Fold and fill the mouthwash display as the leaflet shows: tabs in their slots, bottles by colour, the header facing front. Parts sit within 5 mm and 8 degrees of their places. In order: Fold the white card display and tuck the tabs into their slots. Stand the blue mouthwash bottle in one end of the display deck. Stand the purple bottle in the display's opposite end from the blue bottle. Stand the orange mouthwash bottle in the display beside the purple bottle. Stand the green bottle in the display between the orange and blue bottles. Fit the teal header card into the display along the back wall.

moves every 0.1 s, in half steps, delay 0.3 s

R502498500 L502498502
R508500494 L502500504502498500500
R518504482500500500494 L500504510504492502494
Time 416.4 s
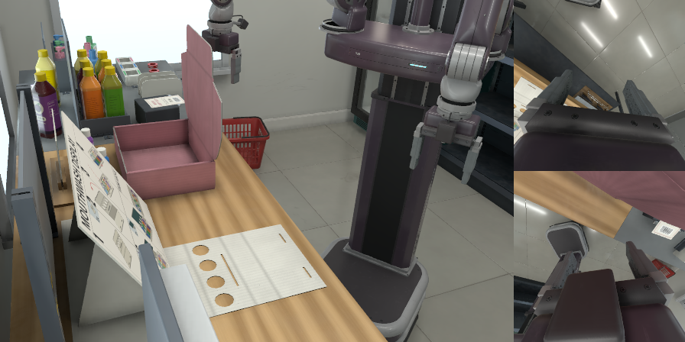C529 R475615590500600500415500553094e515502601 L598622472500600500585500447094e616508510

R533512463 L500510518508484502500
R549520443500500500495 L499514526514478504495
R562524427 L497516532518472504500
R568526421500500500495 L495518536520470504495
R572526419 L495520538520468504500
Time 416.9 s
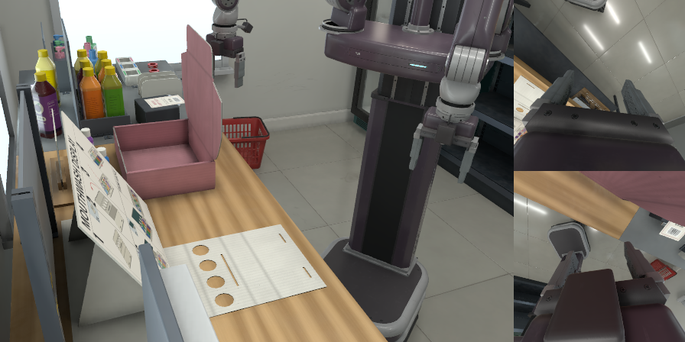C529 R480618585500600500415500553083e516502599 L597624475499600504589503454083e615509509

R570526419498500500495 L495520538520468506496
R570528417 L495518536520468506500
R570528417498500500495 L493516538520468504495
R570528417 L493518538520468504500
R570528417498500498495 L493518538520468504495
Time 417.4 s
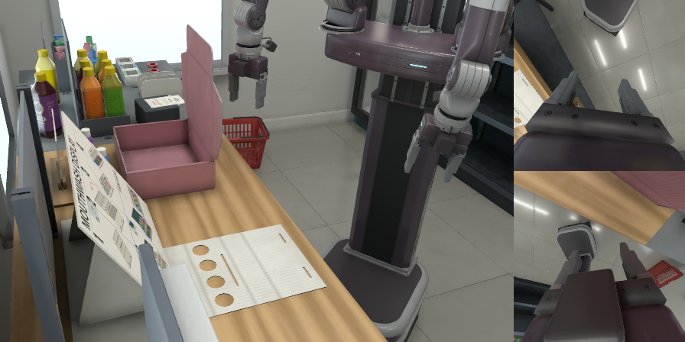C529 R497625564499600501415499553073e522505585 L595629484491598520598513482074e616513506

R570528417 L493518536520468506500
R570528417498500498495 L493518536520468506495
R570528417 L493518536520468506500
R570528415498500500495 L493516536520468504495
R568528417 L493516536520468504500
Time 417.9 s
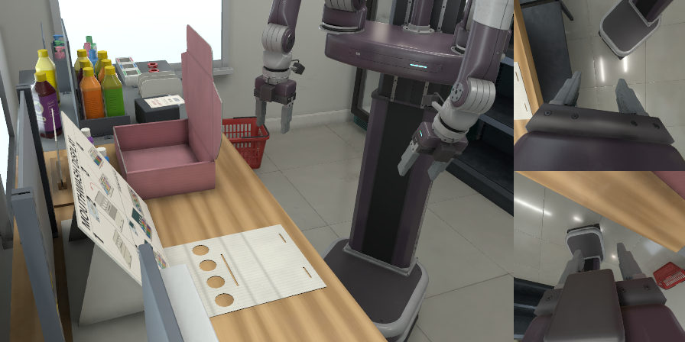C529 R515633542499600501415499553058e531512569 L593634494479592533598517514059e617518503

R568528417498500498495 L491516534520468504496
R570528417 L491518534520468506500
R568528417498500498496 L491518534518468506495
R566528419 L491516536518468504500
R564526423 L491516534520468504495
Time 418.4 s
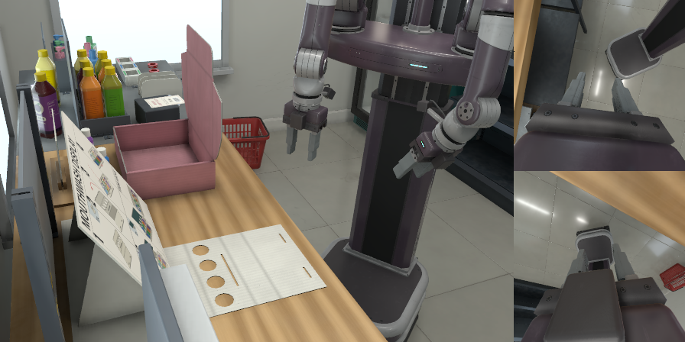C529 R531640522499600501415499553048e542522554 L591639502466585541589516542050e619524500

R553522435 L493516534520468504500
R537514453 L493516534520468504496
R521506474 L491516532518470504500
R508502492498500500497 L491516532518470506500
R500500500498500500497 L493512526514476504500
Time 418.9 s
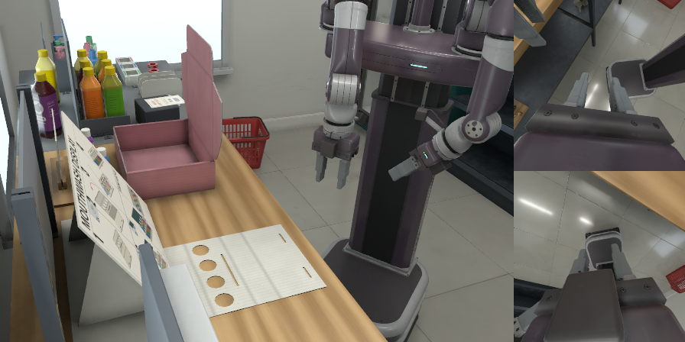C529 R549647501500600501415499553044e553534544 L589644511449575542570508570036e622532498

L494508518510482502500
L496504510506490502500
L500500508502496500497
L500498504500500500497
hold
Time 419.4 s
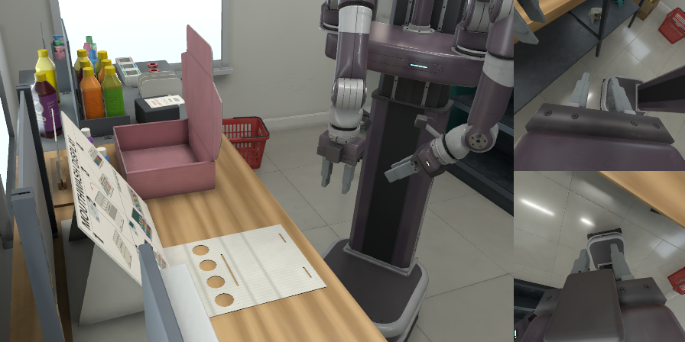C529 R550648499500600501415500553041e555537542 L587648516438568539554501584036e624539497

hold
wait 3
R500496504 L500498504
L500496506
hold
hold
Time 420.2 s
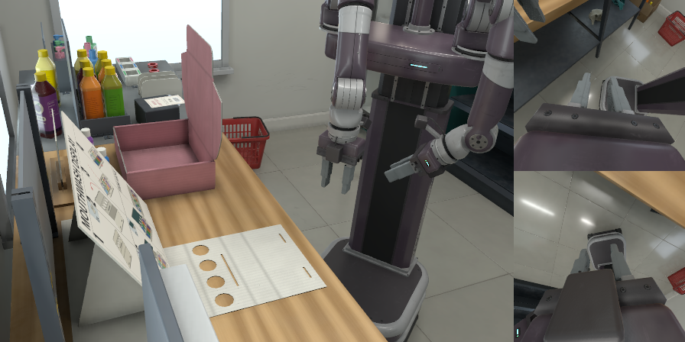C529 R550648498500600500415500553041e555537542 L587648517437567539553500585033e624540497

hold
B502502498
B507506493
B513511487
B521517480
R500500498 B528523473
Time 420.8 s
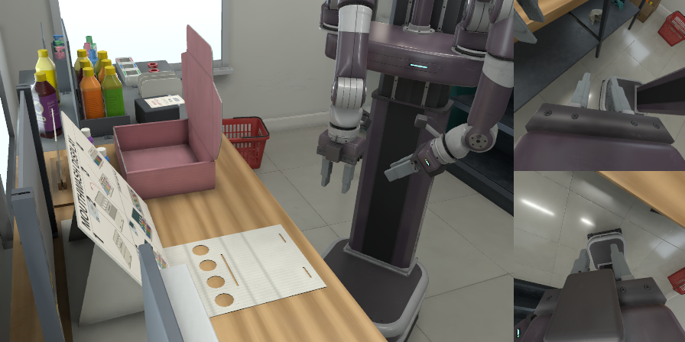C529 R550648499500600500415500553041e555536542 L587647517437567539553500585033e624539496

B534528467
B539531462
B545535457
B549538454
B552541450
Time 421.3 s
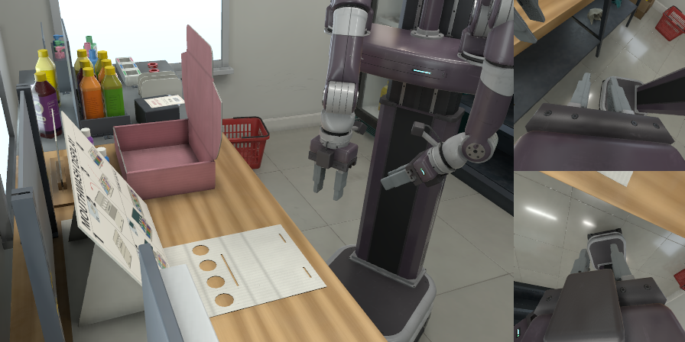C529 R544648489500600500420500560041e552537532 L582647505440567544560500580033e618540481

B555542448
B557544446
B558545445
B557544446
B555543447
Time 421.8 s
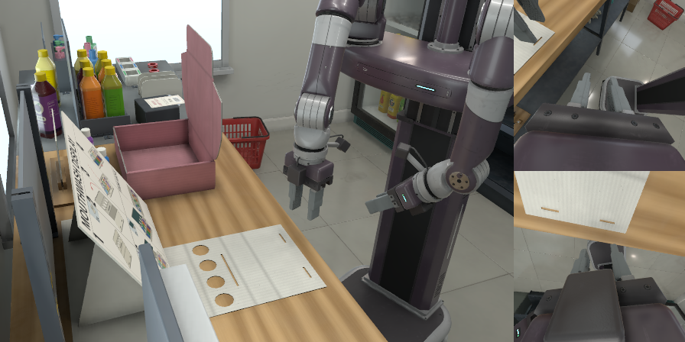C529 R527648469500600500431500573041e543537510 L568648478449567554573500569033e598540448

B553541449
L500498504 B550539452
B546536456
B541533460
B536529465
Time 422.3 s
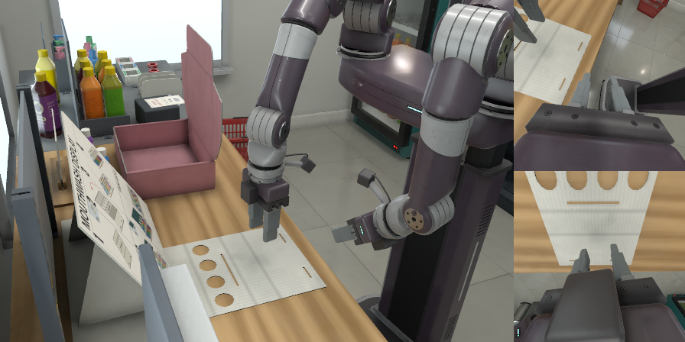C529 R505648450500600500447500585041e528536488 L546648451461567563585500553033e571539416

B530524471
B524519477
B517514484
B509508491
hold
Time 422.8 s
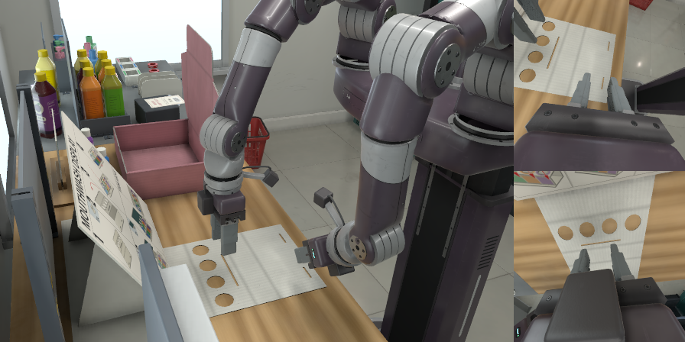C529 R487648440500600500459500591041e515536474 L528648435470567568591500541033e547539397

hold
hold
hold
hold
hold
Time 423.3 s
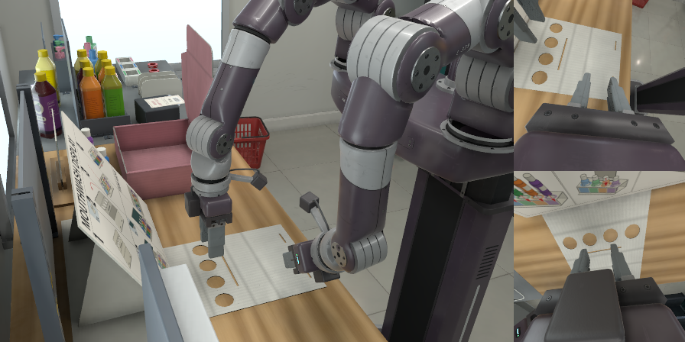C529 R482648438500600500462500593041e512536471 L523648432472567569593500538033e542539393

hold
hold
R500514504 L502514504
R498532504 L500532506
R496550502 L498548508
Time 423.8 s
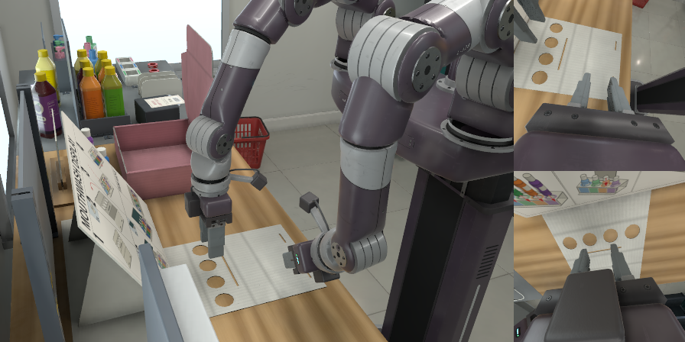C529 R482648438500600500462500593041e512536471 L523648431472567569593500538033e542540393

R496556502 L498552508
R498542504 L500538506
R500522504 L500518502
L502504502
hold
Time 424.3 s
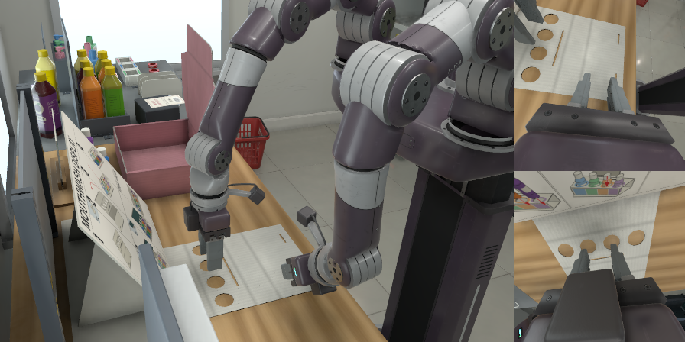C529 R482657438501600501462500593041e510545470 L523657433472567569593500538033e540549393

R502498502 L502498502
hold
hold
R502504502 L502504502
R502510502 L502510502
R502516502 L502516502
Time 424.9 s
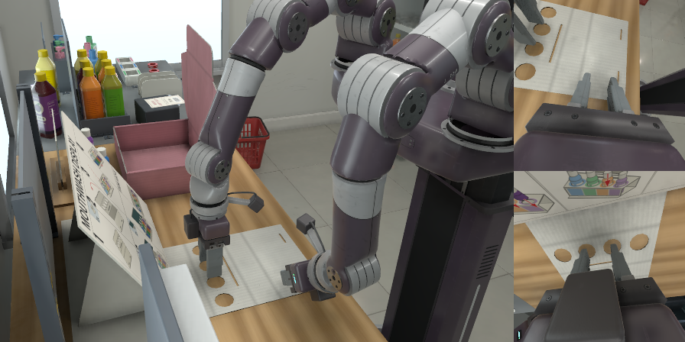C529 R482660438500600500462500593041e510547469 L523659433472567569593500538033e540551393

R502516502 L500516502
R502514504 L502514502
R502510502 L502512502
R500506502 L502514502
R500504502 L500516504
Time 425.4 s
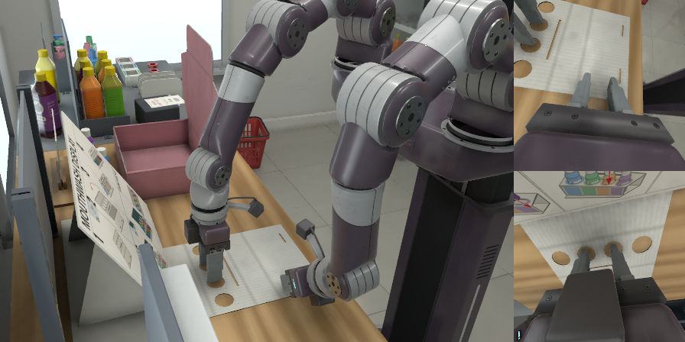C529 R482664438500600500462500593041e510550469 L523662433472567569593500538033e540554393

R500506502500500500480
hold
L500516502
hold
hold
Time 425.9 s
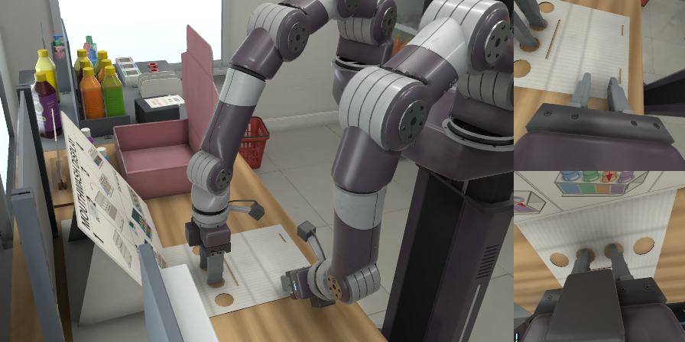C529 R482665438500600500462500593031e510552469 L523663433471566570593500538033e540555392

hold
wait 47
R508502506 L510514508
R516500510 L518514510
R518494510498502506500 L514514508
R516488508496500512500
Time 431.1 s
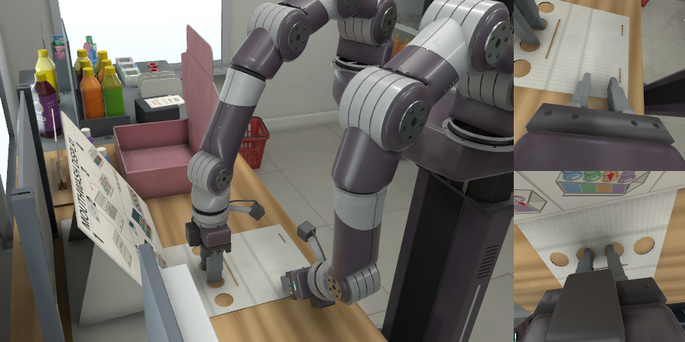C529 R482665438500600500462500592029e509552469 L523663433471566570593500538033e540555392

R512480506494498520500
R512472506491498526500
R512470504489496528500
R514470502489496528500 L502514504
R516470504489496526500
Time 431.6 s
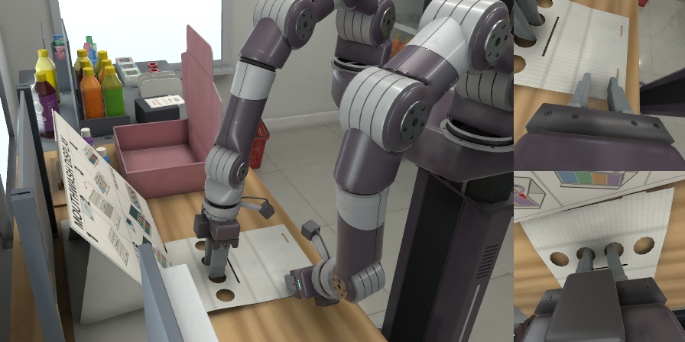C529 R483662440487599495464500593028e513546469 L525663434471566570593500538033e541555392

R518472506489496526500
R518472508489496528500e567512557 Le494510506
R520472510491498526500e547494531
R522472512491498526500e534480511
R526472511491496526500e526472495
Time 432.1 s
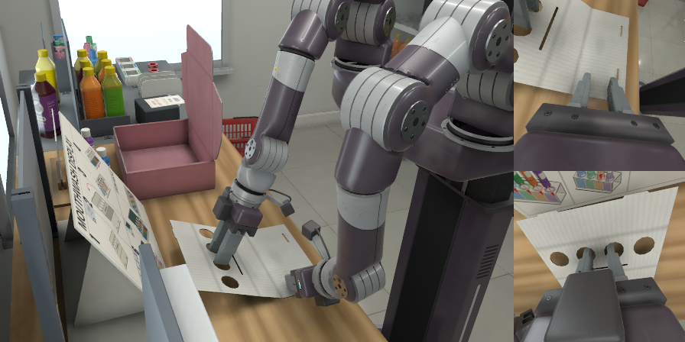C529 R485654440461591484463500593028e529545481 L525663434471566570593500538033e541555392

R532472513489496528500
R538470515491496524500
R538476515494496516500
R534484513498496510514
R524492509
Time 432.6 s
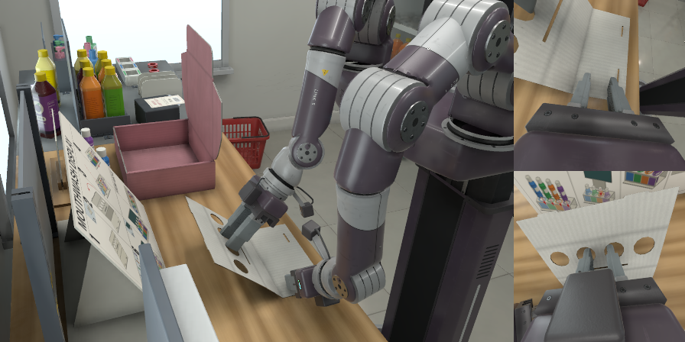C529 R491646443438574475464501593028e540542485 L525663434471566570593500538033e541555392

R514498506
R508494504
R512488506
R516484506
R516484506
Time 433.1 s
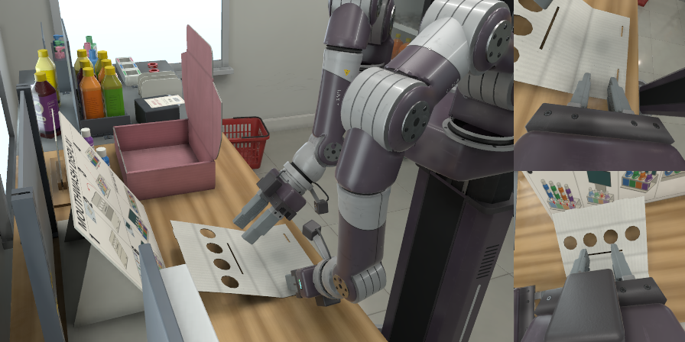C529 R497643445433569473463500593042e544539483 L526663434471566570593500538033e541555392

R510488504
hold
R500500502
hold
hold
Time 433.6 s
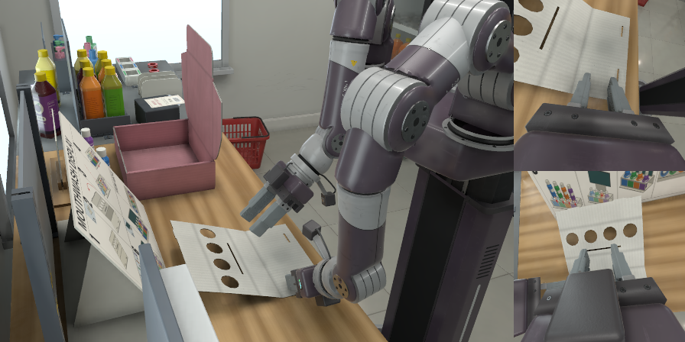C529 R500640446433570473462500593042e546535484 L526663434471566570593500538033e541555392

hold
R498500500
R498502498
hold
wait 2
R490502498504500494496
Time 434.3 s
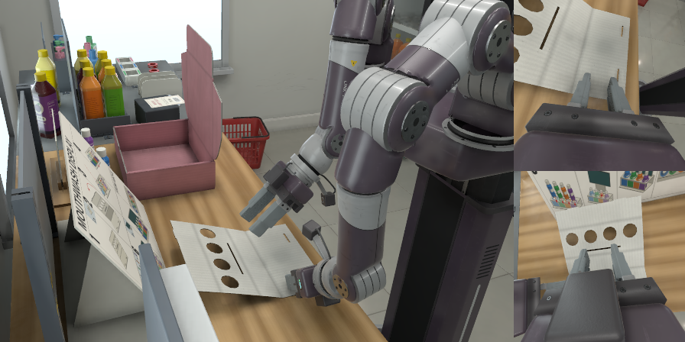C529 R500640446433570473462500593042e546535484 L526663434471566570593500538033e541555392

R478504492508502486489
R464504485513504476500
R456504481515504470493
R454504481517504466500
R454504481519504466493
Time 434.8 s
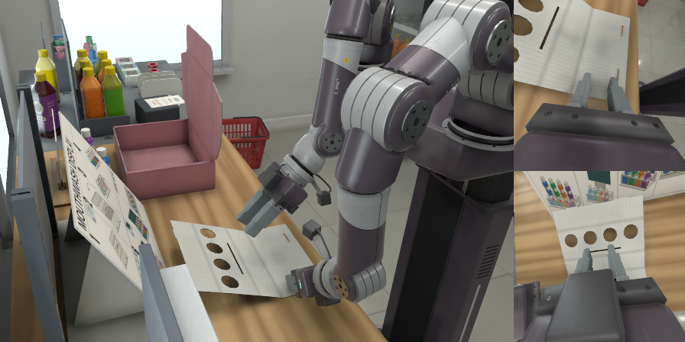C529 R498640445437573475463499593031e544534483 L526663434471566570593500538033e541555392

R458504481517502468500
R462500481513502472500
R462498481513502476493
R460498483512502478500
R460500483513504476496
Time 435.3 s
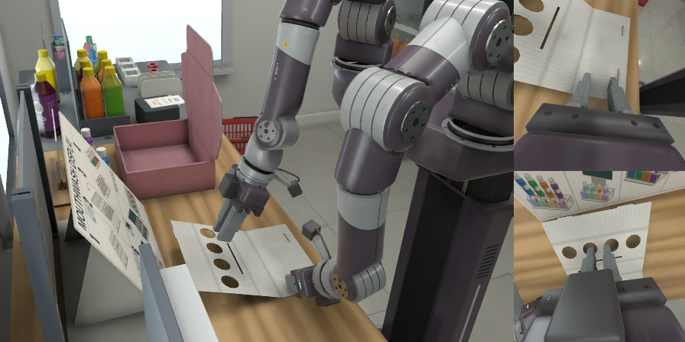C529 R486642440462592491465495594017e526528472 L525663434471566570593500538033e541555392

R460500481513504472500
R460500477515502468495
R455502475513500472500
R447508473506500482500
R452520479502502490500
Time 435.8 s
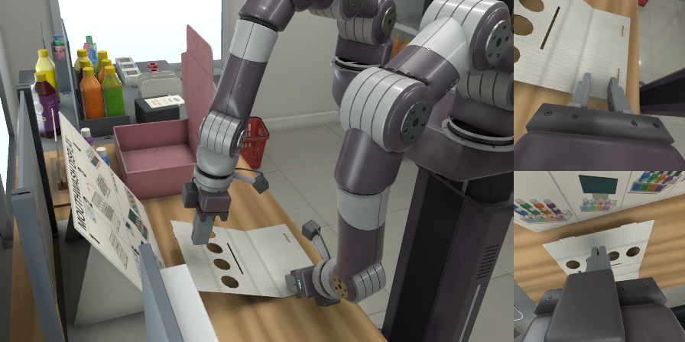C529 R476643436484599504467491594000e512529465 L525663434471566570593500538033e541555392

R464534487
R480544496500500500500
R496546500
R508530504
R514508504
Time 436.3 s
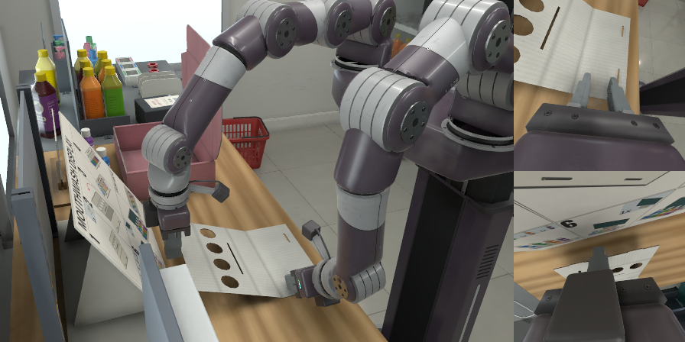C529 R465647431498600510466490594000e505549466 L525663434471566570593500538033e541555392

R516482506
R520464508
R530450513
R542440515
R554436519502494500500
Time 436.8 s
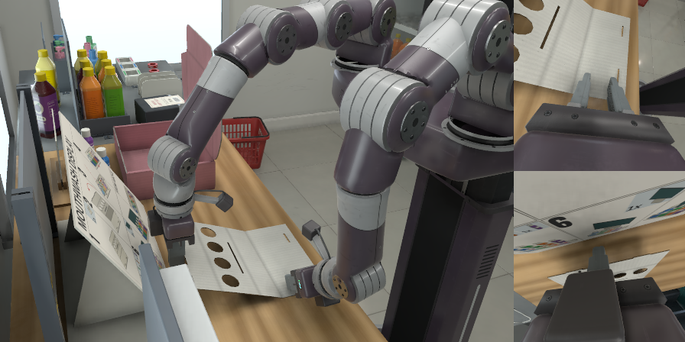C529 R466652431497599509466490594000e505552466 L525663434471566570593500538033e541555392

R563438525504486498500
R565446525506476498500
R565454525508468496500
R563466525508464496500
R560474523508462496500
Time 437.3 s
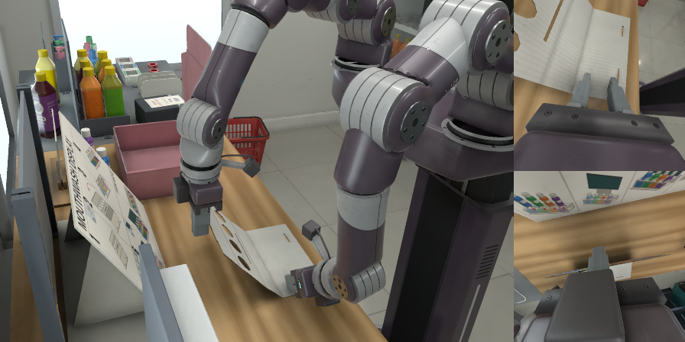C529 R479635436496599510459489591000e511530466 L525663434471566570593500538033e541555392

R558482523508462496500
R556486523508462496500
R555490525506462498500
R555494525506462500510
R553498525506464502506
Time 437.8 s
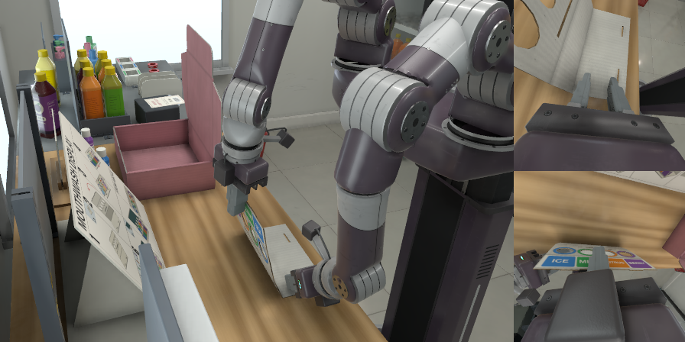C529 R495628442493599515432485572000e520516467 L525663434471566570593500538033e541555392

R551500527506464504510
R548504523504464504500
R542506519504464504515
R538510519504462504500
R534512517504462506515
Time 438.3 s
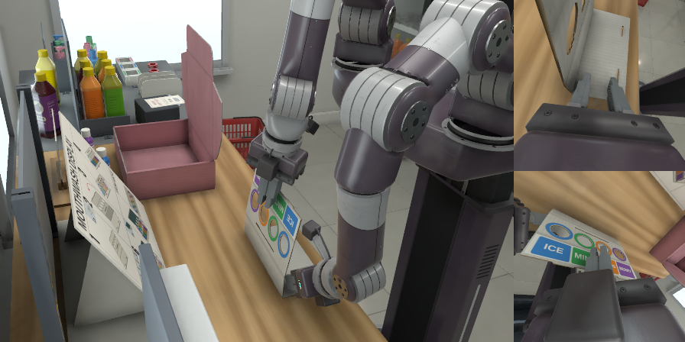C529 R509627448486598516412480544010e530510466 L525663434471566570593500538033e541555392

R530514515504462506500
R524518515506464506519
R518524510506464508500
R514528506506464508522
R510532504508464508500
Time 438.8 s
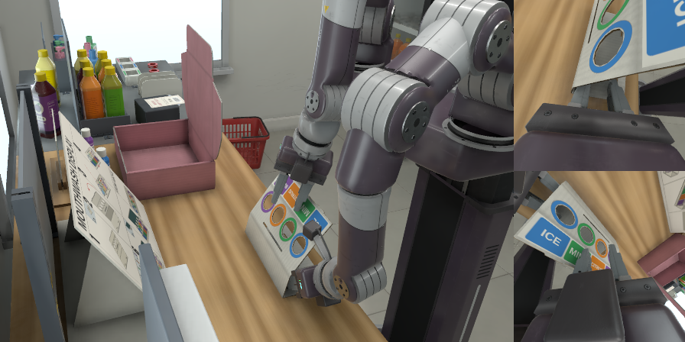C529 R518630452475596513404474511048e539509465 L526663434471566570593500538032e541555392

R508536500508464508517
R504542496508468506500
R502546496506474504500
R500542498504484504500
R500532500502492502500
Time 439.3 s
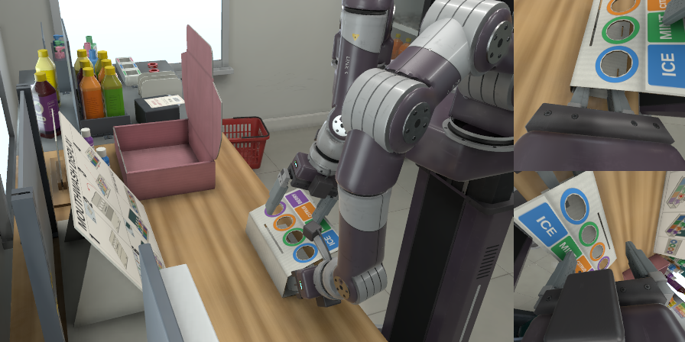C529 R522638452464593509408467478093e545516461 L526663434471565570592500538033e541556392

R498518502
hold
Re499502476
Re499502476
hold
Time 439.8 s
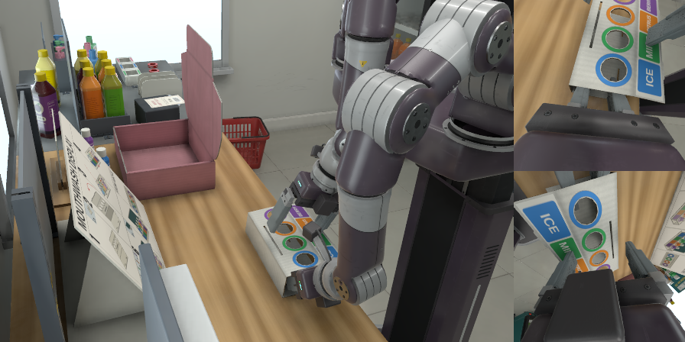C529 R522646451462592508412466467093e546525458 L526663433471565570592500538033e541556392

hold
R498506502
R498512498
R494516496500502500500
R490520494502502498500
R484522492502502494500
R480522490502502490500
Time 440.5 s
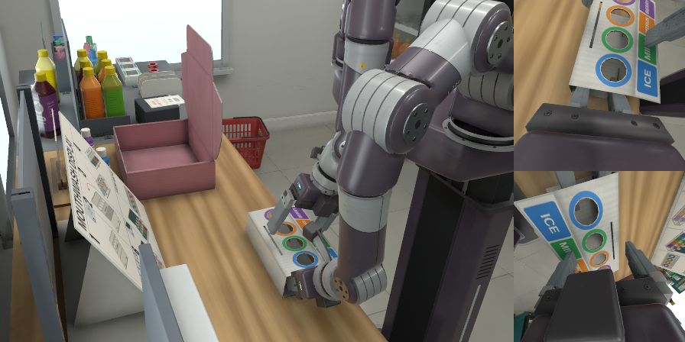C529 R522647451462592508412467467092e546526457 L526663433471565570592500538033e541556391

R480522490504502484500
R482520492504502482500
R484516494504502482500
R488512494504502484500
R490512496506502482500
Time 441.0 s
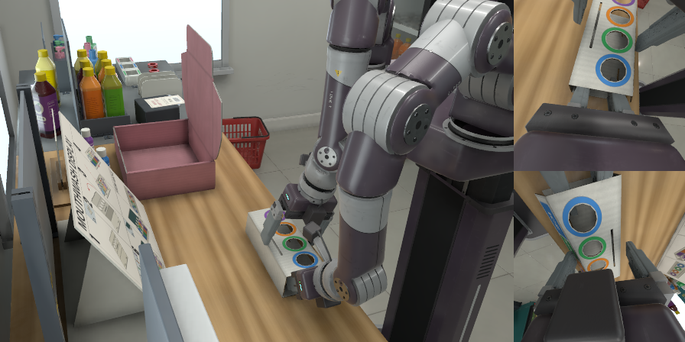C529 R520652450473595513408479466094e540529455 L526663433471565570592500538033e541556391

R492512496506502480497
R492512496506502480500
R494512496504502482494
R496508496502502490500
R494504496498500498488
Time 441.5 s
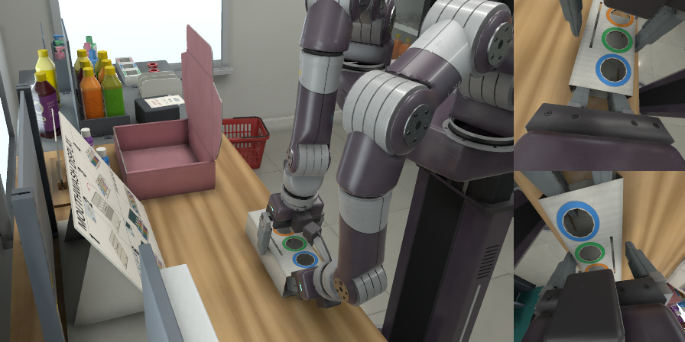C529 R519655450492598520406499466092e531531454 L526663433471565571592500538033e541556391

hold
hold
hold
hold
R502500498498500500492 L506514504
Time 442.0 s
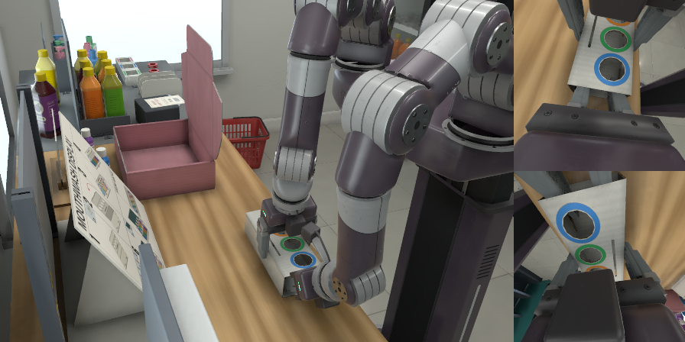C529 R518656450499597522406507466082e527533455 L525663433471565570592500538033e541556391

R504500498 L508516498
R508500500498500502500
R512502502498500504500
R512502502498500504500 L506516498
R510502502498500504500
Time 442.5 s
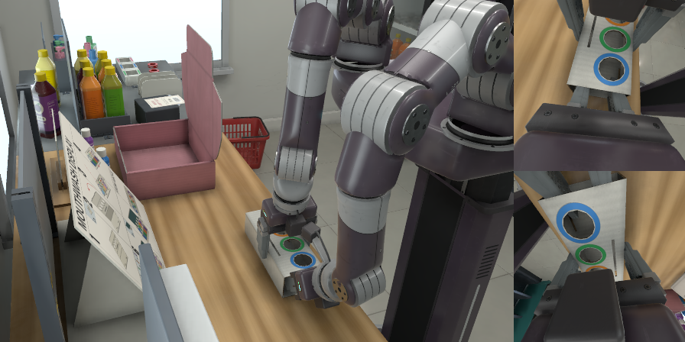C529 R518656450498598522406506466082e527533454 L525663433471565571593500538034e541556391

R508502502498498502500
R506502500498498504500
R502502500
R500500498
R500500498498498500500
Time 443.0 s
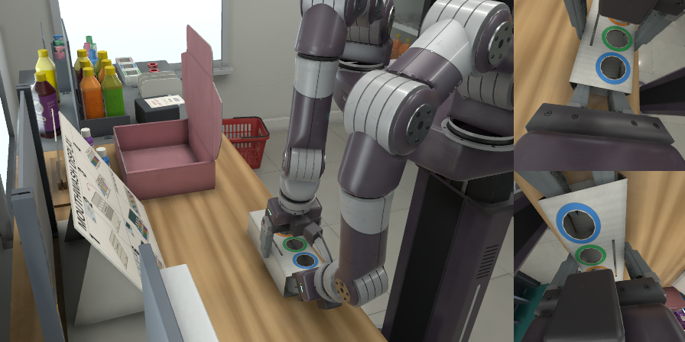C529 R519656450495598521406502467082e529533454 L526663432471565570593500538033e542556390

R500500498498498500504
hold
hold
hold
hold
R502502498498498500492
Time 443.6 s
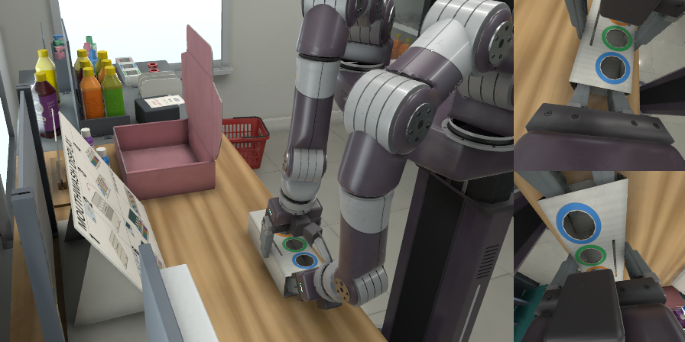C529 R519657450493598520406500467082e530533454 L526663432471566570593500538033e542555390

R500502498498498502500
hold
R498502498
R498502498498498502500
R496502498
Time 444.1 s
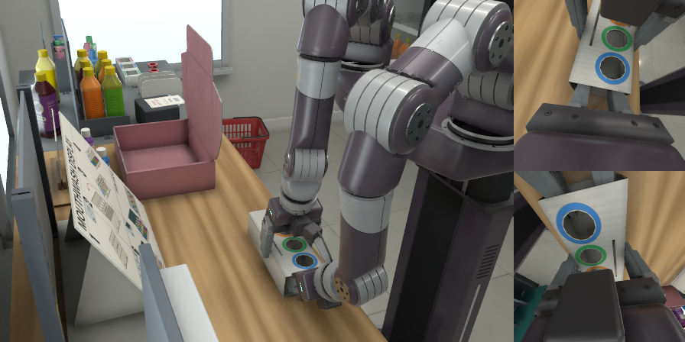C529 R519657450492598520406499467081e530533454 L526663432471566570593500538033e542555390

R494502496
hold
R492502496
hold
hold
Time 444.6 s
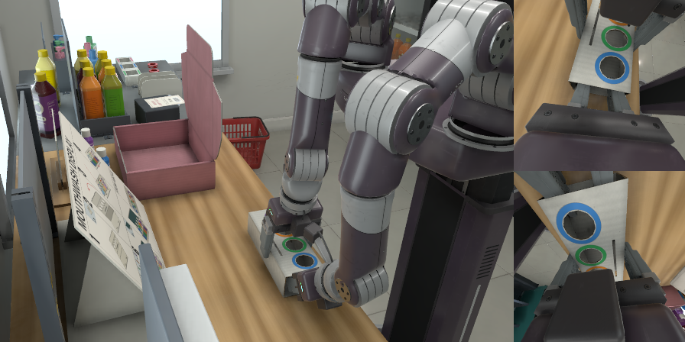C529 R519657450492598520406499467081e530533454 L526663432471565570593500538033e542556390

hold
R494500496498500500508 L500512504
R494498496498500500510 L500508502
R494494496498500500508 L502500496
R498488502498500502503 L506490488
R500474502 L510474478
R502460504 L515460470
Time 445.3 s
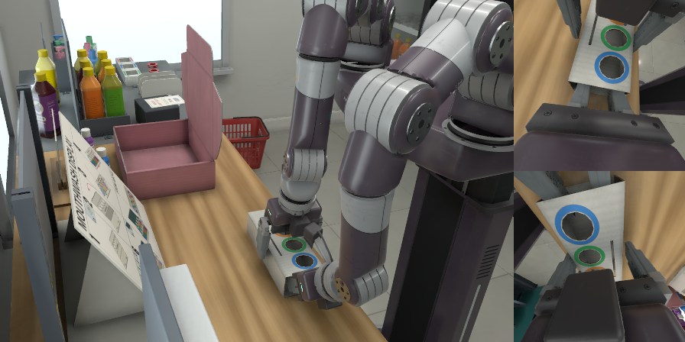C529 R518657449492598519406499466091e530533454 L526663432472566570593500538033e542555391

R502448510500504500500 L515444474
R500442518500508500491 L508428482
R495442534500516500500 L504414492
R493444552500526502472 L502406500
R493444564498532504500 L500418504
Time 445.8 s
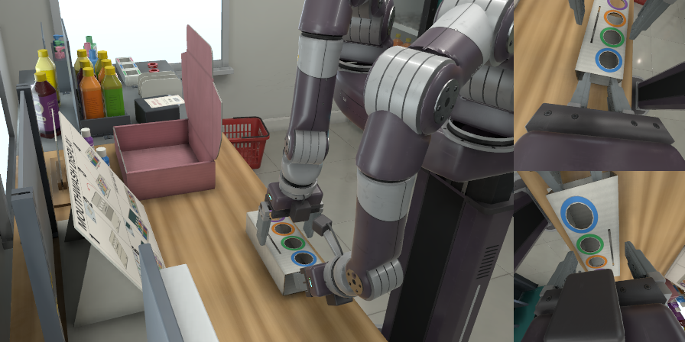C529 R518647450491598519405498468094e531526456 L529653425471567569592500538033e546547386

R493444568498534504487 L500436506
R491446570500536502500 L502462504
R491446570500536502488 L500482502
R491448568500534504500
R493452562500532504495
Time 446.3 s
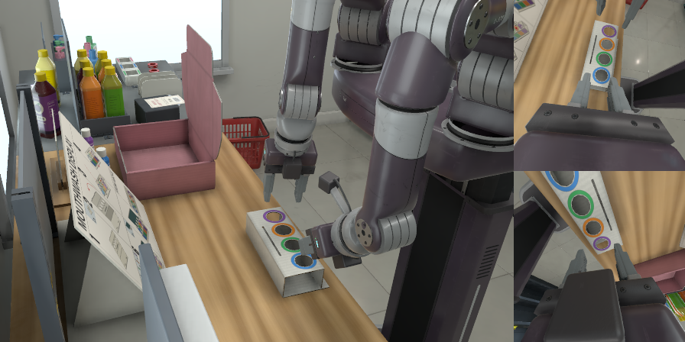C529 R516632464494598519400495492053e528510467 L529633425472567568592500538033e550526389

R495462550500524502500
R497474534500516502500
R500488518500508500500
hold
R500500502
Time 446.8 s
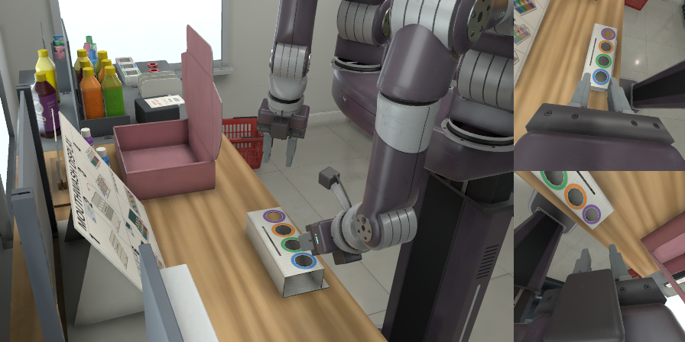C529 R514621478497598519402493518036e526497481 L529632425472567569593500538033e550524390

hold
hold
B499498504
B496494511
B493490520
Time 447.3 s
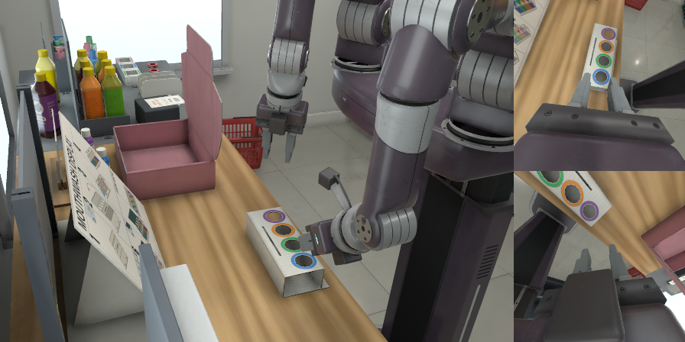C529 R513619480498598519403493521036e526496483 L529632424472567569593500538033e550524390

B491486529
B489482537
B487478544
B485474551
B483471558
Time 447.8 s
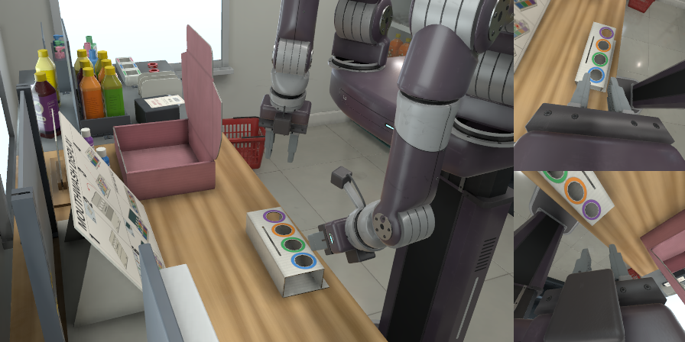C529 R515619480496598519402493516036e527496484 L533632425468567567590500543033e556524392

B481468564
B480465570
B478462575
B477461578
B477459581
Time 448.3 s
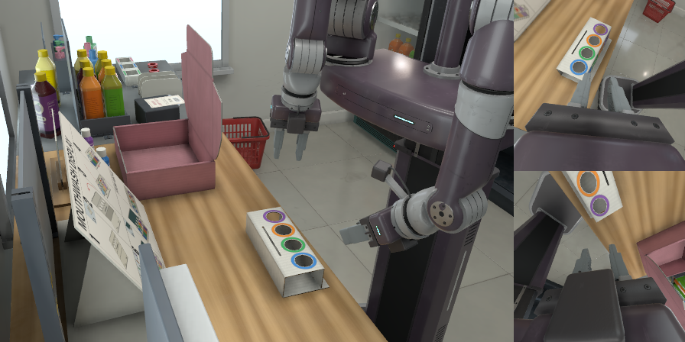C529 R519620482493598518400493497036e530496488 L547632431456567560580500559033e577524403

B477457584
B476457585
B476456586
B476457585
B476457585
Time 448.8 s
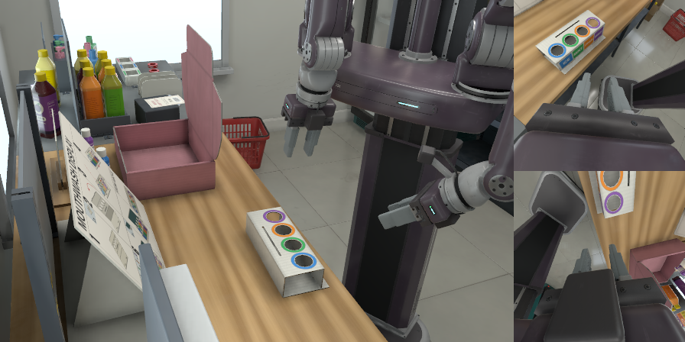C529 R525620486488598515406493465036e534496494 L568632447439567543557500582033e602524426

B476458583
B477459580
B479462576
B480464571
B481467566
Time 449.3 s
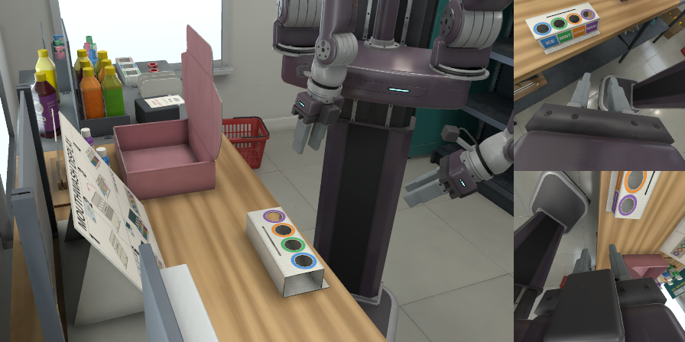C529 R530620491484598510421493439036e535496502 L582632468429567522530500595033e621524459

B482470561
B484473554
B486476547
B488480540
B490485532
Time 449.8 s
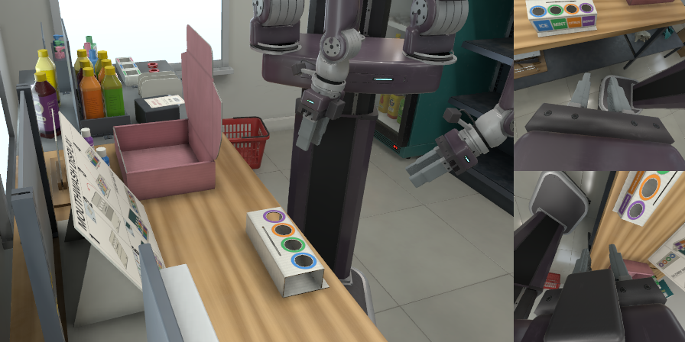C529 R532620496482598506439493421036e535496508 L589632486426567504506500600033e629524488

B493489523
B495493515
hold
hold
hold
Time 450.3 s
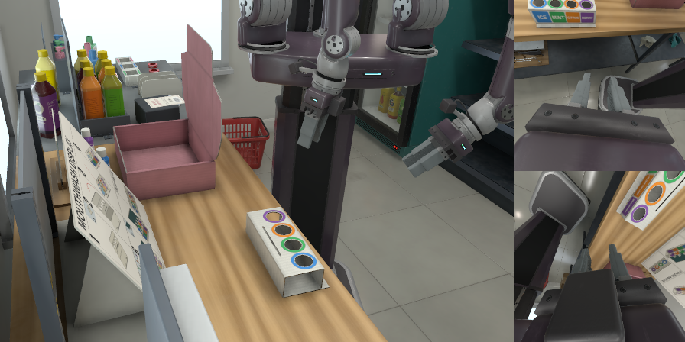C529 R532620499481598503449493414036e534496512 L590632496426567495493500600033e630524505

hold
hold
hold
R488496492498506500500
R474492479498512500500
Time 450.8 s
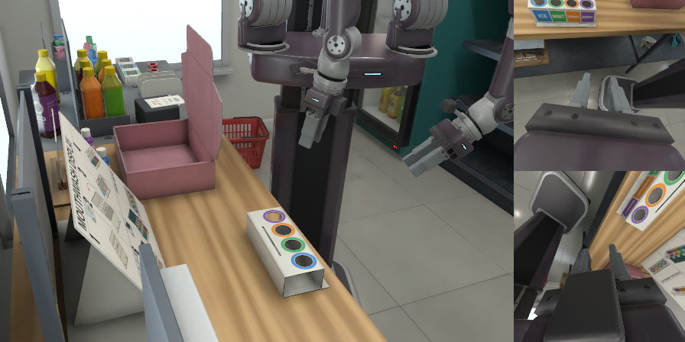C529 R533620499481598503449493414036e534496512 L590632496426567495493500600033e630524506

R457488461498522498500
R443484447496530498500
R433480437494534500500
R429478434494536500500
R429478432494538500500
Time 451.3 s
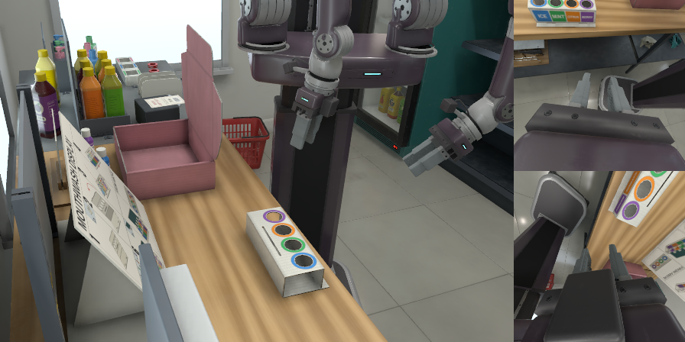C529 R526618493483598504440493421036e529495510 L590632497426567495493500600033e630524506

R427478432494538500500
R427478430494538500500
R427480432494538500500
R427482440494538500500
R427486454494538500500
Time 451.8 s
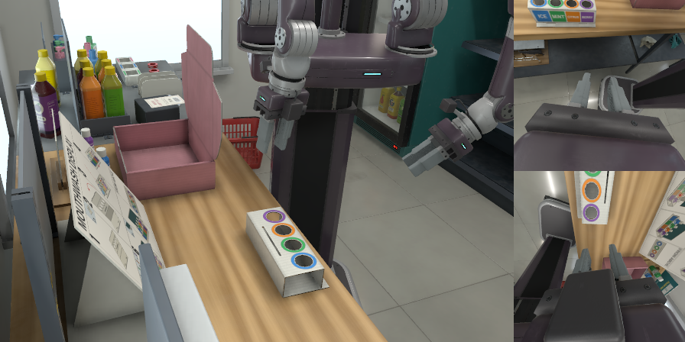C529 R508613476486599505417491445036e513494505 L590632497426567495493500600033e630524506

R428494482494538500500
R428502512494538500500
R427508534496538500500
R427510546496538500500
R427512552496538500500
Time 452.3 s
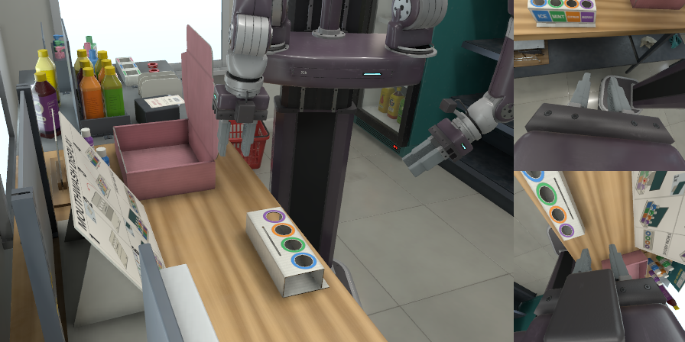C529 R489610464489599505403491477036e501497502 L590632496426567495493500600033e630524506

R425512552496538500500
R427514552498538500500
R427514550498538500500
R427514552498538500500
R427514552498538500500
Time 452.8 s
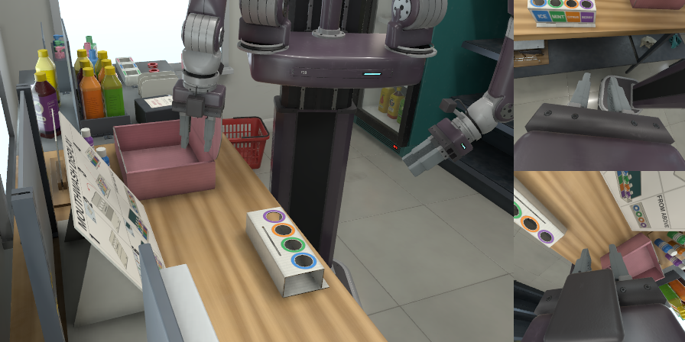C529 R470613476493600505401492512036e487496506 L590632497426567495493500600033e630524506

R427512552498538500500
R427512550496538502500
R427514550496538502500
R427514552498538500500
R427514552498538500500
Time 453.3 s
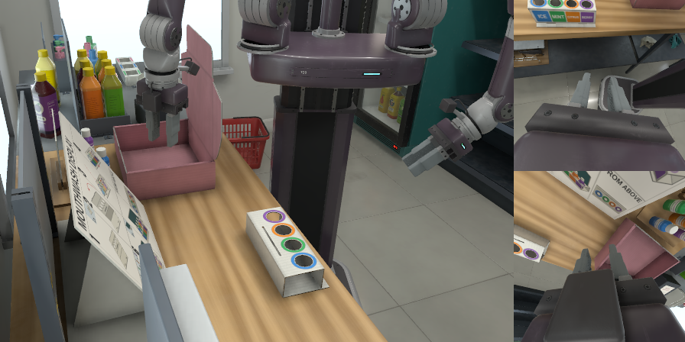C529 R450617489496600505411494545036e473498511 L590632497426567495493500600033e630524506

R427514550498538500500
R427512550498538500500
R427512550496538500500
R427514550496538500500
R429514549498538500500
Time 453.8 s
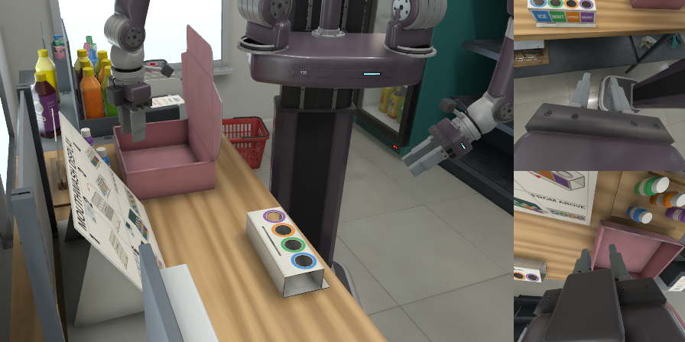C529 R433621501498600503429496570036e459502519 L590632497426567495493500600033e630524506

R435516545498534500500
R443520541498530500500
R459526529498522500500
R478528518500512502500
R492526508
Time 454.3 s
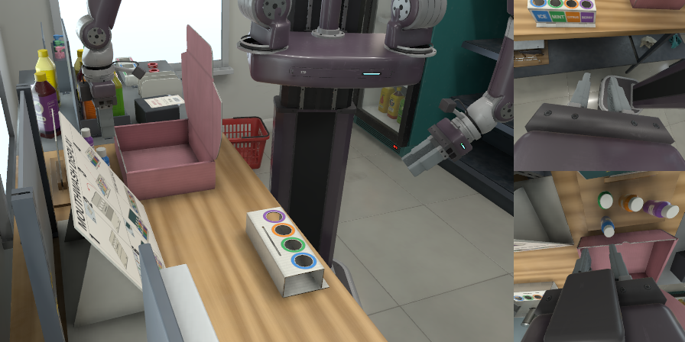C529 R413625514500600501458500591036e447508529 L590632497426567495493500600033e630524506

R500518502500502502500
hold
R500500502
hold
R502498502
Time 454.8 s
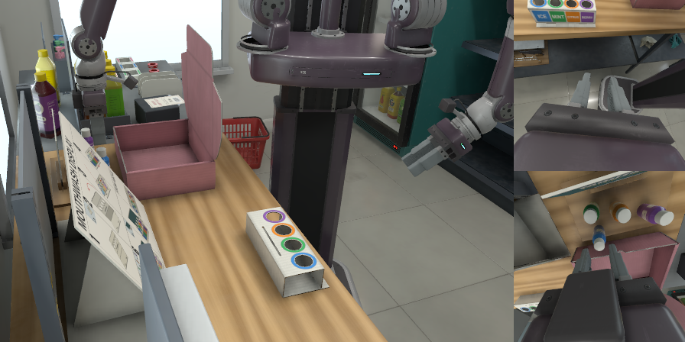C529 R408632517500600500466500594036e441515531 L590632497426567495493500600033e630524506

hold
hold
R502496502
R504496502
hold
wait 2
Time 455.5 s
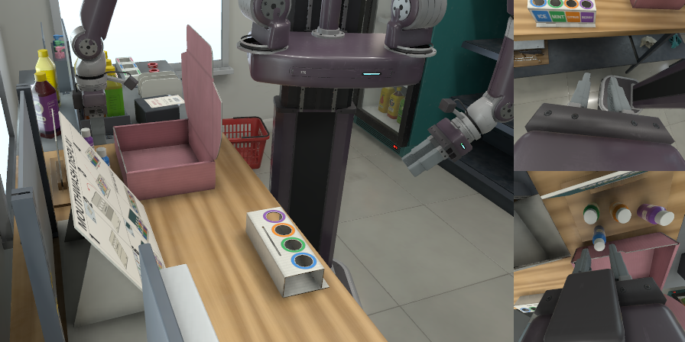C529 R408632517500600500466500594036e441515531 L590632497426567495493500600033e630524506

R500510504
R498524504
R498538502
R500544502
R502540502
R502526502
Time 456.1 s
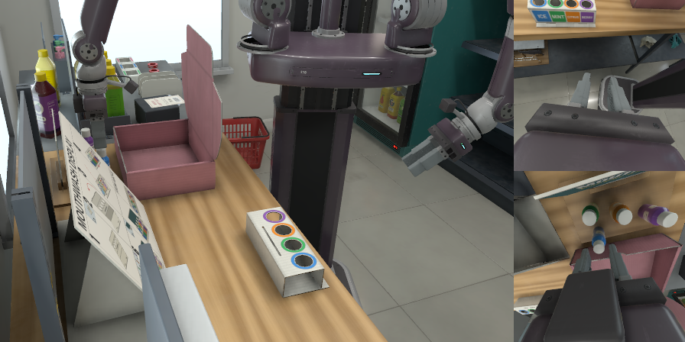C529 R408635518500600500466500594036e440517531 L590632497426567495493500600033e630524506

R500510500
R502502502
R502498502
R502498502500500500480
hold
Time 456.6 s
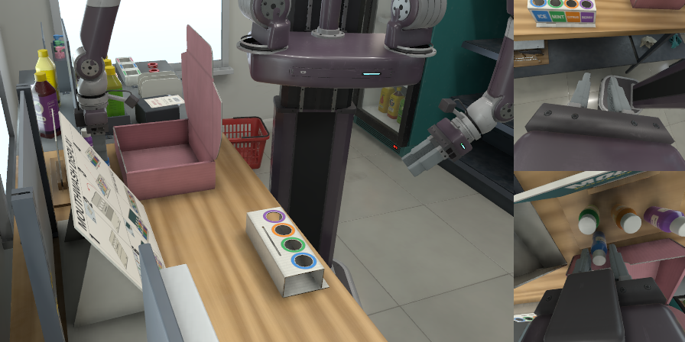C529 R407643518500600500466500594036e437524530 L590632497426567495493500600033e630524506

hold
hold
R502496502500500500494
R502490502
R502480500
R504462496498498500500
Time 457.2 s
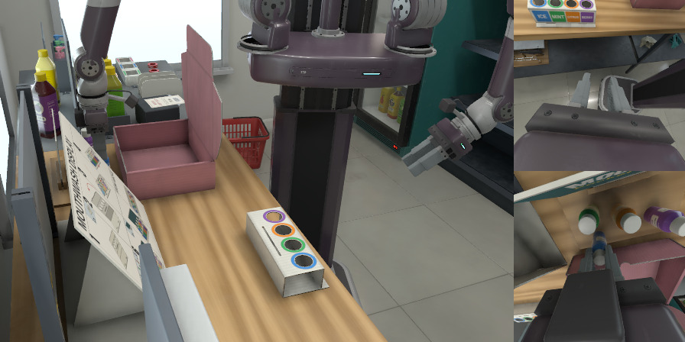C529 R407643518500600500466500594022e437524529 L590632497426567495493500600033e630524506

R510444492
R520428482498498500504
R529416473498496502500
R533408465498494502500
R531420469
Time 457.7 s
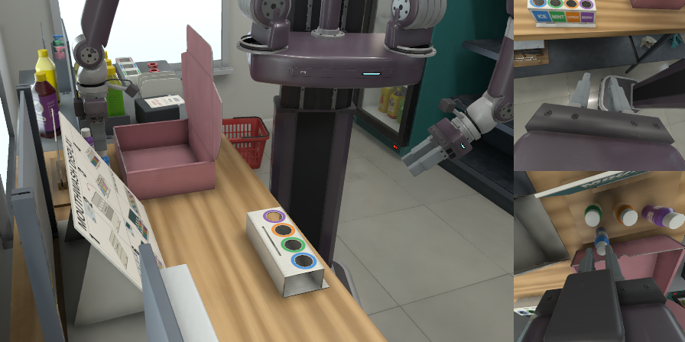C529 R409634516500600499465500594023e440518530 L590632497426567495493500600033e630524506

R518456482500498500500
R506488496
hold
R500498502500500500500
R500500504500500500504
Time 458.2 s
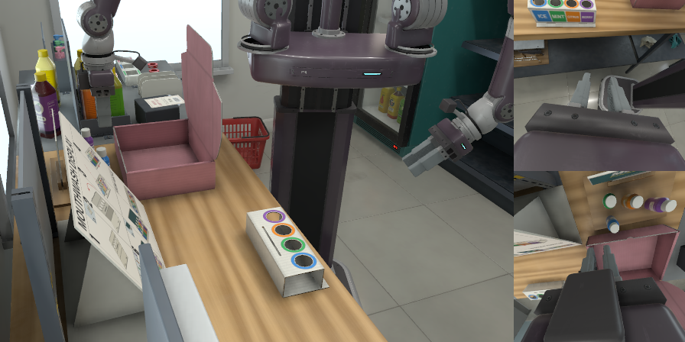C529 R415617509497600499463500593017e451503529 L590632497426567495493500600033e630524506

R498508510
R490518518500502498510
R479534528500504498500
R471548535502504498506
R473550535502504498500
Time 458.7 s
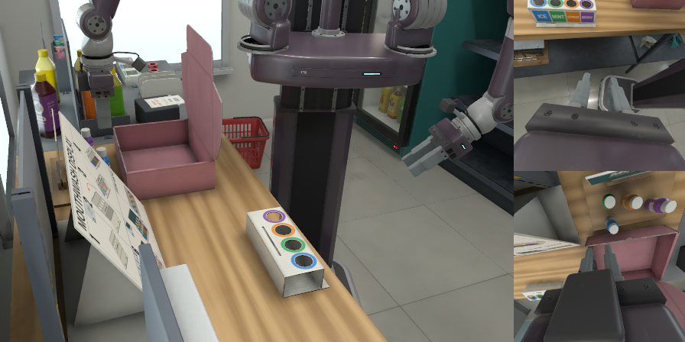C529 R414619510498600499463500593030e450504529 L590632497426567495493500600033e630524506

R479544530
R490530518500502500500
R496516508
hold
hold
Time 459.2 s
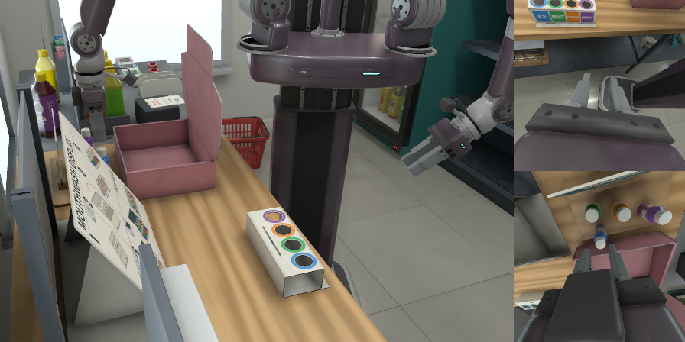C529 R408631518500600500466500594036e442513531 L590632497426567495493500600033e630524506

hold
R502510502
R500524502
R500538500
R502542500
R502536502
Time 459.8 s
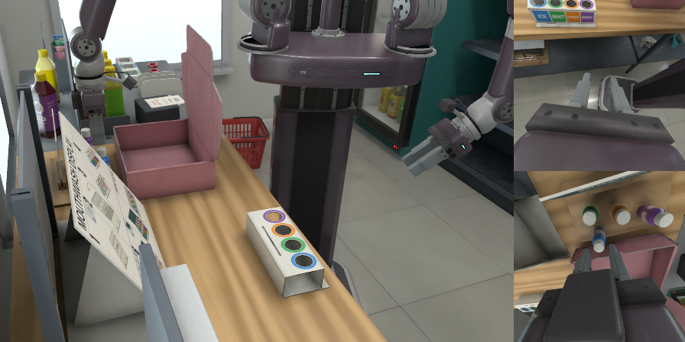C529 R407633518500600500466500594036e440516531 L590632497426567495493500600033e630524506

R502524502
R502512502
hold
hold
R502496502500500500479
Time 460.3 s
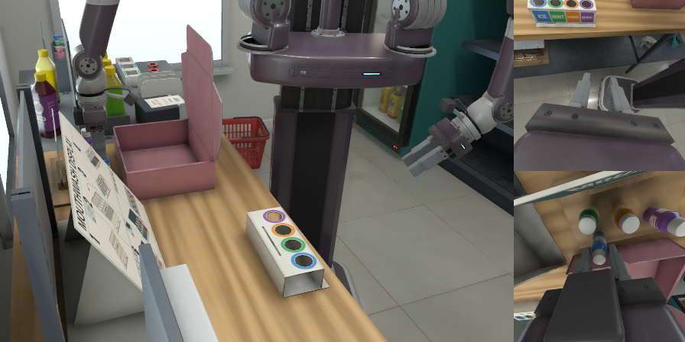C529 R407642518501600500466500594036e437524530 L590632497426567495493500600033e630524506

hold
R502498502
hold
R502496502
R502490502500500500492
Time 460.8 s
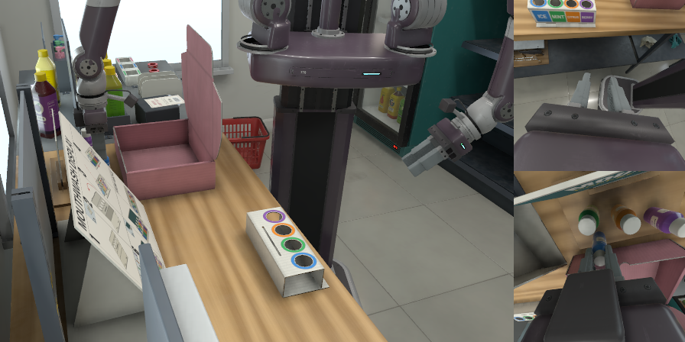C529 R407643518500600500466500594022e437524530 L590632497426567495493500600033e630524506

R502480500
R506462496
R512442488498498502500
R524426477498494502500
R533416467498490502500
R537412459498490502500
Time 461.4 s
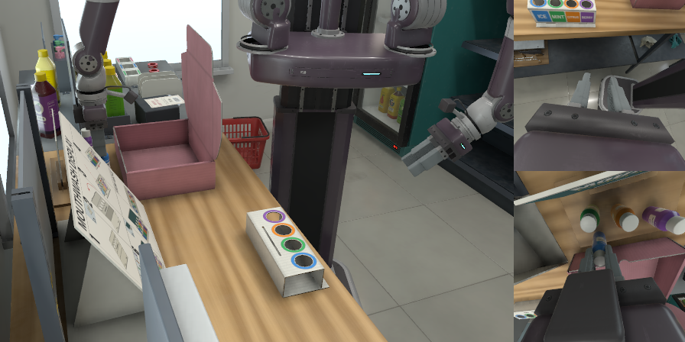C529 R407639517500600500466500594022e438521530 L590632497426567495493500600033e630524506

R541408455496490500500
R543408453496490500500
R543408453496488500500
R543410453498490502500
R545414453498490502500
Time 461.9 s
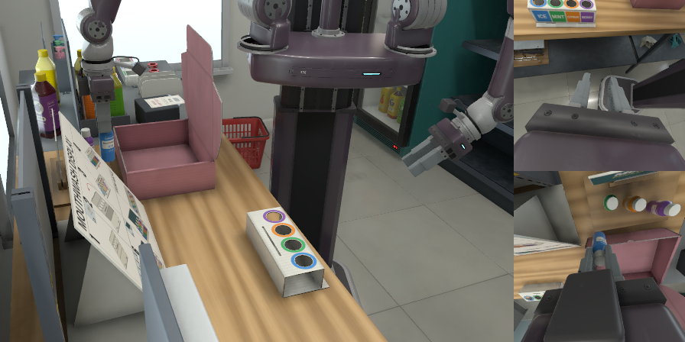C529 R414621509498600498460501592022e451504528 L590632497426567495493500600033e630524506

R553436453498492500500
R563460451
R577488450
R587508448500504498500
R593520446
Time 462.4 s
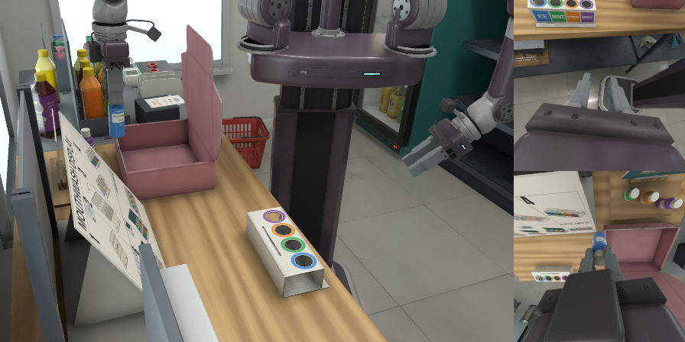C529 R427597495496600496451502587022e468490528 L590632497426567495493500600033e630524506

R593522446500506498500
R593522446
R593522448500504498500
R593522448500506498500
R593522448500506496500
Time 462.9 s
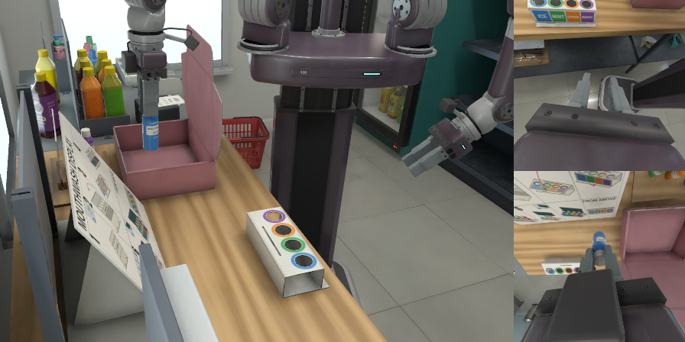C529 R449599481496600496453502588022e478489520 L590632496426567495493500600033e630524506

R595524446500504496500
R593522446500504498500
R593522446500506498500
R593522446500506498500
R593522446500504498500
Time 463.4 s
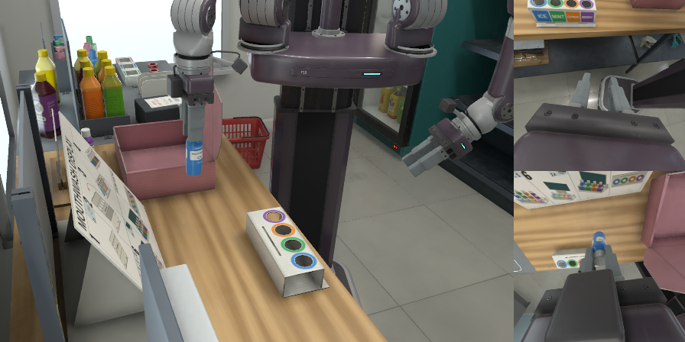C529 R473605467498600497457501590022e489493510 L590632497426567495493500600033e630524506

R593524446500504498500
R593524446500506496500
R593522446
R591522446500504498500
R589524448500504498500
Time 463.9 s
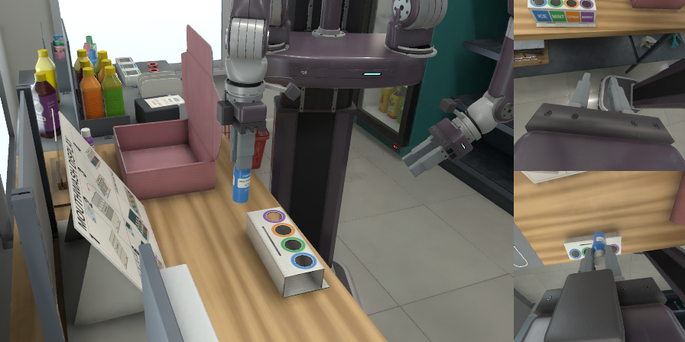C529 R498611452498600499461500592022e501501499 L590632497426567495493500600033e630524506

R579526454500504498500
R563528463498504498500
R538530477
R518530490
R506524498
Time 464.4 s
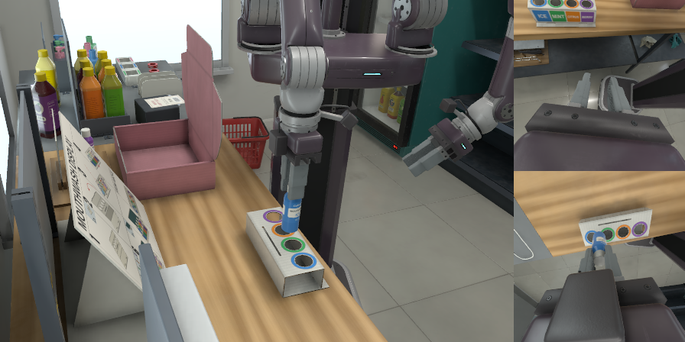C529 R521617438499600500465499594022e514513490 L590632497426567495493500600033e630524506

R500516502
hold
R498500502
hold
hold
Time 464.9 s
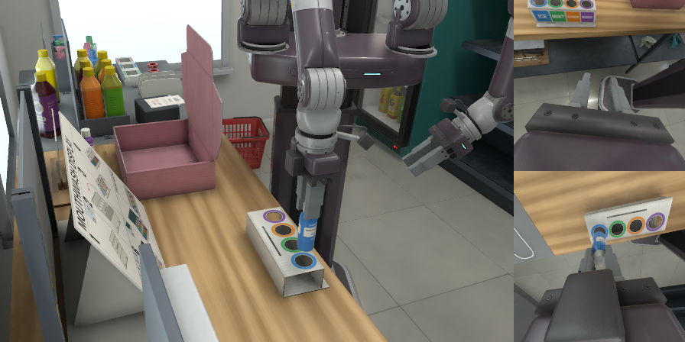C529 R527623435500600500466500594022e517520486 L590632497426567495493500600033e630524506

hold
hold
R496498502
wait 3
R500504504
R500512504
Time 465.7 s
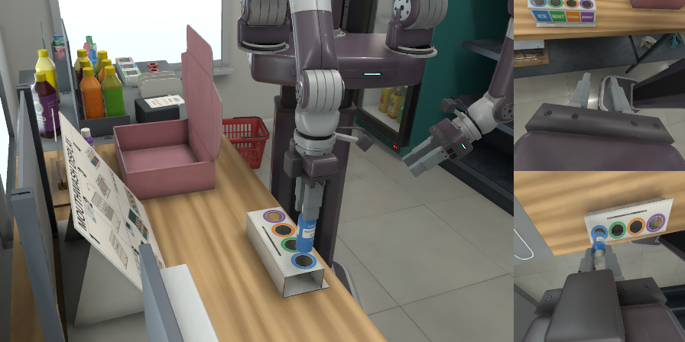C529 R526624435500600499466500594022e517520486 L590632497426567495493500600033e630524506

R502524504
R502534504
R500540504
R498542504
R498542502
R498540502
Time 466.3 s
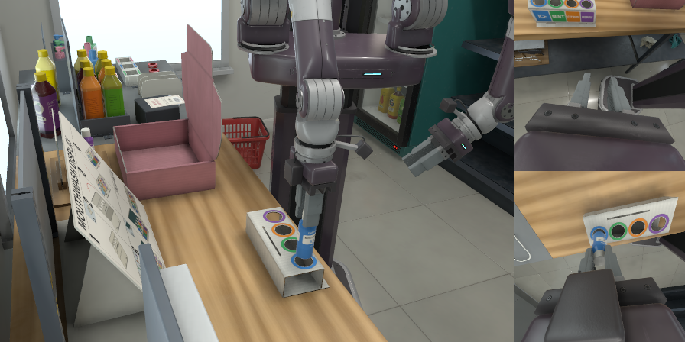C529 R527629435500600500466500594022e518524485 L590632497426567495493500600033e630524506

R500536502
R500530502
R500518504
R498510504500500500514
R498504502
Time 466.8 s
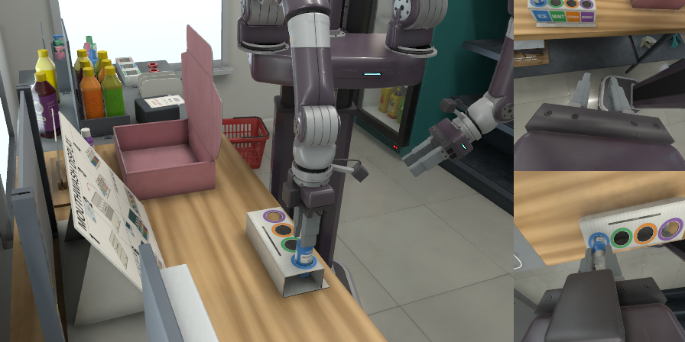C529 R527640435500600500466500594022e518532482 L590632497426567495493500600033e630524506

hold
hold
R500496502
R500488502
R496476504
R486466512
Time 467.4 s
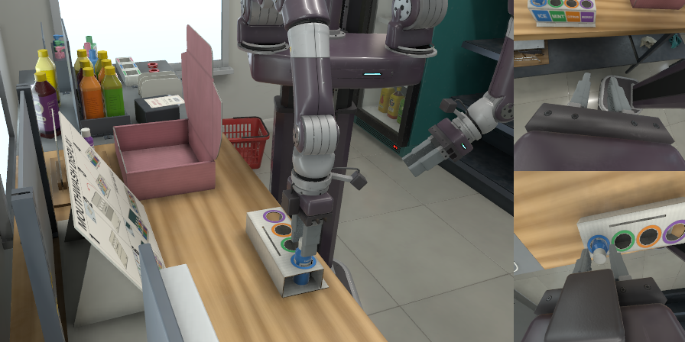C529 R526644435500600500466500594036e518534481 L590632497426567495493500600033e630524506

R469464525502500498500
R449470543
R431480557502500498500
R421488564500500498500
R415490568502500496500
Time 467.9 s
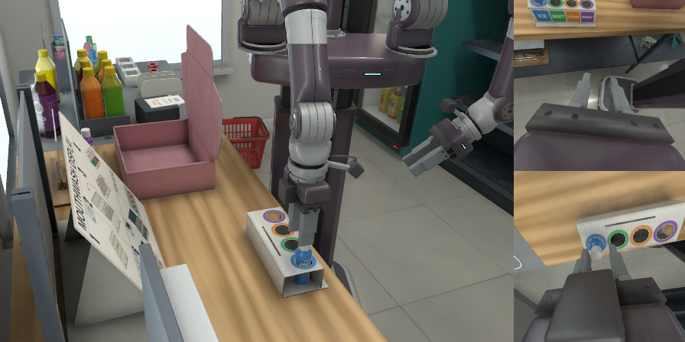C529 R524638438500600500466500594036e516528483 L590632497426567495493500600033e630524506

R414492572
R414492572502500498500
R414492572502500498500
R415492570502500498500
R415494570502500498500
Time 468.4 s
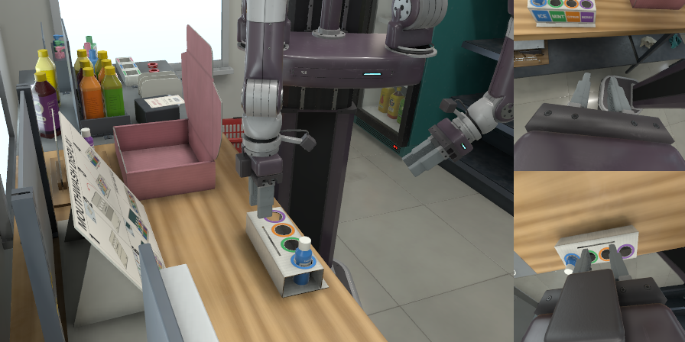C529 R503634454503600500466501594036e502517488 L590632497426567495493500600033e630524506

R413494570502500498500
R415494570502500498500
R415494570502500498500
R415492570502500498500
R414492572502500498500
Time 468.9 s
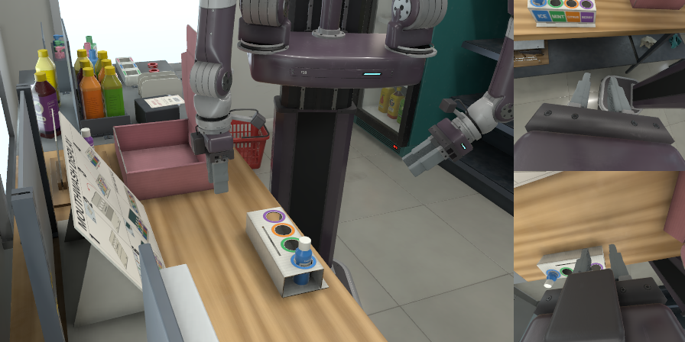C529 R481633472506600501466501594036e485511496 L590632497426567495493500600033e630524506

R414494572502500498500
R415494570502500498500
R415494568504500498500
R415492570
R415492570502500498500
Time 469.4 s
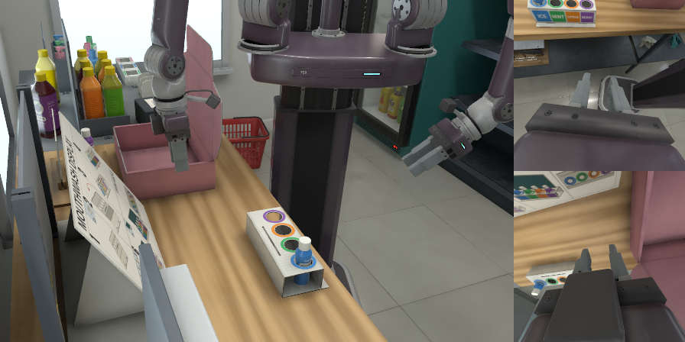C529 R459631490509600502466501594036e468508508 L590632497426567495493500600033e630524506

R415494570
R415494570502500498500
R413492570
R415492570502498498500
R415494570
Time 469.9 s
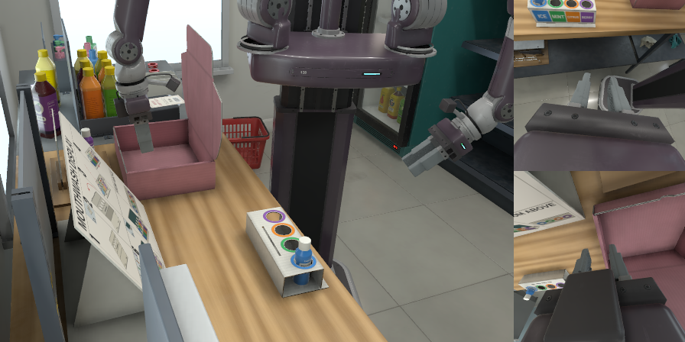C529 R436629507512599503467501594036e453509522 L590632497426567495493500600033e630524506

R413494570504500498500
R415494570
R413492570502500498500
R415492570
R423498564502500498500
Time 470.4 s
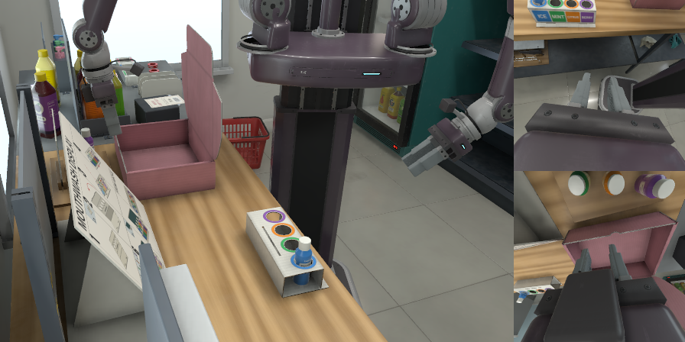C529 R414628525514599504466501594036e442513535 L590632497426567495493500600033e630524506

R433504557
R453516541
R474524523
R488524510
R496516504
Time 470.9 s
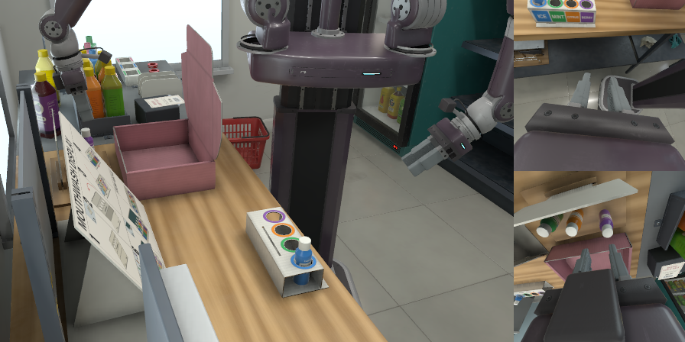C529 R393627542517598505466501594036e433523546 L590632497426567495493500600033e630524506

R500508502
hold
hold
hold
hold
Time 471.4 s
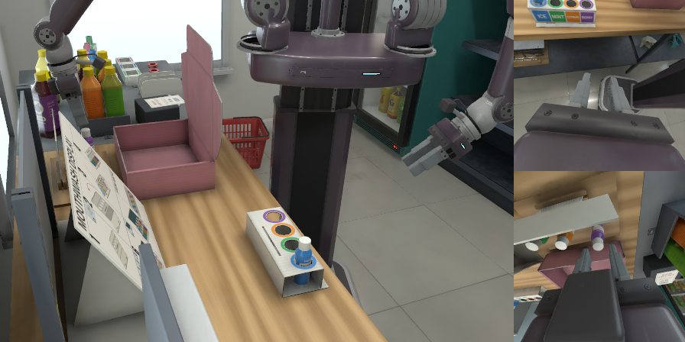C529 R389632545516598505466500594036e430529548 L590632497426567495493500600033e630524506

R504498500
R506498500
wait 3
R504510500
R506524500
R506538500
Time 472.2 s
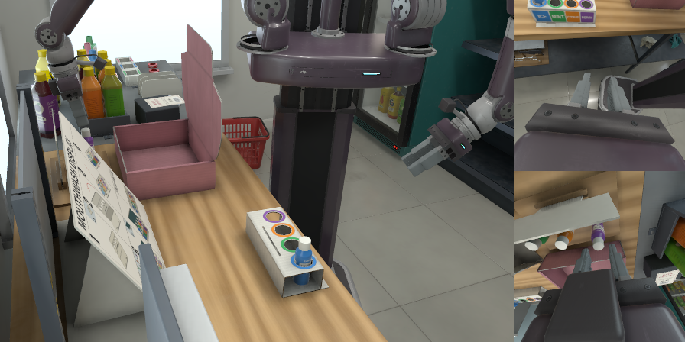C529 R390633545516599506466500594036e430529548 L590632497426567495493500600033e630524506

R504544502
R502536502
R502524502
R502512500
hold
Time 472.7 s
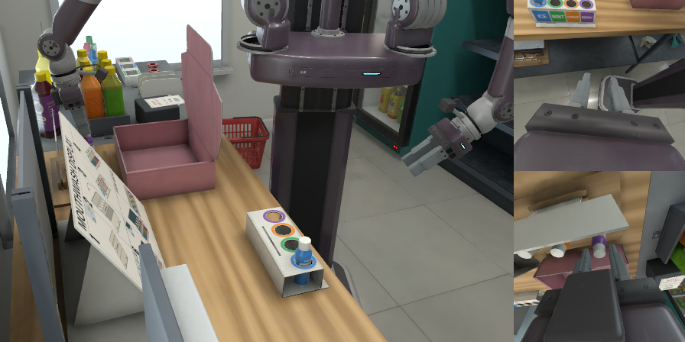C529 R390640544517598506466500594036e429534548 L590632497426567495493500600033e630524506

hold
R502498502500500500479
hold
hold
hold
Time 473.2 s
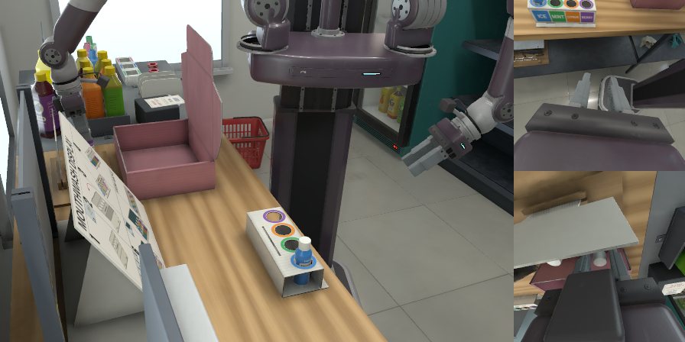C529 R390644544516599506466500594036e428537547 L590632497426567495493500600033e630524506

R502498502
R502490502
R502480500500498500500
R510464494500496500490
R520448488502494500500
R536434477502488500500
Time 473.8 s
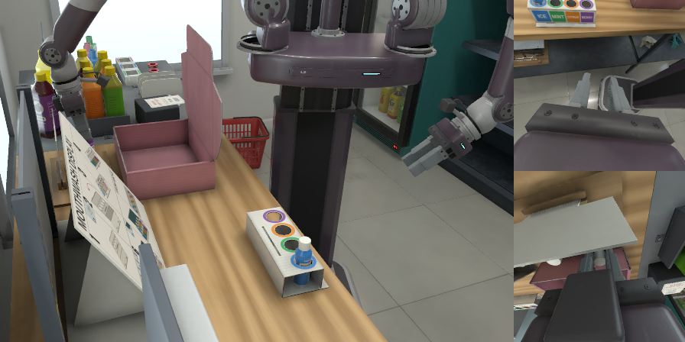C529 R390643545516598506466500594023e428536547 L590632497426567495493500600033e630524506

R551428465504482500500
R561424457504478500500
R565424455504476500500
R565422453504476500500
R565424455504476498500
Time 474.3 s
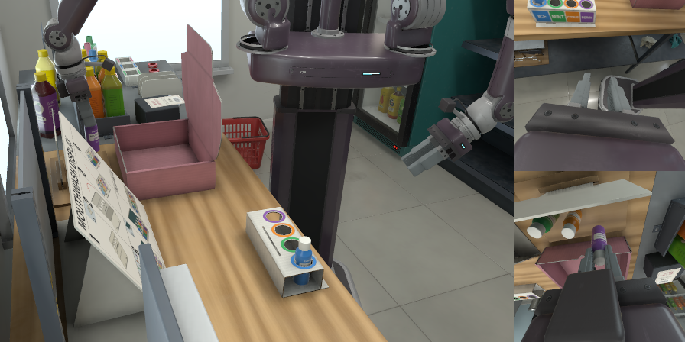C529 R397630540515599509458498591022e434522543 L590632497426567495493500600033e630524506

R567424453502476498500
R567426453502478498500
R569432455504480500500
R573444454502484500500
R581468452500494498500
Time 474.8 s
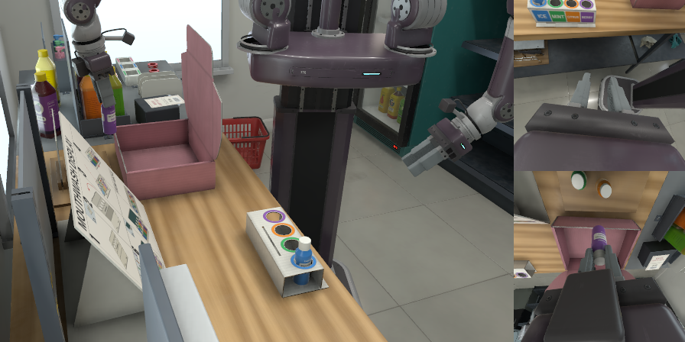C529 R413610527511598515439495579022e450502536 L590632497426567495493500600033e630524506

R587492452500504498500
R593510452498510498500
R595518452496514498500
R597520452496514498500
R599520450498514498500
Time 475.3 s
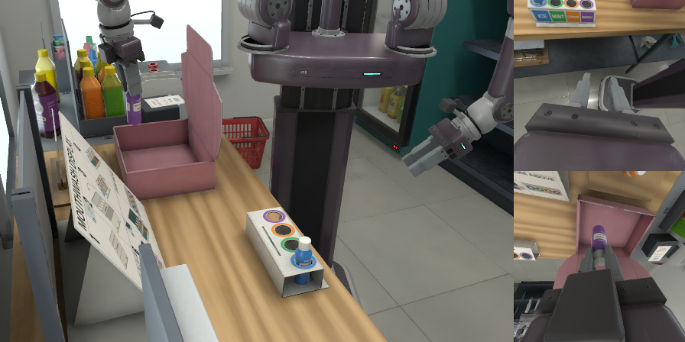C529 R433600515509598518432493573022e466492531 L590632497426567495493500600033e630524506

R599520450496514498500
R597520450496516498500
R597520452496516498500
R597520452496514496500
R597522450496514496500
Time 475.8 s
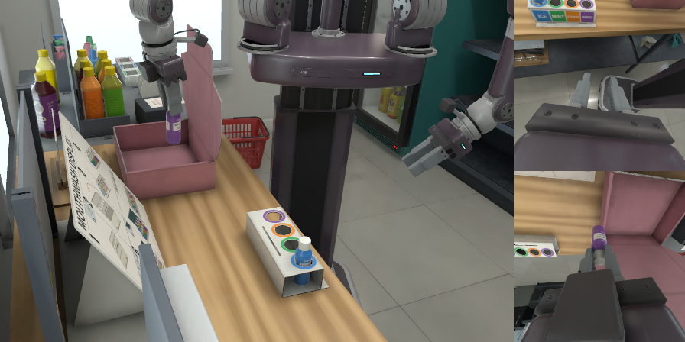C529 R458605501511598515441494581022e476491523 L590632497426567495493500600033e630524506

R595522450496516498500
R597522450496516498500
R597520450496514498500
R597520450496514498500
R593520452496514498500
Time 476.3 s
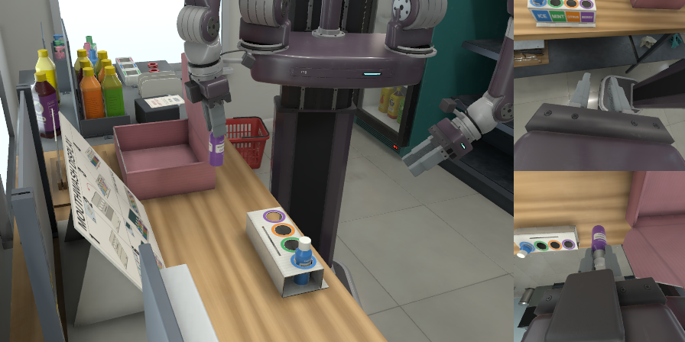C529 R481611490514598512451496587022e488494513 L590632497426567495493500600033e630524506

R581522458496512498500
R565526465496510498500
R540528479498508498500
R518528488
R506522496498502498500
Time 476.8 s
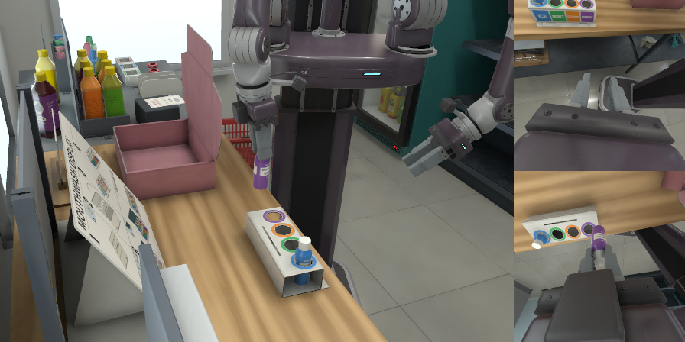C529 R508617476515599507463499593022e501499504 L590632497426567495493500600033e630524506

R500516500
hold
hold
R500498502
hold
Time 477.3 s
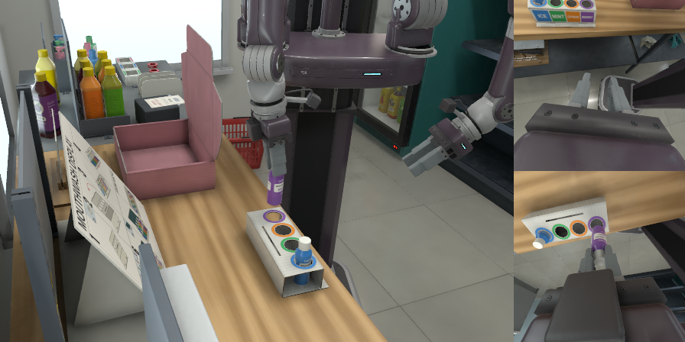C529 R513624472516598506466500594022e504504499 L590632497426567495493500600033e630524506

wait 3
R498500502
hold
R498498502
hold
hold
R500504502
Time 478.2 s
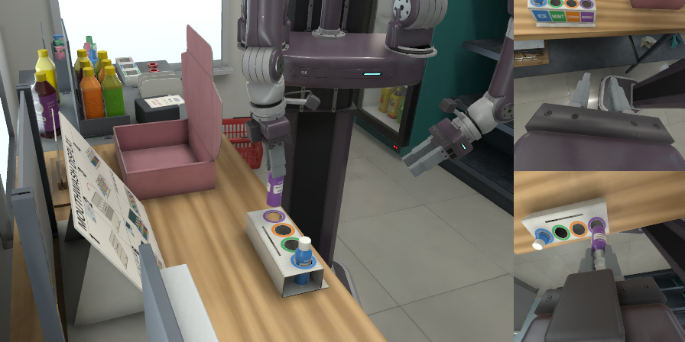C529 R513624472516598506466500594022e504505499 L590632497426567495493500600033e630524506

R502512500
R504524500
R504532500
R502540500
R500542500
R500542502
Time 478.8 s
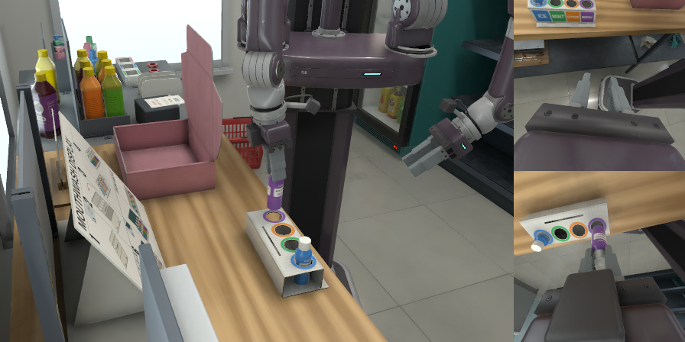C529 R514627472516598506466500594022e504507497 L590632497426567495493500600033e630524506

R498540502
R498536504
R500528504
R500520502
R500510502500500500514
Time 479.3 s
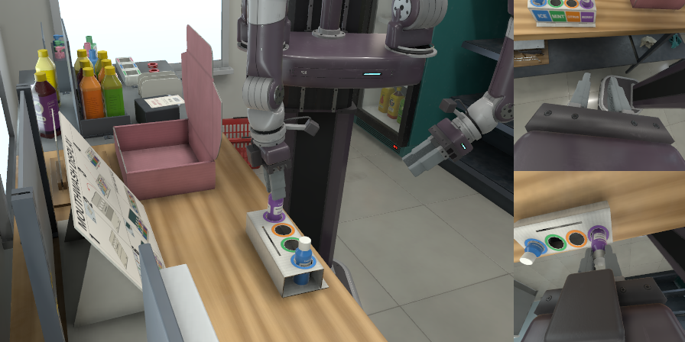C529 R514638472516598506466500594022e504516492 L590632497426567495493500600033e630524506

R500504502
hold
hold
R498496502
R498488502
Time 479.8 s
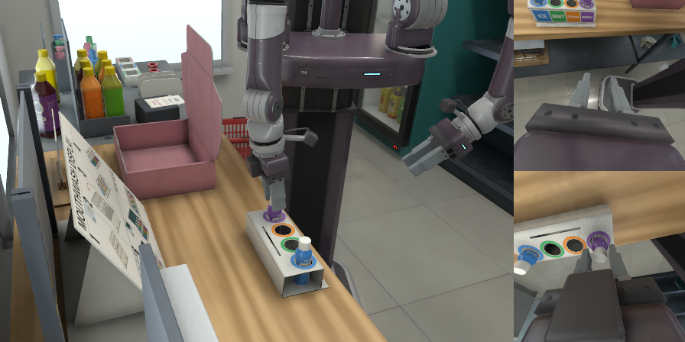C529 R514644472516598506466500594036e504521490 L590632497426567495493500600033e630524506

R496478502
R484466504
R468460507
R442464511498500500500
R420472516
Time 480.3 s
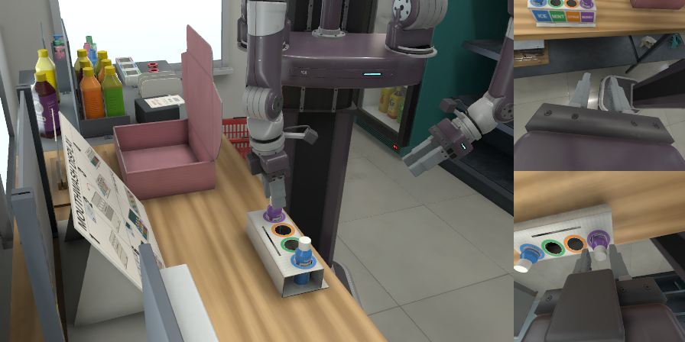C529 R514641472516598506466500594036e504519491 L590632497426567495493500600033e630524506

R406480520500500498500
R400482518
R396484518498500500500
R396484520
R399486526498496502500
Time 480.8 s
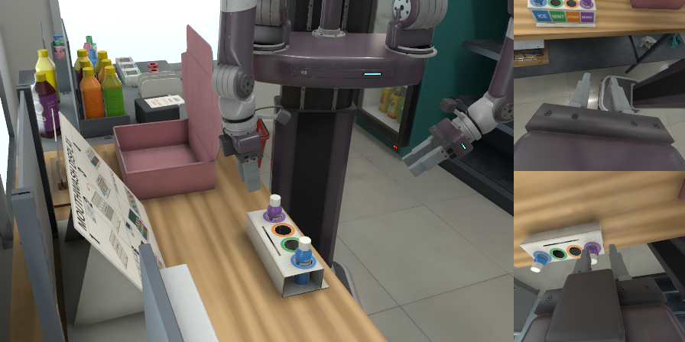C529 R498633475517598505466501594036e492512496 L590632497426567495493500600033e630524506

R401488532498492502500
R403490540498486504500
R405494548498480506500
R407496554498476506500
R407496556498474506500
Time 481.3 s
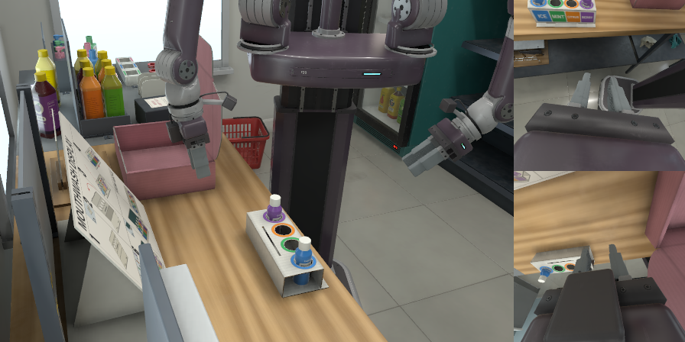C529 R471629480518598503464504593036e475510504 L590632497426567495493500600033e630524506

R409496558498472508500
R409496558498472508500
R407496556496474508500
R407496556496474506500
R409496556498474506500
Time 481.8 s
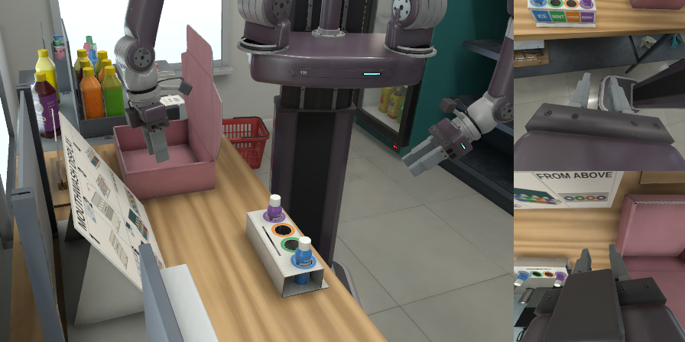C529 R446628494513599504445504584036e461510514 L590632497426567495493500600033e630524506

R409496556498472508500
R407496556498472508500
R409496556498474506500
R409496556498474506500
R409496556496474508500
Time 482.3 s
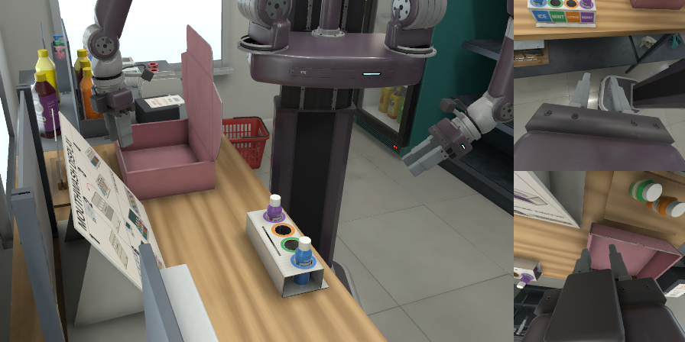C529 R422627508507600502427504568036e450512525 L590632497426567495493500600033e630524506

R417500550496476508500
R429506545498478506500
R451516529500484504500
R474524515
R490524508500498502500
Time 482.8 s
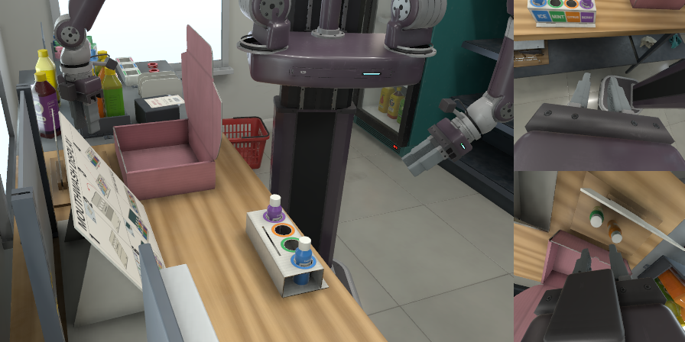C529 R398627522502600500413502549036e441517536 L590632497426567495493500600033e630524506

R498518504
R502508500
hold
hold
R502498502
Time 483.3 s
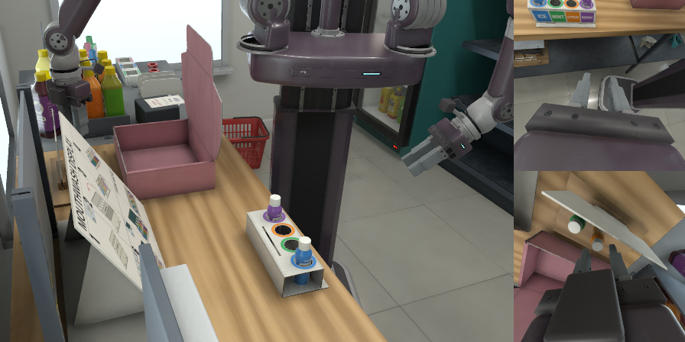C529 R391632526501600500410501543036e436524539 L590632497426567495493500600033e630524506

hold
hold
R504496502
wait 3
R504510500
R504524498
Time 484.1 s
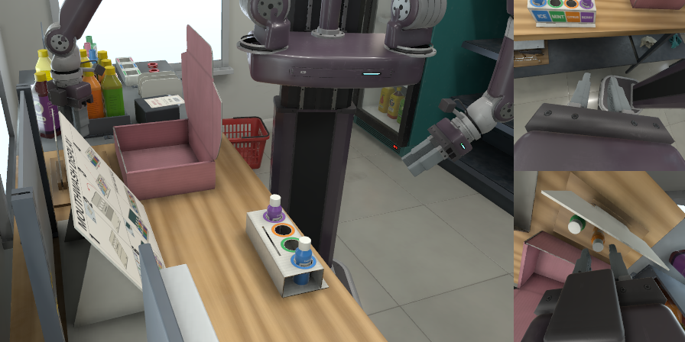C529 R391632526500600500410500543036e436524538 L590632497426567495493500600033e630524506

R504538496
R502542498
R502538500
R502526502
R502512502
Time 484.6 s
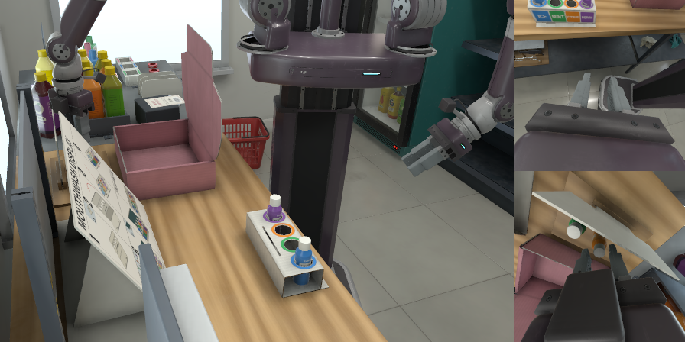C529 R392639525501600500410500543036e435527538 L590632497426567495493500600033e630524506

hold
hold
R502496502500500500479
hold
hold
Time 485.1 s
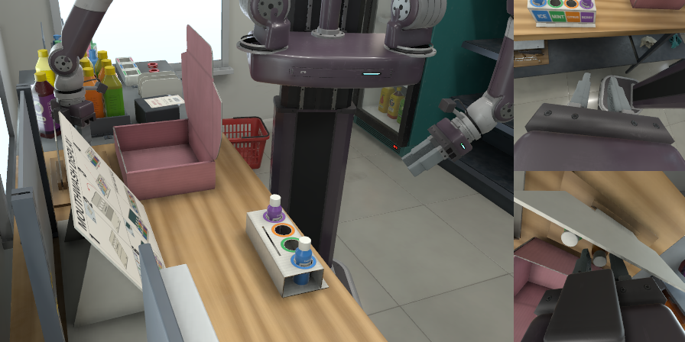C529 R392644525500600500410500543036e433532537 L590632497426567495493500600033e630524506

hold
R502498500
R502490500
R504480500
R510462500500504502500
R522446496500510502500
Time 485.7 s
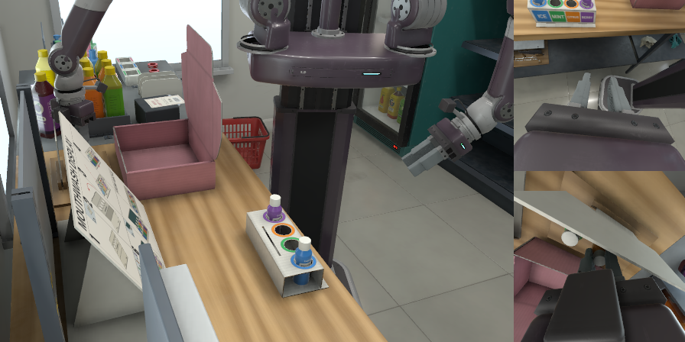C529 R392643525501600500410500543023e433532537 L590632497426567495493500600033e630524506

R540430493500518502500
R556420489500526500500
R566416487502530500500
R570414485502532502500
R574416484502534502500
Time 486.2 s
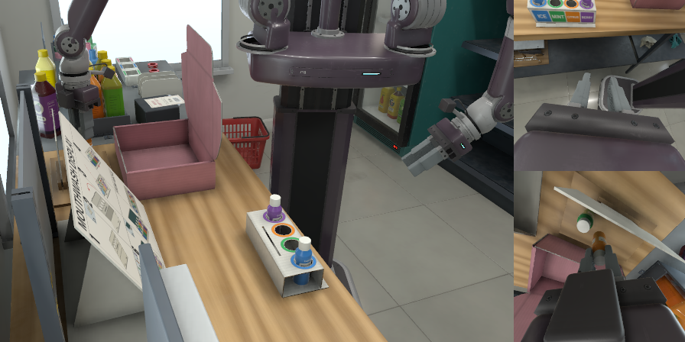C529 R398631524498600500414499551022e438521537 L590632497426567495493500600033e630524506

R574416484502534500500
R574418484502534500500
R574426482500532500500
R579446474500526500500
R585470464500520498500
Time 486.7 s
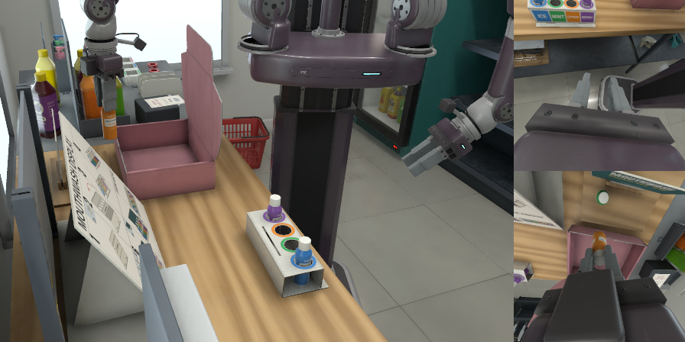C529 R416610519497600502433496574022e456500536 L590632497426567495493500600033e630524506

R589494454500514498500
R591510446498508498500
R593518444498506498500
R593518444498506498500
R593518444498506498500
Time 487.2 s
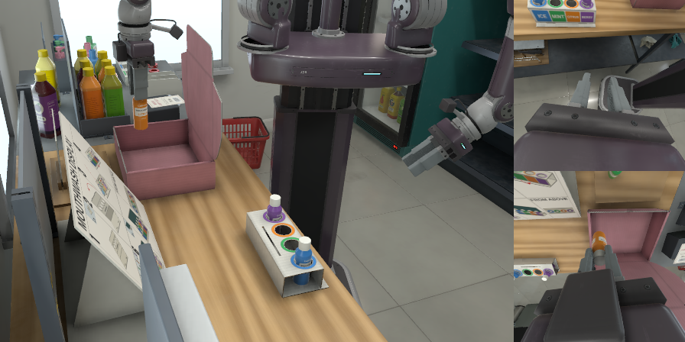C529 R437601510496600503449495586022e473489535 L590632497426567495493500600033e630524506

R595518442498506496500
R595520444498508496500
R595520444496508498500
R595518444496506498500
R593518444498506498500
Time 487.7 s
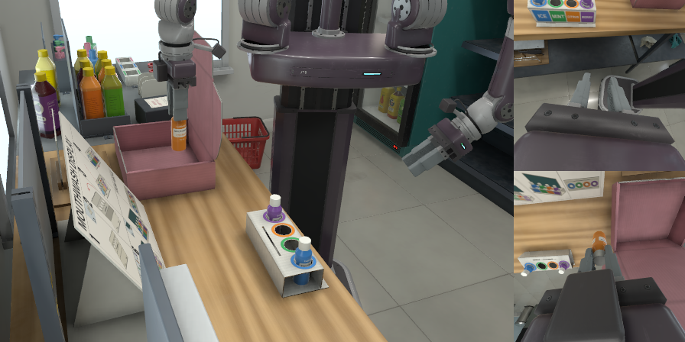C529 R459606496497600503453496588022e483490526 L590632497426567495493500600033e630524506

R593518442498506496500
R595520442498506496500
R595518442496506498500
R593518442496506498500
R593518442498506498500
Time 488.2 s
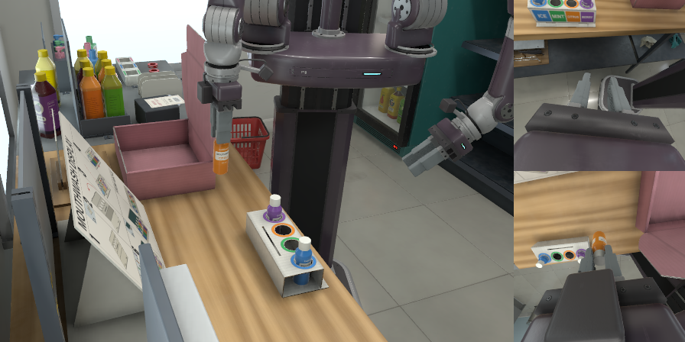C529 R486611480498600502459498591022e494494515 L590632497426567495493500600033e630524506

R591520444498506496500
R581522452498506496500
R565524461496506498500
R540528477
R520528488
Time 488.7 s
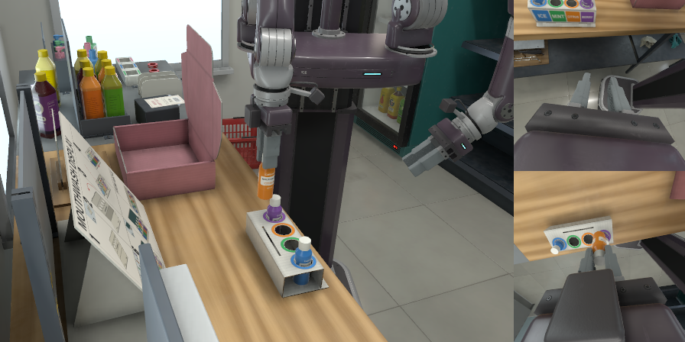C529 R510617465499600501464499593022e507501504 L590632497426567495493500600033e630524506

R506522496
R500516500
hold
hold
hold
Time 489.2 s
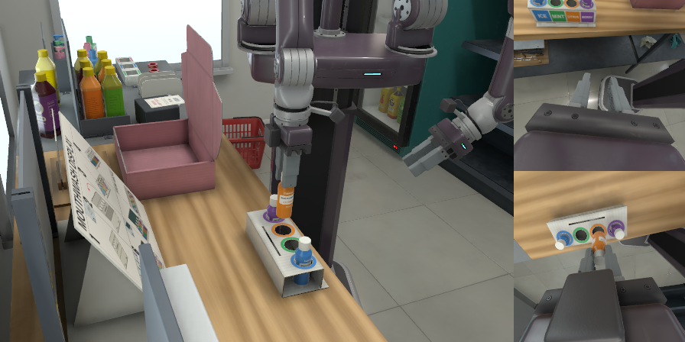C529 R518623460500600500466500594022e512508499 L590632497426567495493500600033e630524506

R500498502
hold
R498498502
R496500502
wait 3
R502504500
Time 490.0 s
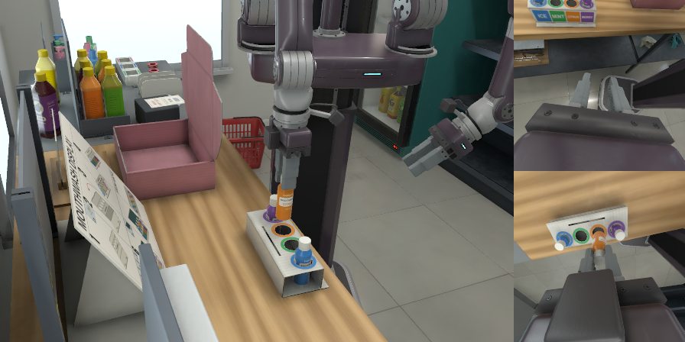C529 R517624460500600500466500594022e512509498 L590632497426567495493500600033e630524506

R502512500
R502524500
R502532500
R500538502
R500540502
R500542502
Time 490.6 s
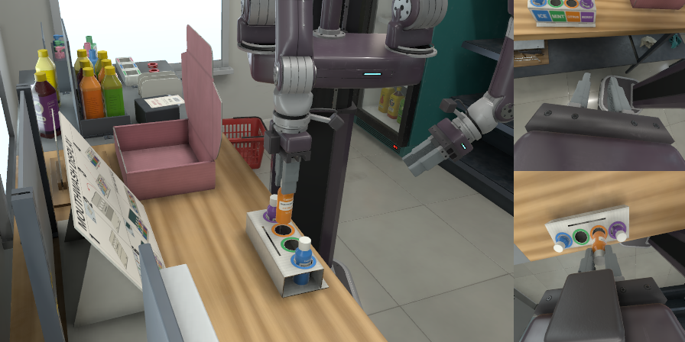C529 R518627460500600500466500594022e513511496 L590632497426567495493500600033e630524506

R500542502
R498536502
R498528502
R498518502
R500512502500500500514
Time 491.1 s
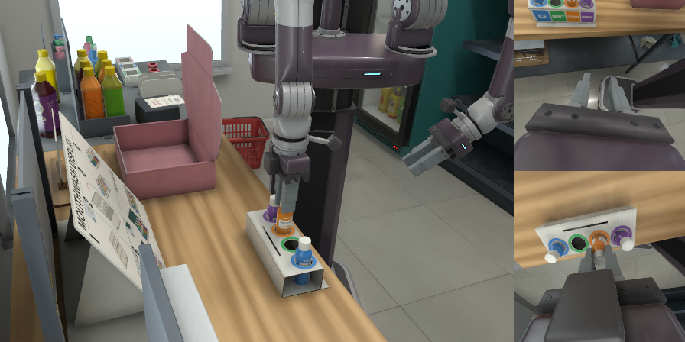C529 R518639460500600500466500594022e514519492 L590632497426567495493500600033e630524506

hold
hold
hold
R498496502
R498488502
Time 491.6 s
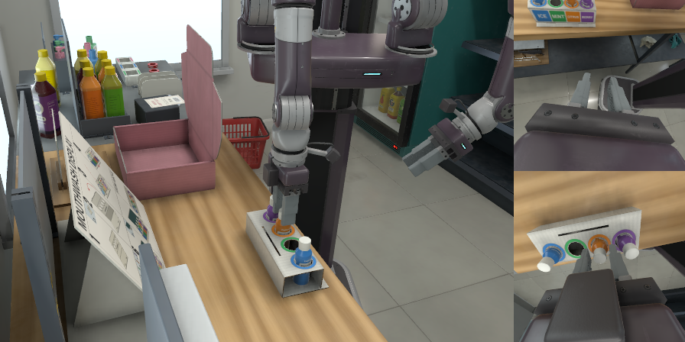C529 R518644460500600500466500594036e514524490 L590632497426567495493500600033e630524506

R496476504
R486462508
R470454517
R447454527500502500500
R427458536
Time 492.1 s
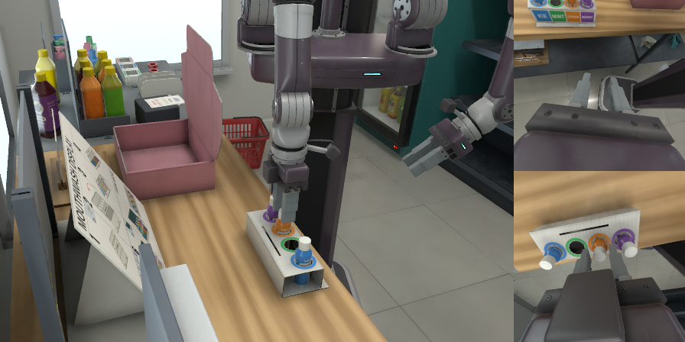C529 R518641460500600500466500594036e514522491 L590632497426567495493500600033e630524506

R413460542502502500500
R409462544502502500500
R409464544500504500500
R407464544
R407466544502502502500
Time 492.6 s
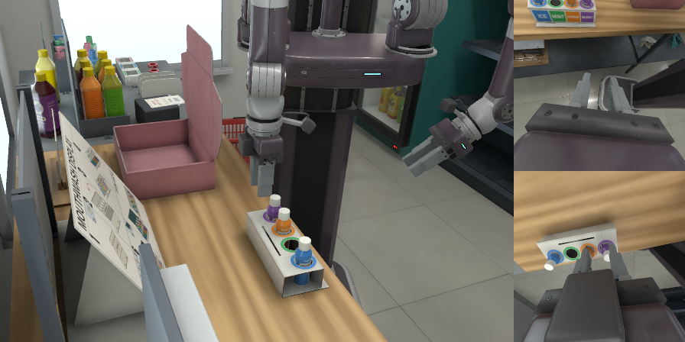C529 R503630467500600500467501594036e503510498 L590632497426567495493500600033e630524506

R407470544502502502500
R405480544
R403490544
R401498542
R401504542
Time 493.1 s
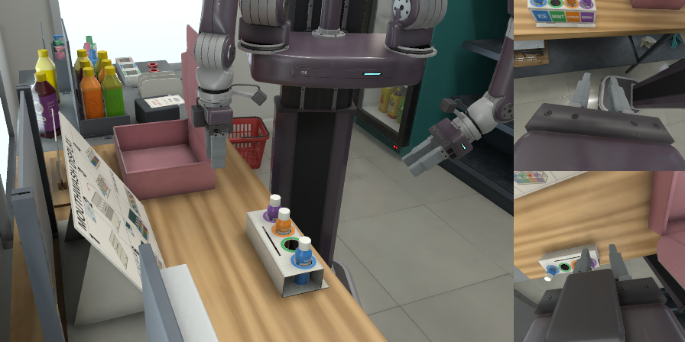C529 R479621478501600499469501595036e488502508 L590632497426567495493500600033e630524506

R399508542500498502500
R399508540
R401508542
R399508542502498502500
R399508540
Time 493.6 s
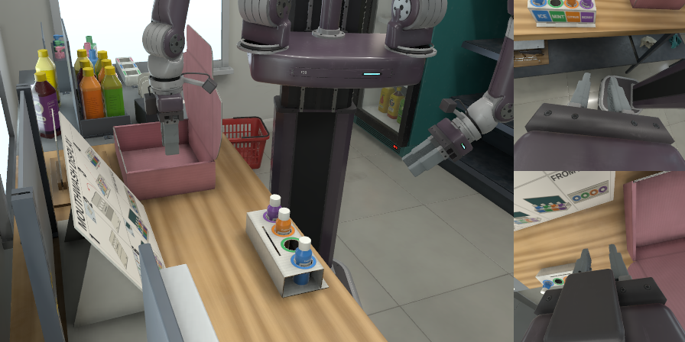C529 R453621488501600499469501595036e473502515 L590632497426567495493500600033e630524506

R399508540
R399508542
R399508542500498502500
R399508542
R401508542
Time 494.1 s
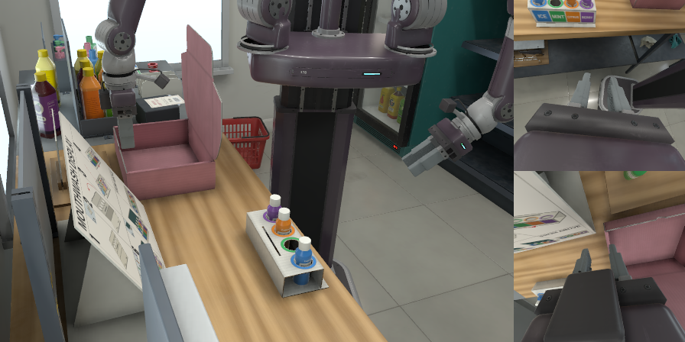C529 R430623497501600500468500595036e458508522 L590632497426567495493500600033e630524506

R409510538
R423516532500498502500
R448524523
R470528513
R488524506
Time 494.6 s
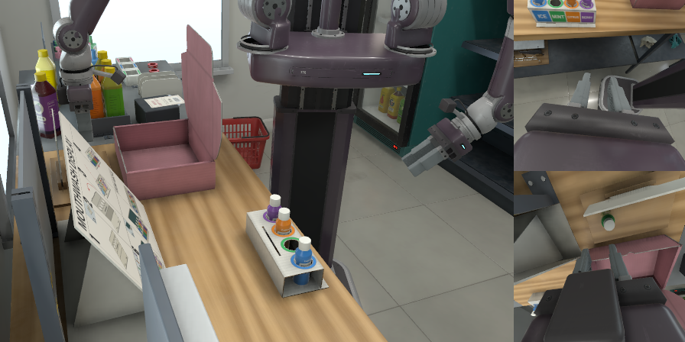C529 R402626508501600500467500594036e444517529 L590632497426567495493500600033e630524506

R498516502
R502508502
R502502502500500500500
hold
hold
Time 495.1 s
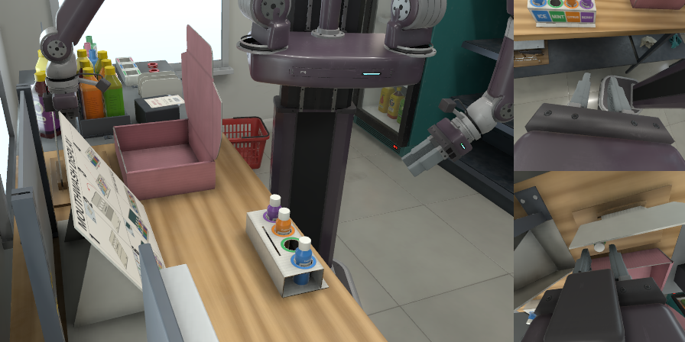C529 R394632511500600500466500594036e439525530 L590632497426567495493500600033e630524506

hold
hold
R502496502
R504496502
hold
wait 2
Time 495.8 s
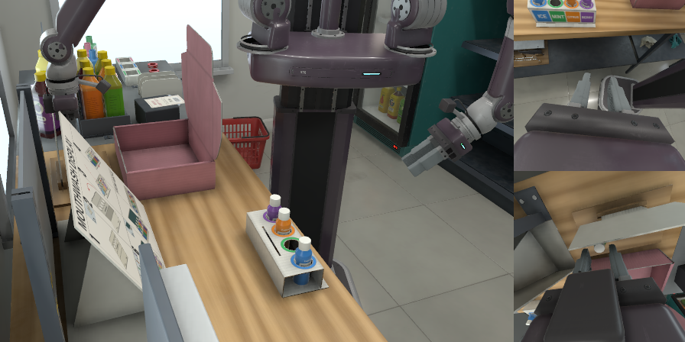C529 R394633511500600500466500594036e439526530 L590632497426567495493500600033e630524506

R502510502
R502524504
R502538504
R500542502
R500536502
R502524502
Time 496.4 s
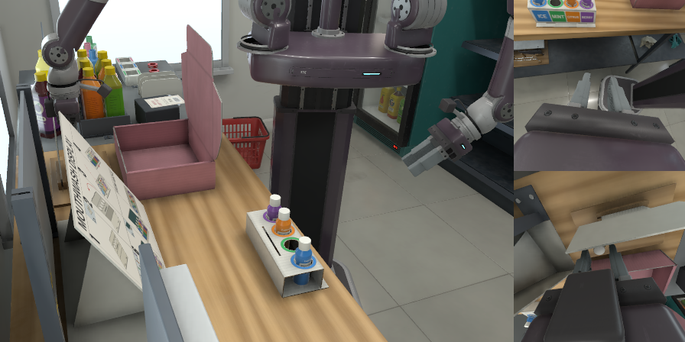C529 R394635512500600500466500594036e438527530 L590632497426567495493500600033e630524506

R502512502
hold
hold
R502496502500500500479
hold
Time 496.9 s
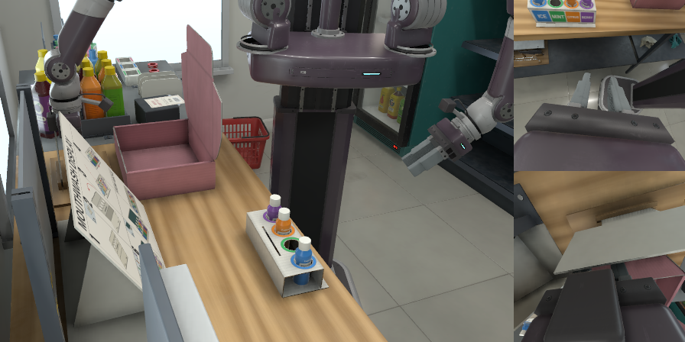C529 R394644512500600500466500594036e436534529 L590632497426567495493500600033e630524506

hold
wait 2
R502490500500500500490
R502480500
R508462498500500502500
R518448494
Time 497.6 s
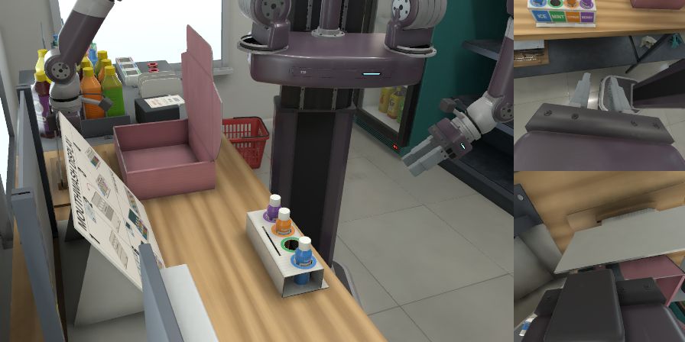C529 R394643512500600500466500594023e436534529 L590632497426567495493500600033e630524506

R534432487502498502500
R548424481
R559418475502496502500
R561418473504496502500
R563418473504496502500
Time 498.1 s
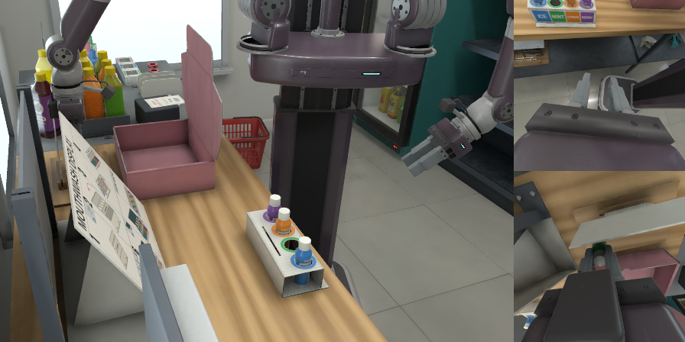C529 R398633510499600501466499594023e440524529 L590632497426567495493500600033e630524506

R565418473504498502500
R565418475504498502500
R565420475504496500500
R565426471502496500500
R569436469502498500500
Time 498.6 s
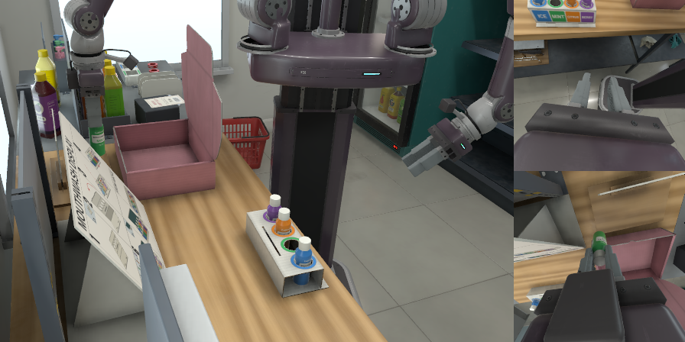C529 R413612502495600503463495593023e456505526 L590632496426567495493500600033e630524506

R577462466
R585488462
R589508458
R593518454498502498500
R593522454
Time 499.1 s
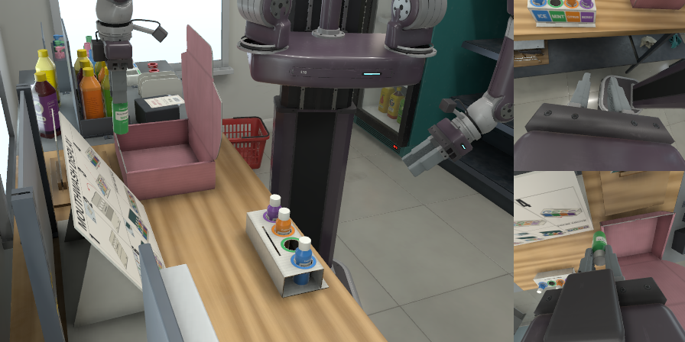C529 R431596494494600505462493592023e472493527 L590632497426567495493500600033e630524506

R595524454496502496500
R595524456
R595524456498502496500
R595524454498502496500
R593524454
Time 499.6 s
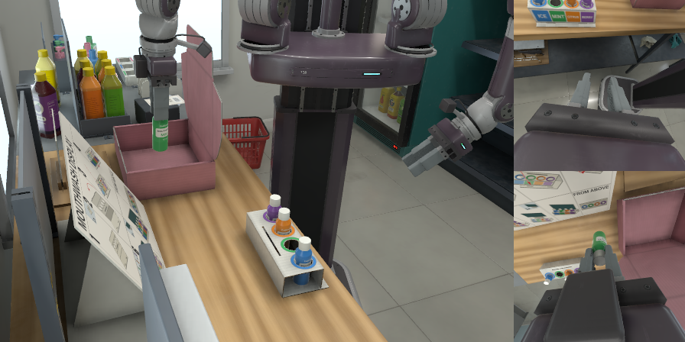C529 R454600482494600505463494593023e482493520 L590632497426567495493500600033e630524506

R593522454496502496500
R593524454
R595524452
R595524454498502496500
R593522454496502496500
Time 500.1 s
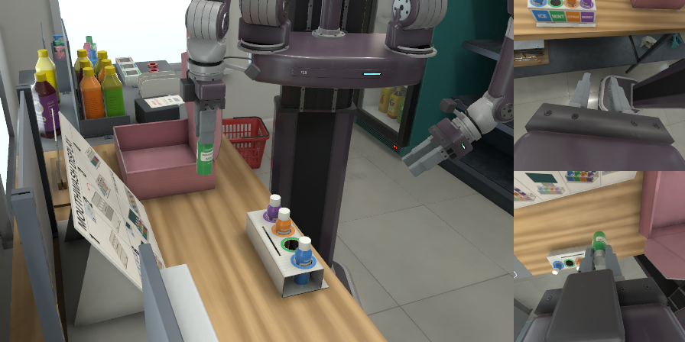C529 R479607470497600503464496593023e492496511 L590632496426567495493500600033e630524506

R593522454
R593524454496502498500
R591526454
R579526462498502496500
R563526469
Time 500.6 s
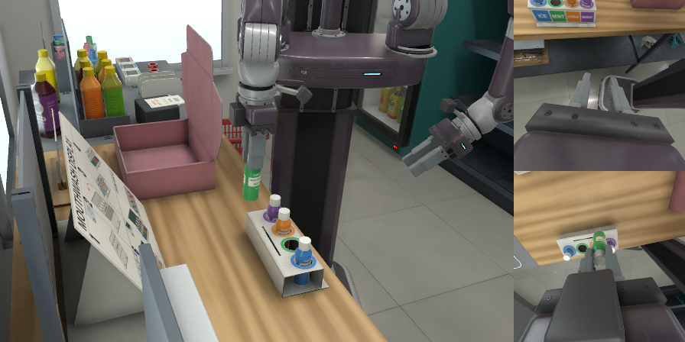C529 R503613458498600502465498594023e504503502 L590632497426567495493500600033e630524506

R536528481
R516530492
R504524498
R500514502498500500500
R500506502
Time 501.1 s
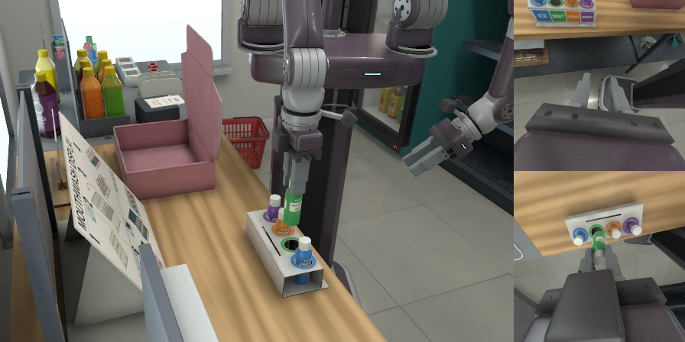C529 R521619449499600501466499594023e514512495 L590632496426567495493500600033e630524506

Re500492490
hold
hold
hold
hold
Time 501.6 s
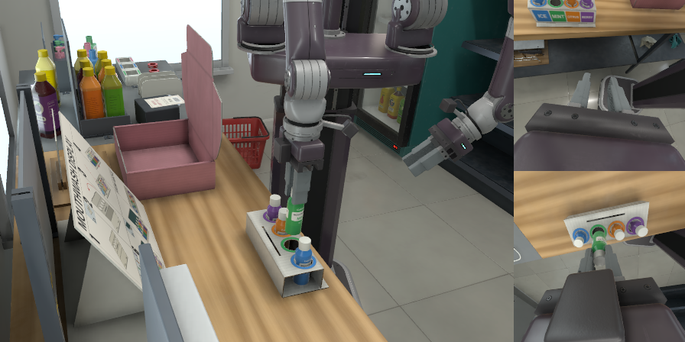C529 R522624448500600500466500594023e515514493 L590632497426567495493500600033e630524506

hold
R496498504
hold
hold
R498498502
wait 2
R502504500
R504512500
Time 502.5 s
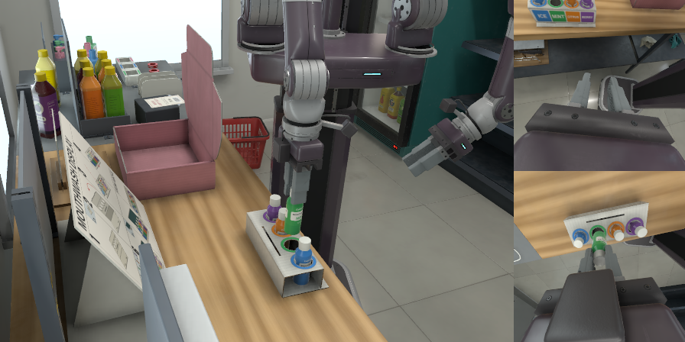C529 R522624448500600500466500594023e515514493 L590632497426567495493500600033e630524506

R504524500
R504532500
R502538500
R500542500
R500544502
R500542502
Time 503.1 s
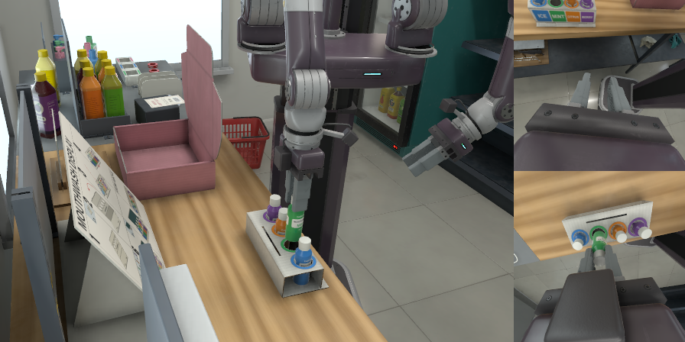C529 R522629448500600500466499594023e515518491 L590632497426567495493500600033e630524506

R500534502
R498528502
R498520502
R498512502500500498514
hold
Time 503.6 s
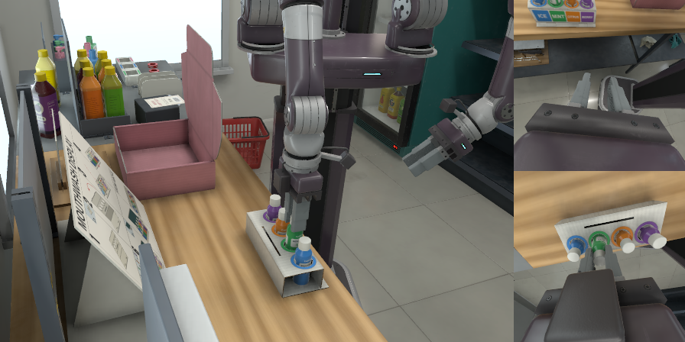C529 R523640447500600500466500594023e516526487 L590632497426567495493500600033e630524506

R500500502
hold
R500496502
R498488502
R496476504
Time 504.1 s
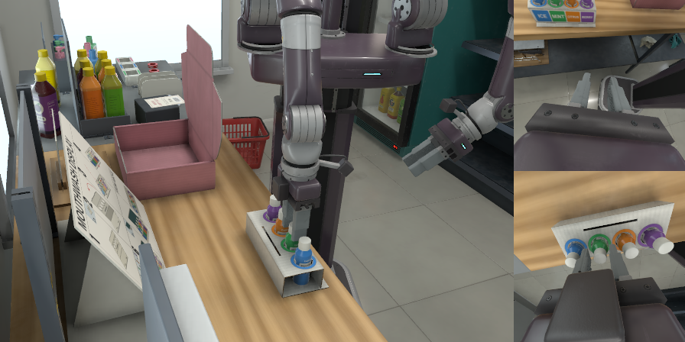C529 R523644447501600500466500594037e516529486 L590632497426567495493500600033e630524506

R484464510500496502500
R468458517500492502500
R443462529500486500500
R421470538500480500500
R409476544502476500500
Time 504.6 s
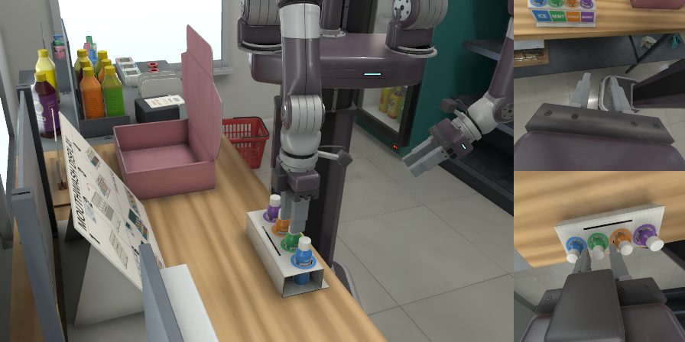C529 R521638448500600500464500593037e515525488 L590632497426567495493500600033e630524506

R405480548502476502497
R403480548502474502500
R403480548502474502500
R403478548502474502500
R403478550502474502500
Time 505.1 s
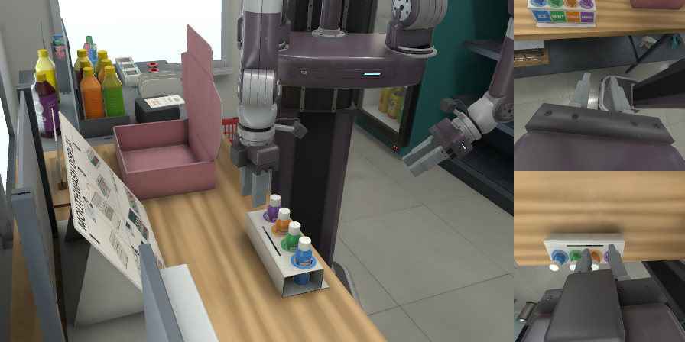C529 R499632459500600500447500585034e503515493 L590632497426567495493500600033e630524506

R403480550502474502500
R403480548502474502500
R403480546500474502500
R401480548502474502500
R401478548502474502500
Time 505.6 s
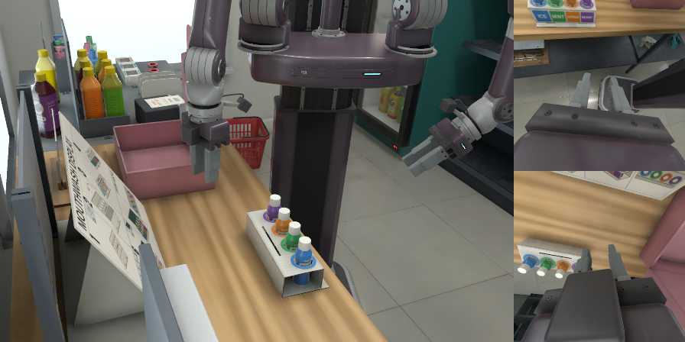C529 R474626471499600500429499570034e487508501 L590632497426567495493500600033e630524506

R403478548502476502500
R403480548500476504500
R403480546500474504500
R401480548502472502500
R403482552502472502500
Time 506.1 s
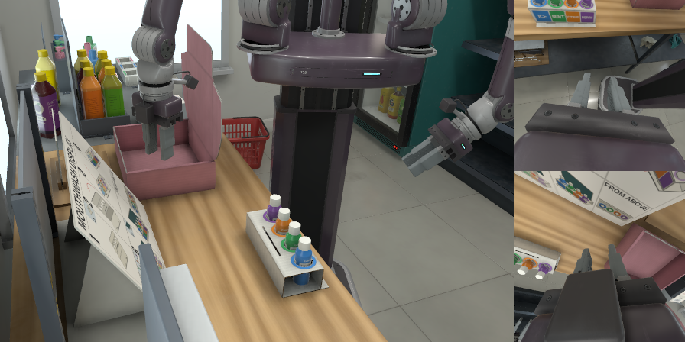C529 R449621483498600501415498552034e472505511 L590632497426567495493500600033e630524506

R407486556502470502500
R409490562502468500500
R413494564500468500500
R413494568500466500500
R415494568500466500500
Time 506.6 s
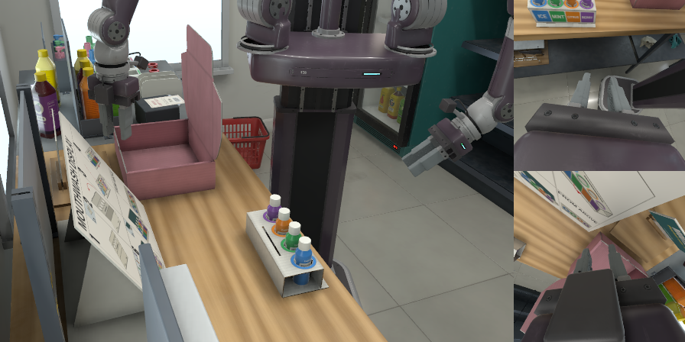C529 R424617496497600500404497528034e460505521 L590632497426567495493500600033e630524506

R413496568502466500500
R413496568502466500500
R415496568500466500500
R415494568500466500500
R415496568500466500500
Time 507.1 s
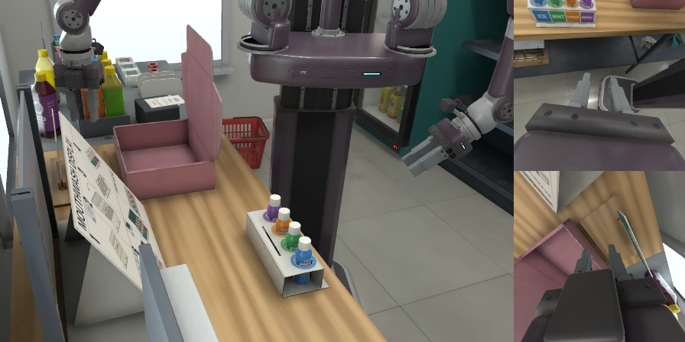C529 R401616513499600500400499498034e448509532 L590632497426567495493500600033e630524506

R423500562500468500500
R435506553500472500500
R455516537502480500500
R474524521502490502500
R490524510
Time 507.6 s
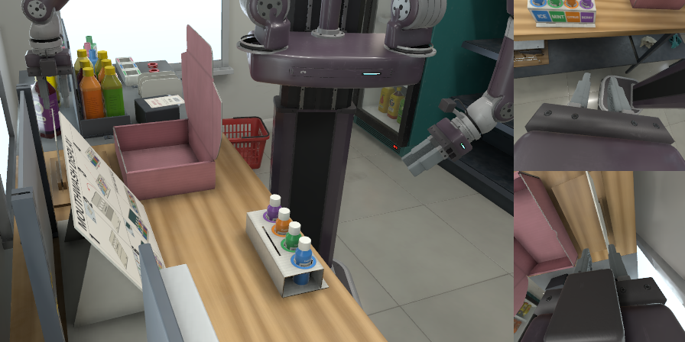C529 R380616529501600499405500469034e437519541 L590632497426567495493500600033e630524506

R498516504
R500508502
hold
hold
hold
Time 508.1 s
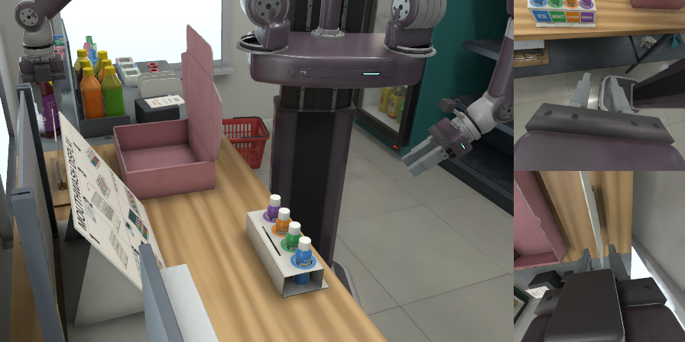C529 R375621533500600500407500462034e432527544 L590632497426567495493500600033e630524506

hold
R504496500
R506496500
hold
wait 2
R506504494
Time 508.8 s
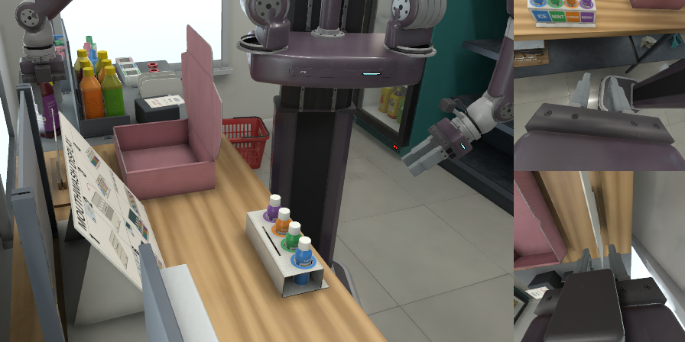C529 R375621533500600500407500462034e432527544 L590632497426567495493500600033e630524506

R510512486
R512526482
R512538484
R508546492
R504548500
R502540502
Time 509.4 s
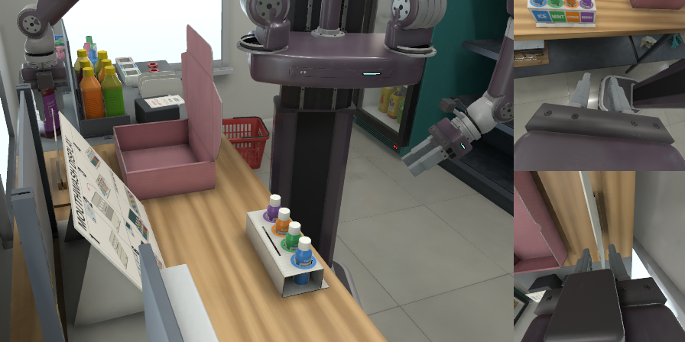C529 R377625530500600501407500462034e432528542 L590632497426567495493500600033e630524506

R502528502
R502514502
hold
hold
R502496502500498500467
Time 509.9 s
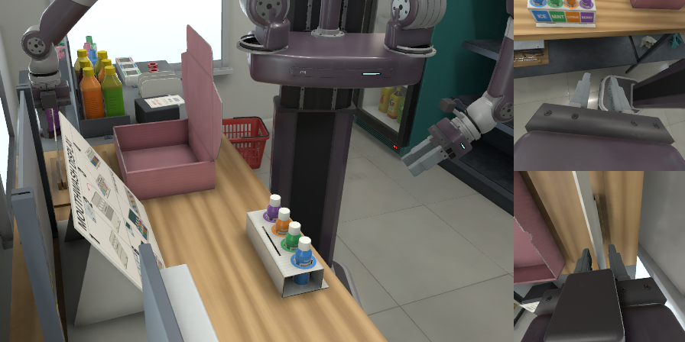C529 R377636530500600500407501462034e430535541 L590632497426567495493500600033e630524506

hold
R502498500
hold
hold
R502490502
R502480502
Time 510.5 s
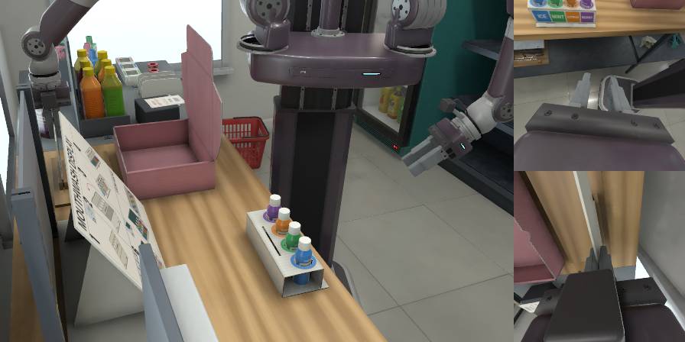C529 R377636530500600501408500462006e430536541 L590632497426567495493500600033e630524506

R504462502
R508450500498498500500
R524442497498492500500
R542440493496486500500
R562440489494478500500
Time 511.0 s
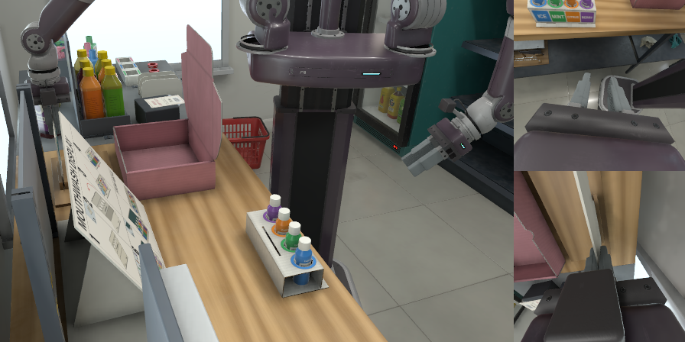C529 R377632530500600500408500462006e431533541 L590632497426567495493500600033e630524506

R578438486494470500500
R586438484494466498500
R590438482494466498500
R590444480492468498500
R591452476494474498500
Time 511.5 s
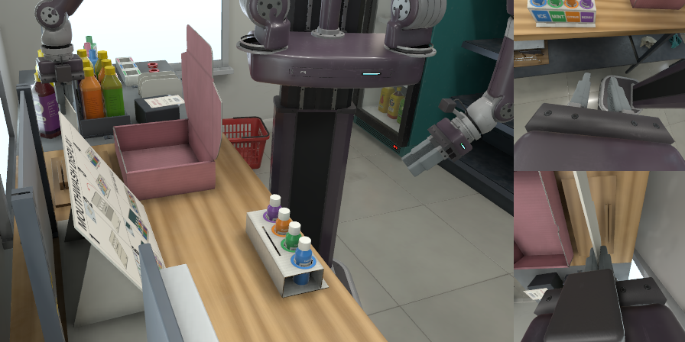C529 R389617527499600497415497448006e440514542 L590632497426567495493500600033e630524506

R589468468496486498500
R591484458
R591496448500504498500
R589504444502510498500
R589508444502512498500
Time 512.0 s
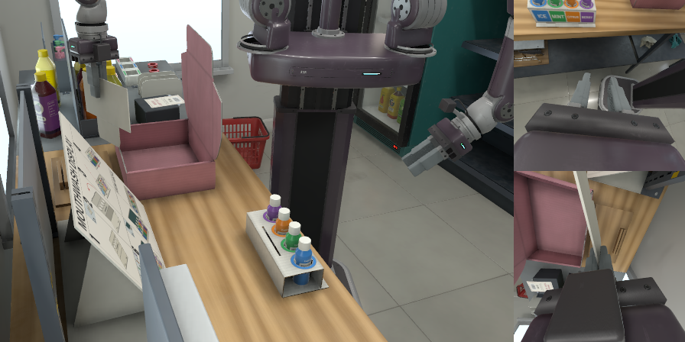C529 R412605521500600492429494429006e457498541 L590632497426567495493500600033e630524506

R589510444502512498500
R589510444502512498500
R591510444502512498500
R591508444500514500500
R589508442500514500500
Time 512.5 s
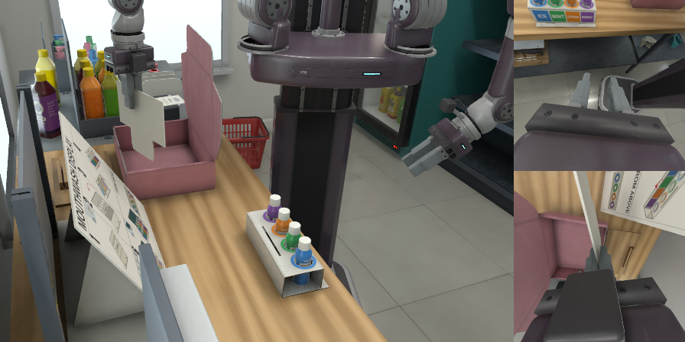C529 R435606506500600494424496435006e469493533 L590632497426567495493500600033e630524506

R589508444500512498500
R589510444502512498500
R591510444502512498500
R589508444500514498500
R589508444500514498500
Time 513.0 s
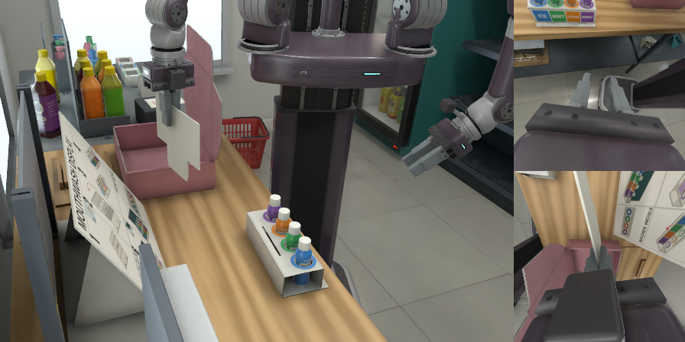C529 R456608493499600496418497443006e480492524 L590632497426567495493500600033e630524506

R589508442500512498500
R589510442502512498500
R589510442502512498500
R589510444500512498500
R587510446500514498500
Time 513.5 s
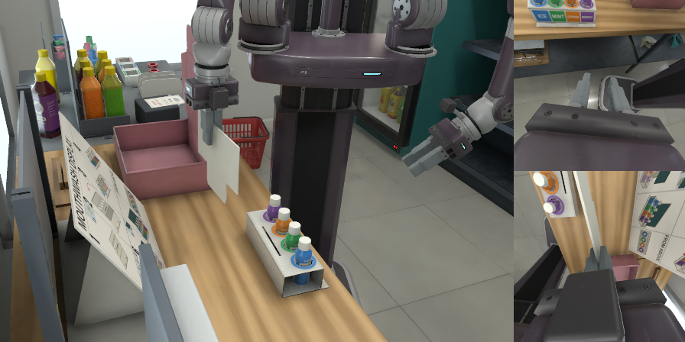C529 R481611476499600498411498454006e492495513 L590632497426567495493500600033e630524506

R575514454500512498500
R559518461500508498500
R534524477500504498500
R516526490
R504522498
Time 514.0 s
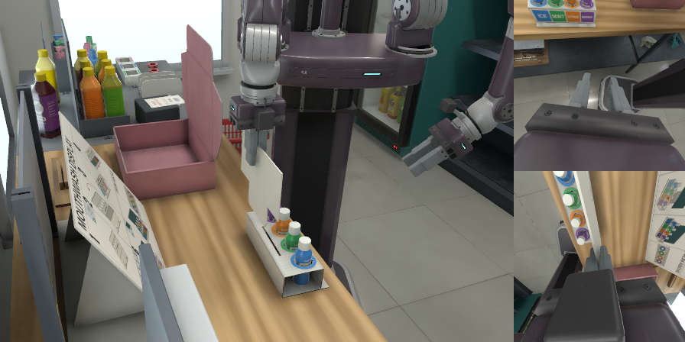C529 R503614462499600500407499464006e504501503 L590632497426567495493500600033e630524506

R500514502
R500506502
hold
hold
hold
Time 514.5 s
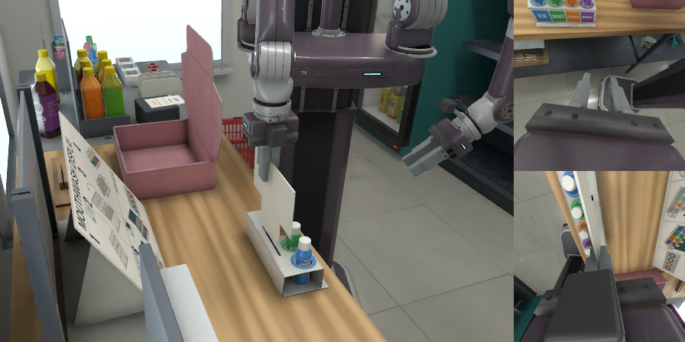C529 R508620459500600501406500466006e507506499 L590632497426567495493500600033e630524506

hold
hold
R496498502
hold
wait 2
R500500500
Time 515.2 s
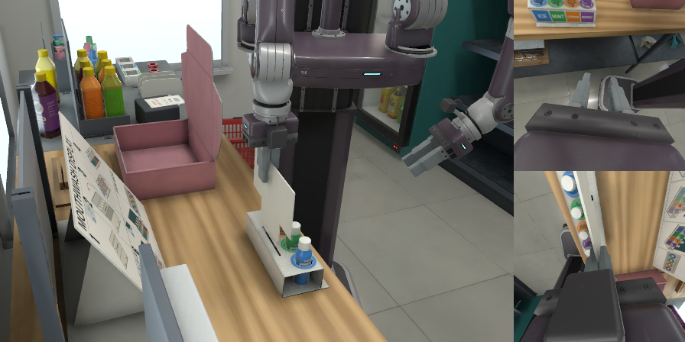C529 R508621459500600500406500466006e507506499 L590632497426567495493500600033e630524506

R502502496500502500500
R504504494
R506506494
R504508498
R502508500
R500508502
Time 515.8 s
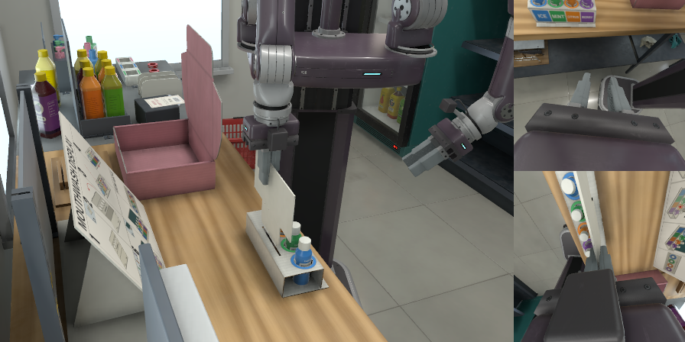C529 R509621458500600501406500467006e507507498 L590632497426567495493500600033e630524506

R498510502
R498510502
R498510502
R500506502
R500498502
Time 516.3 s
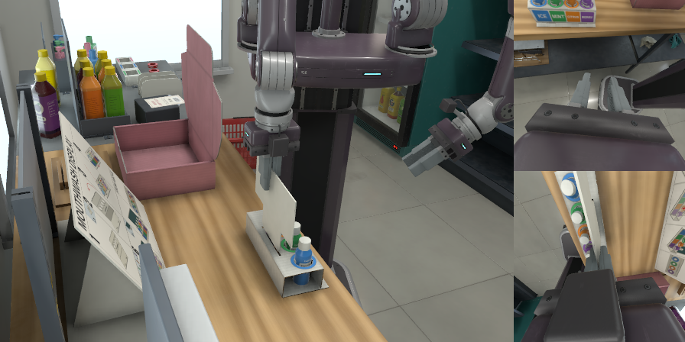C529 R509624457500600501406500467006e507509496 L590632497426567495493500600033e630524506

hold
hold
hold
hold
hold
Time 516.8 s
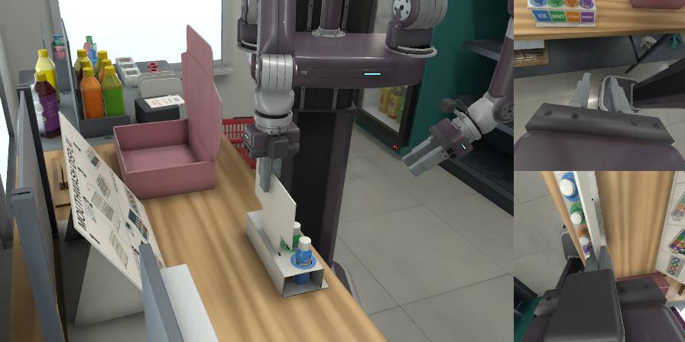C529 R509625457500600501406500467006e507510496 L590632497426567495493500600033e630524506

hold
R500496502
R500490502
R498488502
R498488502
R500492502
R502498502
R502504502
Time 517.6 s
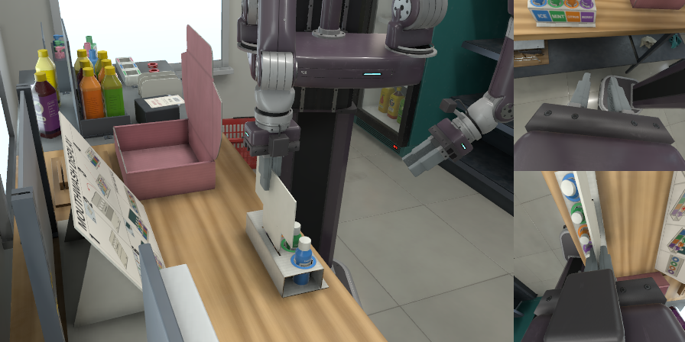C529 R509624457500600500406500467006e507509497 L590632497426567495493500600033e630524506

R500508502
R500510502
R500510502
R500506502
hold
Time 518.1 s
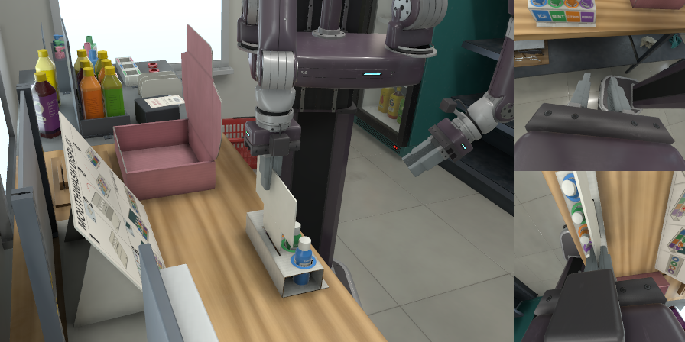C529 R509624457500600501406500467006e508509496 L590632497426567495493500600033e630524506

hold
R498506502
R498518502
R500530502
R500536502
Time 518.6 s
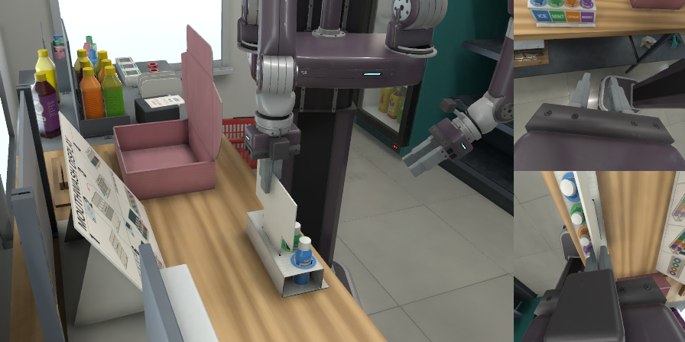C529 R510626457500600500406500467006e508510496 L590632497426567495493500600033e630524506

R500534500
R498530502
R498520504
R500510502
R500504502
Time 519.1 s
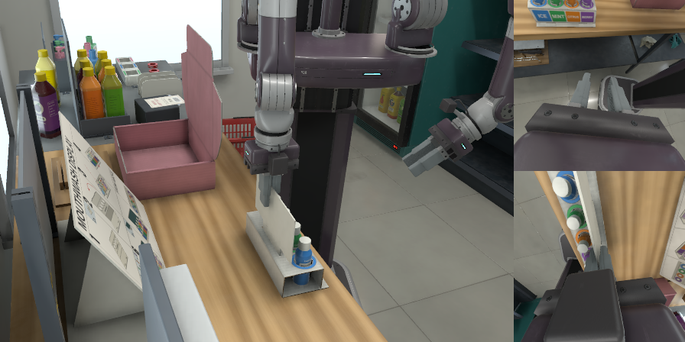C529 R510633457500600501406500467006e508516492 L590632497426567495493500600033e630524506

R500500502500498500518
hold
hold
hold
R498496502
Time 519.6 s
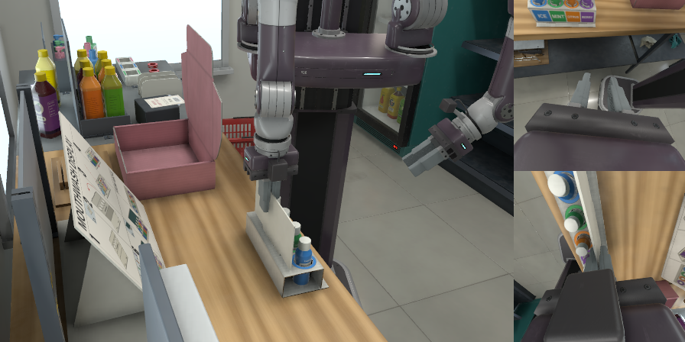C529 R509637457500600501406500466006e508519491 L590632497426567495493500600033e630524506

R498490502
R500478502
R500462502
R498448504
R496436512
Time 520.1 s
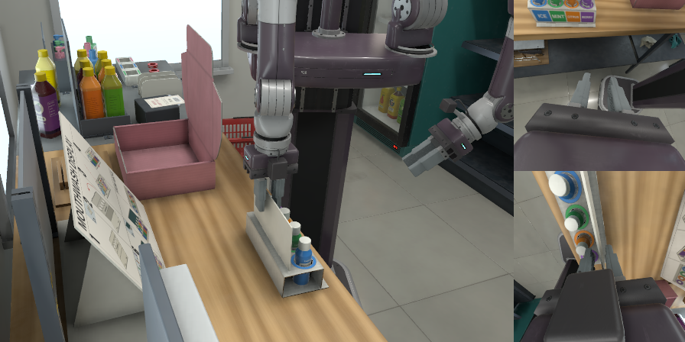C529 R509636457500600501406500466024e508518491 L590632497426567495493500600033e630524506

R494428522
R487424534
R485426540
R487442536
R491460528
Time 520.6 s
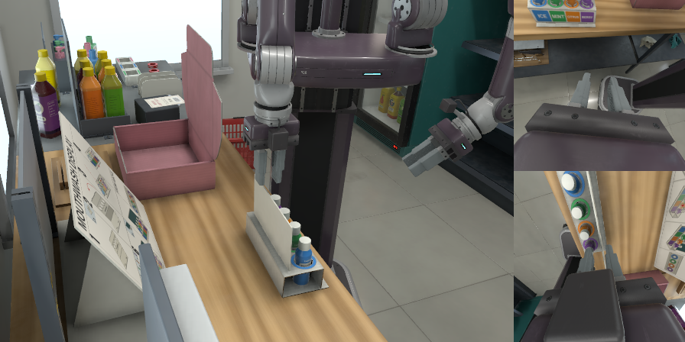C529 R509622459500600500406500466024e507507498 L590632497426567495493500600033e630524506

R494480514
hold
hold
hold
R500498504
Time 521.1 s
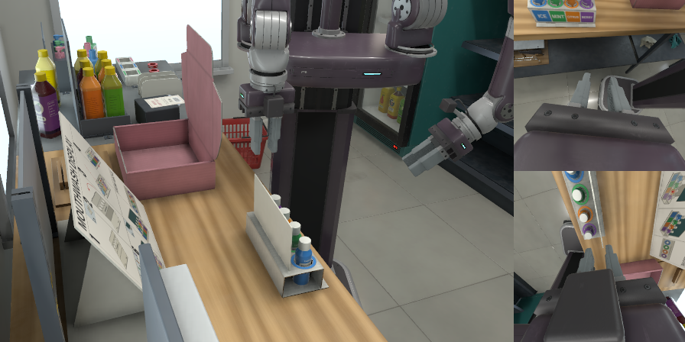C529 R506609466500600500406500466024e505497509 L590632497426567495493500600033e630524506

hold
hold
hold
hold
hold
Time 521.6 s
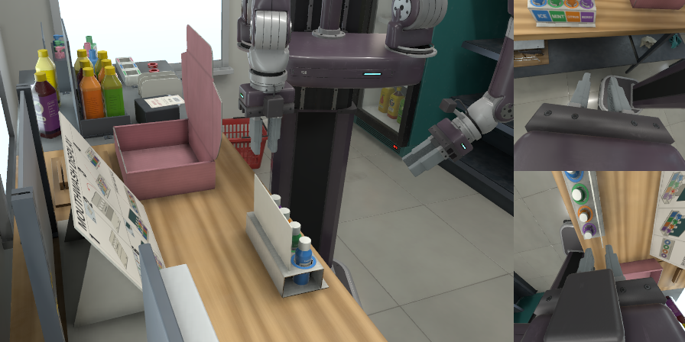C529 R506609467500600501406500466024e505497509 L590632497426567495493500600033e630524506

hold
hold
hold
hold
hold
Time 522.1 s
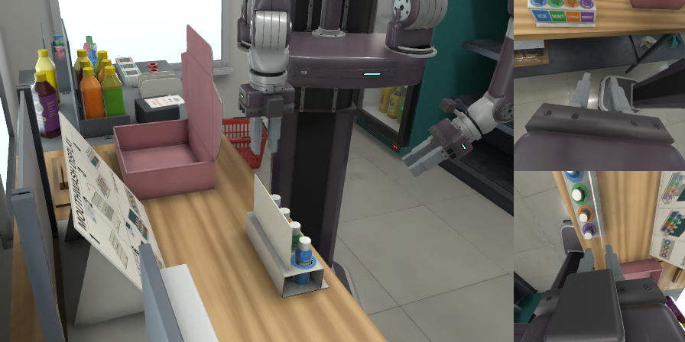C529 R506609466500600501406500466024e505497509 L590632497426567495493500600033e630524506

hold
hold
hold
hold
hold
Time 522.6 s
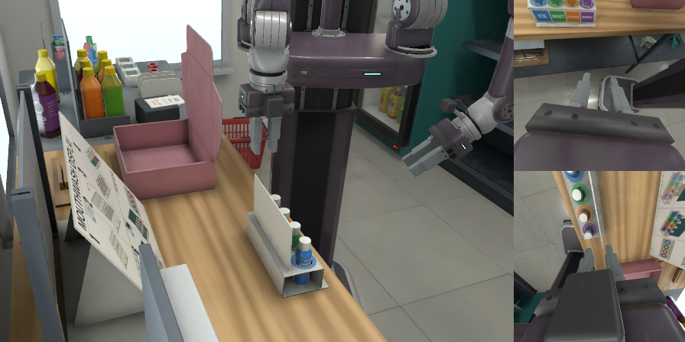C529 R506609466500600501406500466024e505497509 L590632497426567495493500600033e630524506

done
